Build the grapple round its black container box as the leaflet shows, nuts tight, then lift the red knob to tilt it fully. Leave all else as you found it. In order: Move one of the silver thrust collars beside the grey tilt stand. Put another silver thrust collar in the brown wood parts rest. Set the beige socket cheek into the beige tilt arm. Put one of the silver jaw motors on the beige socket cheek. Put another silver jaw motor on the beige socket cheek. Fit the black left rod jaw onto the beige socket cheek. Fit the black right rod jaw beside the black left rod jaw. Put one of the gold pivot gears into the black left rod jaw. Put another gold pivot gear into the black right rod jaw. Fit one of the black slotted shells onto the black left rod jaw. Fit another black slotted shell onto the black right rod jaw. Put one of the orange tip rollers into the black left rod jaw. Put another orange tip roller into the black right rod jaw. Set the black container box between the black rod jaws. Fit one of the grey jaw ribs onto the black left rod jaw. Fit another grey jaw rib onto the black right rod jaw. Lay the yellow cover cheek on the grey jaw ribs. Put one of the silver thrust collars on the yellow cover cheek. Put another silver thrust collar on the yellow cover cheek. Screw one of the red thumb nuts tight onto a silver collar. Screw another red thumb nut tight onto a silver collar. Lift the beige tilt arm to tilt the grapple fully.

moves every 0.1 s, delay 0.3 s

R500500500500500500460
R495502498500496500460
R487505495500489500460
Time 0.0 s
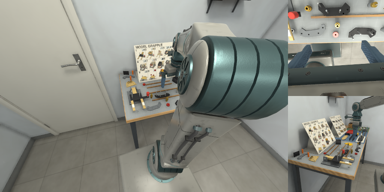C546 R542593363500600500594500533110e527519278

R476508492500480500461
R467512489500473500500
R461514486500469500500
R459515485500467500500
R459515486500466500500
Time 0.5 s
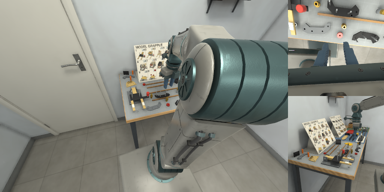C546 R535595361500600500586500551031e527519276

R459515486500466500500
R459515485499466501500
R459515485499466501500
R459515486500467501500
R460515486500467501500
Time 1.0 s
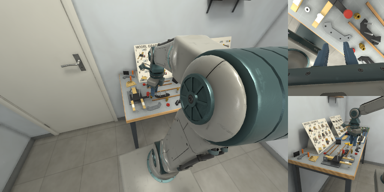C546 R514603353501600500541499591031e526519271

R465515487500471500500
R472516490500477500500
R481520493500484500500
R489524496500490501500
R494524498
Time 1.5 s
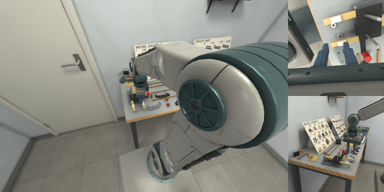C546 R494611346501600500485500599031e526519272

R498522499
R500515500500500500500
hold
R500501500
hold
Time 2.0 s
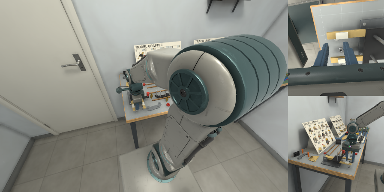C546 R490623344500600500473500596031e524519277

hold
R501505500
R502513501
R502519501500499500500
R501522501
R500519500
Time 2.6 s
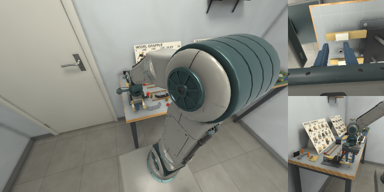C546 R490624345500600500473500596031e523519279

R500514500
R500507500
hold
hold
R500500500500500500475
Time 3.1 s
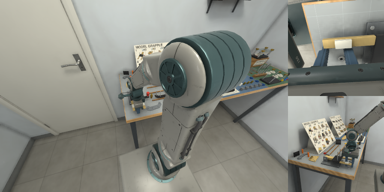C546 R490634345500600500472500596031e521520285

hold
hold
hold
hold
hold
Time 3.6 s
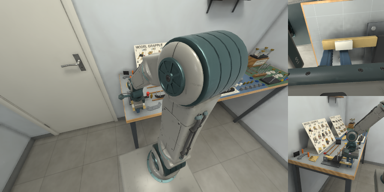C546 R490634345500600500472500596014e521520285

R500490500
R500480500
R500472500
R500470500
R500468500
R500467500
R500468501
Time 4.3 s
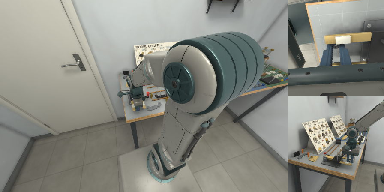C546 R490628345500600500472500596014e522519281

R501468503
R502469507
R504471512
R507476520
R510482529
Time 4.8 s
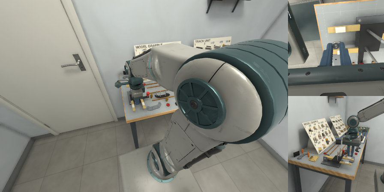C546 R490611345500600500472500596014e526519273

R514492540
R517501549
R518507552
R517511550
R514515541
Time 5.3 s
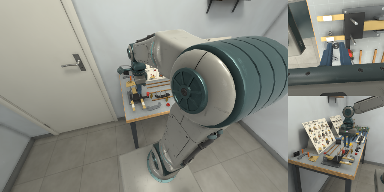C546 R494599357500600500472500596014e524519279

R511518532
R508520523
R506522517
R505525512
R503526508
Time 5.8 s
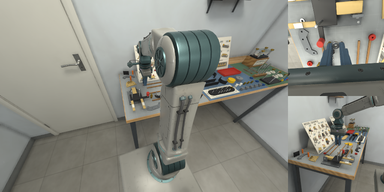C546 R502606380500600499472501596014e520522299

R502527504
R501527501
R500527500
R500527500
R500526500
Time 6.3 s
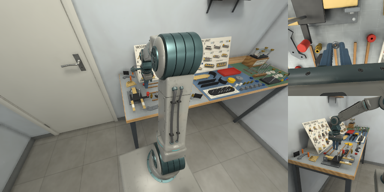C546 R504618387500600500472500596014e518525308

R500523500
R500516500
R500509500
R500504499
hold
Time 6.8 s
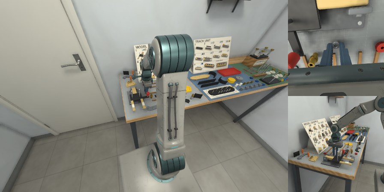C546 R504632387500600500472500596014e517527314

hold
R500501500500500500510
hold
hold
hold
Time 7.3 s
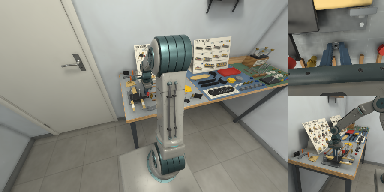C546 R504634387500600500472500596014e517528315

R500495500
R500487500
R500477499
R500472497500500499500
R499469495501500497500
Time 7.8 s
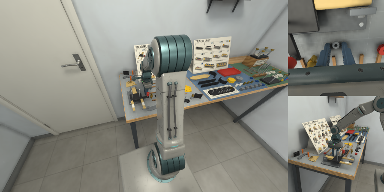C546 R504633387500600500472500596024e517528315

R497469492501500495500
R496471488502500494500
R496473485502500492500
R495473480503500489508
R493473475504500486500
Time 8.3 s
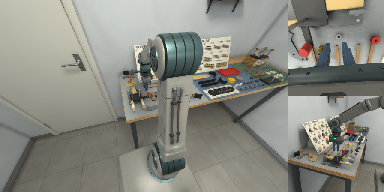C546 R503618384505600502472500596024e518524307

R492474470504500484500
R491476467504500482500
R491478466504500481500
R490478466505500481500
R491481466505500482500
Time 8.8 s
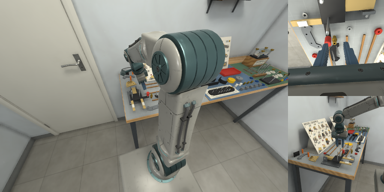C546 R500605372528596509472499596032e518521293

R491488467504500483500
R492499472503500485500
R494511479503500488500
R496519486502501492500
R498524491500501495500
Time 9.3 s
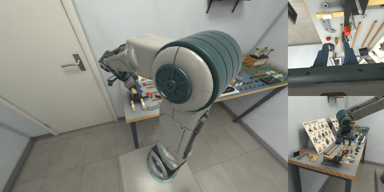C546 R496596354556581517472499596032e519520284

R499527496500500498500
R500528498
R500527499
R500527500
R500527500
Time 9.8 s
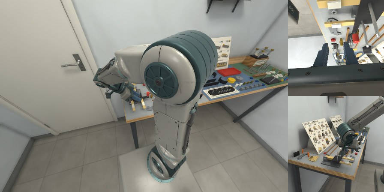C546 R494607349565574519472499596032e514520287

R500527500
R500526500
R500523500
R500516499
R500507500
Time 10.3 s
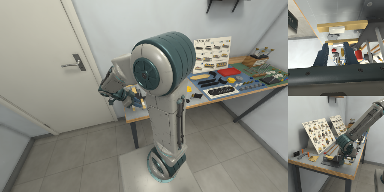C546 R494621349565574519472500596032e509522294

hold
hold
hold
R505504502
R509509504499501500500
R512512504
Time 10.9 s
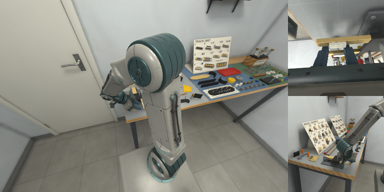C546 R494626349564574519472499596032e506524297

R511512503
R509509502
R506506502
R503503501
hold
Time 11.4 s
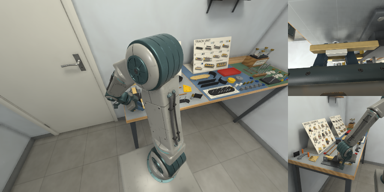C546 R499631350565574518473500596032e506524300

hold
R500500500500500500474
hold
hold
hold
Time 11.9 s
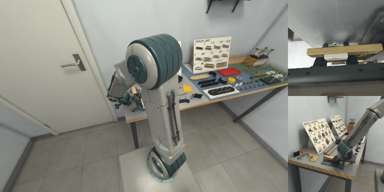C546 R500632351565574518473500596030e505524300

hold
hold
R494493498
R487485496
R482479495
R479477495
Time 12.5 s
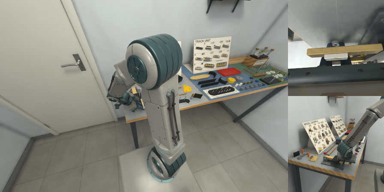C546 R500632351565574518473500596014e505525300

R478475495
R478475494
R479475495
R481474497
R484472502
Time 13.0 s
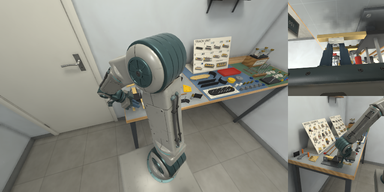C546 R491622348564574518473500596014e506523296

R489472508
R500475517
R512478526
R524483535
R532487541
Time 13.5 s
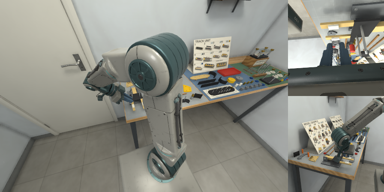C546 R482608348564574518473500596014e507523294

R536489544
R536489544
R536489544501499500500
R536490543
R536492542
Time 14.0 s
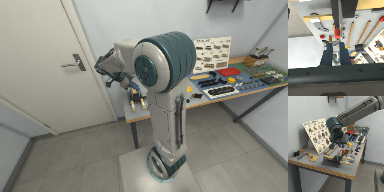C546 R494599366565574517473501596014e510523296

R534496540
R527503532
R520510524
R514517517
R510523512
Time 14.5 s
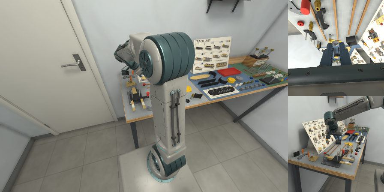C546 R512595388565574518473501596014e512524304

R506526507
R503527504
R502528502
R501529500
R500529500
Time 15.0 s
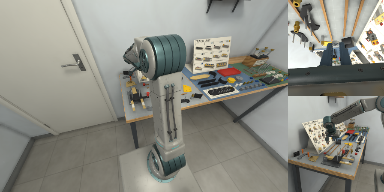C546 R519604397565574518473500596014e511527312

R499528500
R500528500
R500528499
R500527499
R500524500
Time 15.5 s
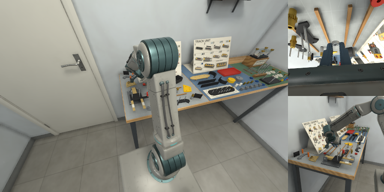C546 R519619397565574518473500596014e509530317

R500517500
R500510500
hold
R500501500
hold
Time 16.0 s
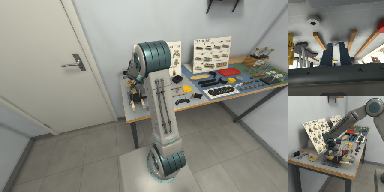C546 R519632397565574518473500596014e506534323

hold
R500501500500500500510
hold
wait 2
R500495500
R499486500499500501500
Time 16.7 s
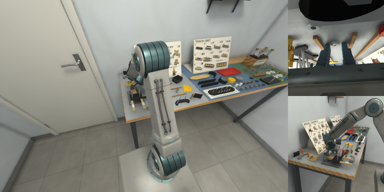C546 R519632397565574519472500596024e506534324

R494478502499500503500
R488475505498499505500
R480478509496498508500
R471485512495497511500
R463492514494497514540
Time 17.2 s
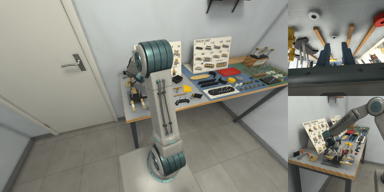C546 R518626398563576518472500596024e507533321

R457495516493496516540
R455496517493496518540
R454496517493496518526
R454496517494496518500
R454496517494495519500
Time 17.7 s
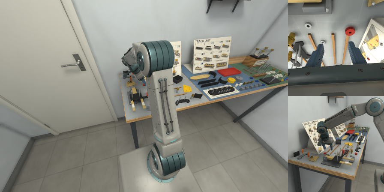C546 R500620405543590512466504594064e509534323

R458498516495495518500
R463501514495496515500
R470508511497497512500
R478516508498498509500
R487521504499499506500
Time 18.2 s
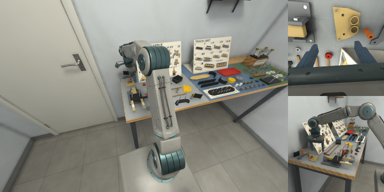C546 R477618413512599503458502591079e509541334

R494522503
R498516501500500501500
R500508500
hold
hold
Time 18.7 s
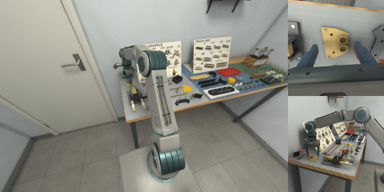C546 R468627416501600500455500589079e508547341

hold
R500505500
R500510500
R500512500
R500511500
R500509500
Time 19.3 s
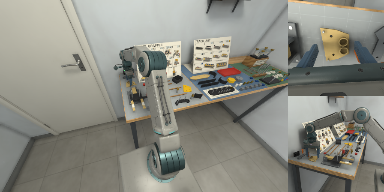C546 R468629416500600501455500589079e508547341

R500507500
hold
hold
R500500500500500500471
hold
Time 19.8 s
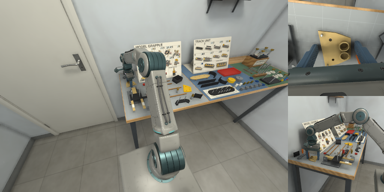C546 R468634416501600500455500589079e508549343

hold
R500500500
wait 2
R500491499
R501482497
R503475492
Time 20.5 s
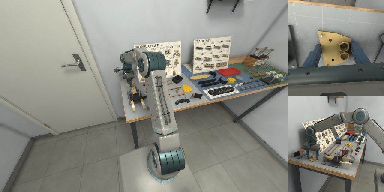C546 R468634416501600500455500589063e508549343

R505475486500501500500
R507475477500503500500
R509475468500504500500
R512474462500504500500
R514473458499505500500
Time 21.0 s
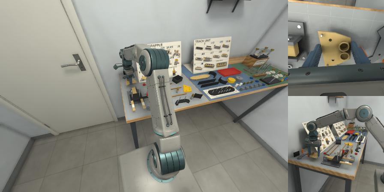C546 R470624412501600501456500590063e509544338

R514472457499505500500
R514471457499505500500
R513471457499505500500
R514472458499505500500
R512476462499504500500
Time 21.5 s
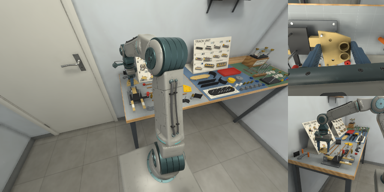C546 R476611391500600501464499593063e515530319

R510481468500503500500
R508491476499503500500
R506501482
R504510489
R502513495
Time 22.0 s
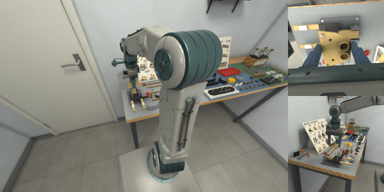C546 R483599372500600501471499596063e520521296

R501509499
R500504500
hold
hold
R500502500501501499500
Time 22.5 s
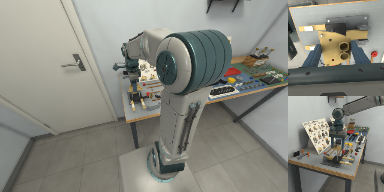C546 R484603368500600500472500596063e520521292

R500505500
R500506500
R500506500
R500510500
R500515500
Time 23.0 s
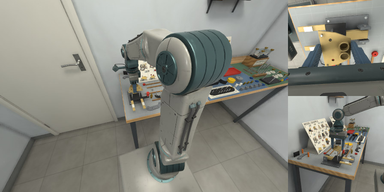C546 R484604368501600501473499596063e520521292

R500519500
R500521500
R500522500
R500522500
R500521500
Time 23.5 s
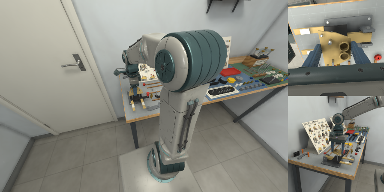C546 R484611368501600501473499596063e520521294

R500519500
R500514500
R500508500
hold
R500501500
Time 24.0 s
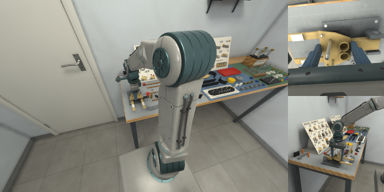C546 R484622368501600501473500596063e519522299

hold
hold
R500501500500500500510
R500501500500500500508
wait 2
R500495500
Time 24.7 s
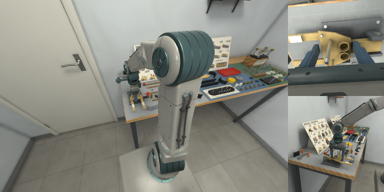C546 R484624368501600501473500596073e519522300

R500486500
R500476500
R501470500
R502468501500501500500
R504468501500502500500
R509470502500503500500
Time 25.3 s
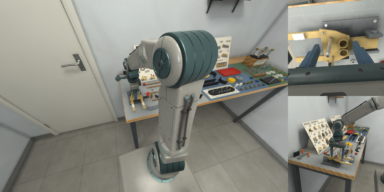C546 R484618368501600501473499596071e519522297

R516473505500506500500
R524481507500509500500
R531490509500511500500
R538499511500513500460
R546506513500516500500
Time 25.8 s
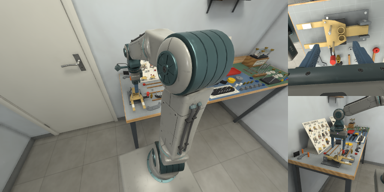C546 R488602369501600501478499597071e521520291

R551511514500518500500
R554513514500519500500
R554514514500519500500
R554514515500520500500
R553514515500520500500
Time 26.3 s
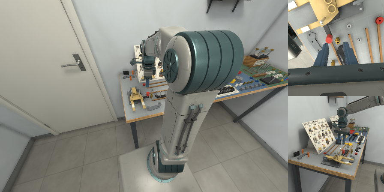C546 R508602375500600501503499600031e524520292

R554514515500519499500
R554513514500519499500
R553513514500519500500
R552513514500519500500
R550513514500518500500
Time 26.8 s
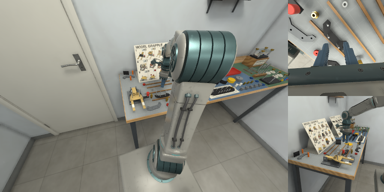C546 R536610383500600500538500593031e528522300

R543511512500515499500
R531508508500511499500
R517504505500506500500
R508502502
hold
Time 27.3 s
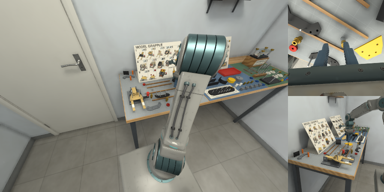C546 R562616390500600500565500576031e535527313

R500500500501500499500
R499499500
hold
R499504499
R498512499
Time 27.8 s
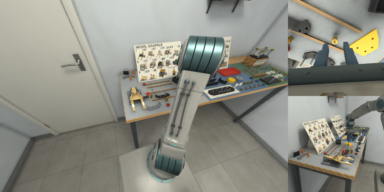C546 R567617391500600500569500572031e537528315

R497519499
R498522500
R500520499
R501514499
R500508500
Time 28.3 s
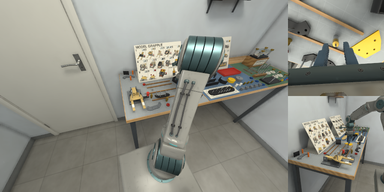C546 R566621391500600501569499572031e537529316

hold
hold
R500500500500500500475
hold
hold
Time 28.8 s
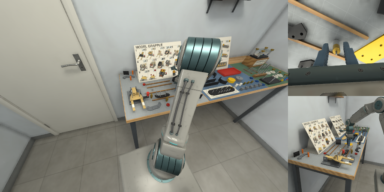C546 R566628391500600500569499572031e538530318

hold
hold
hold
R500490499
R498480499
R492473498
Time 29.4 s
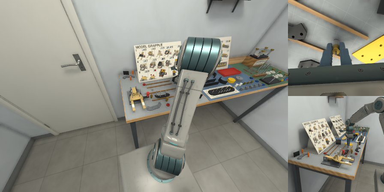C546 R566628391500600501569499572015e538530318

R485474497
R478478496
R471483494
R460486492
R451487489
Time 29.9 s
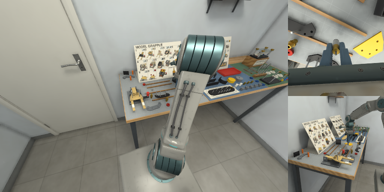C546 R562617390501600501569499572015e535527313

R447487488
R446487488
R445487488
R445487488
R446487488
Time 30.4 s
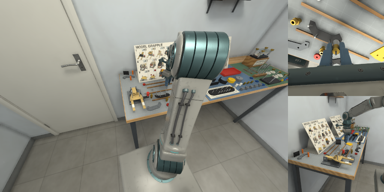C546 R539610385501600501569499572015e529523304

R446488488
R446488488
R446488488
R451489489
R458491491
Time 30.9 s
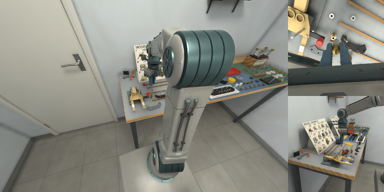C546 R511604378501600501569499572015e524521295

R467496493
R474502494
R479508495
R483513497
R488518498
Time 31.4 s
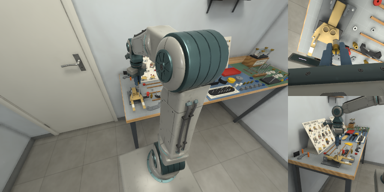C546 R489600373501600501569499572015e520521294

R493521498
R496520499
R498518499
R500511500
hold
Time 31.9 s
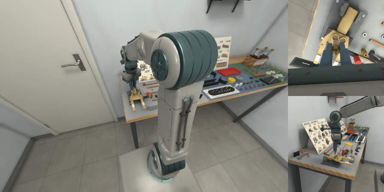C546 R482608371501600501569499572015e518522296

hold
hold
R500502500
R499505500500500501500
R499507500
R500506500
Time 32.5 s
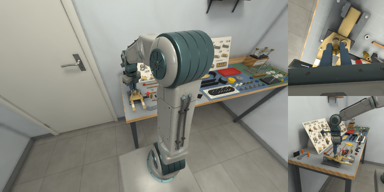C546 R482612371500600501569499572015e518522298

R501506500
R500506500
hold
R500501500
hold
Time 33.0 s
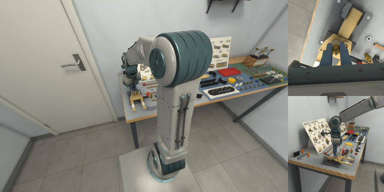C546 R482615371500600501569500572015e517522299

hold
R500500500500500500510
R500500500500500500509
hold
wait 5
R500495500
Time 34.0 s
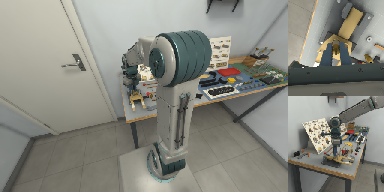C546 R482616372500600501569500572023e517522299

R500486500
R500476500
R501470500
R502468500
R505468500
R510470501499499500500
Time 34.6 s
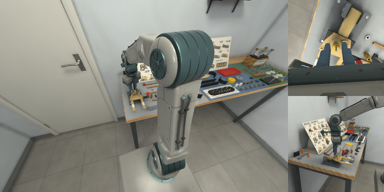C546 R482611371499600501569500572024e518522297

R517474501499498500500
R524481501500496500500
R530489500500495500500
R538499500500495499508
R546508501500494499500
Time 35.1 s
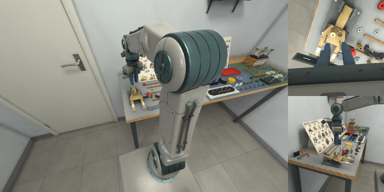C546 R486595372500600500568500573024e520521293

R552512501500493500500
R555514501500493500500
R555514501500493500500
R555515500500492499500
R555515501500492499500
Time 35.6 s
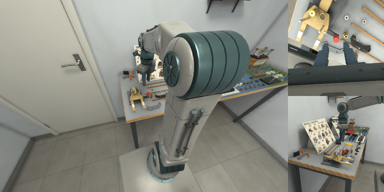C546 R507595372500600500560500580032e523520288

R556515500500492499500
R556514501501493500500
R555514500500493500500
R555514500500492499500
R555515501500492499500
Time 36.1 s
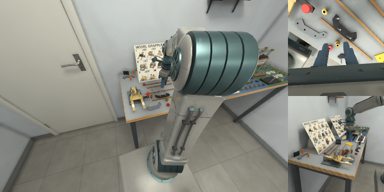C546 R535603373500600500549500587032e527520289

R555515501500493499500
R555515501500493499500
R554514500500492499500
R552513500501493500500
R544512500500494500500
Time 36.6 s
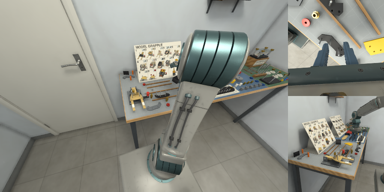C546 R564610373500600500536500593032e532522298

R532509500500496499500
R518505501500497499500
R507501500
R502500500
hold
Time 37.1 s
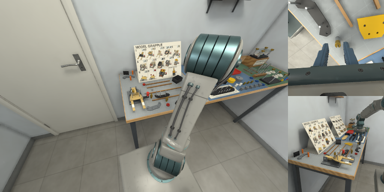C546 R588617373500600500525500597032e540526308

R500500500
R499504500
R499512500
R499519500
R500523500
R500520500
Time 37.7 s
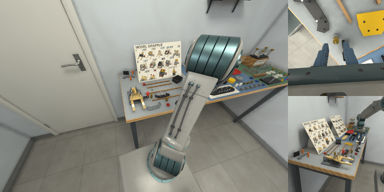C546 R590618373501600500524500597032e541526309

R500514500
R500507500
R500503500
hold
hold
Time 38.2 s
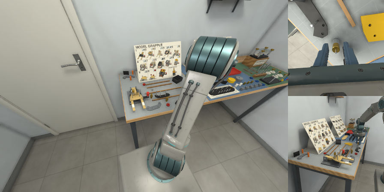C546 R590627373500600500524500597032e542528312

R500499500500500500475
hold
hold
hold
hold
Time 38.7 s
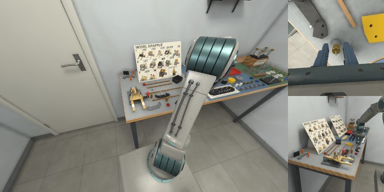C546 R590628374501600500524500597030e543528313

hold
R499490500
R498481500
R495473500
R490472500
R483473500
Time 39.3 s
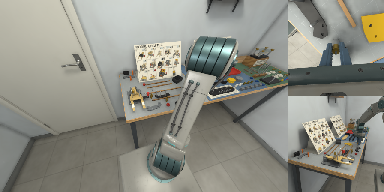C546 R589627373500600500524500597015e542528312

R476478500
R470484500
R464488500
R455490500
R447491500
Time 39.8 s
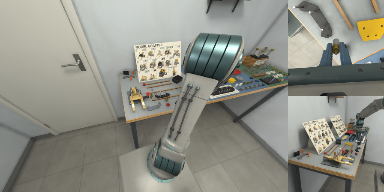C546 R583613374501600500524500597015e538525305

R444491501
R444491500
R445491500
R444491500
R444491501
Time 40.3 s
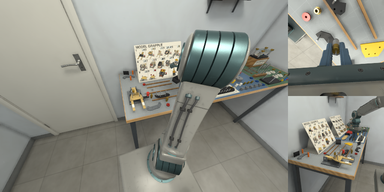C546 R559608373501600500524500597015e531521296

R444491500
R444491500
R444491500
R445492500
R446492500
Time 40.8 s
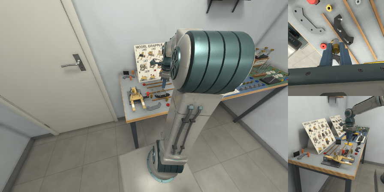C546 R530604373501600500524500597015e526520290

R453493500
R461496500
R470500500
R476504501
R481510500
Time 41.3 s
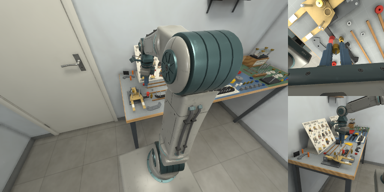C546 R502599373501600500524500597015e522520291

R484515500
R488519499
R492521500
R496520500
R499517500
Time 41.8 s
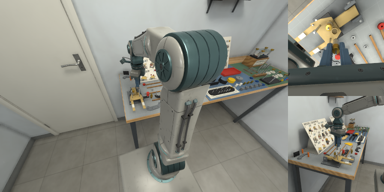C546 R490603373501600500524500597015e520521295

R500510500
R500504500
hold
hold
R500502500
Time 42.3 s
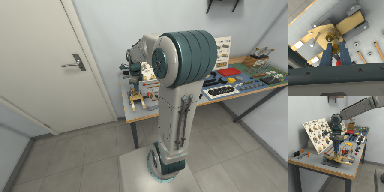C546 R488612373501600500524500597015e519522298

R500505500
R500507500
R500506500
R500506500
R501506500
hold
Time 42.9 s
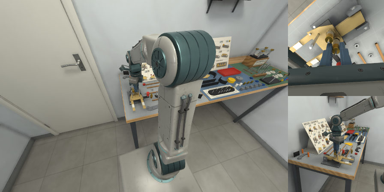C546 R488614373501600500524500597015e518522299

R500501500
hold
hold
R500501500500500500510
R500501500500500500509
hold
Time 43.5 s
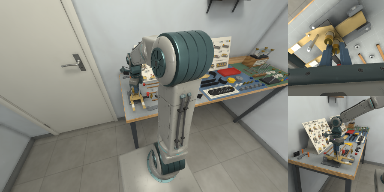C546 R488616373501600500524500597015e518522299

hold
R500495500
R500487500
R500478500
R501472500
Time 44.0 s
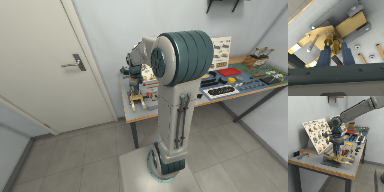C546 R488616373501600500524500597024e518522300

R504470500500502500500
R508472499500504500500
R516478499500506500500
R525487499500509500500
R534498498500513500540
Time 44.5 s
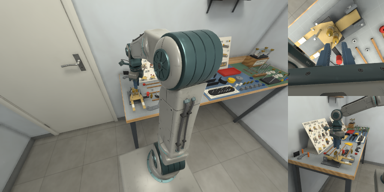C546 R489604373501600500526499597024e519521296

R541507497500516500500
R545511496500517500500
R547512496500518500500
R548513496500518500500
R548513497500518500500
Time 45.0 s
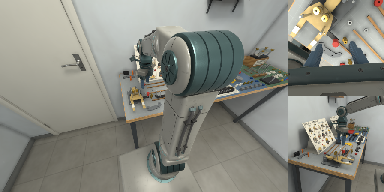C546 R505601372501600500546499589064e522520290

R548513496500518500500
R548513496500519499500
R548513496500519499500
R548513497500518500500
R548513496500518500500
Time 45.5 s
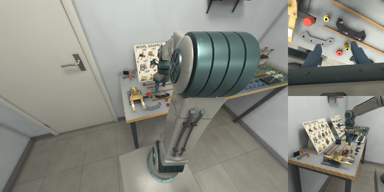C546 R529608370500600500572500569064e525520288

R548513496500518499500
R547512496500518499500
R545512496500517500500
R538511497500515500500
R528508498500511499500
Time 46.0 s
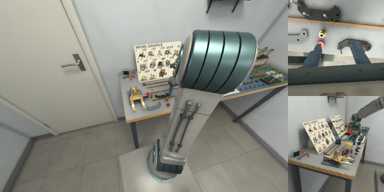C546 R554614368500600500591500542064e529520292

R516504499500507499500
R507501500
hold
R500500500
hold
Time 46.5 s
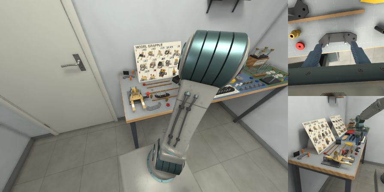C546 R569619367500600500598500522064e532522298

R499504500
R499512499
R499519499
R500522500
R500520500
R500514500e506502506
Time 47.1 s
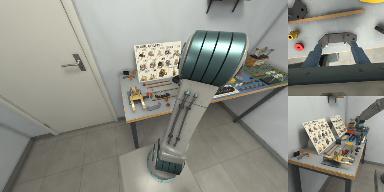C546 R569621367501600500598500522064e532522299

R500507500
hold
hold
R500500500500500500471
hold
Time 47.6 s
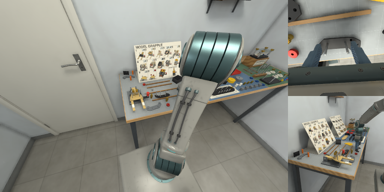C546 R569629367501600500598499522064e534523302

hold
hold
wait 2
R499491500500499500500
R496482499500498500500
R489477498500494500500
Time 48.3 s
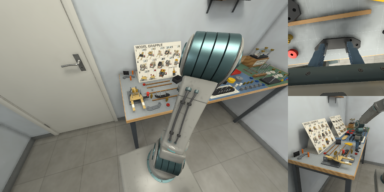C546 R569629367500600500598500522047e534523303

R481477497500490500500
R470480495499484500500
R461483493499480500500
R455483492500476500500
R451482492500474501500
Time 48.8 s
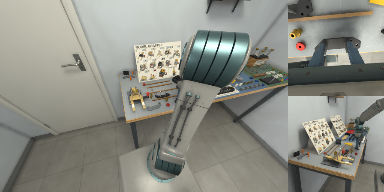C546 R565621366501600500595499530047e532522296

R449481491500473501500
R449482491500473501500
R449482491500473501500
R449482492500473500500
R449482492500473500500
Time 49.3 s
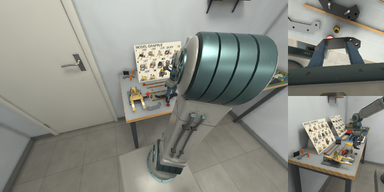C546 R542612362501600500574499567047e527519283

R449482491499473501500
R449481491499473501500
R449482492500474500500
R449482492500474500500
R451483491500474501500
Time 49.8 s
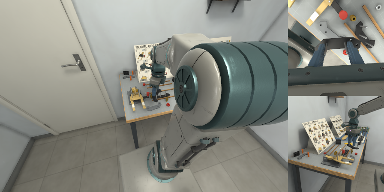C546 R515602357501600500534500594047e525519274

R458486493500478501500
R467490494500483501500
R475498496500487500500
R481506497500490500500
R488513498500494500500
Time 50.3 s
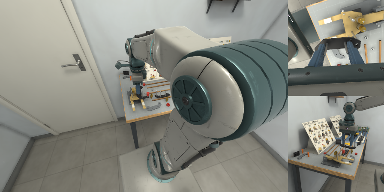C546 R490594353501600501489500599047e524519274

R495515499500497500500
R499510500
hold
hold
R501500500
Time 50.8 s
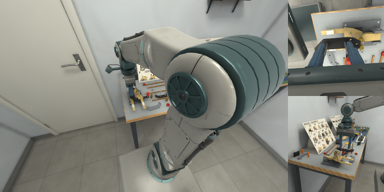C546 R482597351501600500473500596047e523519277

hold
hold
R500502500
R500505500
R501506500
R501506500
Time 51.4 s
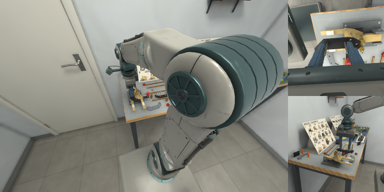C546 R482598351501600501473500596047e523519277

R500509500
R500515500
R500519500
R500520500
R500521500
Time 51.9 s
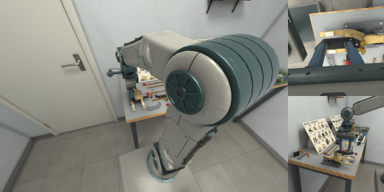C546 R482602351501600501473500596047e522519278

R500520500
R500517500
R500512500
R500509500
R500506500
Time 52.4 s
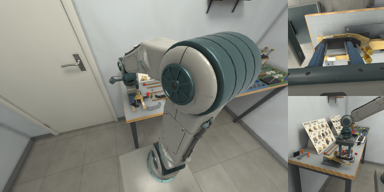C546 R482613351501600500473500596047e521519281

R500505500
R500505500
hold
hold
R500501500500500501510
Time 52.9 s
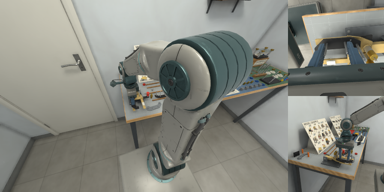C546 R482617351501600501473500596047e521519284

R500501500500500501509
R500501500500500500500
hold
R500498500
R500491500
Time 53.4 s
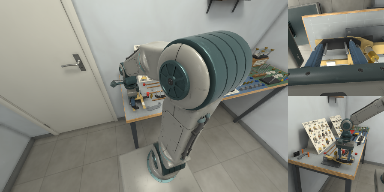C546 R482618351500600500473500596056e521520284

R501482500
R501474500
R501470500
R502469501500502500500
R504470503499504500500
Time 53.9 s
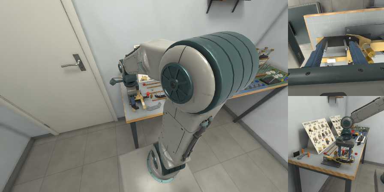C546 R482613351500600501473500596056e521519282

R509473506499508500500
R516478509498513499500
R524487512497519498500
R530498516497524498508
R534509518497528498500
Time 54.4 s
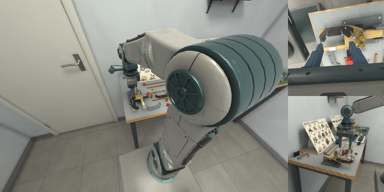C546 R485597353500600500481500598056e523519277

R537515520497531497500
R538519521497532496500
R538519521497532496500
R539519520497532496500
R539519520497532495500
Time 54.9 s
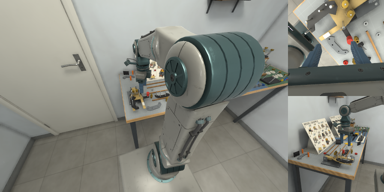C546 R501599362503600493529505596064e523519283

R538519520497531494500
R538518520498531494500
R537518519498530494500
R535517518498528494500
R526514514499522495500
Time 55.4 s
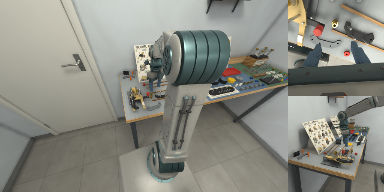C546 R521609373505599486577505564064e524522298

R518509510500515496500
R509503504500507498500
R503501501
R500500500500500500500
hold
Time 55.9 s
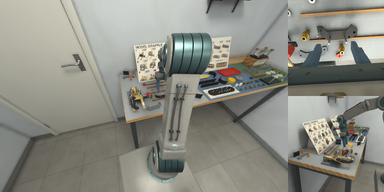C546 R535616380507598481596499529064e525526310

R500502500
R500509498
R501517496501500501500
R502522495
R502523494
R501518496
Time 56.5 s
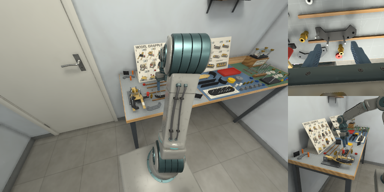C546 R535618380507598481596499528064e525526311

R500512498
R500505499
hold
hold
R500500500500500500471
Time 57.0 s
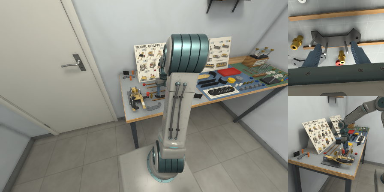C546 R536627378506598482596500528064e526527313

hold
hold
hold
hold
hold
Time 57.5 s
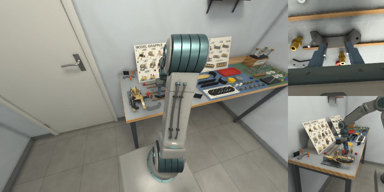C546 R536628378506598482596500528047e526527313

R500490500
R500480500500499500500
R498472499500497501500
R496470497500495501500
R492469495501491502500
R488470493501486503500
R483472491501481504500
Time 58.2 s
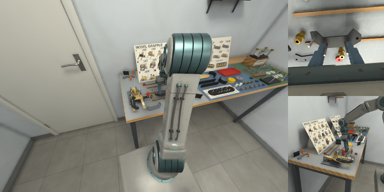C546 R536621378506598482595500530047e526525310

R480476489502477504500
R475480486502472505500
R473484485502468505500
R471487484503466505500
R471488484503467505500
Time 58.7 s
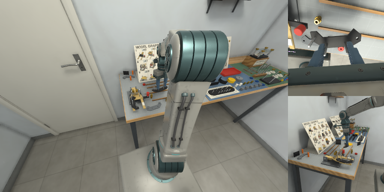C546 R529606373505599486583504555047e525522299

R471488483503467504500
R472489484503466504500
R472489484503466503500
R472489484503467503500
R473491485503469502500
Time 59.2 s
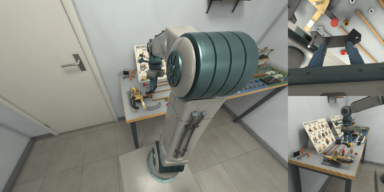C546 R514599365503600493538505593047e524520285

R477495487503473502500
R485504491502482501500
R492511496501491500500
R497510499500497500500
R499504500
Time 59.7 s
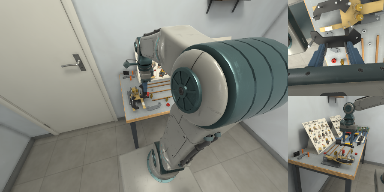C546 R500595357501600500481500598047e524519276

hold
hold
R501503500
R501505500
R501505500
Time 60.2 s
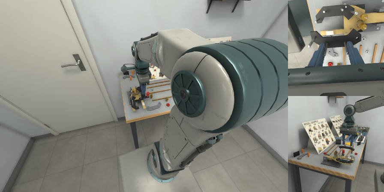C546 R498598356501600501473500596047e524519275

R500505500
R500510500
R500515500
R500519500
R500520500
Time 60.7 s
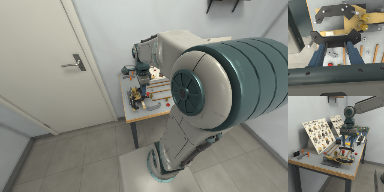C546 R498600356501600501473500596047e524519276

R500521500
R500520500
R500517500
R500513500
R500509500
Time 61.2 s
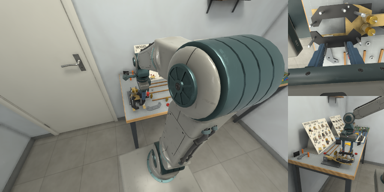C546 R498611356501600500473500596047e524519279

R500506500
R500505500
R500504500
R500503500
hold
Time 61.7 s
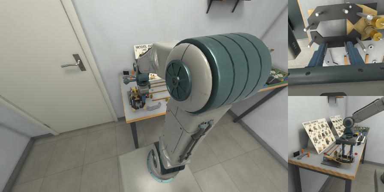C546 R498616356501600501473500596047e523519281

hold
R501500500500499500510
R501500500500499500509
hold
hold
R500495500
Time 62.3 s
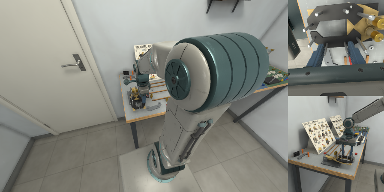C546 R498617356501600500472500596057e523519282

R500486500
R500477500
R500471501
R502471504500502500500
R507472509500504500500
R515482517500507500474
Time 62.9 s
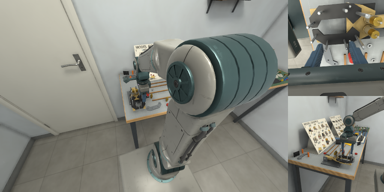C546 R498612356501600501472500596056e523519279

R524496527500510500500
R527509532500512500500
R526517531500512500500
R521521525500510500500
R515522518500507500500
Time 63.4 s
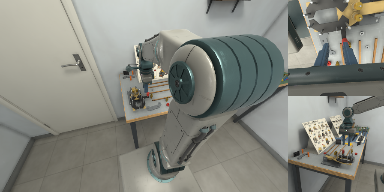C546 R504601363501600501482499598030e524519281

R509524511500505500500
R505526505
R503525503
R501522501
R500516500
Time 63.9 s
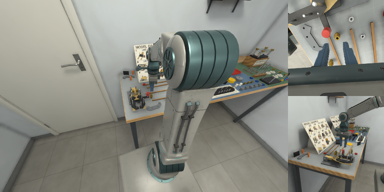C546 R514612374500600500497500600030e523521294

hold
R500502500
hold
hold
R500506500
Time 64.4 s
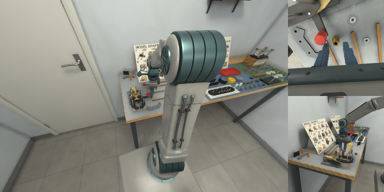C546 R514621375500600500498500600030e523522299

R500511499500501500500
R500514500
R500512500
R501510500
R500507500
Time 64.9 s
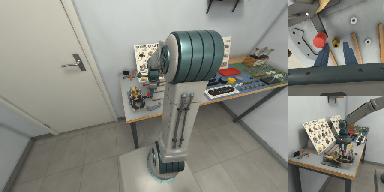C546 R514624375500600500499500600030e523522300

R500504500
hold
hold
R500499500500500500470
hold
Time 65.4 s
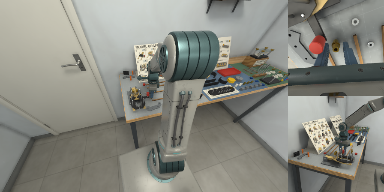C546 R514628375500600500499500600030e523523302

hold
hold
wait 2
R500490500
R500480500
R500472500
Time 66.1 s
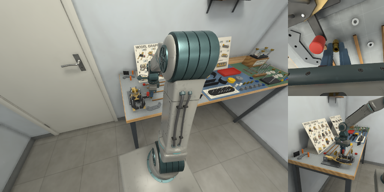C546 R514628375500600500499500600012e523523302

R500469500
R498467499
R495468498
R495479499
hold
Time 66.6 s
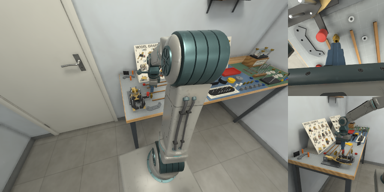C546 R514616375500600500499500600000e523521297

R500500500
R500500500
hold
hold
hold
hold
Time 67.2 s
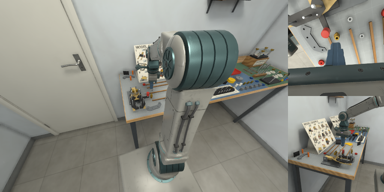C546 R513609375501600500499500600000e523521293

hold
R502507501500500500530
R504515501
R504522501
R503524501
R502521501
R501517500
R500509499
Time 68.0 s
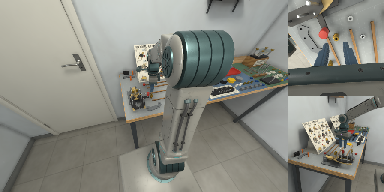C546 R514614375500600500499500600030e523521296

hold
R500500500
hold
R500501500500499500500
R500506500
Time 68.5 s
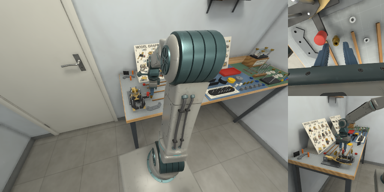C546 R514621375500600500499500600030e523522299

R500511500
R500513501
R500512500
R500510500
R500507500
hold
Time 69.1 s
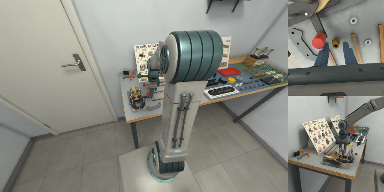C546 R514625375500600500498500600030e523522301

hold
R500500500500500500470
hold
hold
hold
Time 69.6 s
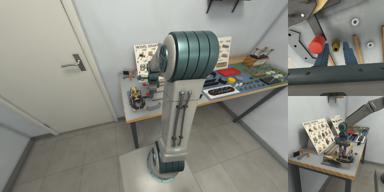C546 R514628375500600500498500600030e523523302

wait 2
R500490500
R500480500
R500472500
R500469500
R498467500
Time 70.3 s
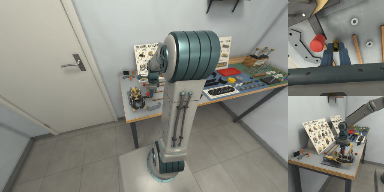C546 R514626375500600500498500600012e523523301

R495467498
R490468497500501500500
R486470496500502500500
R478471493500502500500
R471473490500503500500
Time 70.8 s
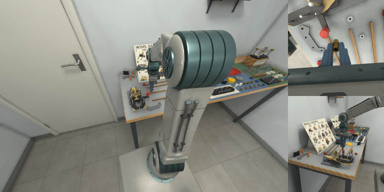C546 R513609375501600500498500600012e523521294

R460476487500504500500
R454479485500505500500
R454483485500505500500
R460488487500505500500
R470497490499504500500
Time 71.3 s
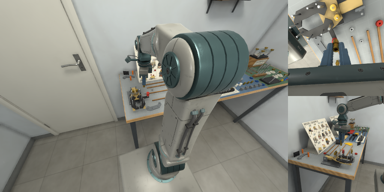C546 R498595370501600501504499600012e522520288

R478506494
R487513496500501501500
R494515498
R499510499
R500504500
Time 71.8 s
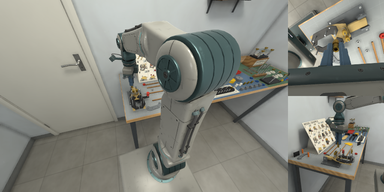C546 R481593364501600500510500599012e520520288

hold
hold
R501503500500501499500
R501505500
R500506500
R500507500
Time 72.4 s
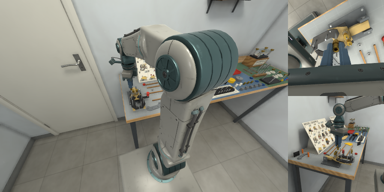C546 R480597364501600501511499599012e520520288

R500513500
R500518500
R500521500
R500522500
R500523500
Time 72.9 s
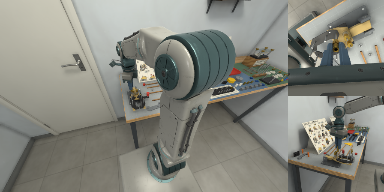C546 R480601364501600501512499599012e519520289

R500521500
R500515500
R500509500
hold
hold
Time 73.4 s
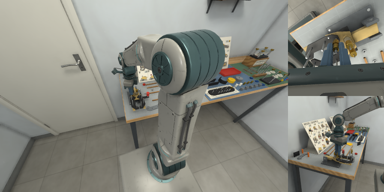C546 R480612364501600500512499599012e518521293

hold
R500501500499500500510
R500501500499500500507
R501501500500500500500
R501500500
R500494500
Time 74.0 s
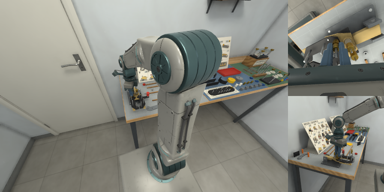C546 R480615364501600500512499599022e518521294

R500485501
R502477500
R505472500
R511472501
R519477501
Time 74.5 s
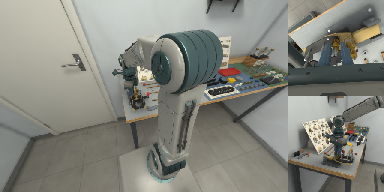C546 R481612364501600500512500599019e518521293

R528487502
R535498502
R542509502500500500511
R547517502
R551521502
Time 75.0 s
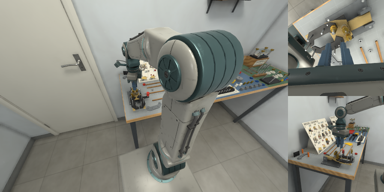C546 R488600365501600500512499599019e521520287

R552522503
R552522503
R552522503
R551522502500500500500
R549521502
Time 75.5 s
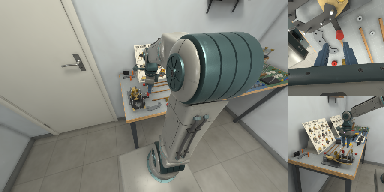C546 R512609366501600500512500599030e524520285

R541517502
R530512501
R518507500
R508503500
hold
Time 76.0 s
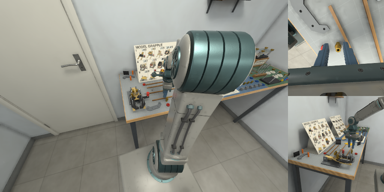C546 R537620367500600500512500599030e527520291

hold
hold
R499506500
R499512500
R500515500500499500500
R500512500
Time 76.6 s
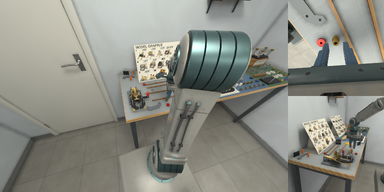C546 R542621367501600500512500599030e527521292

R500509500
R500507500
R500504500
hold
hold
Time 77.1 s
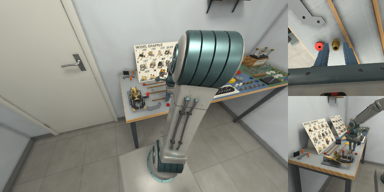C546 R542627367501600500511500599030e528521296

R500500500500500500470
hold
hold
hold
hold
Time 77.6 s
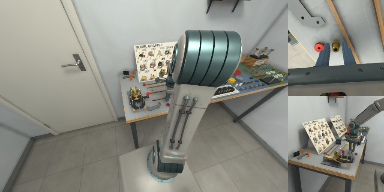C546 R542628367501600500511500599012e528521296

hold
R493494500
R484488500
R473479500
R465472501
R460467501
R458467500
R457467500
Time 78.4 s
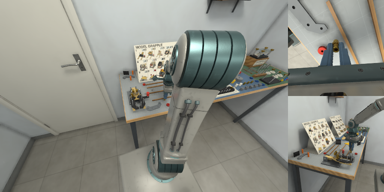C546 R536624367501600500511500599012e526521293

R457466500
R457466501
R458467500
R462471500
R468476500
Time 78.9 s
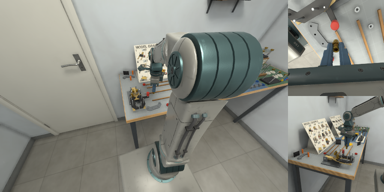C546 R514606367501600500511499599012e524520285

R474487501
R480497501
R488508500
R495513500
R499510500
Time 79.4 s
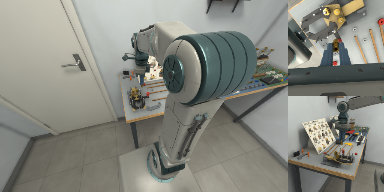C546 R496593367501600500511500599012e522520286

hold
hold
hold
R500503500500501500500
R500505500500501499500
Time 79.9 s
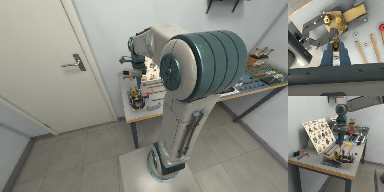C546 R493597367501600500511500599012e521520287

R500507500
R500508500
R500513500
R500518500
R500522500
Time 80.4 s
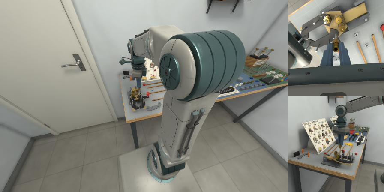C546 R493599367502600500512500599012e521520288

R501522500
R500521500
R500519500
R500514500
R500509500
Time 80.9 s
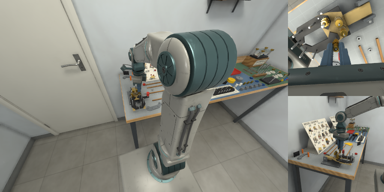C546 R493609367502600500512500599012e521520290

R500504500
hold
hold
R500501500500500500510
hold
hold
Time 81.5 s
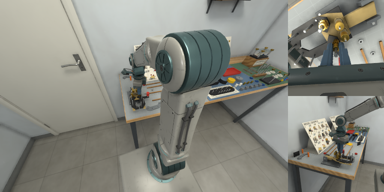C546 R493614368502600500512499599012e520521293

hold
R500494500
R500485500
R502476500
R506472500
R512472501
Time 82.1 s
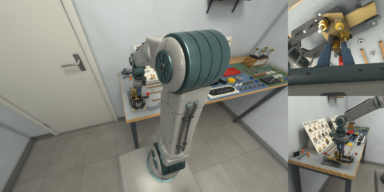C546 R493614367502600500512499599022e520521292

R519475502500501500500
R525482503
R530491502
R537500503500501500497
R545507503
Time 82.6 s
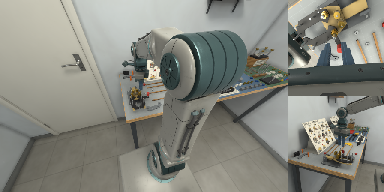C546 R497601368502600501512499599022e522520287

R552511504500501500500
R554513504500502500500
R555514504
R555515504500501500500
R556515504500501500500
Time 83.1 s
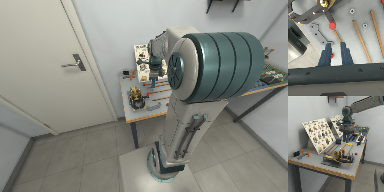C546 R518601369501600500514499599019e525520285

R556514504500502499500
R555514504
R555514504500501500500
R556514504500502500500
R556514504
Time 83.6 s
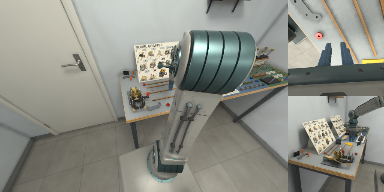C546 R547608372501600500516500599019e528520292

R555514504
R555514504501501500500
R554514504501502500500
R552513503
R544512503500501499500
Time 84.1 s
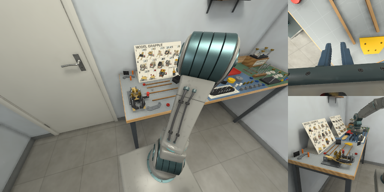C546 R575616374500600500518500598019e535524305

R532508502
R518505501
R508502500
hold
hold
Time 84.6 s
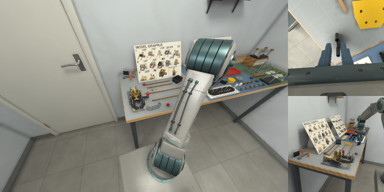C546 R599622376500600500521500598019e545530316

hold
R499506500500501500500
R499512500500502500500
R499515500
R500514500500501500500
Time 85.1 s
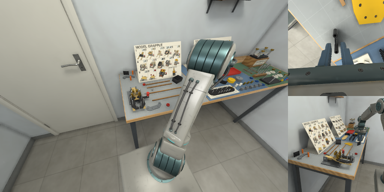C546 R601622376501600500521500598019e546531317

R500512500
R500508500
R500503500
hold
R500500500500500500481
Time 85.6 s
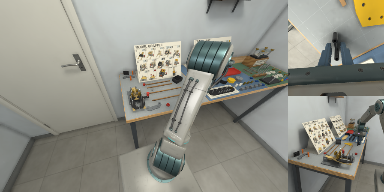C546 R601629376501600500523500597019e547532319

hold
hold
hold
hold
hold
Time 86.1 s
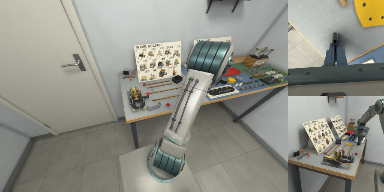C546 R601630376501600500523500597003e547532319

R499491500
R498482500
R493475499500502500500
R488475498500503500500
R480479496500505500500
R473484494500507500500
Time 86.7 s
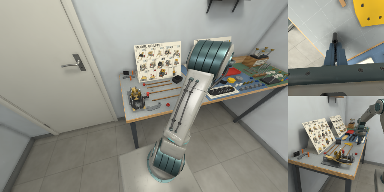C546 R601626376501600500523500597003e546532318

R464488493500509500500
R457490492500511501500
R451491490499512501500
R449491490499513500500
R448491490500513500500
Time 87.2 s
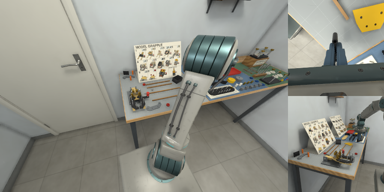C546 R589616374501600501533499594003e539526309

R448491490500513500500
R448491489500513501500
R447491490500513501500
R448490489500513501500
R448490490499513501500
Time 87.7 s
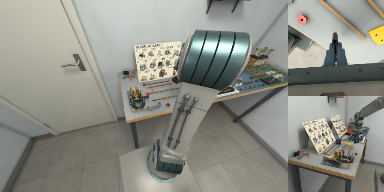C546 R563612368501600501554499584003e530521294

R448491490499513501500
R447491490499513500500
R447491489500514500500
R448491489500514500500
R448491490500513501500
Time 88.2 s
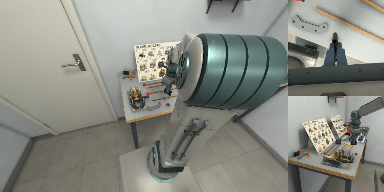C546 R536607363501600500572499569003e527519281

R448491490500513501500
R448491489500513501500
R448491490500513501500
R451492491499512501500
R457493491499511500500
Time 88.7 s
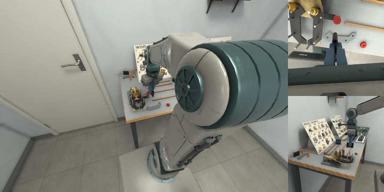C546 R509602357501600500587499550003e525519275

R467497493500509500500
R476502495500506500500
R485508498500504501500
R492512499
R498509499
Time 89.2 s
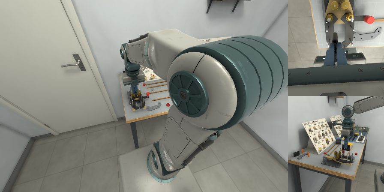C546 R486599352501600500595499531003e523519277

R500504499
hold
hold
R500502501
R501505501500501500500
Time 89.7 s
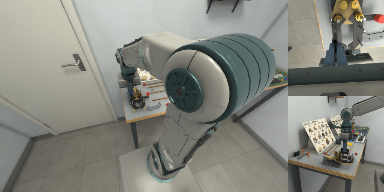C546 R481603351501600500596499528003e522519279

R501506501
R501505500
R500508500
R500512500
R500516500
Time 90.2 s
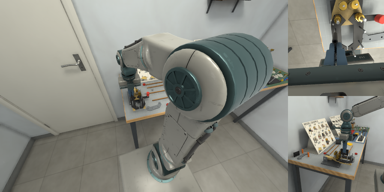C546 R482604352501600500596499527003e522519279

R500518500
R500519500
R500517500
R500512500
R500507500
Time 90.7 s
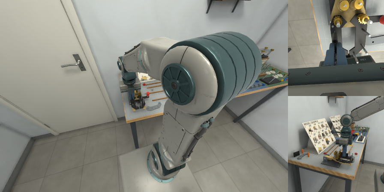C546 R482612352501600500596499527003e521519281

R500503500
hold
hold
R500501500500500500510
hold
hold
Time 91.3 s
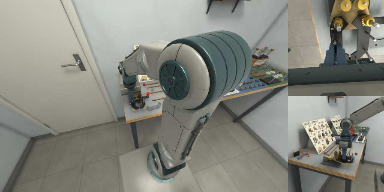C546 R482616352501600500596499527003e521520284

hold
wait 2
R500498500
R500493500e500493500
R500485500e500484501
R500478500e500478500
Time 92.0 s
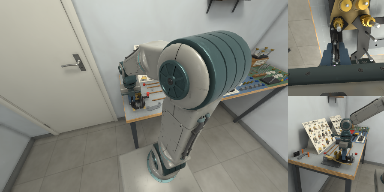C546 R482617351501600500596499527013e521520284

R500473500e501478498
R500473500e501479498
R500477500e500479500
R500479500e500479501
R501480500e500479501
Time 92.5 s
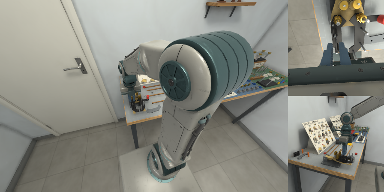C546 R482615352501600500596499527013e521521283

R500479500e500479500
R500479500e499479501
R500479500e499478501
R501483500e499478503
R500490500e499483503
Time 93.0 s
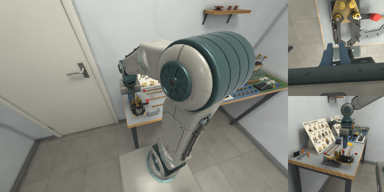C546 R482615352500600500596500527013e521521283

hold
R500499500
hold
hold
hold
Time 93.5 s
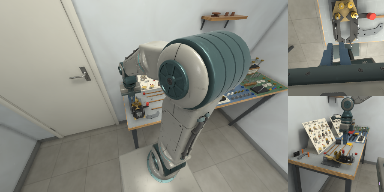C546 R482617351501600500596499527013e521519284

R498503508500500500540
R496506518501501500540
R492511532502503500537
R490513541502503500500e491508539
R489515547503503500500
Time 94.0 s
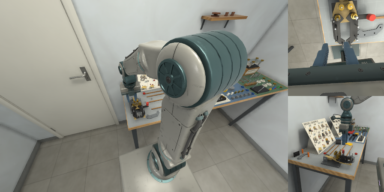C546 R481617354501600500596499527048e520520285

R489517549503504500500
R487517549504504501500
R487517550504504501500
R488516550504504500500
R488516550504504500500
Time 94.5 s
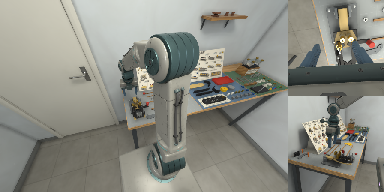C546 R475625376501600504598498521070e515524305

R487517550504504501500
R487517551504504501500
R488517551504504501500
R487516550504503501500
R487516550504503501500
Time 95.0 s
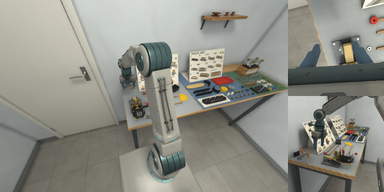C546 R469633402500599510599498514070e507535326

R487516550503504500500
R487517550504504500500
R488517550504504501500
R489515548504503501500
R489514544503503501500
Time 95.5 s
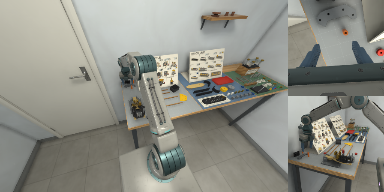C546 R462642428501599515600498507070e500553344

R490511533503502501500
R493507522
R497502511502501500500
hold
hold
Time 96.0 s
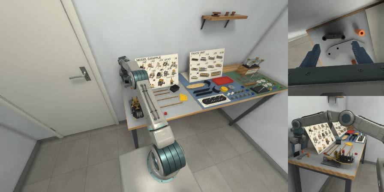C546 R457649449500598520600500501070e493579358

hold
R500506503
R500511506500501500500
R500513505
R500509503
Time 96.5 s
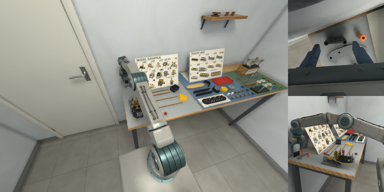C546 R456649451500598521600500501070e492583359

R500504501
hold
hold
R500500500500500500471
R500500500
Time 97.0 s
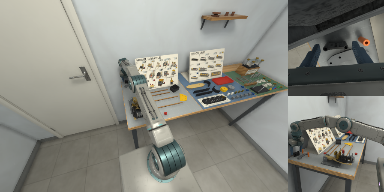C546 R456654453500598521600500500070e491589361

hold
hold
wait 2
R500490499
R501480498500501500500
R503473493500503500500
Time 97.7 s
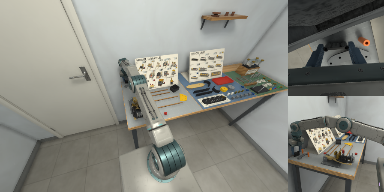C546 R456654453500598521600500500053e491589361

R506473487499505500500
R509477479499508501500
R512482472499511501500
R516485463498514500500
R519485455498517500500
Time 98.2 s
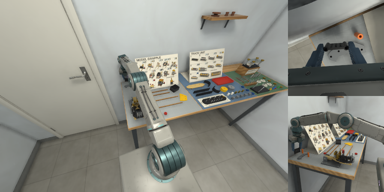C546 R457645450501598521600500496053e492581358

R521485450498518500500
R522485448498519500500
R522486449498519500500
R522486449498519500500
R522485449498519499500e512467462
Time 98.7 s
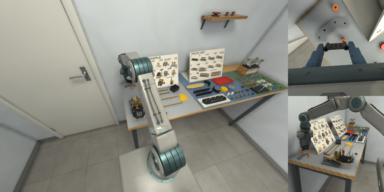C546 R466636431505598518595501470053e497554343

R522485449499520499500
R522486449499520499500
R522486449499519499500
R521485449499519499500
R522485449499519499500
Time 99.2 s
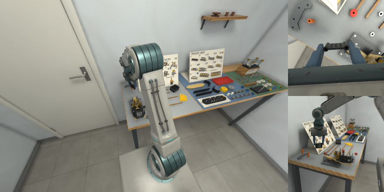C546 R478629404510598514579501439053e502535323

R522485449500519498500
R521486450500519498500
R519487457500517498500
R516490464500514498500
R512496472500511499500
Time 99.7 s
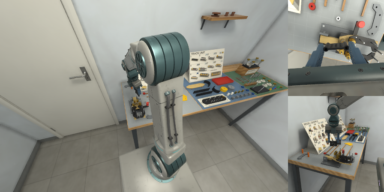C546 R489622377515598510554500416053e511524301

R509503477500509499500
R507511484499506499500
R505517489499504499500
R503519494
R501517497501501500500
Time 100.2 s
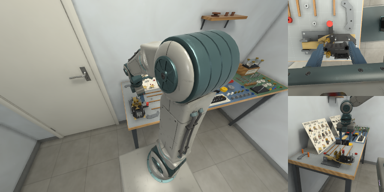C546 R497619359519598507532501405053e520520287

R500511499
R500504500
hold
hold
R500503500
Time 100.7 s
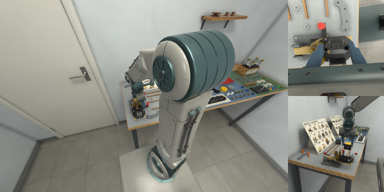C546 R499627356520598506528500404053e518520288

R500506500
R500506500
R500505500500499500500
R500507500
R500511500
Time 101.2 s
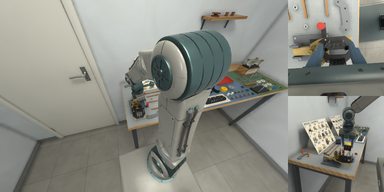C546 R499629356520598506528500404053e518520289

R500515500
R500518500
R500520500
R500519500
R500513500
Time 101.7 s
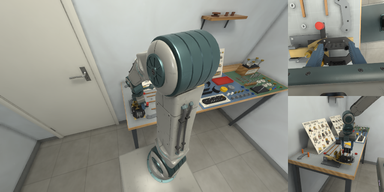C546 R499634356520598506529500404053e516521292

R501507500
R501503500
hold
hold
R500501500500500500510
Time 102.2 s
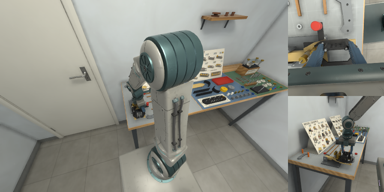C546 R499641356520598506529500404053e512522296

R500501500500500500506
hold
R500500500
R499495500
R497486499
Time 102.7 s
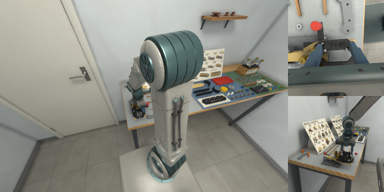C546 R499642356520598507529501404059e512522296

R495477499
R494472499
R492471503499500500500
R490473508499498500500
R489481517499496501500
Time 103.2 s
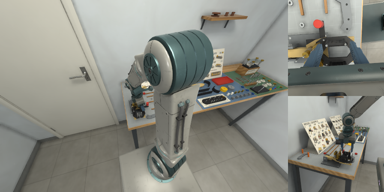C546 R497635356520598507529501404059e514521293

R488492527498495502500
R487504537497494502471
R485513545497492503500
R484517549498490504500
R484518550498490504500
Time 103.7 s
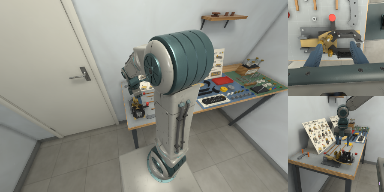C546 R492625364518598505534499406058e515521293

R484518550498490504500
R483518551499490504500
R483518551499490504500
R483518551499491504500
R484518551499490504500
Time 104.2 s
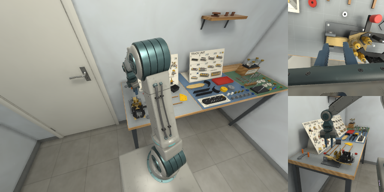C546 R483634389511599502550497413030e504530315

R484518551499490504500
R484517549499490504500
R484517548499491504500
R487515539500493504500
R492514527500495502500
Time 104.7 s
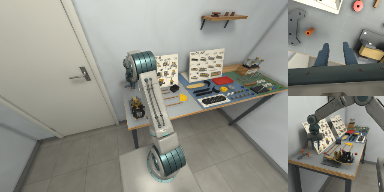C546 R474643416505600501565498424030e499547338

R495509514500497501500
hold
hold
R501499500
hold
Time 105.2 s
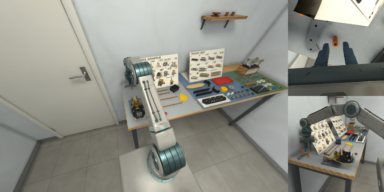C546 R469649431501600499572499431030e497565352

R500504500
R500509500501500501500
R500513500
R500514500
R500513499
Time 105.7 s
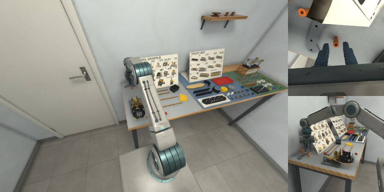C546 R469650431500600500572500430030e497565353

R500509500
R500505500
hold
hold
R500500500500500500470
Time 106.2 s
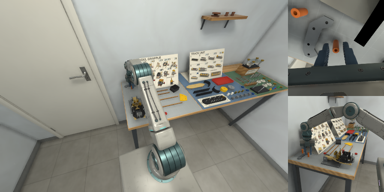C546 R469656431500600500572501431030e497567354

hold
hold
hold
hold
hold
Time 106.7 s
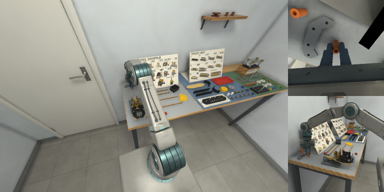C546 R469657431500600500572501431013e497567354

R501492496
R503484490
R505479478
R507479466
R509478457e511458469
R511476453e513459465
R511476453e513461463
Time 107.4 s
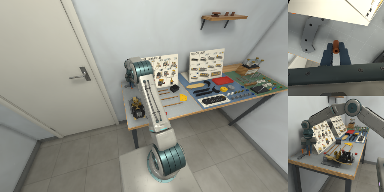C546 R470652426499600501572501431013e498561350

R510476452
R510476452
R511476452
R511475452
R510475452
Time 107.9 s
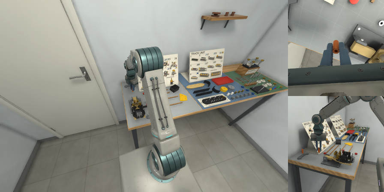C546 R476640403499600501572501431013e504540331

R510476452
R510476452
R510476452
R510476452
R510479456
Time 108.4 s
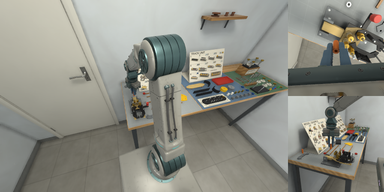C546 R481628378499600501572501431013e512526308

R509482462
R507488470498500499500
R505495476
R504502480
R504508481
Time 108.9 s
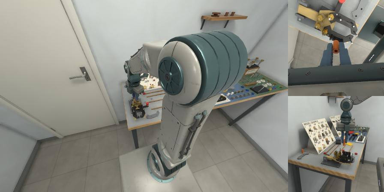C546 R487617355499600501572501431013e521519284

R503513484
R502518489
R502521494
R501522496
R501520498
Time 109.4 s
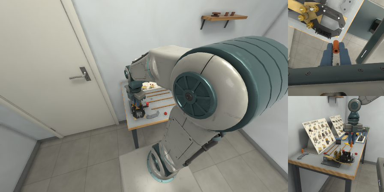C546 R489619344500600500572500431013e525519276

R500517499
R500510500
hold
hold
hold
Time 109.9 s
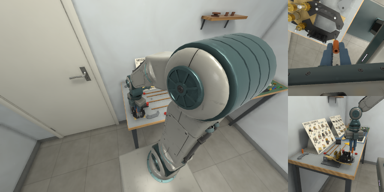C546 R490629342500600499572500431013e523519280

R500502501
R500505501501500501500
R500506501
R500505500
R500507500
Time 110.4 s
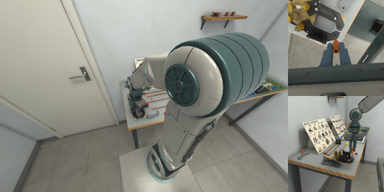C546 R490631342500600500572500431013e523519281

R500512500
R500516500
R500519500
R500519500
R500517500
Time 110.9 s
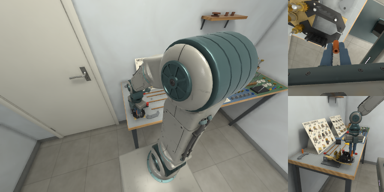C546 R490635342499600500572501431013e521519283

R500512499
R500508499
hold
hold
R500501500500500500510
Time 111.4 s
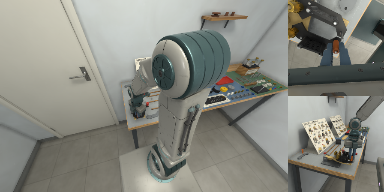C546 R489644342499600500572501431013e518520290

R500501500500500500509
hold
hold
R500498500
R500490501
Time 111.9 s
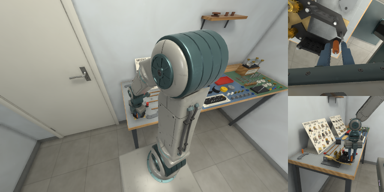C546 R489644342499600500572501431022e518520290

R500481501
R500473501
R500469502
R499469508500500499500
R498474515501500498500
R496484526502500498500
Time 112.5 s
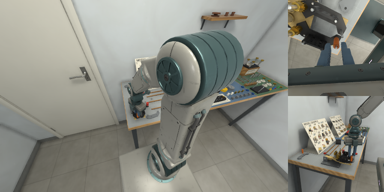C546 R489637342499600501572501431022e520520285

R494494534502500498508
R493503544503500497500
R492508551504500496500
R491511555505500495500
R491511556505500495500
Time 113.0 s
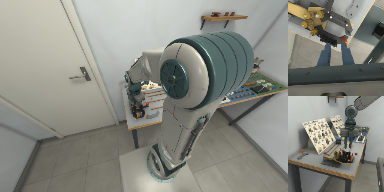C546 R488626352502600503572501431022e520520286

R491511557505500496500
R491510557505500496500
R491511557505500496500
R491511557505500496500
R491510557505500496500
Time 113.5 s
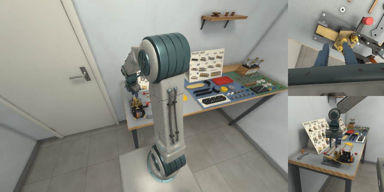C546 R483631380510599510572500431030e510526308

R491510556505500495500
R490510556505499495500
R491511557506499496500
R491510557506500496500
R491510556505500496500
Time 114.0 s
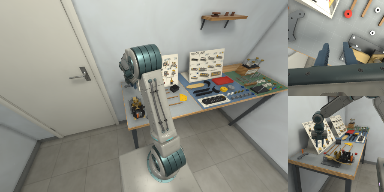C546 R478636409517597517572500430030e500539328

R491510555505500496500
R493510553505500496500
R494510544504500497500
R496511533503499498500
R500513522
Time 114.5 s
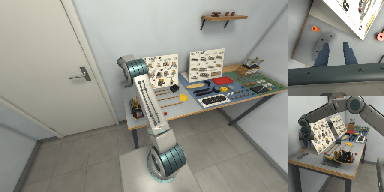C546 R473641438525594525572500430030e491561346

R503514513502500499500
R503510506
R501503502
hold
hold
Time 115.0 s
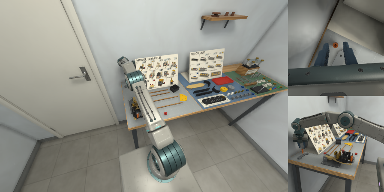C546 R472647454528592529572500430030e488581357

R499506500
R499512500
R499516500
R500514500
R500510499
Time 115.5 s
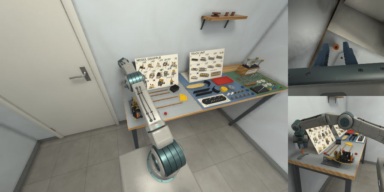C546 R472650455528591529572500430030e488582357

R500507500
R500504500
hold
hold
R500500499500500500470
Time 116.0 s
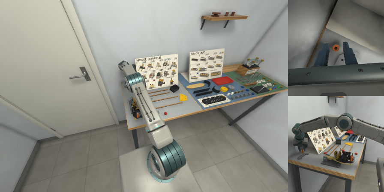C546 R472655455528591530572500430030e487584358

R500500500
hold
R500500500
hold
hold
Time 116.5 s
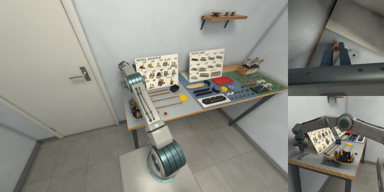C546 R472656455528591530572500430012e487584358

R498491496
R496483491
R497478484e502472488
R500480477e503464484
R505481468500501500500e504455477
R508483459
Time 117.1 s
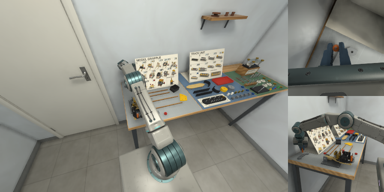C546 R471651452528591530572500430012e487581356

R512484453499502499500
R513483449
R513483448499502500500
R513482447499502500500
R513482447499503500500
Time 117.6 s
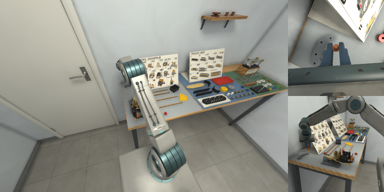C546 R475642433529591529571500429012e489558343

R512483447
R512483447500502500500
R513483448500502499500
R513482448499503499500
R513482448
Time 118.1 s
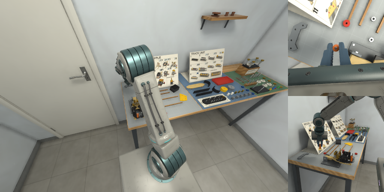C546 R482634405529591528568501427012e495537322

R513482448499502500500
R513483447499502500500
R513483448500502500500
R512483449500502500500
R511484454499502500500
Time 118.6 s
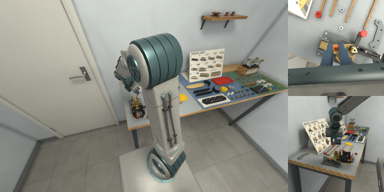C546 R489625378530591527566501425012e506525301

R509488461499502499500
R507493470499502499500
R506498476
R505505480
R504512482
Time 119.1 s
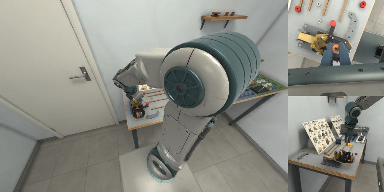C546 R495618354531591527564501423012e522519281

R502517487500501500500
R502520492
R501521496
R500518498
R500511500
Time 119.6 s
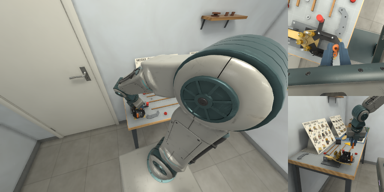C546 R497623345532591526563500422012e526519277

R500504500
hold
hold
R500502500
R500505501
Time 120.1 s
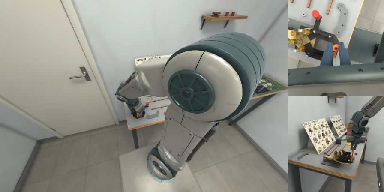C546 R497629344532591526562500422012e523519280

R500507501
R500508500
R500513500
R500519500
R500522500
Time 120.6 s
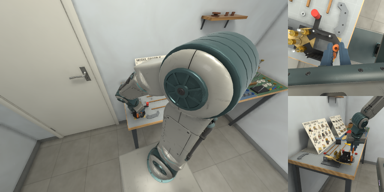C546 R497632344532591525562500422012e522519281

R500521500
R500516500500500501500
R500510500
R500504499
hold
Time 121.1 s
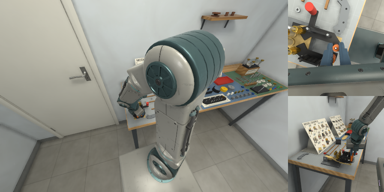C546 R497641344532591525562500422012e515520287

hold
R500501500499500500510
hold
hold
hold
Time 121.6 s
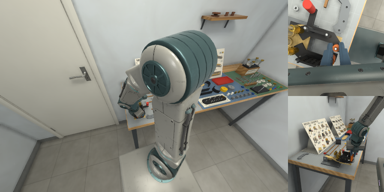C546 R497643344531591526562501422012e514521288

R500498500
R500490500
R501480501
R503473503500499500500
R505471506499497500500
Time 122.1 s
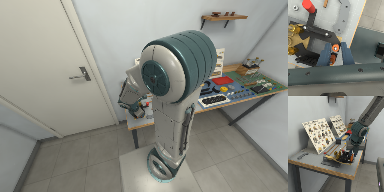C546 R497643344531592525562500422022e514521288

R509473511497494500500
R514478515495492499500
R519486521495490499500
R522495525494488500496
R528504530493484500500
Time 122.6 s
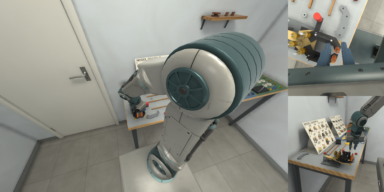C546 R500629348530592524567498426022e522519280

R532510535492481500500
R535513538491479500500
R536514540492478500500
R538514540492478500500
R538514540492478501500
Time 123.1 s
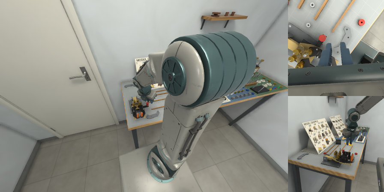C546 R513629362524595519584489447018e522520285

R537514540492477502500
R537514540493477502500
R537514540494477502500
R536514540494477502500
R536514540494477502500
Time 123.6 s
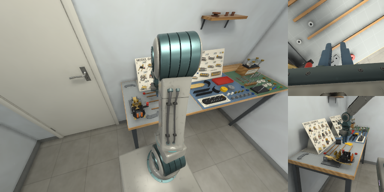C546 R532637383516598512598486486018e518524305

R536514540495477503500
R537514539495477504500
R537514539495477504500
R535513538496478504500
R532512535497479504500
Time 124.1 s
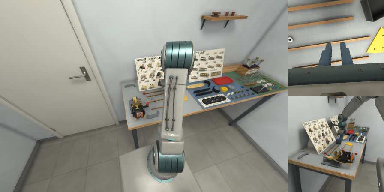C546 R551644404508600506596491528018e527535329

R525509526498484503500
R516507518499489502500
R507503509
hold
hold
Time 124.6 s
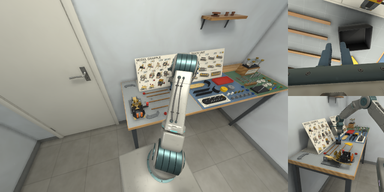C546 R567650421500600500581500559018e543552346

hold
R499506500
R499512499500500499500
R499515499
R500513499
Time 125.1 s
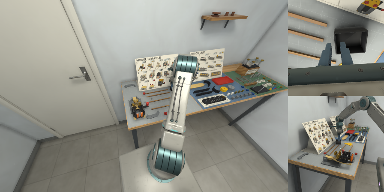C546 R568650423500600500579500561018e545555347

R500510500
R500507500
R499504500
hold
R500500500
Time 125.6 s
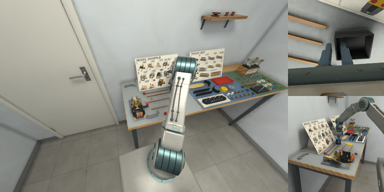C546 R568657423501600500579500561018e545557349

R500500500500500500482
hold
hold
hold
hold
hold
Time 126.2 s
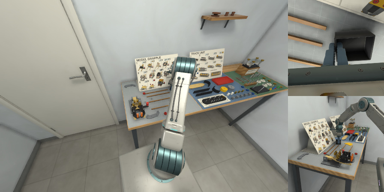C546 R568657423501600500579499561002e545557350

R499491499500501500500
R497482498500502500500
R492477494501506499500
R485478489501510499500
R476481483500516499500
R469484477500521499500
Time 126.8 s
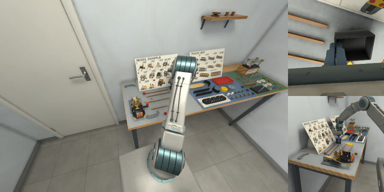C546 R567653422501600500581499559002e544555348

R463485473501525499500
R460484471501527498500
R459484470501528498500
R459484470501528499500
R459484470501528499500
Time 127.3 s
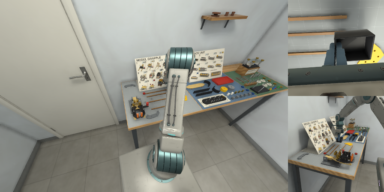C546 R552644411503600502596497527002e533543338

R459484470501528499500
R458484470502528499500
R459484470502529499500
R459484470502529499500
R459485470502528499500
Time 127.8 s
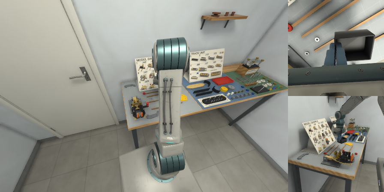C546 R531636395506600502597494477002e519532322

R458484470502528499500
R459484470503528499500
R459484470503528499500
R461485471503527499500
R467488476503523499500
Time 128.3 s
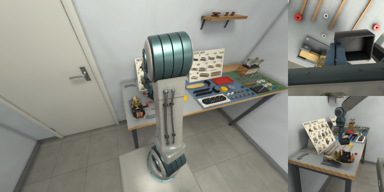C546 R510628379509600503573495432002e513525305

R473492480502519500500
R478498484501515500500
R482504487501512500500
R487512491501509500500
R492517494501506500500
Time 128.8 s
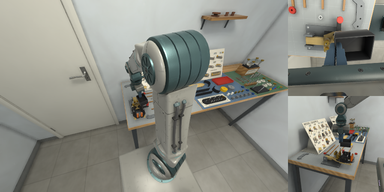C546 R492622366512599504540499408002e513522293

R496518497
R498516498500501500500
R500510499
hold
hold
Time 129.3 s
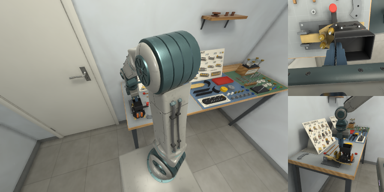C546 R487629363513599504529500404002e511522294

hold
R500503500
R500506501500501500500
R499508501
R499507500
R499505499
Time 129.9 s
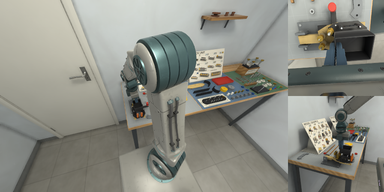C546 R487631363513599504528500404002e509523295

R499504499
R499504500500500501500
R500504500499500502500
R501505500499500504500
R501506500498500506500
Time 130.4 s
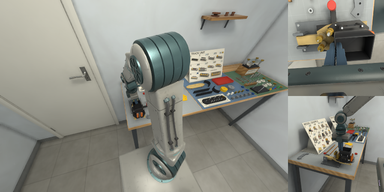C546 R487635363513599504528500404002e508523297

R502507500498500508500
R502509501498500509500
R502514500498500506500
R501517500
R500514500
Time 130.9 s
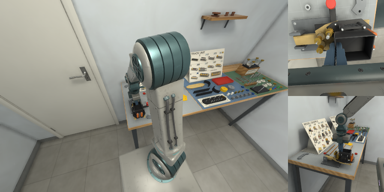C546 R487638363503600501528500404002e508523299

R500509500
hold
hold
R500501500500500500511
hold
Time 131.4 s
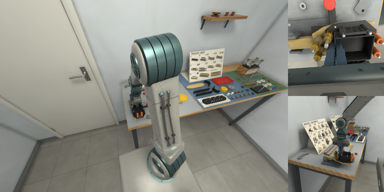C546 R487644363500600500528500404002e507525303

hold
hold
R500498500
R500490500
R500481500
R500473500
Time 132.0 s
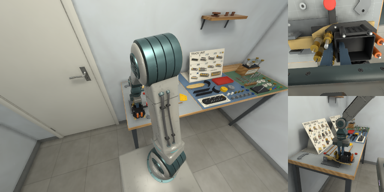C546 R487644363500600500528500404013e507525303

R500470500500499500500
R501468500500495500500
R503469499500490500500
R507473498500481500500
R510480497500473500500
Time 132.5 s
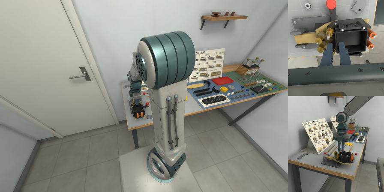C546 R487634363499600500528500404013e511523297

R511488497500468500500
R511495496500467500531
R511501496500466500500
R512505496500466500500
R512507496500467500500
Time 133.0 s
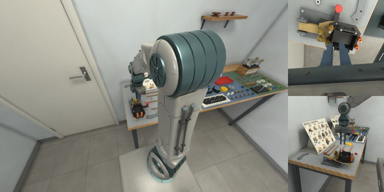C546 R491622362499600500561501421013e517520290

R512508496500467500500
R512509496500467500500
R511509496500467499500
R511509496500467499500
R511509496500466500500
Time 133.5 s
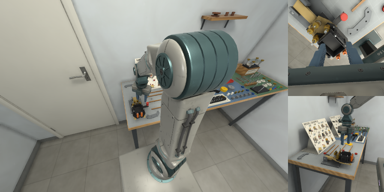C546 R497624359499600500595501470044e520520289

R512509496500466500500
R512509496501467500500
R512508496501467500500
R512508496500466500500
R512509497500466500500
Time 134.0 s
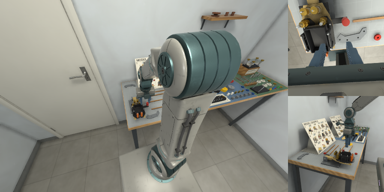C546 R503629357500600500595500530044e521520289

R511509496500467500500
R512509496500467499500
R512509496500466499500
R512510496500466500500
R511510496500467500500
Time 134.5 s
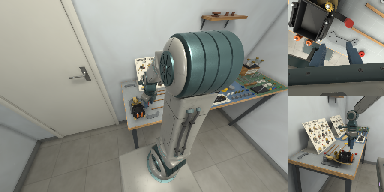C546 R509634355499600500562500579044e522520289

R511512496500467500500
R511515496500467500500
R511520497500469500500
R510524497500473500500
R507526497500480500500e491505521
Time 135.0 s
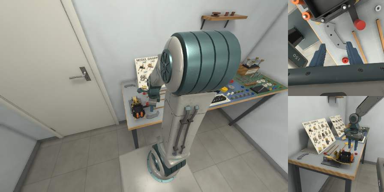C546 R515639353500600500506500600044e522520291

R505527498500487500500
R502524499501493499500
R501520500
R500511499500499500500
hold
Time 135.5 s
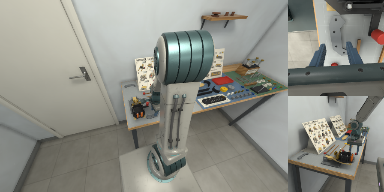C546 R519652352500600500464500593044e518523301

hold
R500500500
R500501500
R500507501
R500512501501500500500
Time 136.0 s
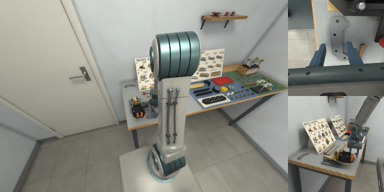C546 R519657352500600500461500592044e517524306

R500513501
R500509500
R500504500
hold
hold
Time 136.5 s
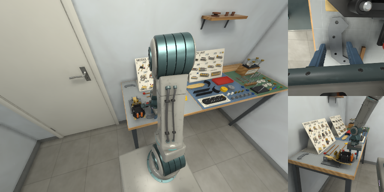C546 R519661352500600501461499592044e516526310

R500500500500500500471
hold
hold
hold
hold
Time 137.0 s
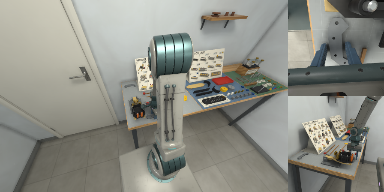C546 R519662352500600501461499592027e516526311

hold
R500491500
R500481500
R500472500
R500469500
R500467501
R500467500
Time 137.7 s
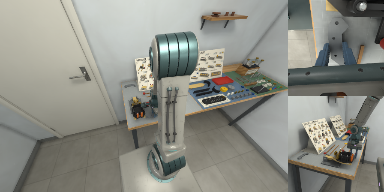C546 R519657352500600501462499592027e517525307

R499468500500501500500
R498468500500503500500
R494469501499507500500
R490470501499512500500
R483475500500520500500
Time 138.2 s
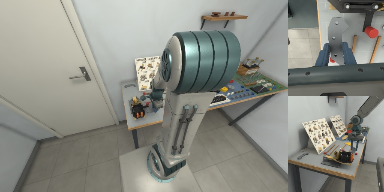C546 R519640352500600501462499593027e522520291

R479480499500528500500
R475488500500532501500
R474495500499533501500
R474500500500533500500
R474502500500533500500
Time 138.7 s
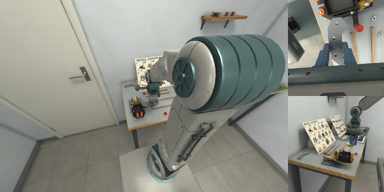C546 R512627352501600501496499600027e526519281

R474503499500534501500
R475503499500534501500
R475503499500533500500
R474503500500533500500
R474504500500534501500
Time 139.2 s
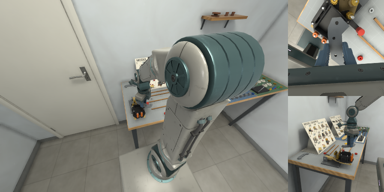C546 R498627352500600501553499584027e523519283

R475504500500533501500
R479505500500527501500
R485507499500519500500
R493505499500511500500
hold
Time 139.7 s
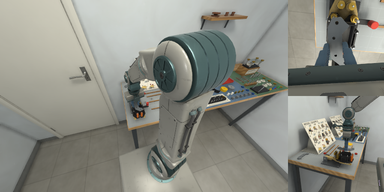C546 R485629352500600501591500541027e519520288

R500500500
hold
hold
R500502500499500500500
R500505500
R500507500
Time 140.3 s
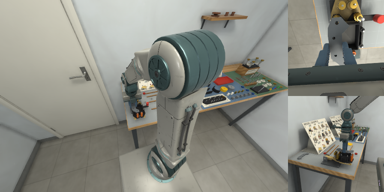C546 R482631351500600501596500528027e517521290

R501507500
R501508500
R500511500
R500510500
R500507500
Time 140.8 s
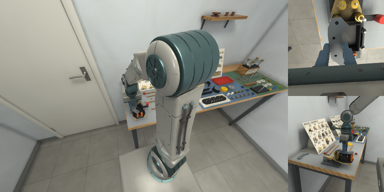C546 R482633352500600500596500528027e515521292

R500506500
R500505500
R500504500
hold
hold
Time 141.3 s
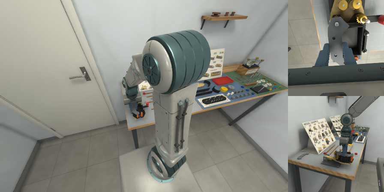C546 R482638352500600500596500528027e514522294

R500501500500500500510
R500501500500500500508
hold
hold
R500494500
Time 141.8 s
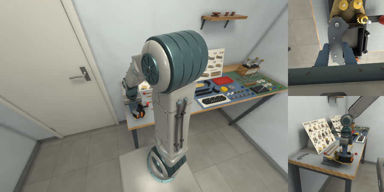C546 R482638352500600500596500528037e513522295

R500486501
R499478504500501500500
R497473509500502500500
R495477517500504500500
R492486524500506500500
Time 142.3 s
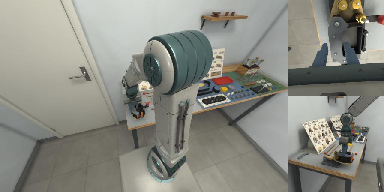C546 R482635352500600500596500528035e514521293

R489497532500508500514
R487507539500510500500
R486513544500511500500
R484516548500512500500
R483517550501513500500
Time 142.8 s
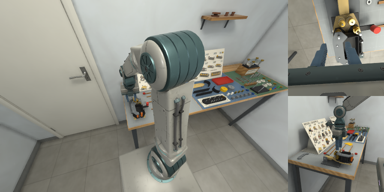C546 R478627364500600500598500518049e513522296

R483517551501513500500
R483517551501513501500
R483517551501513501500
R483517551501513500500
R483517550501513500500
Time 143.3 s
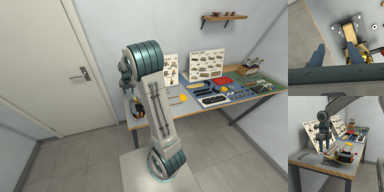C546 R469635389501600499600499495049e500532317

R483517550501513500500
R483517551501513501500
R483516550500512501500
R483516549500512500500
R486515543501511500500
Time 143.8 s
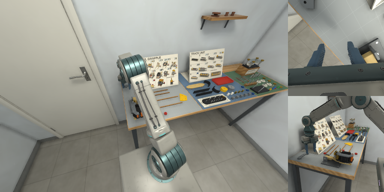C546 R460644415501600500596499472049e490551337

R489515534501508500500
R493515522501505501500
R496518512501503501500
R497514505
R499507501
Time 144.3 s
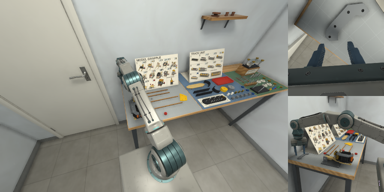C546 R453652437501600500589499455049e485580355

R500502500500500500500
hold
hold
hold
R500506500
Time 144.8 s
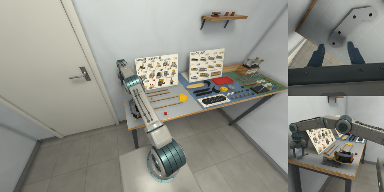C546 R452657439500600500588500453049e485588358

R500512500
R500513500500501500500
R500509500
hold
hold
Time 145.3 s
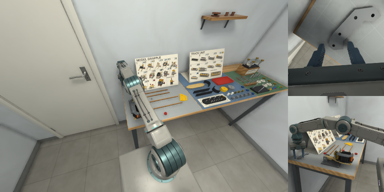C546 R452660439500600500588500453049e484589358

hold
R500500500500500500471
hold
hold
hold
hold
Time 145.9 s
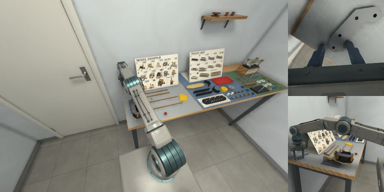C546 R452661439500600500588500452045e484590358

hold
R500490500
R500480500
R500471500
R501470498
R504473486
R509479471500502500500
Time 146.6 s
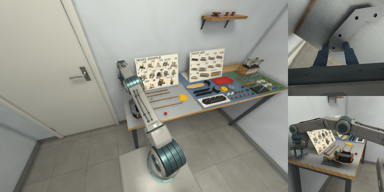C546 R452658439500600500588500452033e485588358

R515480459500511500500
R522481454500521499500e501438459
R526480453500528499500e502445457
R527478453499531500500e505452458
R527477454499532500500e509458459
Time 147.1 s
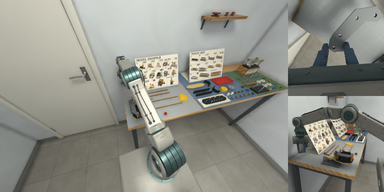C546 R456645429500600501585501447033e486567348

R527477455499532500500
R527477455499532499500
R527477455499532499500
R526477455500532500500
R526477455500532500500
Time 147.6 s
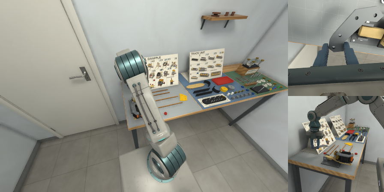C546 R469634404499600501546501411033e489542326

R526477456499531500500
R525480459499529499500
R520486467499524499500
R515492474499518500500
R511502481499514500500
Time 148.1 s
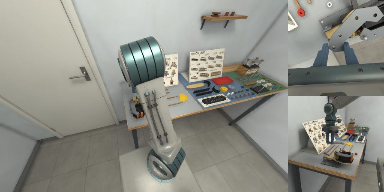C546 R483623381499600501490501400033e501527303

R509510485499511499500
R506517490500508499500
R504521495500504500500
R502521498
R500518500
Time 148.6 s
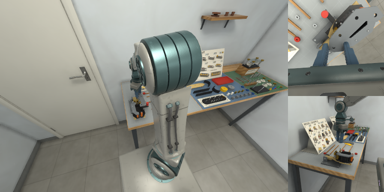C546 R491621368499600500459500409033e511522293

R500511500
R500504500
hold
hold
R500502500
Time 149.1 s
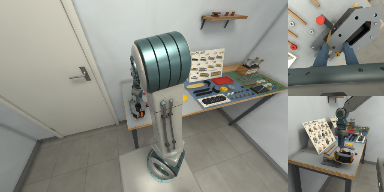C546 R492630366500600500456500410033e508523295

R500505500500501500500
R500506500
R500506501
R501507500
R501509500
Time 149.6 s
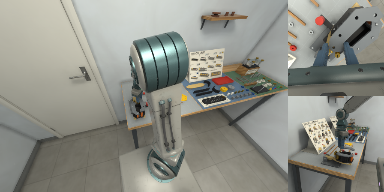C546 R492632366499600500455500411033e507523296

R500509500
R500508500
R500506500
R500505500
R500505500
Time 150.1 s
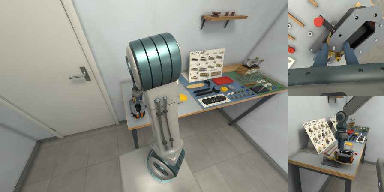C546 R492636366499600500455500411033e505524298

R500505500
hold
R500501500
hold
hold
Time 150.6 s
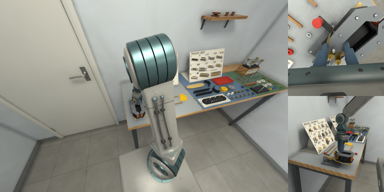C546 R492638367499600500455500411033e503525299

R500501500500500500510
R500501500500500500509
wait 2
R501495500
R501487500
R505480502500497500500
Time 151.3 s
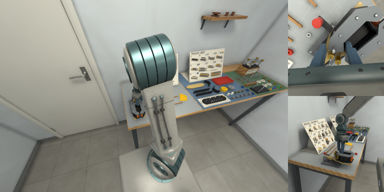C546 R492639366500600500455500411042e503525300

R512477504500493500500
R520483506500489500500
R527493508500486500500
R535503511500482500538
R542509514500478499500
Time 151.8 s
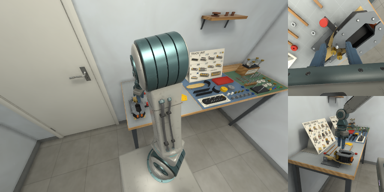C546 R495631368499600500461500408042e508523297

R548511515500475499500
R550512515500473500500
R550512514500473500500
R550513515500473499500
R550513515500473499500
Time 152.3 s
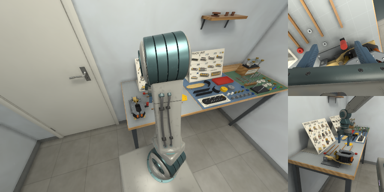C546 R516633374500600500498500400080e511524302

R550513515500473500500
R550512515500473500500
R550512515500473500500
R549512515500472499500
R550512515501473499500
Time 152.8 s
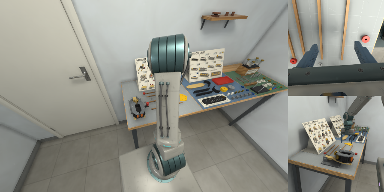C546 R542640382499600500545500410080e516528315

R550512515501473500500
R550513515500473500500
R548513514500474500500e528518522
R546512513500475500500
R540511512501478499500
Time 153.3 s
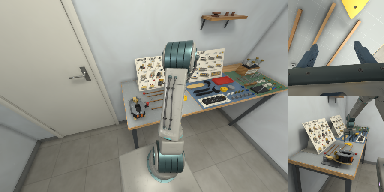C546 R567646390500600500582500442080e529535329

R532512510501483499500
R520513506500488500500
R511516503500494500500
R505513501
R501507500500499499500
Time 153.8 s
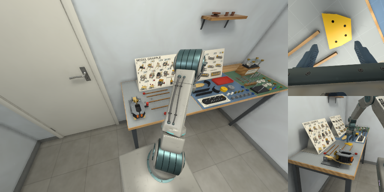C546 R588653397500600500597500477080e543545338

hold
R499500500500500500500
hold
R500503500
R499509500
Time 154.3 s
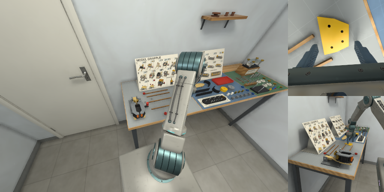C546 R590657397501600500598499481080e546548341

R499513500
R499511500
R499506500
hold
R500501500
R500500500500500500471
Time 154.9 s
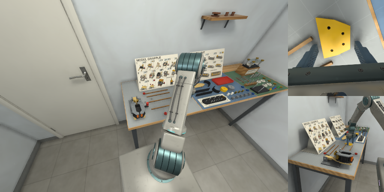C546 R589661397500600500598500481080e547550342

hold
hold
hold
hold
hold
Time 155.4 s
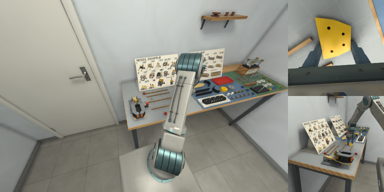C546 R589662397500600500598500481063e547550343

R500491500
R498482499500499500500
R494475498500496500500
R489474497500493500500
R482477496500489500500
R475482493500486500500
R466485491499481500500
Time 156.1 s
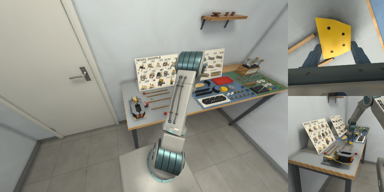C546 R588656397500600500599500483063e545547340

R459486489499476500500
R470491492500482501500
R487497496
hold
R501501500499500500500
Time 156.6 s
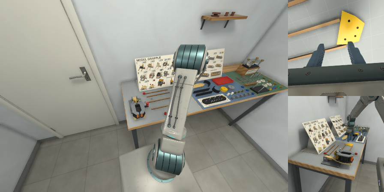C546 R574646393501600500599499513051e539537330

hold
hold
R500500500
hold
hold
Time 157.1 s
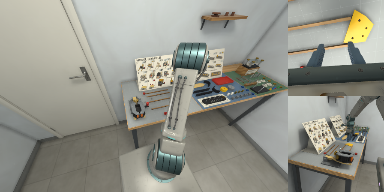C546 R571645392500600500598500520051e538536329

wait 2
R506504501500503500529
R513508503500508500500
R520513505500512500500
R523515506500515500500
R525517507501516500500
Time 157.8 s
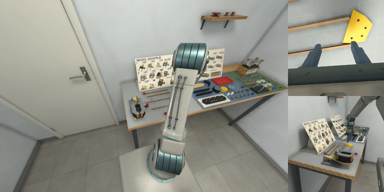C546 R572646392500600500599500517078e538537330

R525517507501516499500
R519515504500512499500
R512512503500507500500
R506507501
hold
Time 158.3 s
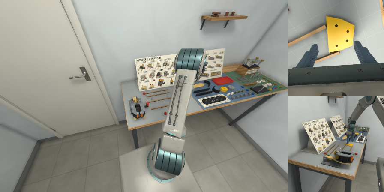C546 R584654396500600500599500490080e543544337

R499500500
R499500500
hold
hold
R500506499
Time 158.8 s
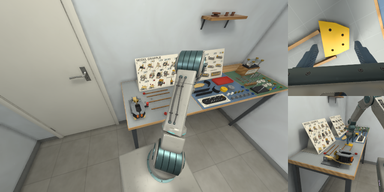C546 R586657396500600500599500486080e545546339

R500512499500501499500
R500513500
R500509500
R500505500
hold
R500500500
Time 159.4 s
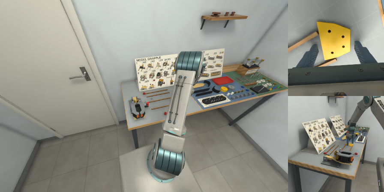C546 R586661396501600500599499485080e545548341

R500500500500500500471
hold
hold
hold
hold
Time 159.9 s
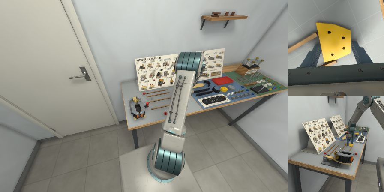C546 R586662396501600500599499486063e545548341

hold
R499490500
R498480499500499500500
R493473498500495500500
R487473497500492500500
R478477495500488500500
R470482492500483500500
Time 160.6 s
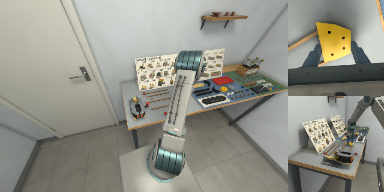C546 R585657396501600500599499487063e545546340

R461485489500477500500
R453485488499473501500
R448485487499470501500
R447485486499469500500
R447485485500469500500
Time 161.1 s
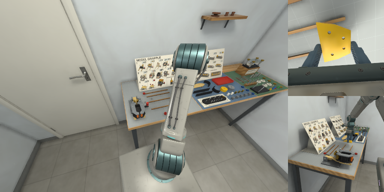C546 R571646391501600501599499517063e538537330

R446485486500470501500
R446485486500470501500
R446485486499469500500
R446485486500469500500
R447485486500469501500
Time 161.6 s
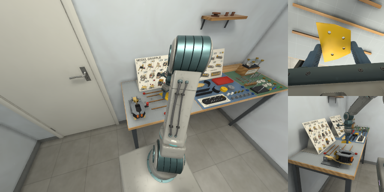C546 R543639384500600501575499566063e530528317

R447485486500469501500
R446485486499469500500
R446485486500470500500
R448485486500471501500
R456487488500474501500
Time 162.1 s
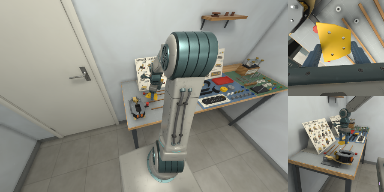C546 R515631376500600501527499596063e524524305

R464492490499479500500
R472500493500484500500
R479507494500488501500
R489514497500493501500
R495516499500497500500
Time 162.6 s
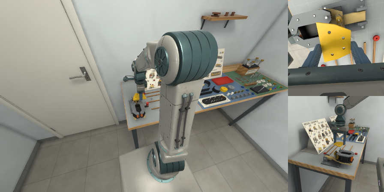C546 R492625370501600500481500598063e520522300

R499511500
hold
hold
hold
R500502500
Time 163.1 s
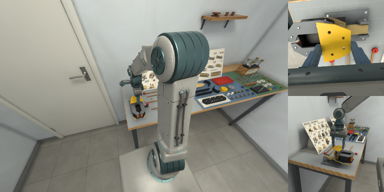C546 R488631369500600500472500596063e518523303

R500505500
R500506500
R500505500
R500506500
R500508500
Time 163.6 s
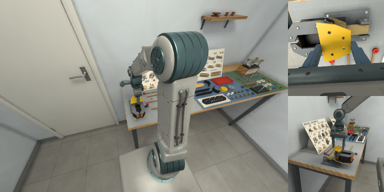C546 R488632369500600500472500596063e518523304

R500508500
R500506500
R500505500
R500505500
hold
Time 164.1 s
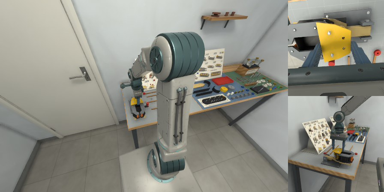C546 R488636369500600501473500596063e518524306

hold
R500501500500500500510
R500501500500500500508
hold
hold
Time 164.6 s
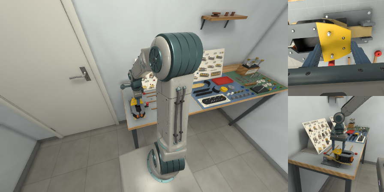C546 R488637369500600501473500596063e518525307

R501498500
R501490500
R501482501
R504476505500499500500
R509477512500498500500
R517490520500496500500
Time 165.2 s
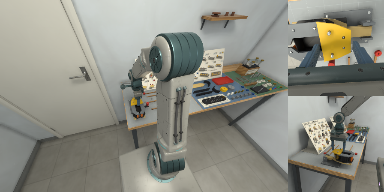C546 R488636369500600501473500596071e518524306

R523506526500494500460
R525521528500494500500
R523528526500495500500
R517529519500496500500
R511527512500497500500
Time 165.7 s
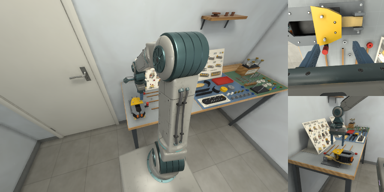C546 R494629376500600501467499594060e520524307

R507525507
R505526505501499500500
R503527503
R501527501
R500524500
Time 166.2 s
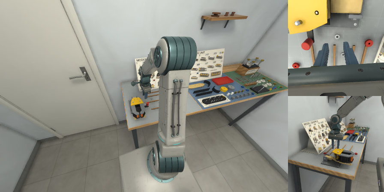C546 R502643385500600500461500592031e521530320

R500519500
R500511500
R500504500
hold
hold
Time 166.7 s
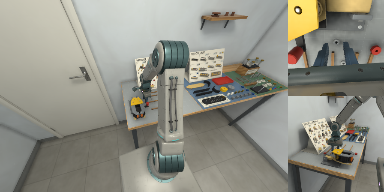C546 R503656386500600501461499592031e521535328

R500506500
R500512501499499499500
R500513501
R500509500
R501505499
hold
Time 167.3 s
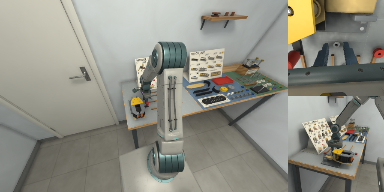C546 R503659387501600500460500592031e520536330

hold
R500500500500500500475
hold
hold
hold
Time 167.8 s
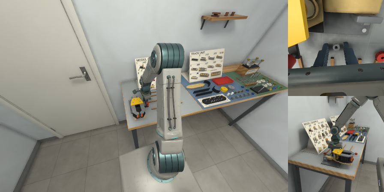C546 R503662386501600500460500592031e520538332

hold
hold
R500490500
R500480500
R500471500
R499469500
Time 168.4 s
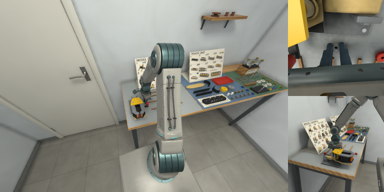C546 R503662386501600500460501592014e520538332

R498467500500499500500
R497468497500498500500
R494469494500496500500
R490470491500494500500
R485471486500490500500
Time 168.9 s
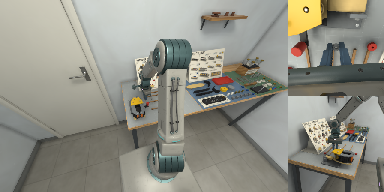C546 R503648386501600500459500591014e521532324

R479472480500486501500
R474476475499483501500
R472480472499482500500
R472485473500482500500
R474488474500483500500
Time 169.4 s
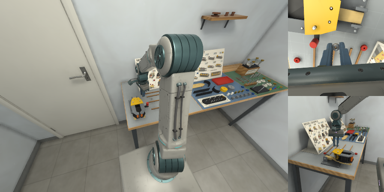C546 R496633380501600501446500584014e521526311

R478496478500485500500
R484505485500489500500
R491513491499494500500
R496515496
R499511499500499501500
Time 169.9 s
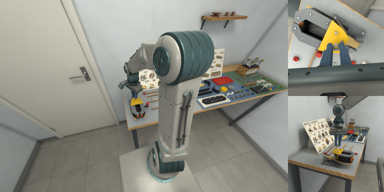C546 R483625367501600501423500564014e519523301

hold
hold
hold
R499503501
R499505501500500499500
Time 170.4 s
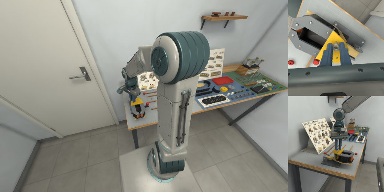C546 R481631364500600500419500559014e519523303

R500506500
R500505500
R501506500
R500508500
R500508500
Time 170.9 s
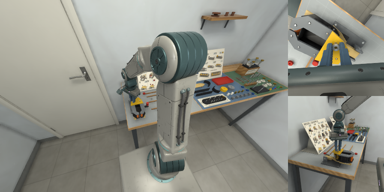C546 R480633364501600500419501559014e518524304

R500507500
hold
hold
R500502500500501500510
hold
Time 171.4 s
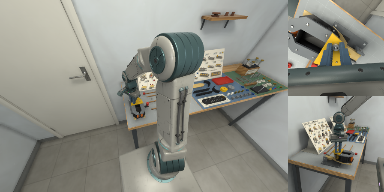C546 R480636364501600501419500559014e518524306

hold
hold
R500501500
R501493500
R501484500
R502475502500499500500
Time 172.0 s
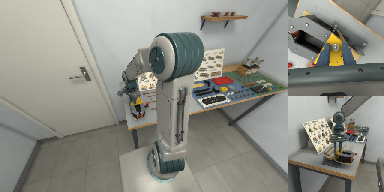C546 R480636365501600501420500560024e518524306

R505472505
R512477511500498500500
R518487515500496500500
R524503520499495500500
R527516524500495500503
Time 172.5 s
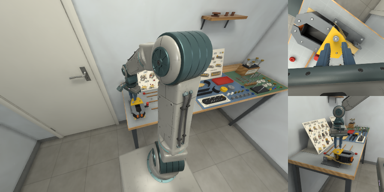C546 R482626366501600500419500559024e519523301

R530526526500494500500
R532530526500493500500
R533533528500494500500
R533533529501494500500
R533533528501494500500e509516532
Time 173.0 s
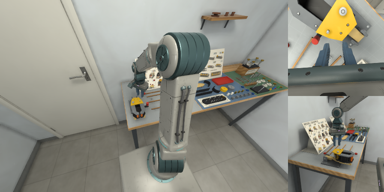C546 R495631377501600500414501551027e522525308

R533532527501493500500
R528529524500494500500
R523525519500495500500
R515521512501497500500
R508517506
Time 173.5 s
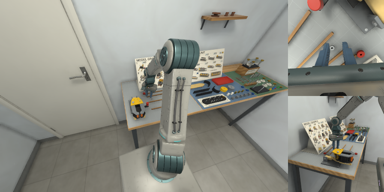C546 R512648392501600500408501540027e527533325

R503510502
hold
R500500500
hold
R500501500
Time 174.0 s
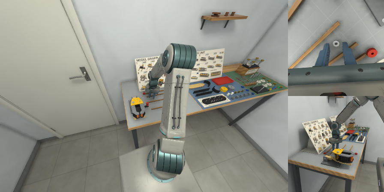C546 R517657397500600500407500537027e531539334

R500506500
R500512501
R500512501
R500509500
R500504499
hold
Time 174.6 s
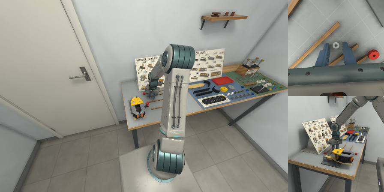C546 R517660397500600500407500537027e531540335

hold
R500500500500499500479
hold
hold
hold
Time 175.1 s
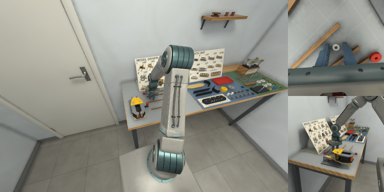C546 R517662397500600500407500537022e530541337

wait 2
R498491498500501500500
R494481494500502500500
R487472485500504500500
R481469477500506500500
R476465472500507500500
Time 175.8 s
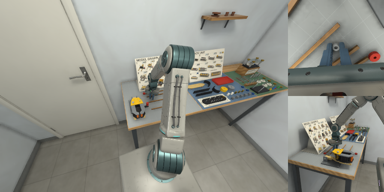C546 R517659396500600500407500537014e530541336

R473462469499508500500
R472461469499508500500
R473461469499508500500
R475464471499507500500
R478468473499507500500
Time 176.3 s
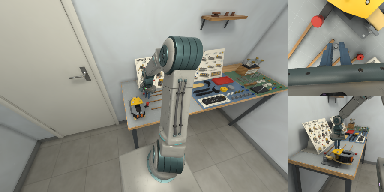C546 R506642383500600501412500548014e526530320

R481480478499506500500
R486492484500504500500
R491505491500502500500
R496513495
R499511498
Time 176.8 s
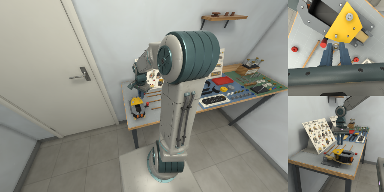C546 R494627370501600500419500558014e522523301

R500504500
hold
hold
R500503500499501501500
R500505500
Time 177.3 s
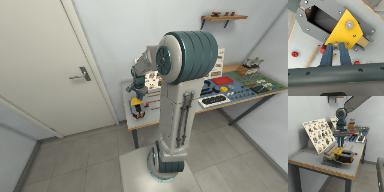C546 R493631368501600500419500559014e521523301

R501506501
R500505501
R500506500
R500508500
R500509500
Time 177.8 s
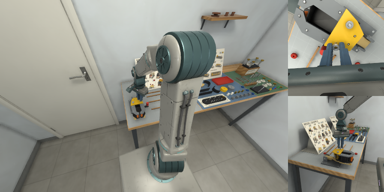C546 R493632368500600499420500560014e521523303

R500506500
hold
hold
R500500500500500499510
hold
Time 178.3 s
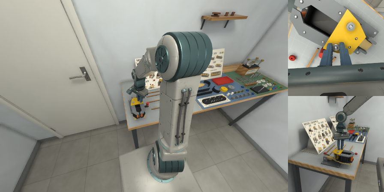C546 R493636368500600500420500560014e521524305

R500499500500500500500
R501491500
R504482500
R511480498
R521486495
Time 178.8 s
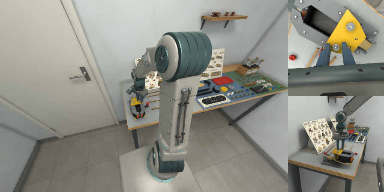C546 R493635368500600499420501560024e521524305

R531499493500500500500
R539512492500500500515
R545522490
R548525489
R549525489
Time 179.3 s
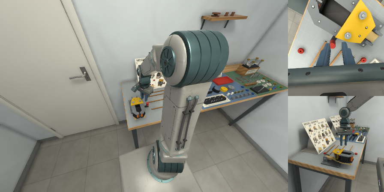C546 R503630366500600500420500560024e523522298

R549525489501500499500
R548525489
R546524489
R537522492
R527520494
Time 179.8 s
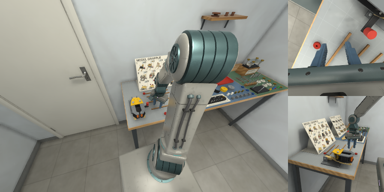C546 R528643360500600500420500560039e528522299

R516519496
R508517498
R503511500
hold
hold
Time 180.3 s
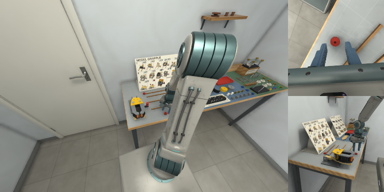C546 R543654357500600500420500560039e534524306

hold
R499505499
R499510499
R500512500
R500510500
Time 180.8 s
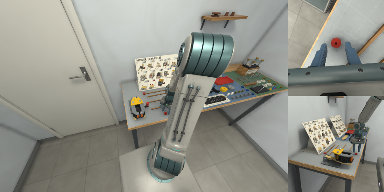C546 R543656357501600500420500560039e535525308

R500508500
R500506500
R500503500
hold
hold
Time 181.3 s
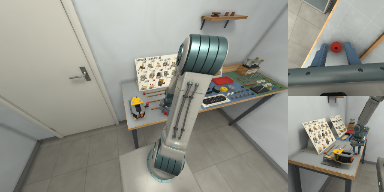C546 R543661357501600500420500560039e536527313

R500500500500500500471
hold
hold
hold
hold
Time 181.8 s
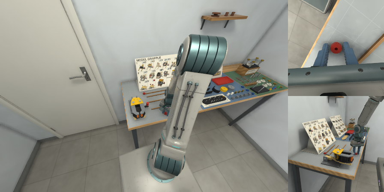C546 R543662357501600500420500560022e536527313

hold
R497492501
R492484502500499500500
R481478503
R470476503500498500500
R462473505500498500500
R458471505500497500500
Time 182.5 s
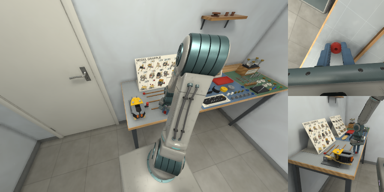C546 R540657357501600500419500559022e535526311

R457470506500497501500
R456470505499497501500
R456470505499498501500
R457471505500498500500
R457470506500497500500
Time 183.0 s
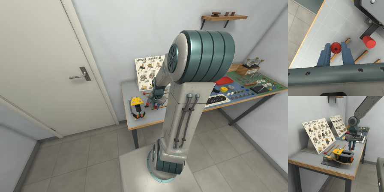C546 R520643360501600501417500555022e527522299

R457470506500497501500
R459472506499497501500
R462475505
R468482504500498500500
R475490503
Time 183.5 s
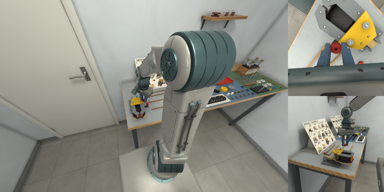C546 R498627362501600501414500552022e523521293

R480499502500499500500
R482507502500499500500
R487515502
R493519501
R497519500500500501500
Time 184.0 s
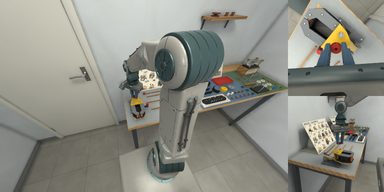C546 R483621364501600500413501549022e520521296

R499516500
R500510500
hold
hold
hold
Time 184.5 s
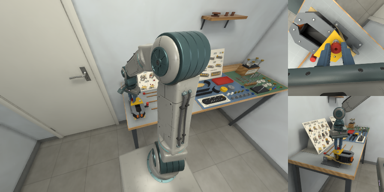C546 R480630364500600500413500549022e518523302

R500502500
R500504500500499499500
R500505500
R500504500
R500504500
R500504500
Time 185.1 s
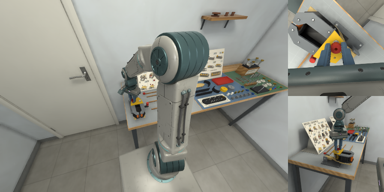C546 R480631364501600500412500548022e518523303

hold
hold
R500502500500522500500
R500502500501543500500
R500502500501553500500
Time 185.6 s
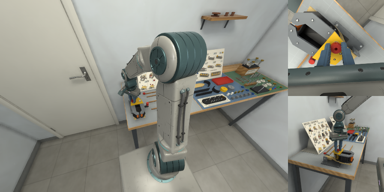C546 R480633364501600500412501548022e518524304

R500502500500554500500
R500502500500554500500
R500502500500554500500
R501502500500554500500
R501502500500554500500
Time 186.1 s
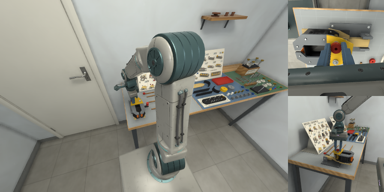C546 R480633364501600501471500596022e516523303

R501502500500554500500
R500502500500554500500
R500502500500554500500
R500502500500554500500
R500502499501555500500
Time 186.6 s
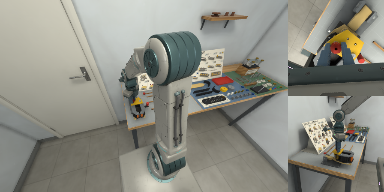C546 R480633364501600501561499579022e514523302

R500502499501555500500
R500502499500554500500
R500502499500554500500
R500502500500554500500
R500502500500554501500
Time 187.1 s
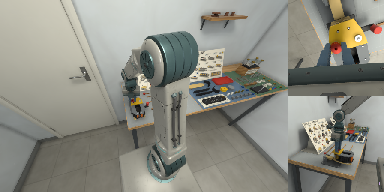C546 R480633364501600501600499494022e512523301

R500502500500554501500
R500502500500554500500
R500502500500554500500
R500501500501554500500
R500501500501554500500
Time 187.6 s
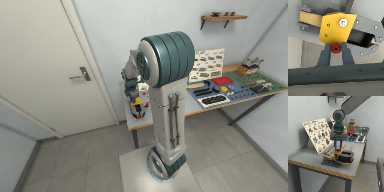C546 R480633364501600500553500415022e511523300

R500501500501554500500
R500501500501554500500
R500501500501551500500
R500501500500533500500
hold
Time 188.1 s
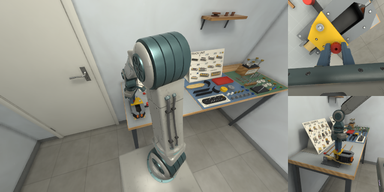C546 R480633364501600500460501408022e509523299

hold
hold
R500501500500500500510
R500501500500500500509
hold
hold
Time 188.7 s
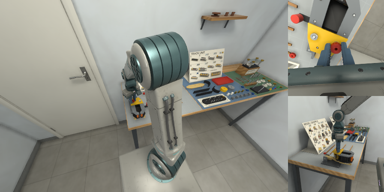C546 R480633364501600500428501430022e507524299

R500500500500488500500
R500500500500468500500
R500500500500453500500
R500500500500447500500
R500500500499446500500
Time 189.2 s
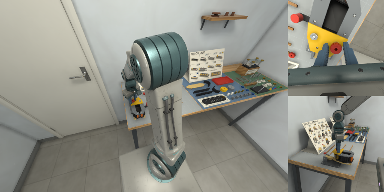C546 R480633364501600500432501426031e508524299

R500500500499446500500
R501500500499446500500
R501500500500447500500
R500500500500447500500
R499500500500446500500
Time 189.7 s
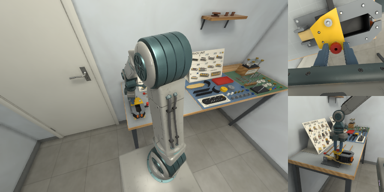C546 R480633364501600500517500401031e510523300

R500500500499446500500
R501500500499447500500
R500500500500447500500
R500500500500446500500
R500500500500446500500
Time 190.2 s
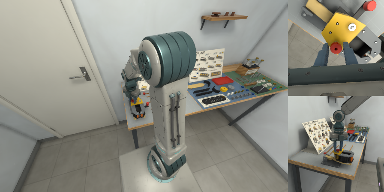C546 R480633364501600501591500458031e512523301

R500500500500447500500
R500500500500447499500
R500500500500446499500
R500500500499446500500
R500500500499447500500
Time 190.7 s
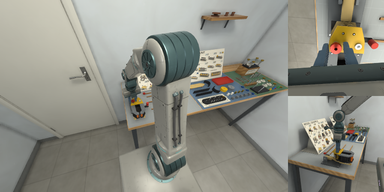C546 R480633364500600501586499551031e514523301

R500500500500447500500
R500500500500446500500
R500500500500446500500
R500500500500447500500
R500500500500447500500
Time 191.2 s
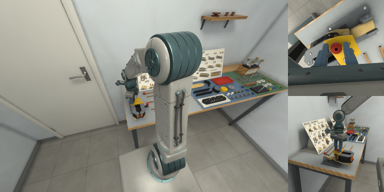C546 R480633364501600501507499600031e515523303

R500499500500447500500
R500499500499446500500
R500500500500446500500
R501500500500446500500
R501500500500447500500
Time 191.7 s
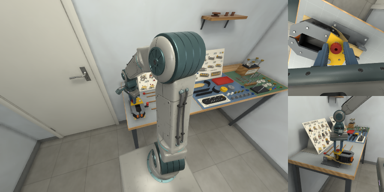C546 R480633364501600501422500563031e517524304

R500500500500458500500
R499500501500479501500
R499500500499494501500
R500500500
hold
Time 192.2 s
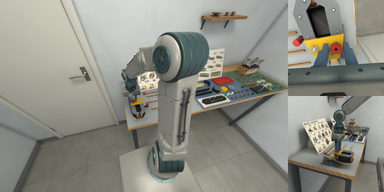C546 R480633364501600501403501477031e520524305

hold
R500500500500500500469
hold
hold
hold
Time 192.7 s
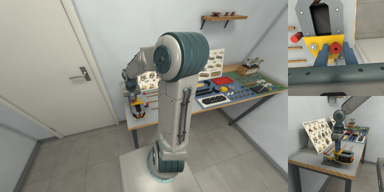C546 R480633364500600500404500471031e520524305

R500500500500512500500
R500500500500532500500
R500500500500548500500
R500500500500553499500
R500500500500553499500
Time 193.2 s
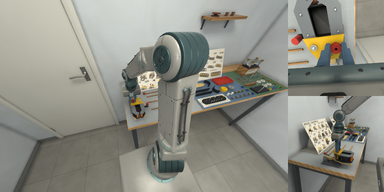C546 R480633364500600500401500483022e520524305

R500500500500554500500
R500500500500554500500
R500500500500554500500
R500500500500553500500
R500500501499553500500
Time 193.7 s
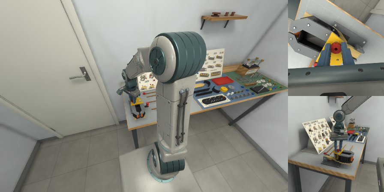C546 R480633364500600500429500570022e518524304

R500500501499554500500
R500500501500554500500
R500500501500553499500
R500500501500553499500
R500500501500554500500
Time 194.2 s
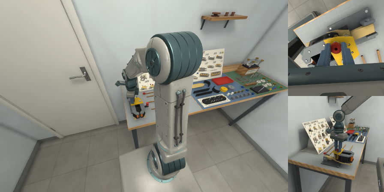C546 R480633364500600500518500598022e515524303

R500500501500554500500
R500500501500554500500
R500500501500554500500
R500500501501553500500
R500500501501553500500
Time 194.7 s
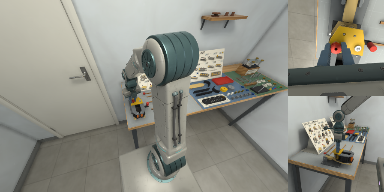C546 R480633364500600500591500542022e513524302

R500500501500554500500
R500500501500554500500
R500500501500553500500
R500499501500553500500
R500499501500554499500
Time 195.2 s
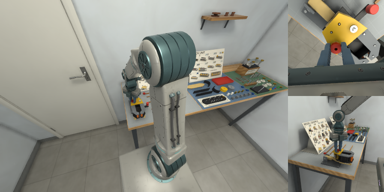C546 R480633364500600500586500449022e511523301

R500499501500554499500
R500499501500554500500
R500499501501554500500
R500499501501554500500
R500499501501553500500
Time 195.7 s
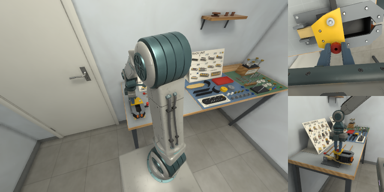C546 R480633364501600500507500400022e509524300

R500499501500542500500
R500499501500521500500
R500499501501506500500
hold
hold
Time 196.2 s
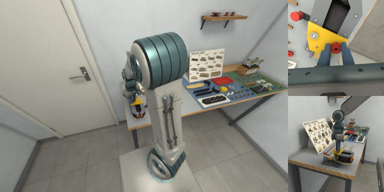C546 R480633364500600500429500429022e507524299

hold
R500499501500499500510
R500499501500499500509
hold
hold
R500500499500489500500
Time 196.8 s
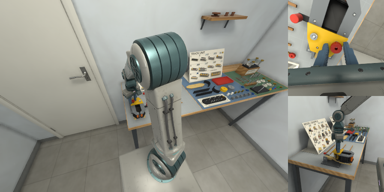C546 R480633364500600500428500430032e507524299

R500500500500468500500
R500500500500452500500
R501500500500447500500
R501500500500447500500
R500500500500447500500
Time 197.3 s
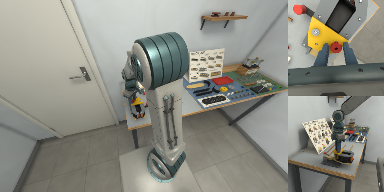C546 R480633364500600500452500412031e508524299

R500500500500446500500
R500500500500446500500
R500500500499446500500
R500500500499447500500
R500500500500447500500
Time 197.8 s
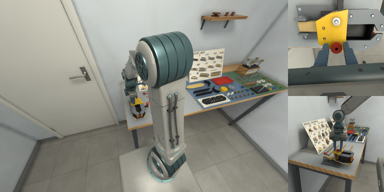C546 R480633364500600501545500411031e510523300

R500500500500447500500
R500500500500446500500
R500500500500446500500
R500500499500446500500
R500500499500447500500
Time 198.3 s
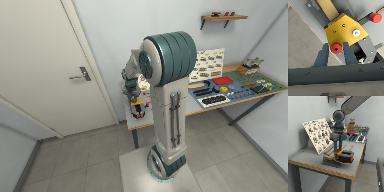C546 R480633364500600500599500486031e512523301

R500500500500447500500
R500500501500446500500
R500500500500446500500
R500500500500447500500
R501500500500447500500
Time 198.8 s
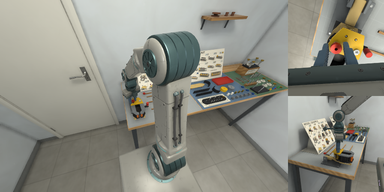C546 R480633364500600501568499573031e514523302

R500500500500446500500
R500500500500446500500
R500500500500447500500
R500499500500447500500
R500499500500446500500
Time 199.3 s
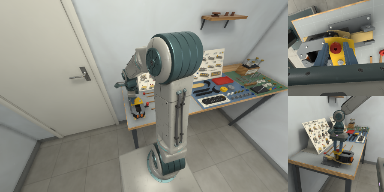C546 R480633364500600500478500598031e516524303

R500500500500446501500
R500500500500447501500
R500500500500447500500
R500500500500446500500
R500500500500458500500
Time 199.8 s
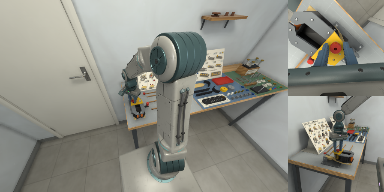C546 R480633364500600500407500537031e518524304

R501500500500479501500
hold
hold
R500500500500500500500
R500500500500500500469
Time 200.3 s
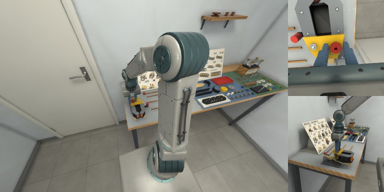C546 R480633364500600500404500471031e520524305

hold
hold
hold
R500500500500512500500
R500500500500532500500
R500500500500547499500
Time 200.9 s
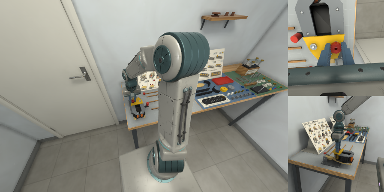C546 R480633364500600500404500471022e520524305

R500501500500553499500
R500500500500554500500
R500500500500554500500
R500500500500553500500
R500500500499553500500
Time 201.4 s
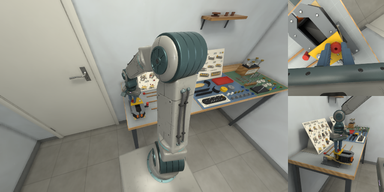C546 R480633364500600500408500538022e518524304

R500500501499554500500
R500500501499554500500
R499500501500553499500
R499500501500553499500
R499500501500554500500
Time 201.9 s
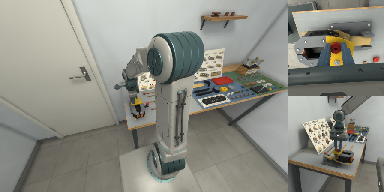C546 R480633364500600500479500598022e516524303

R500500501500554500500
R500500501500554500500
R500500501500553500500
R500500501500553500500
R500500501500554500500
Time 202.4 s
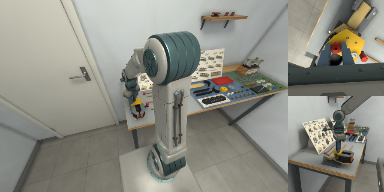C546 R480633364500600500568500573022e514524302

R500500501500554500500
R500500501500554500500
R500500501500553500500
R500500501500553500500
R500500501500554499500
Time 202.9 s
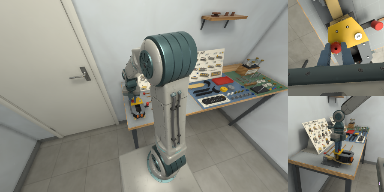C546 R480633364500600500599500485022e512523301

R500500501500554499500
R500500501500554500500
R500500501500553500500
R501500501500553500500
R501500501500554499500
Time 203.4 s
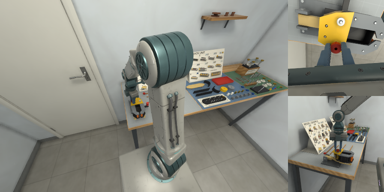C546 R480633364500600500544500410022e510524300

R501500501500554499500
R501500501501554500500
R501500501501542500500
R500500501500521500500
R500500501500506500500
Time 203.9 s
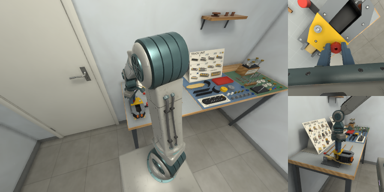C546 R480633364500600500451500413022e508524299

hold
hold
R500500501500499500510
R501500501500499500509
hold
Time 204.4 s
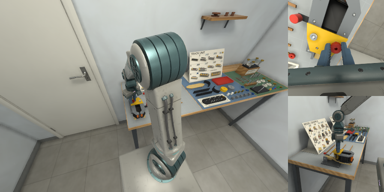C546 R480633364500600500428500431022e507524299

hold
R499499499500488500500
R499500500500468500500
R500500500500453500500
R501500500500447500500
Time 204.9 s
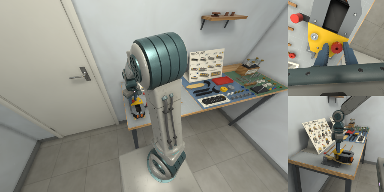C546 R480633364500600500429500429031e507524299

R500500500500446500500
R500500500500446500500
R500500500500447500500
R500500500500447500500
R500500500500447500500
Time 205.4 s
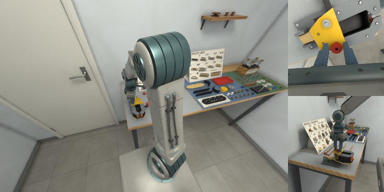C546 R480633364500600500508500400031e509524300

R500500500500446500500
R500500500500446500500
R500500500500447500500
R500500500499447500500
R500500500499446500500
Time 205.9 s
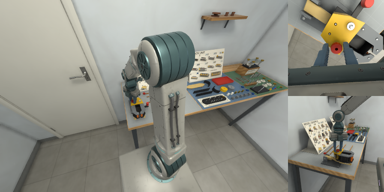C546 R480633364500600501586500450031e511524301

R500500500500446500500
R500500500500447501500
R501500500500447500500
R501500500500446500500
R500500500500446500500
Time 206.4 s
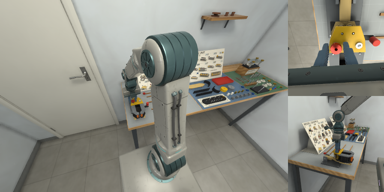C546 R480633364500600500591500542031e513524302

R500500500500447500500
R500500500500447500500
R500499500500446500500
R500499500500446501500
R500500500500447501500
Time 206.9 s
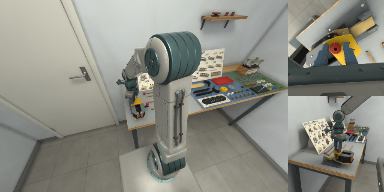C546 R480633364500600500517500599031e515524303

R500500500500447500500
R500500500501446500500
R500500500501446500500
R500500499500447501500
R500500500500447500500
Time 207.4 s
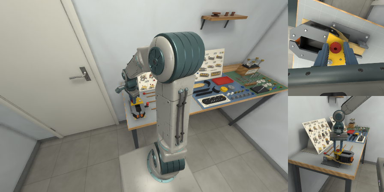C546 R480633364500600500428500570031e517524304

R500500500500446500500
R500500500500458500500
R501500500500479500500
R500500500500494500500
R500500500
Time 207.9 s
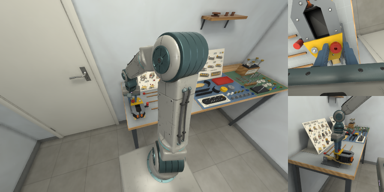C546 R480633364501600500402501482031e519524305

hold
R501501500500501500469
hold
R500500500500500500500
hold
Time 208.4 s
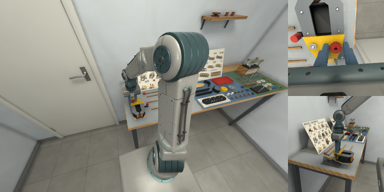C546 R480633364501600500404501471031e520524306

R500500500500503500500
R500500500500521500500
R500500500500541500500
R500500500500552500500
R500500500500554500500
R500500500500553500500
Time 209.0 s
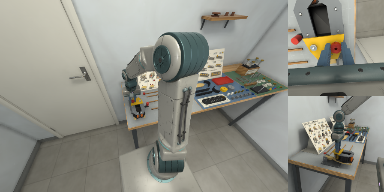C546 R480634364500600500401500483022e520524305

R500500500500553500500
R500500500500554500500
R500500500500554500500
R500500501500553500500
R500500501499553500500
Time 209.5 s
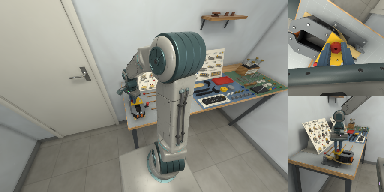C546 R480634364500600501429500570022e517524304

R499500501499554500500
R499500501500554500500
R499500501500554500500
R500500501500554500500
R500500501500553500500
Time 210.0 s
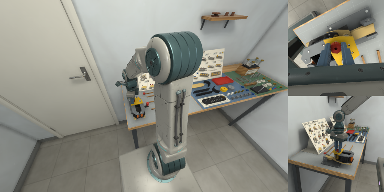C546 R480634364500600500517500599022e515524303

R500500501500553500500
R500500502500554500500
R500500502500554500500
R500500502500554500500
R500500502500554500500
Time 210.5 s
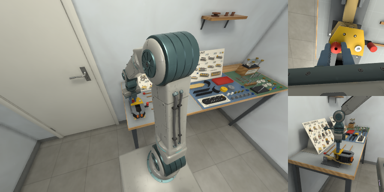C546 R480634364500600500591500542022e513523302

R500500502500553499500
R500500502500553499500
R501500502501554500500
R501500502501554500500
R501500501501554500500
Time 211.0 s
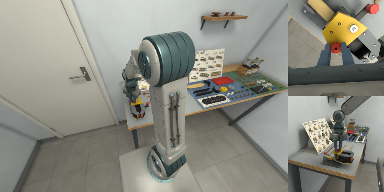C546 R480634364500600500586500449022e511524301

R501500501500553500500
R501500501500553500500
R501499501500554499500
R501499501500554499500
R501499501500550500500
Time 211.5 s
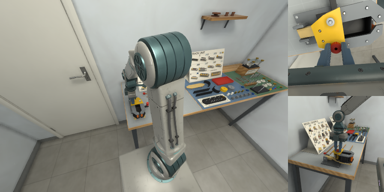C546 R480634364500600500507500400022e509524300

R501499501501532500500
R501499501501513500500
hold
hold
R501499501500499500510
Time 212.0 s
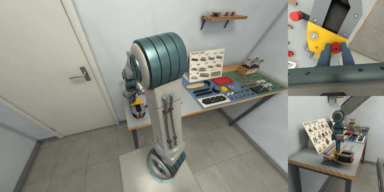C546 R480634364500600500430500429022e507524299

R501499501500499500509
hold
hold
R500500499500496499500
R500500500500479500500
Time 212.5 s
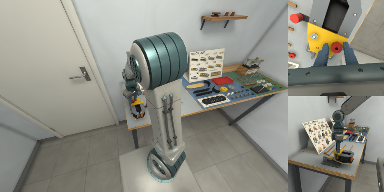C546 R480634364500600500428500430031e507524299

R499500500500459500500
R500500500500449500500
R500500500500446500500
R500500500500446500500
R500500500500447500500
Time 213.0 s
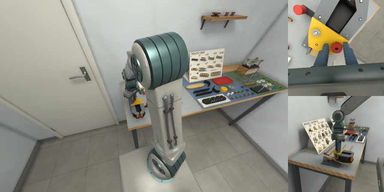C546 R480634364500600500452500413031e508524299

R500500500500447500500
R501500500500446500500
R501500500499446500500
R500500500499447500500
R499500500500447500500
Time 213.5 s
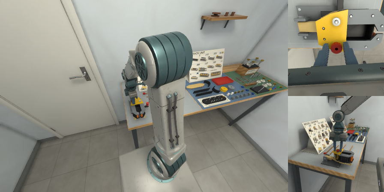C546 R480633364500600501544500410031e510524300

R500500500500446500500
R500500500500446500500
R500500500500447500500
R500500500500447500500
R501500500500446500500
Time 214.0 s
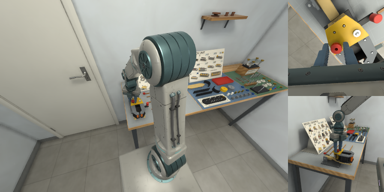C546 R480633364500600500599500486031e512524301

R500500500500446500500
R500500500500447500500
R500500500500447500500
R500500500500446500500
R500500500500446500500
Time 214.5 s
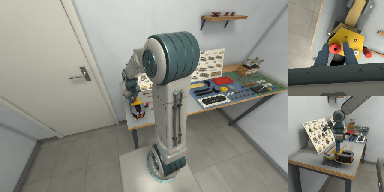C546 R480634364500600501568499574031e514524302

R500500500500447500500
R500500500500447500500
R500500500500446500500
R500499500500446500500
R500499500500447501500
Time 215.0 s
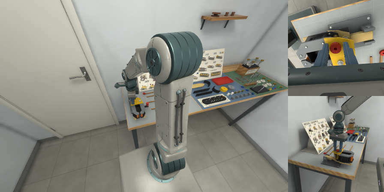C546 R480634364500600500478500598031e516524304

R500500500500447501500
R500500500500446500500
R500500500500446500500
R500500500500450500500
R501500500500468500500
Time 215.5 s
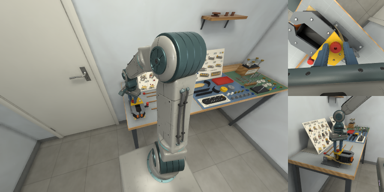C546 R480634364500600500407500538031e518524305

R500501500
hold
hold
hold
R501499500500500501469
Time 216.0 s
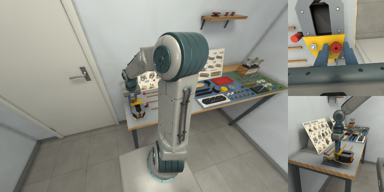C546 R480634364501600500404501471031e520524306

hold
R500500500
hold
R500500500500512500500
R500500500500532499500
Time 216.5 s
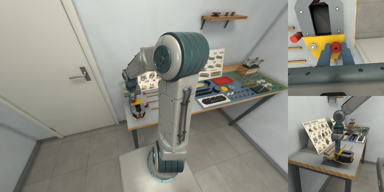C546 R480634364500600500404500472022e520524306

R500500500500548499500
R500500500500554500500
R500500500500554500500
R500500500500554500500
R500500500500554500500
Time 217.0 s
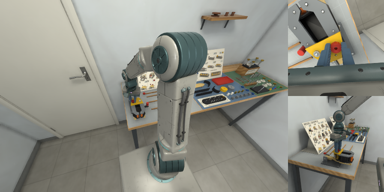C546 R480634364500600500402500520022e519524305

R499500500500555500500
R499500500500554500500
R499500500499554500500
R499500501499554500500
R499500501500555500500
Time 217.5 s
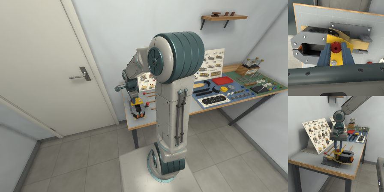C546 R480634364500600501463499593022e516524304

R499500501500555500500
R499500501500554500500
R499500501500554500500
R499500502500555500500
R500500502500555500500
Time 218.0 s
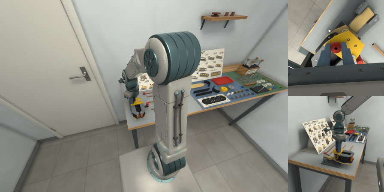C546 R480634364500600500556500583022e514524303

R500500502500555500500
R500500501500549500500
R500500500500539500500
R500500500500531500500
R500500500500528500500
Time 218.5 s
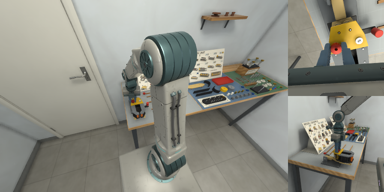C546 R480634364500600500600500501023e512524302

R500500500500528500500
R500500500500528500500
R500500500500528500500
R499500500500528500500
R499500500500522500500
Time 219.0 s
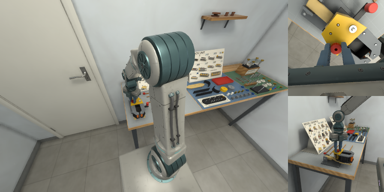C546 R480634364500600500585500448023e511524301

R499500500500512500500
hold
hold
R500500501500511500500
R500500501500522500500
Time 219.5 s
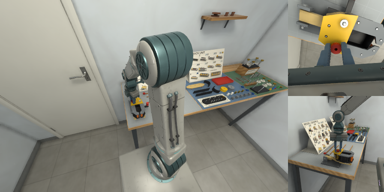C546 R480634364500600500562500422022e510524301

R500500501501527500500
R499500500501525500500
R499500501500516500500
R500500501500506500500
hold
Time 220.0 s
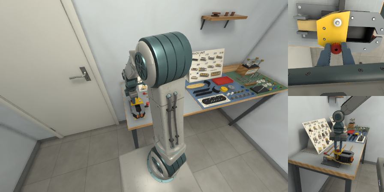C546 R480634364500600500537500407022e510524301

hold
R500500501500500500510
hold
hold
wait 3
R500495500
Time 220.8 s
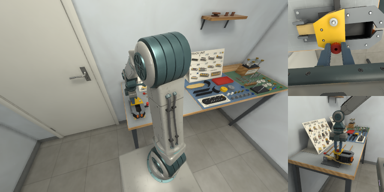C546 R480634364500600500528500404029e509524300

R500486500
R501478501
R502473504
R504475510500499500500
R507482518500498500500
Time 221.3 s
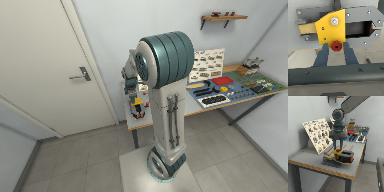C546 R480630364500600500528500404032e510523299

R510495525500498500500
R512510531500498500500
R514522534500497500508
R515530537500497500500
R516533539501497500500
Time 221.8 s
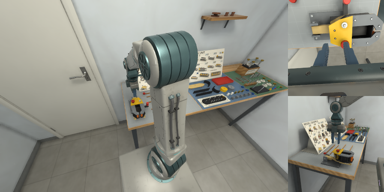C546 R484622373500600500530500405032e512523299

R517533540501497500500
R517533539501497500500
R516534539501497500500
R515533538
R515531536500497501500
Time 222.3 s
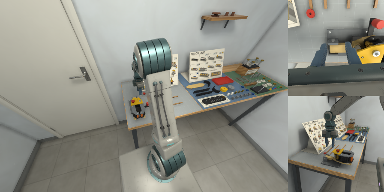C546 R491637393500600500535500406040e506531318

R513527529
R508521520
R503513510501499500500
hold
hold
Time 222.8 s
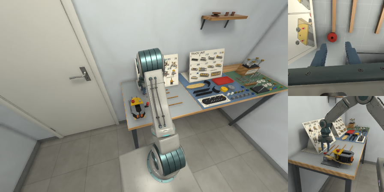C546 R499653410500600500539500408040e506545338

hold
R500500500
R500503500
R500508500
R500511500
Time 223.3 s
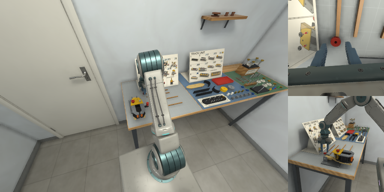C546 R499655412500600500540500408040e506547341

R500511500
R500509500
R500507500
R500504500
R500502500
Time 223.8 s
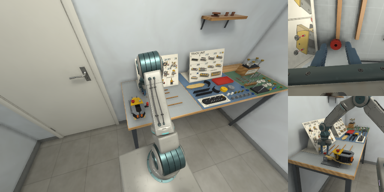C546 R499660412500600500540500408040e505549342

hold
R500500500500501500471
hold
hold
hold
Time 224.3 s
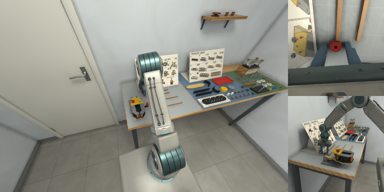C546 R499661412500600500540500408038e505550343

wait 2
R500493495500498500500
R499485489500495500500
R496476478500490500500
R494472468500487500500
R494469462500485500500
R494467460499484499500
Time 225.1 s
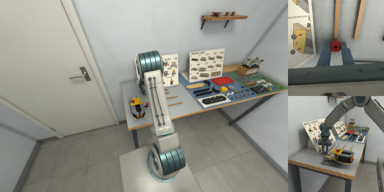C546 R499659410500600501542501409022e506547340

R494467459499483500500
R493467459499483500500
R493466459499483500500
R493467461499483500500
R494471464499485500500
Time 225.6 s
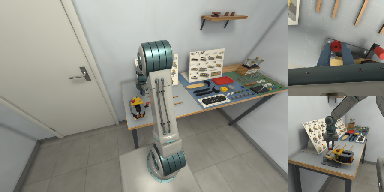C546 R496643391500600501565501424022e509533322

R496476470500487500500
R496487476500490500500
R497498481499493500500
R498509489499496500500
R500513495
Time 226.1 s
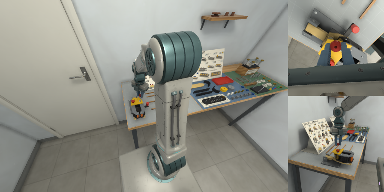C546 R493627372500600501584501445022e516523301

R500510499500499500500
hold
hold
hold
R500502501
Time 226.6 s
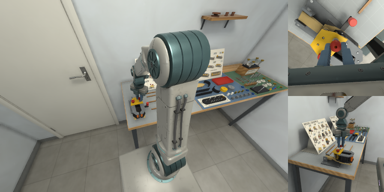C546 R492630366500600500587500451022e516522298

R500504501
R500505500
R500504500
R500504500
R500503500
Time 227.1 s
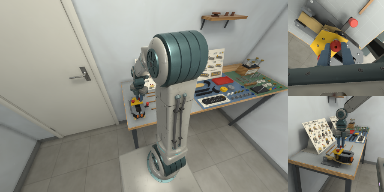C546 R492631367500600500588500452022e516522299

R500502500
hold
hold
R500501500500500500510
hold
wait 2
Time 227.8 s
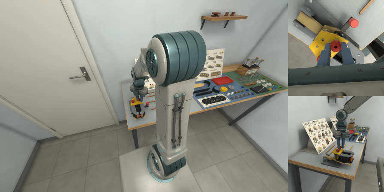C546 R492633367500600500588500452022e516523300

R500495500
R500486500
R500477500501496500500
R500471501501489500500
R501473501500481499500
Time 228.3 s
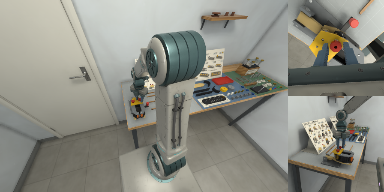C546 R492632367500600500588500452032e516523300

R501480501499473499500
R500489500499468500500
R500496500500466500500
R501501501500466500500
R501505501500466500500
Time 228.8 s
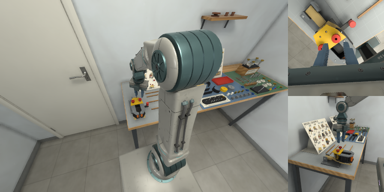C546 R492620367501600501597500475032e518521294

R500507501500466500500
R500509500500466500500
R501510500500466500500
R501510500500466500500
R500509501500466500500
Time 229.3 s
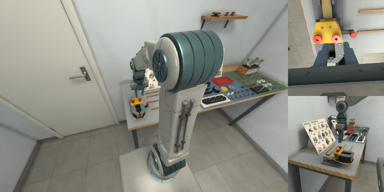C546 R493621367500600500593500536032e519521294

R500510500500466500500
R501510500500468500500
R501509500500470500500
R500506501500477500500
R500503501
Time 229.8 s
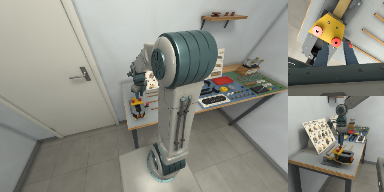C546 R493626367500600500555500583032e518522297

hold
hold
R500500500500500500500
R500500500500488500500
R500500500500468500500
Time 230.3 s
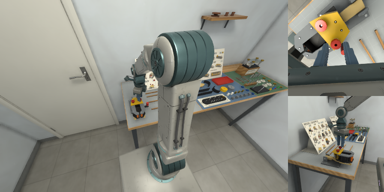C546 R493628368500600500527500596032e518522299

R500500500500453500500
R500500500500448500500
R500499500500448500500
R500499500500448500500
R500500500500447500500
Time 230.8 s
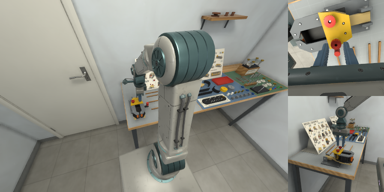C546 R493629368501600500479500598032e519522299

R500500500500447500500
R500500500500447501500
R501500500500447501500
R501503500500458500500
R500507500500479500500
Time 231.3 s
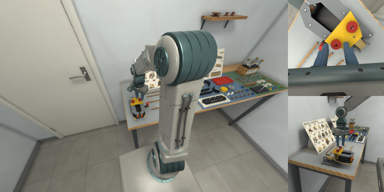C546 R493628367501600500408501540032e520522300

R499510500
R500510500500500500500
R500508500
hold
hold
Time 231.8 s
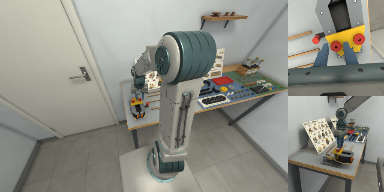C546 R493631368500600500400500493032e521523301

hold
R500500500500500500468
hold
hold
hold
R500500500500512500500
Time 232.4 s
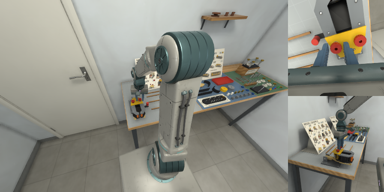C546 R493633368501600500400501493022e520523303

R500500500500532500500
R500500500500547500500
R500500500500553500500
R500500500500554500500
R500500500500553500500
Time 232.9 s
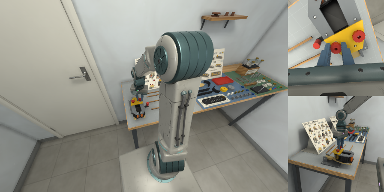C546 R493633368501600500403500522022e520523302

R500500500500553500500
R500500500500554500500
R500500500500554500500
R500500500500554500500
R500500500500553500500
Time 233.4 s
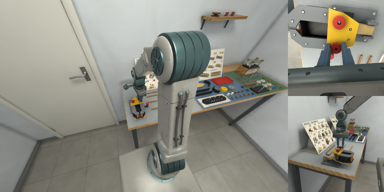C546 R493633368500600500463500593022e518523302

R500500500500553499500
R500500501500554499500
R500500501500554500500
R500500501501554500500
R500500500501553500500
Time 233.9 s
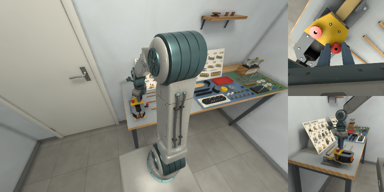C546 R493633368501600500555499583022e517523301

R500500500501553500500
R500500500500554500500
R500500500500554500500
R500500500500554500500
R500500500501554500500
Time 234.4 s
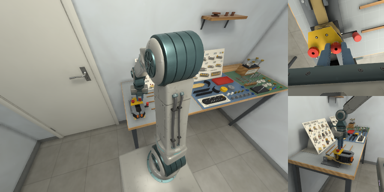C546 R493633368501600501600499502022e515523300

R500500501501553500500
R500499501500553500500
R500499501500554500500
R500499501501554500500
R500499501501553500500
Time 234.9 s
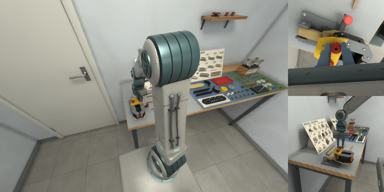C546 R493633368501600500558500419022e513523300

R500499501501553500500
R500499501501554500500
R500499501501554500500
R500499501501554500500
R500499501501542500500
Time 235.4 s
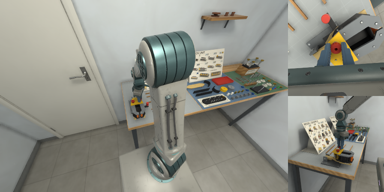C546 R493633368501600500467500406022e511523300

R501499501501521500500
hold
hold
R500499501500500500510
R500499501500500500509
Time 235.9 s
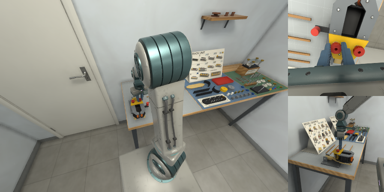C546 R493633367500600500415500447022e509523299

hold
hold
R501500499500496500500
R501500500500478500500
R500500500500459500500
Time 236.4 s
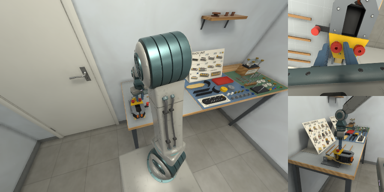C546 R493633368500600500415500448031e509523299

R500500500500449500500
R500500500500447500500
R500500500500446500500
R500500500500446500500
R500500500500447500500
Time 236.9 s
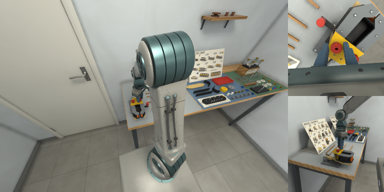C546 R493633368500600500458500409031e511523299

R500500500500447500500
R500500500499446500500
R500500500499446500500
R500500500500447500500
R500500500500447500500
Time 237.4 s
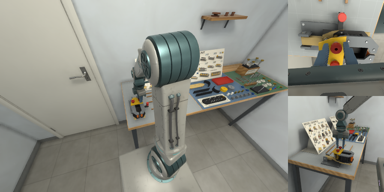C546 R493633368500600501551500414031e513523300

R500500500500446500500
R500500500500446500500
R500500500500447500500
R500499500500447500500
R500500500500446500500
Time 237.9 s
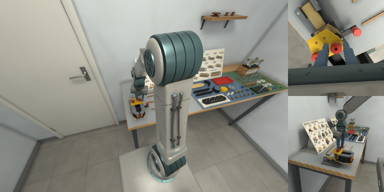C546 R493633368500600500600500493031e515523300

R500500500500446500500
R500500500500447500500
R500500500500447500500
R500500500500446500500
R500500500500446500500
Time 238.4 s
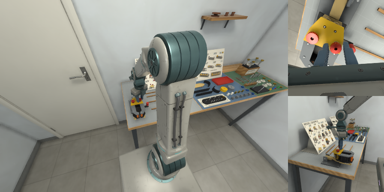C546 R493633368500600501563499578031e516523301

R500500500500446500500
R500500500500447500500
R500500500500447500500
R500500500500447500500
R500500500500446500500
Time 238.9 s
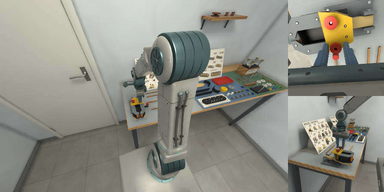C546 R493633368500600500471500596031e518523302

R501499500500446500500
R501499500500446500500
R500500500500450500500
R500501500500468500500
hold
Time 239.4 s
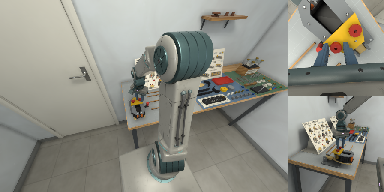C546 R493633368501600500405501531031e520523303

hold
R500500500500500501500
R500500500500500501469
R500500500
hold
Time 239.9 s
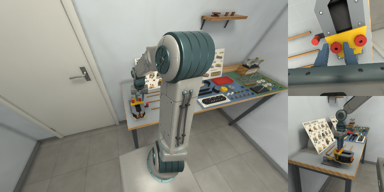C546 R493633368501600500400501493031e521523303

hold
R500500500500512500500
R500500500500532499500
R500500500500547499500
R500500500500553500500
R500500500500554500500
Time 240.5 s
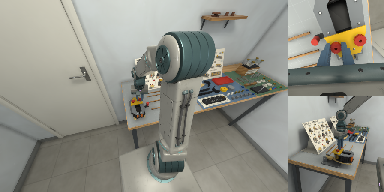C546 R493633368500600500400500499022e521523303

R500500500500554500500
R500500500500553500500
R500500500500553500500
R500500501500554500500
R500500501500554500500
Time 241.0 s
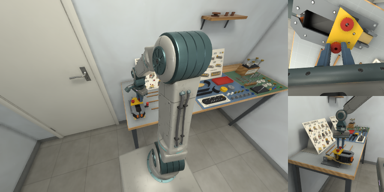C546 R493633368500600500438500579022e519523302

R500500501500554500500
R500500501500554500500
R500500501500553500500
R500500501500553500500
R500500501500554500500
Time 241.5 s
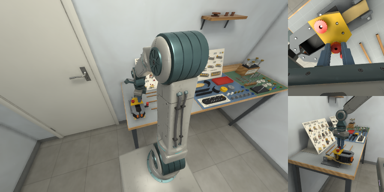C546 R493633368500600500529500596022e517523302

R500500501500554500500
R500500502500554500500
R500500502501554500500
R500500502501553500500
R500500502501553500500
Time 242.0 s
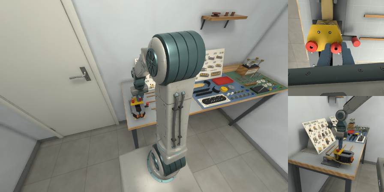C546 R493633367500600500595500530022e516523301

R500500501500554500500
R501500501500554500500
R501500501500554500500
R501499501501554500500
R501499501501553500500
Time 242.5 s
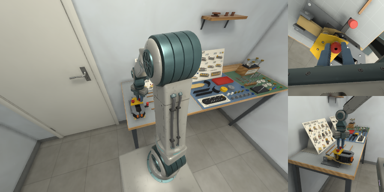C546 R493633368500600500579500439022e514523301

R501499501500553500500
R501499501500554500500
R501499501500554500500
R501499501500554500500
R501499501500554500500
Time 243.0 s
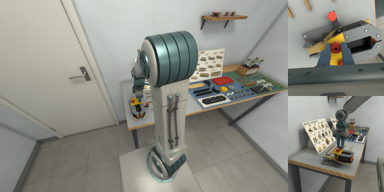C546 R493633368500600500495500400022e512523300

R501499501500542499500
R501499501500521499500
hold
hold
R501499501501500500510
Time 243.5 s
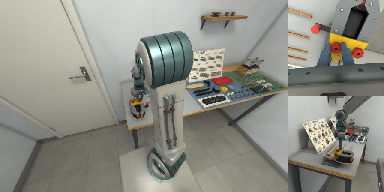C546 R493633368500600500418500443022e510523299

R501499501501500500509
hold
hold
R499500499500496500500
R500500499500478500500
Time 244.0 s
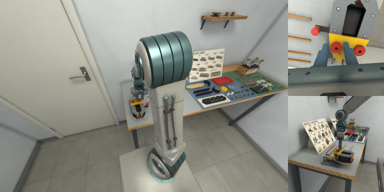C546 R493633368500600501414500448031e510523299

R500500500500458500500
R500500500500448500500
R500500500500447500500
R500500500500447500500
R500500500500446500500
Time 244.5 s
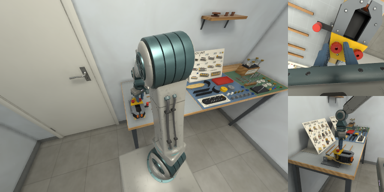C546 R493633368500600501434501425031e511523299

R500500500500446499500
R500500500500447499500
R500500500499447500500
R501500500499446500500
R500500500500446500500
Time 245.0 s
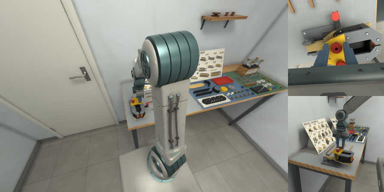C546 R493633368500600501524501403031e513523300

R500500500500447500500
R500500500500447500500
R500500500500446500500
R500500500500446500500
R500500500500447500500
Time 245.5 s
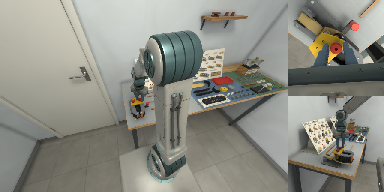C546 R493633368500600501593500464031e514523301

R500500500500447500500
R500500500500446500500
R500500500500446500500
R500500500500447500500
R500500500500447500500
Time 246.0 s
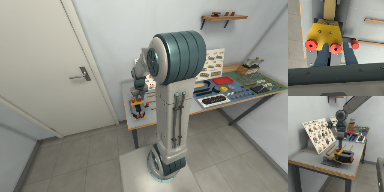C546 R493633368500600501582500557031e516523301

R500499500500446500500
R500499500500446500500
R500500500500447500500
R500500500500447500500e500500500
R500500500500446500500
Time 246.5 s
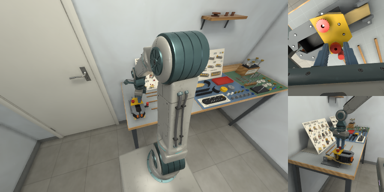C546 R493633368500600500500500600031e518523302

R500500500501446500500
R501500500501447500500
R501500500500447500500
R500500500500450500500
R500500500500468500500
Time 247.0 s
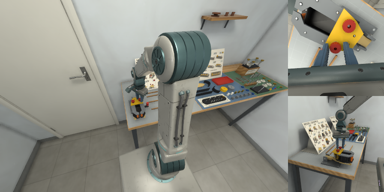C546 R493633368500600500418500557031e519523302

R500501499500487500500
hold
hold
R500500501500501500469
hold
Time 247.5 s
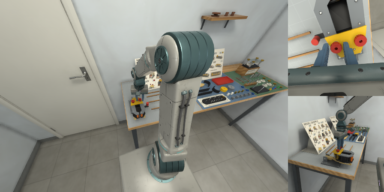C546 R493633368501600500400501493031e520523303

hold
hold
R500500500500503501500
R500500500500521500500
R500500500500541500500
R500500500500552500500
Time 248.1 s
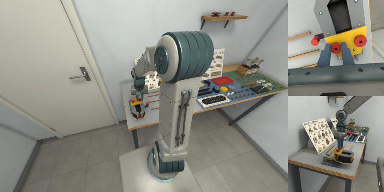C546 R493633368501600500400501493022e520523303

R500500500500553500500
R500500500500553500500
R500500500500554500500
R500500500500554500500
R500499501500554500500
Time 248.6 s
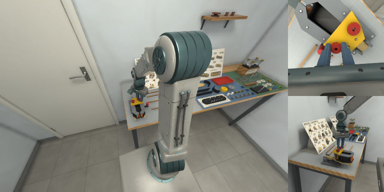C546 R493633368500600500418500557022e519523302

R500499501500553500500
R500499501500553500500
R500499501500554500500
R500499501500554500500
R500499501500554500500
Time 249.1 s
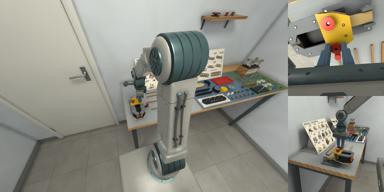C546 R493633368500600501501499600022e517523302

R500499501500553500500
R500499501500553500500
R500499501500554500500
R500499501501554500500
R500499501501554500500
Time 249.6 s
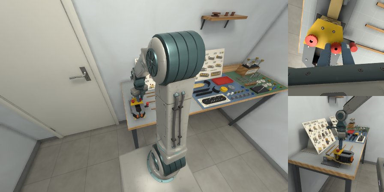C546 R493633368501600500583499556022e516523301

R501499501501554500500
R501499501500553500500
R501499501500553500500
R501499501500554500500
R501499501501554500500
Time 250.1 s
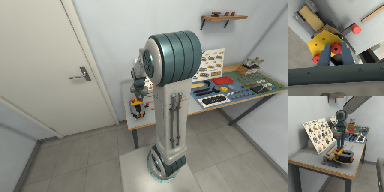C546 R493633367501600500593500464022e514523300

R501499501501554500500
R501499501501553500500
R501499501500553500500
R501499501500554500500
R501499501500554500500
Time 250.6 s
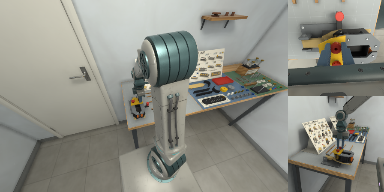C546 R493634368500600500523500403022e512523300

R501499501501554500500
R501499501501550500500
R501499501500532500500
R501499501500513500500
hold
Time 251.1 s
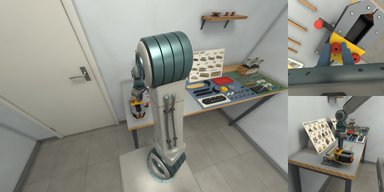C546 R493634368500600500433500426022e510523299

hold
R501499501500499500510
R501499501500499500509
hold
hold
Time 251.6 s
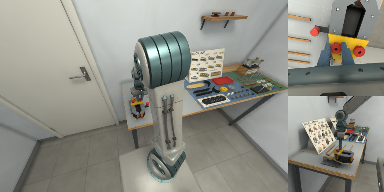C546 R493634368500600500414500448022e509523299

R500500499500496500500
R500500499500478500500
R500500500500459500500
R500500500500449500500
R500500500500446500500
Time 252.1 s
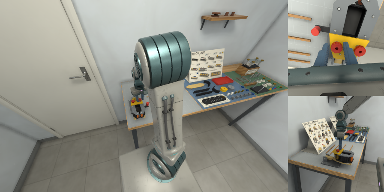C546 R493633368500600500416500446031e509523299

R500500500500446500500
R500500500500447500500
R500500500500447500500
R500500500500446500500
R500500500500446500500
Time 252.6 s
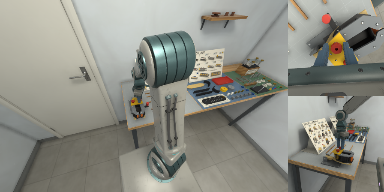C546 R493633368500600500486500401031e511523300

R500500500500447500500
R500500500500447500500
R500499500500446500500
R500499500500446500500
R500500500500447500500
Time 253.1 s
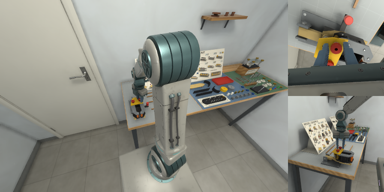C546 R493633368500600500573500432031e513523300

R500500500500447500500
R500500500500446500500
R500500500500446500500
R500500500500446500500
R500500500500447500500
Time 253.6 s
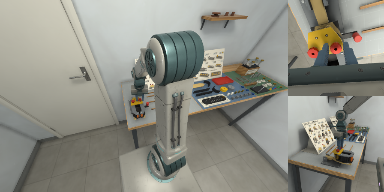C546 R493633368500600500598500521031e515523301

R500500500500447500500
R500500500500447500500
R500500500501446500500
R500500500501446500500
R500500500500446500500
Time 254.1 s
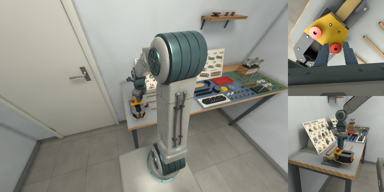C546 R493633368500600500538500593031e517523302

R500500500500447500500
R501500500500447500500
R501499500500447500500
R500500500500446500500
R499500500500446500500
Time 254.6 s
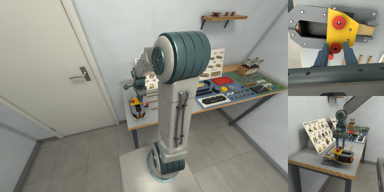C546 R493633368500600500445500584031e519523302

R500500500501450500500
R500500500500468500500
R500501500
R500501500500498500500
hold
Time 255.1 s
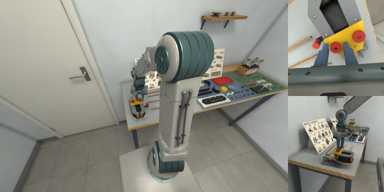C546 R493633368500600501400500504031e521523303

hold
R500500500500500500469
hold
hold
hold
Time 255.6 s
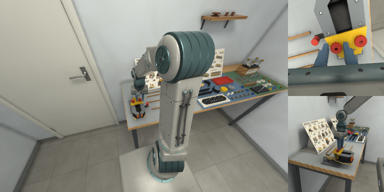C546 R493634368501600500400501493031e521523303

R500500500500504500500
R500500500500522500500
R500500500500541500500
R500500500500551500500
R500500500500553500500
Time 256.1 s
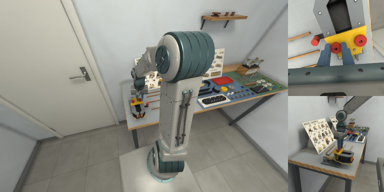C546 R493634368501600500400501498022e521523303

R500500500500554500500
R500500500500554500500
R500500500500554500500
R500500501500553500500
R500500501500553500500
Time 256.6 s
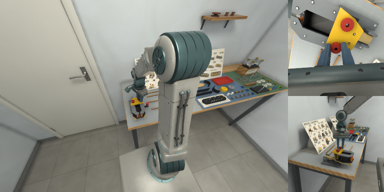C546 R493634368500600500438500578022e519523303

R500500501500554500500
R500500501500554500500
R500500501500554500500
R500500501500554500500
R500500501500554500500
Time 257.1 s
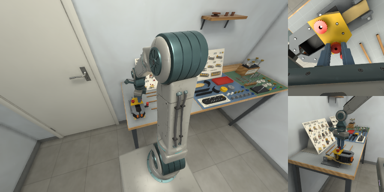C546 R493634368500600500529500596022e517523302

R500500501500553500500
R500499501501553500500
R500499501501554500500
R500499501500554500500
R500499501500553500500
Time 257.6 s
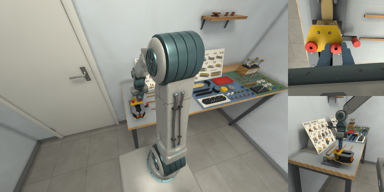C546 R493634367500600500595500530022e516523301

R501499501501553500500
R501499501501554500500
R501499501500554500500
R501499501500554500500
R501499501500554500500
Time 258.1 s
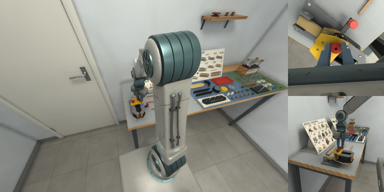C546 R493634367500600500579500439022e514523301

R501499501501554500500
R501499501501553500500
R501499501500553500500
R501499501500554500500
R501499501500554500500
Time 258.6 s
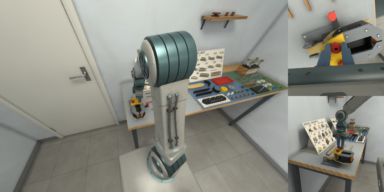C546 R493634368500600500494500400022e512523300

R501499501500550500500
R501499501500532499500
hold
R501499501501502500500
hold
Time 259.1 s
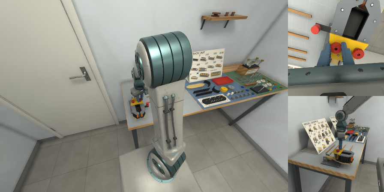C546 R493634368500600500417500444022e510523299

hold
R501499501500499500510
R501499501500499500509
hold
hold
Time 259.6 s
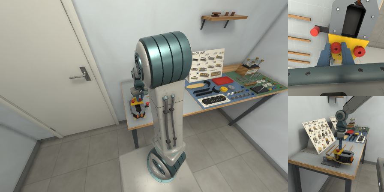C546 R493634368500600500415500448022e510523299

R500500499500497499500
R500500499500479499500
R500500500500459500500
R500500500500448500500
R500500500500446500500
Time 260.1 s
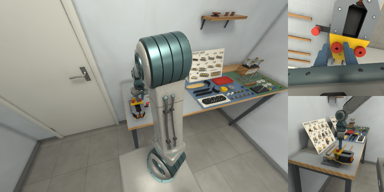C546 R493634368501600500417501444031e509523299

R500500500499446500500
R500500500499447500500
R500500500500447500500
R500500500500446500500
R500500500500446500500
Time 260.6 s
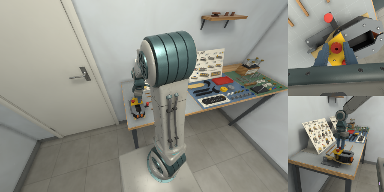C546 R493634368500600500495500400031e512523300

R500500500500447500500
R500500500500447500500
R500500500500446500500
R500500500500446500500
R500500500500447500500
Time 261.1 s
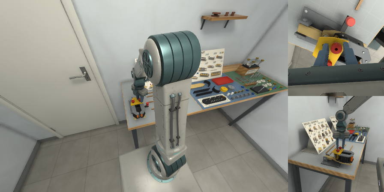C546 R493634368500600501579500439031e514523300

R500499500500447500500
R500500500500446499500
R500500500500446499500
R500500500500447500500
R500500500500447500500
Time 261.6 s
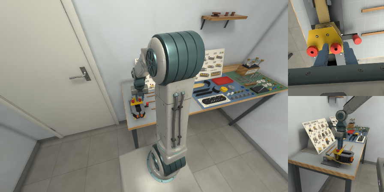C546 R493634368500600501595500531031e516523301

R501500500500446500500
R500500500500446500500
R500500500500447500500
R500500500500447500500e500500500
R500500500500446500500
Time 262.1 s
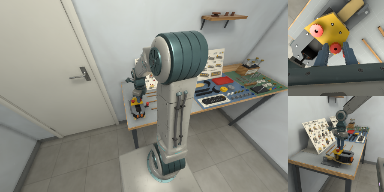C546 R493634368500600501528499596031e517523302

R500500500500446500500
R500500500500447500500
R500499500500447500500
R500499500500446500500
R500500500501446500500
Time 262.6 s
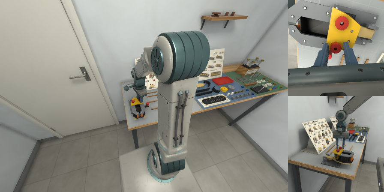C546 R493634368500600500437500578031e518523302

R500500500500450500500
R500500500500468500500
hold
R501501500
hold
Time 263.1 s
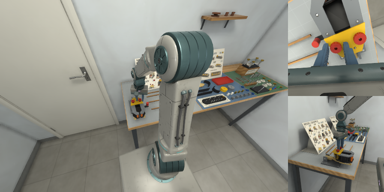C546 R493633368501600500400501497031e520523303

R500500500500500500469
hold
hold
hold
R500500500500512500500
R500500500500532500500
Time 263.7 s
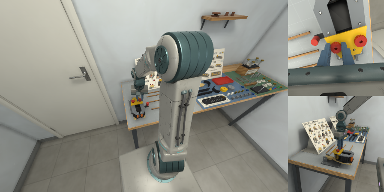C546 R493634368500600500400500493022e520523303

R500500500500548500500
R500500500500554500500
R500500500500554500500
R500500500500554500500
R500500500500554500500
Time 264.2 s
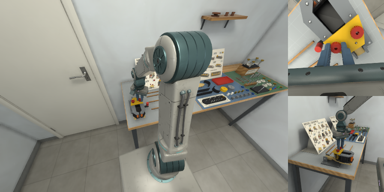C546 R493634368500600500409500541022e520523303

R500500500500554500500
R500500500500554500500
R500500501500554500500
R500500501500554500500
R500500501500555500500
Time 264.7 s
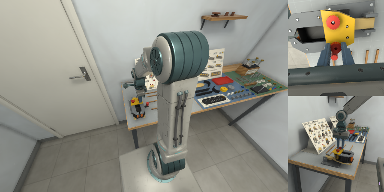C546 R493634368500600501483500598022e518523302

R500500501500555500500
R500500501500555500500
R500500501500549500500
R500499501500539500500
R501499501500531500500
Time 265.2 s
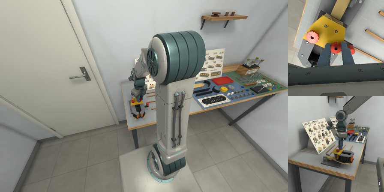C546 R493634368500600500572500569022e516523302

R501500500500528500500
R501500500500528500500
R501500500500528500500
R501500500500528500500
R501500500500528500500
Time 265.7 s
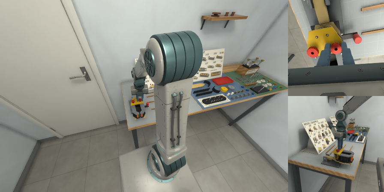C546 R493634368500600500599500513022e515523301

R500500500500522500500
R500500500500512500500
hold
hold
R500500500500510500500
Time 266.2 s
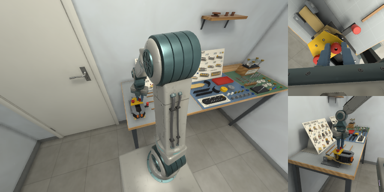C546 R493634368500600500595500469022e514523301

R501500500500521500500
R501500500500527499500
R500500500500526500500
R500500500500517500500
hold
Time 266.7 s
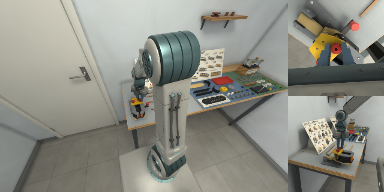C546 R493634368500600500587500451022e514523301

hold
hold
R500500500500500500510
R500500500500500500509
hold
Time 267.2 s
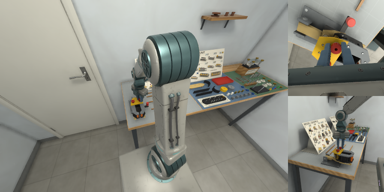C546 R493634368500600500576500434022e513523301

hold
R500495500
R500485500
R503478500500495500500
R507476500500486500500
R512483501500477500505
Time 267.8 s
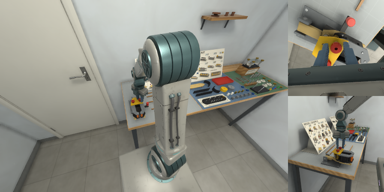C546 R493632368500600500575500434031e513523300

R515492502500470500500
R516501501500467500500
R517505501500466500500
R517508501500466500500
R517511501500466500500
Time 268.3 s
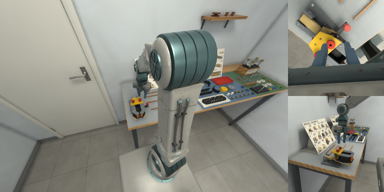C546 R498624368500600500594500465036e517521295

R515516501500471499500
R511522500500479499500
R506525500500488500500
R502523500
R500516500
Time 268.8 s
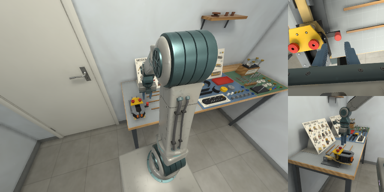C546 R506630369500600500598500521036e519522297

hold
R500502500
hold
hold
R500506500
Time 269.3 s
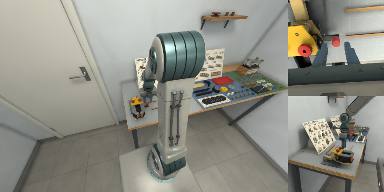C546 R507639369500600500596500528036e517523303

R500512500
R500517500
R500518500500500499500
R500515499
R500510500
R500505500
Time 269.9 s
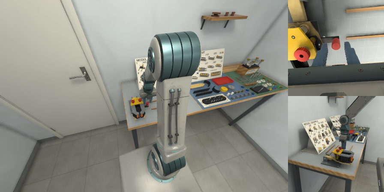C546 R507643369500600500596500528036e516524306

hold
hold
R500499500500500500464
hold
hold
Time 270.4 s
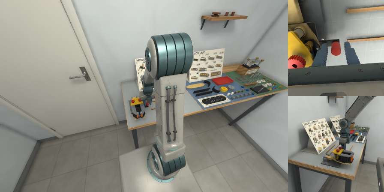C546 R507648369501600500596499528036e515526309

R500500500
hold
hold
R500496501496500499500
R500492502491500498500
R499488503489500497500
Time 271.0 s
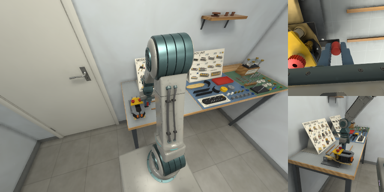C546 R507648369501600500596499528020e515526309

R499487504490500497500
R499487505490500497500
R498487506489500497500
R498487506489500497500
R498488506490500497500
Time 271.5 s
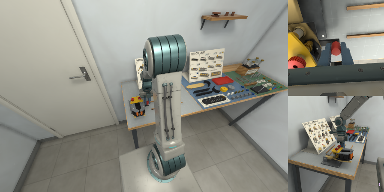C546 R507644369505599484596500528020e513528313

R498488507490500497500
R498488508489500497500
R498488508489500496500
R498489508490500497500
R498491507492500497500
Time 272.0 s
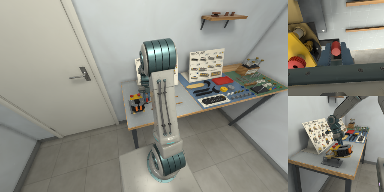C546 R506639372510593465596500527020e510532322

R498493506494499498500
R498494506495499498500
R498495505496500498500
R499496504498500499500
hold
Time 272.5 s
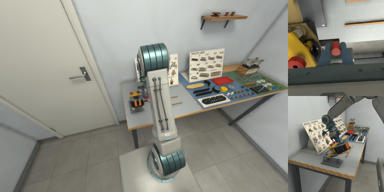C546 R505635374514586451596500527020e508538330

hold
R499498503500500500520
hold
hold
hold
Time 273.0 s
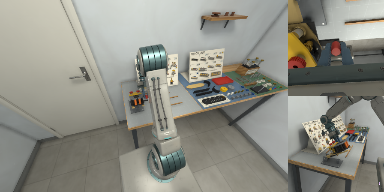C546 R505634375515584448596500527022e507539332

R500499500
R499493503501500500500
R499485507502500500500
R498479511503500501500
R499476511504500501500
R504474509506500502500
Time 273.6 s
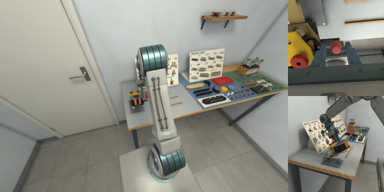C546 R505632377515585449596499527040e507539332

R509472504509500503500
R516471500513500504500
R519471497515500504500
R517476496512500503500
R512483498509500502500
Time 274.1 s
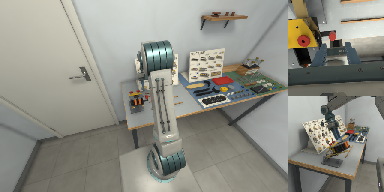C546 R507619381512591459596500527040e510535326

R506492500
R502497500
R500500500500500500500
hold
hold
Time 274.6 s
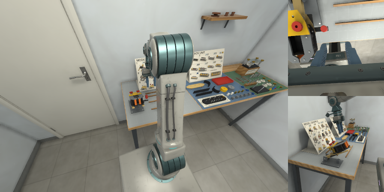C546 R513610380508597475596500527040e516527312

hold
hold
hold
hold
hold
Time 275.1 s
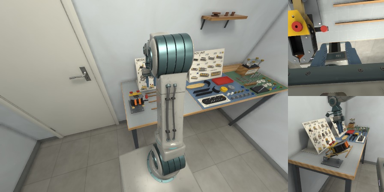C546 R513610380508597475596500527040e516527312

hold
hold
hold
hold
hold
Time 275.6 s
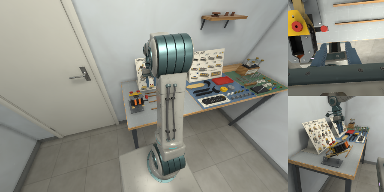C546 R513610380508597475596500527040e516527312

done
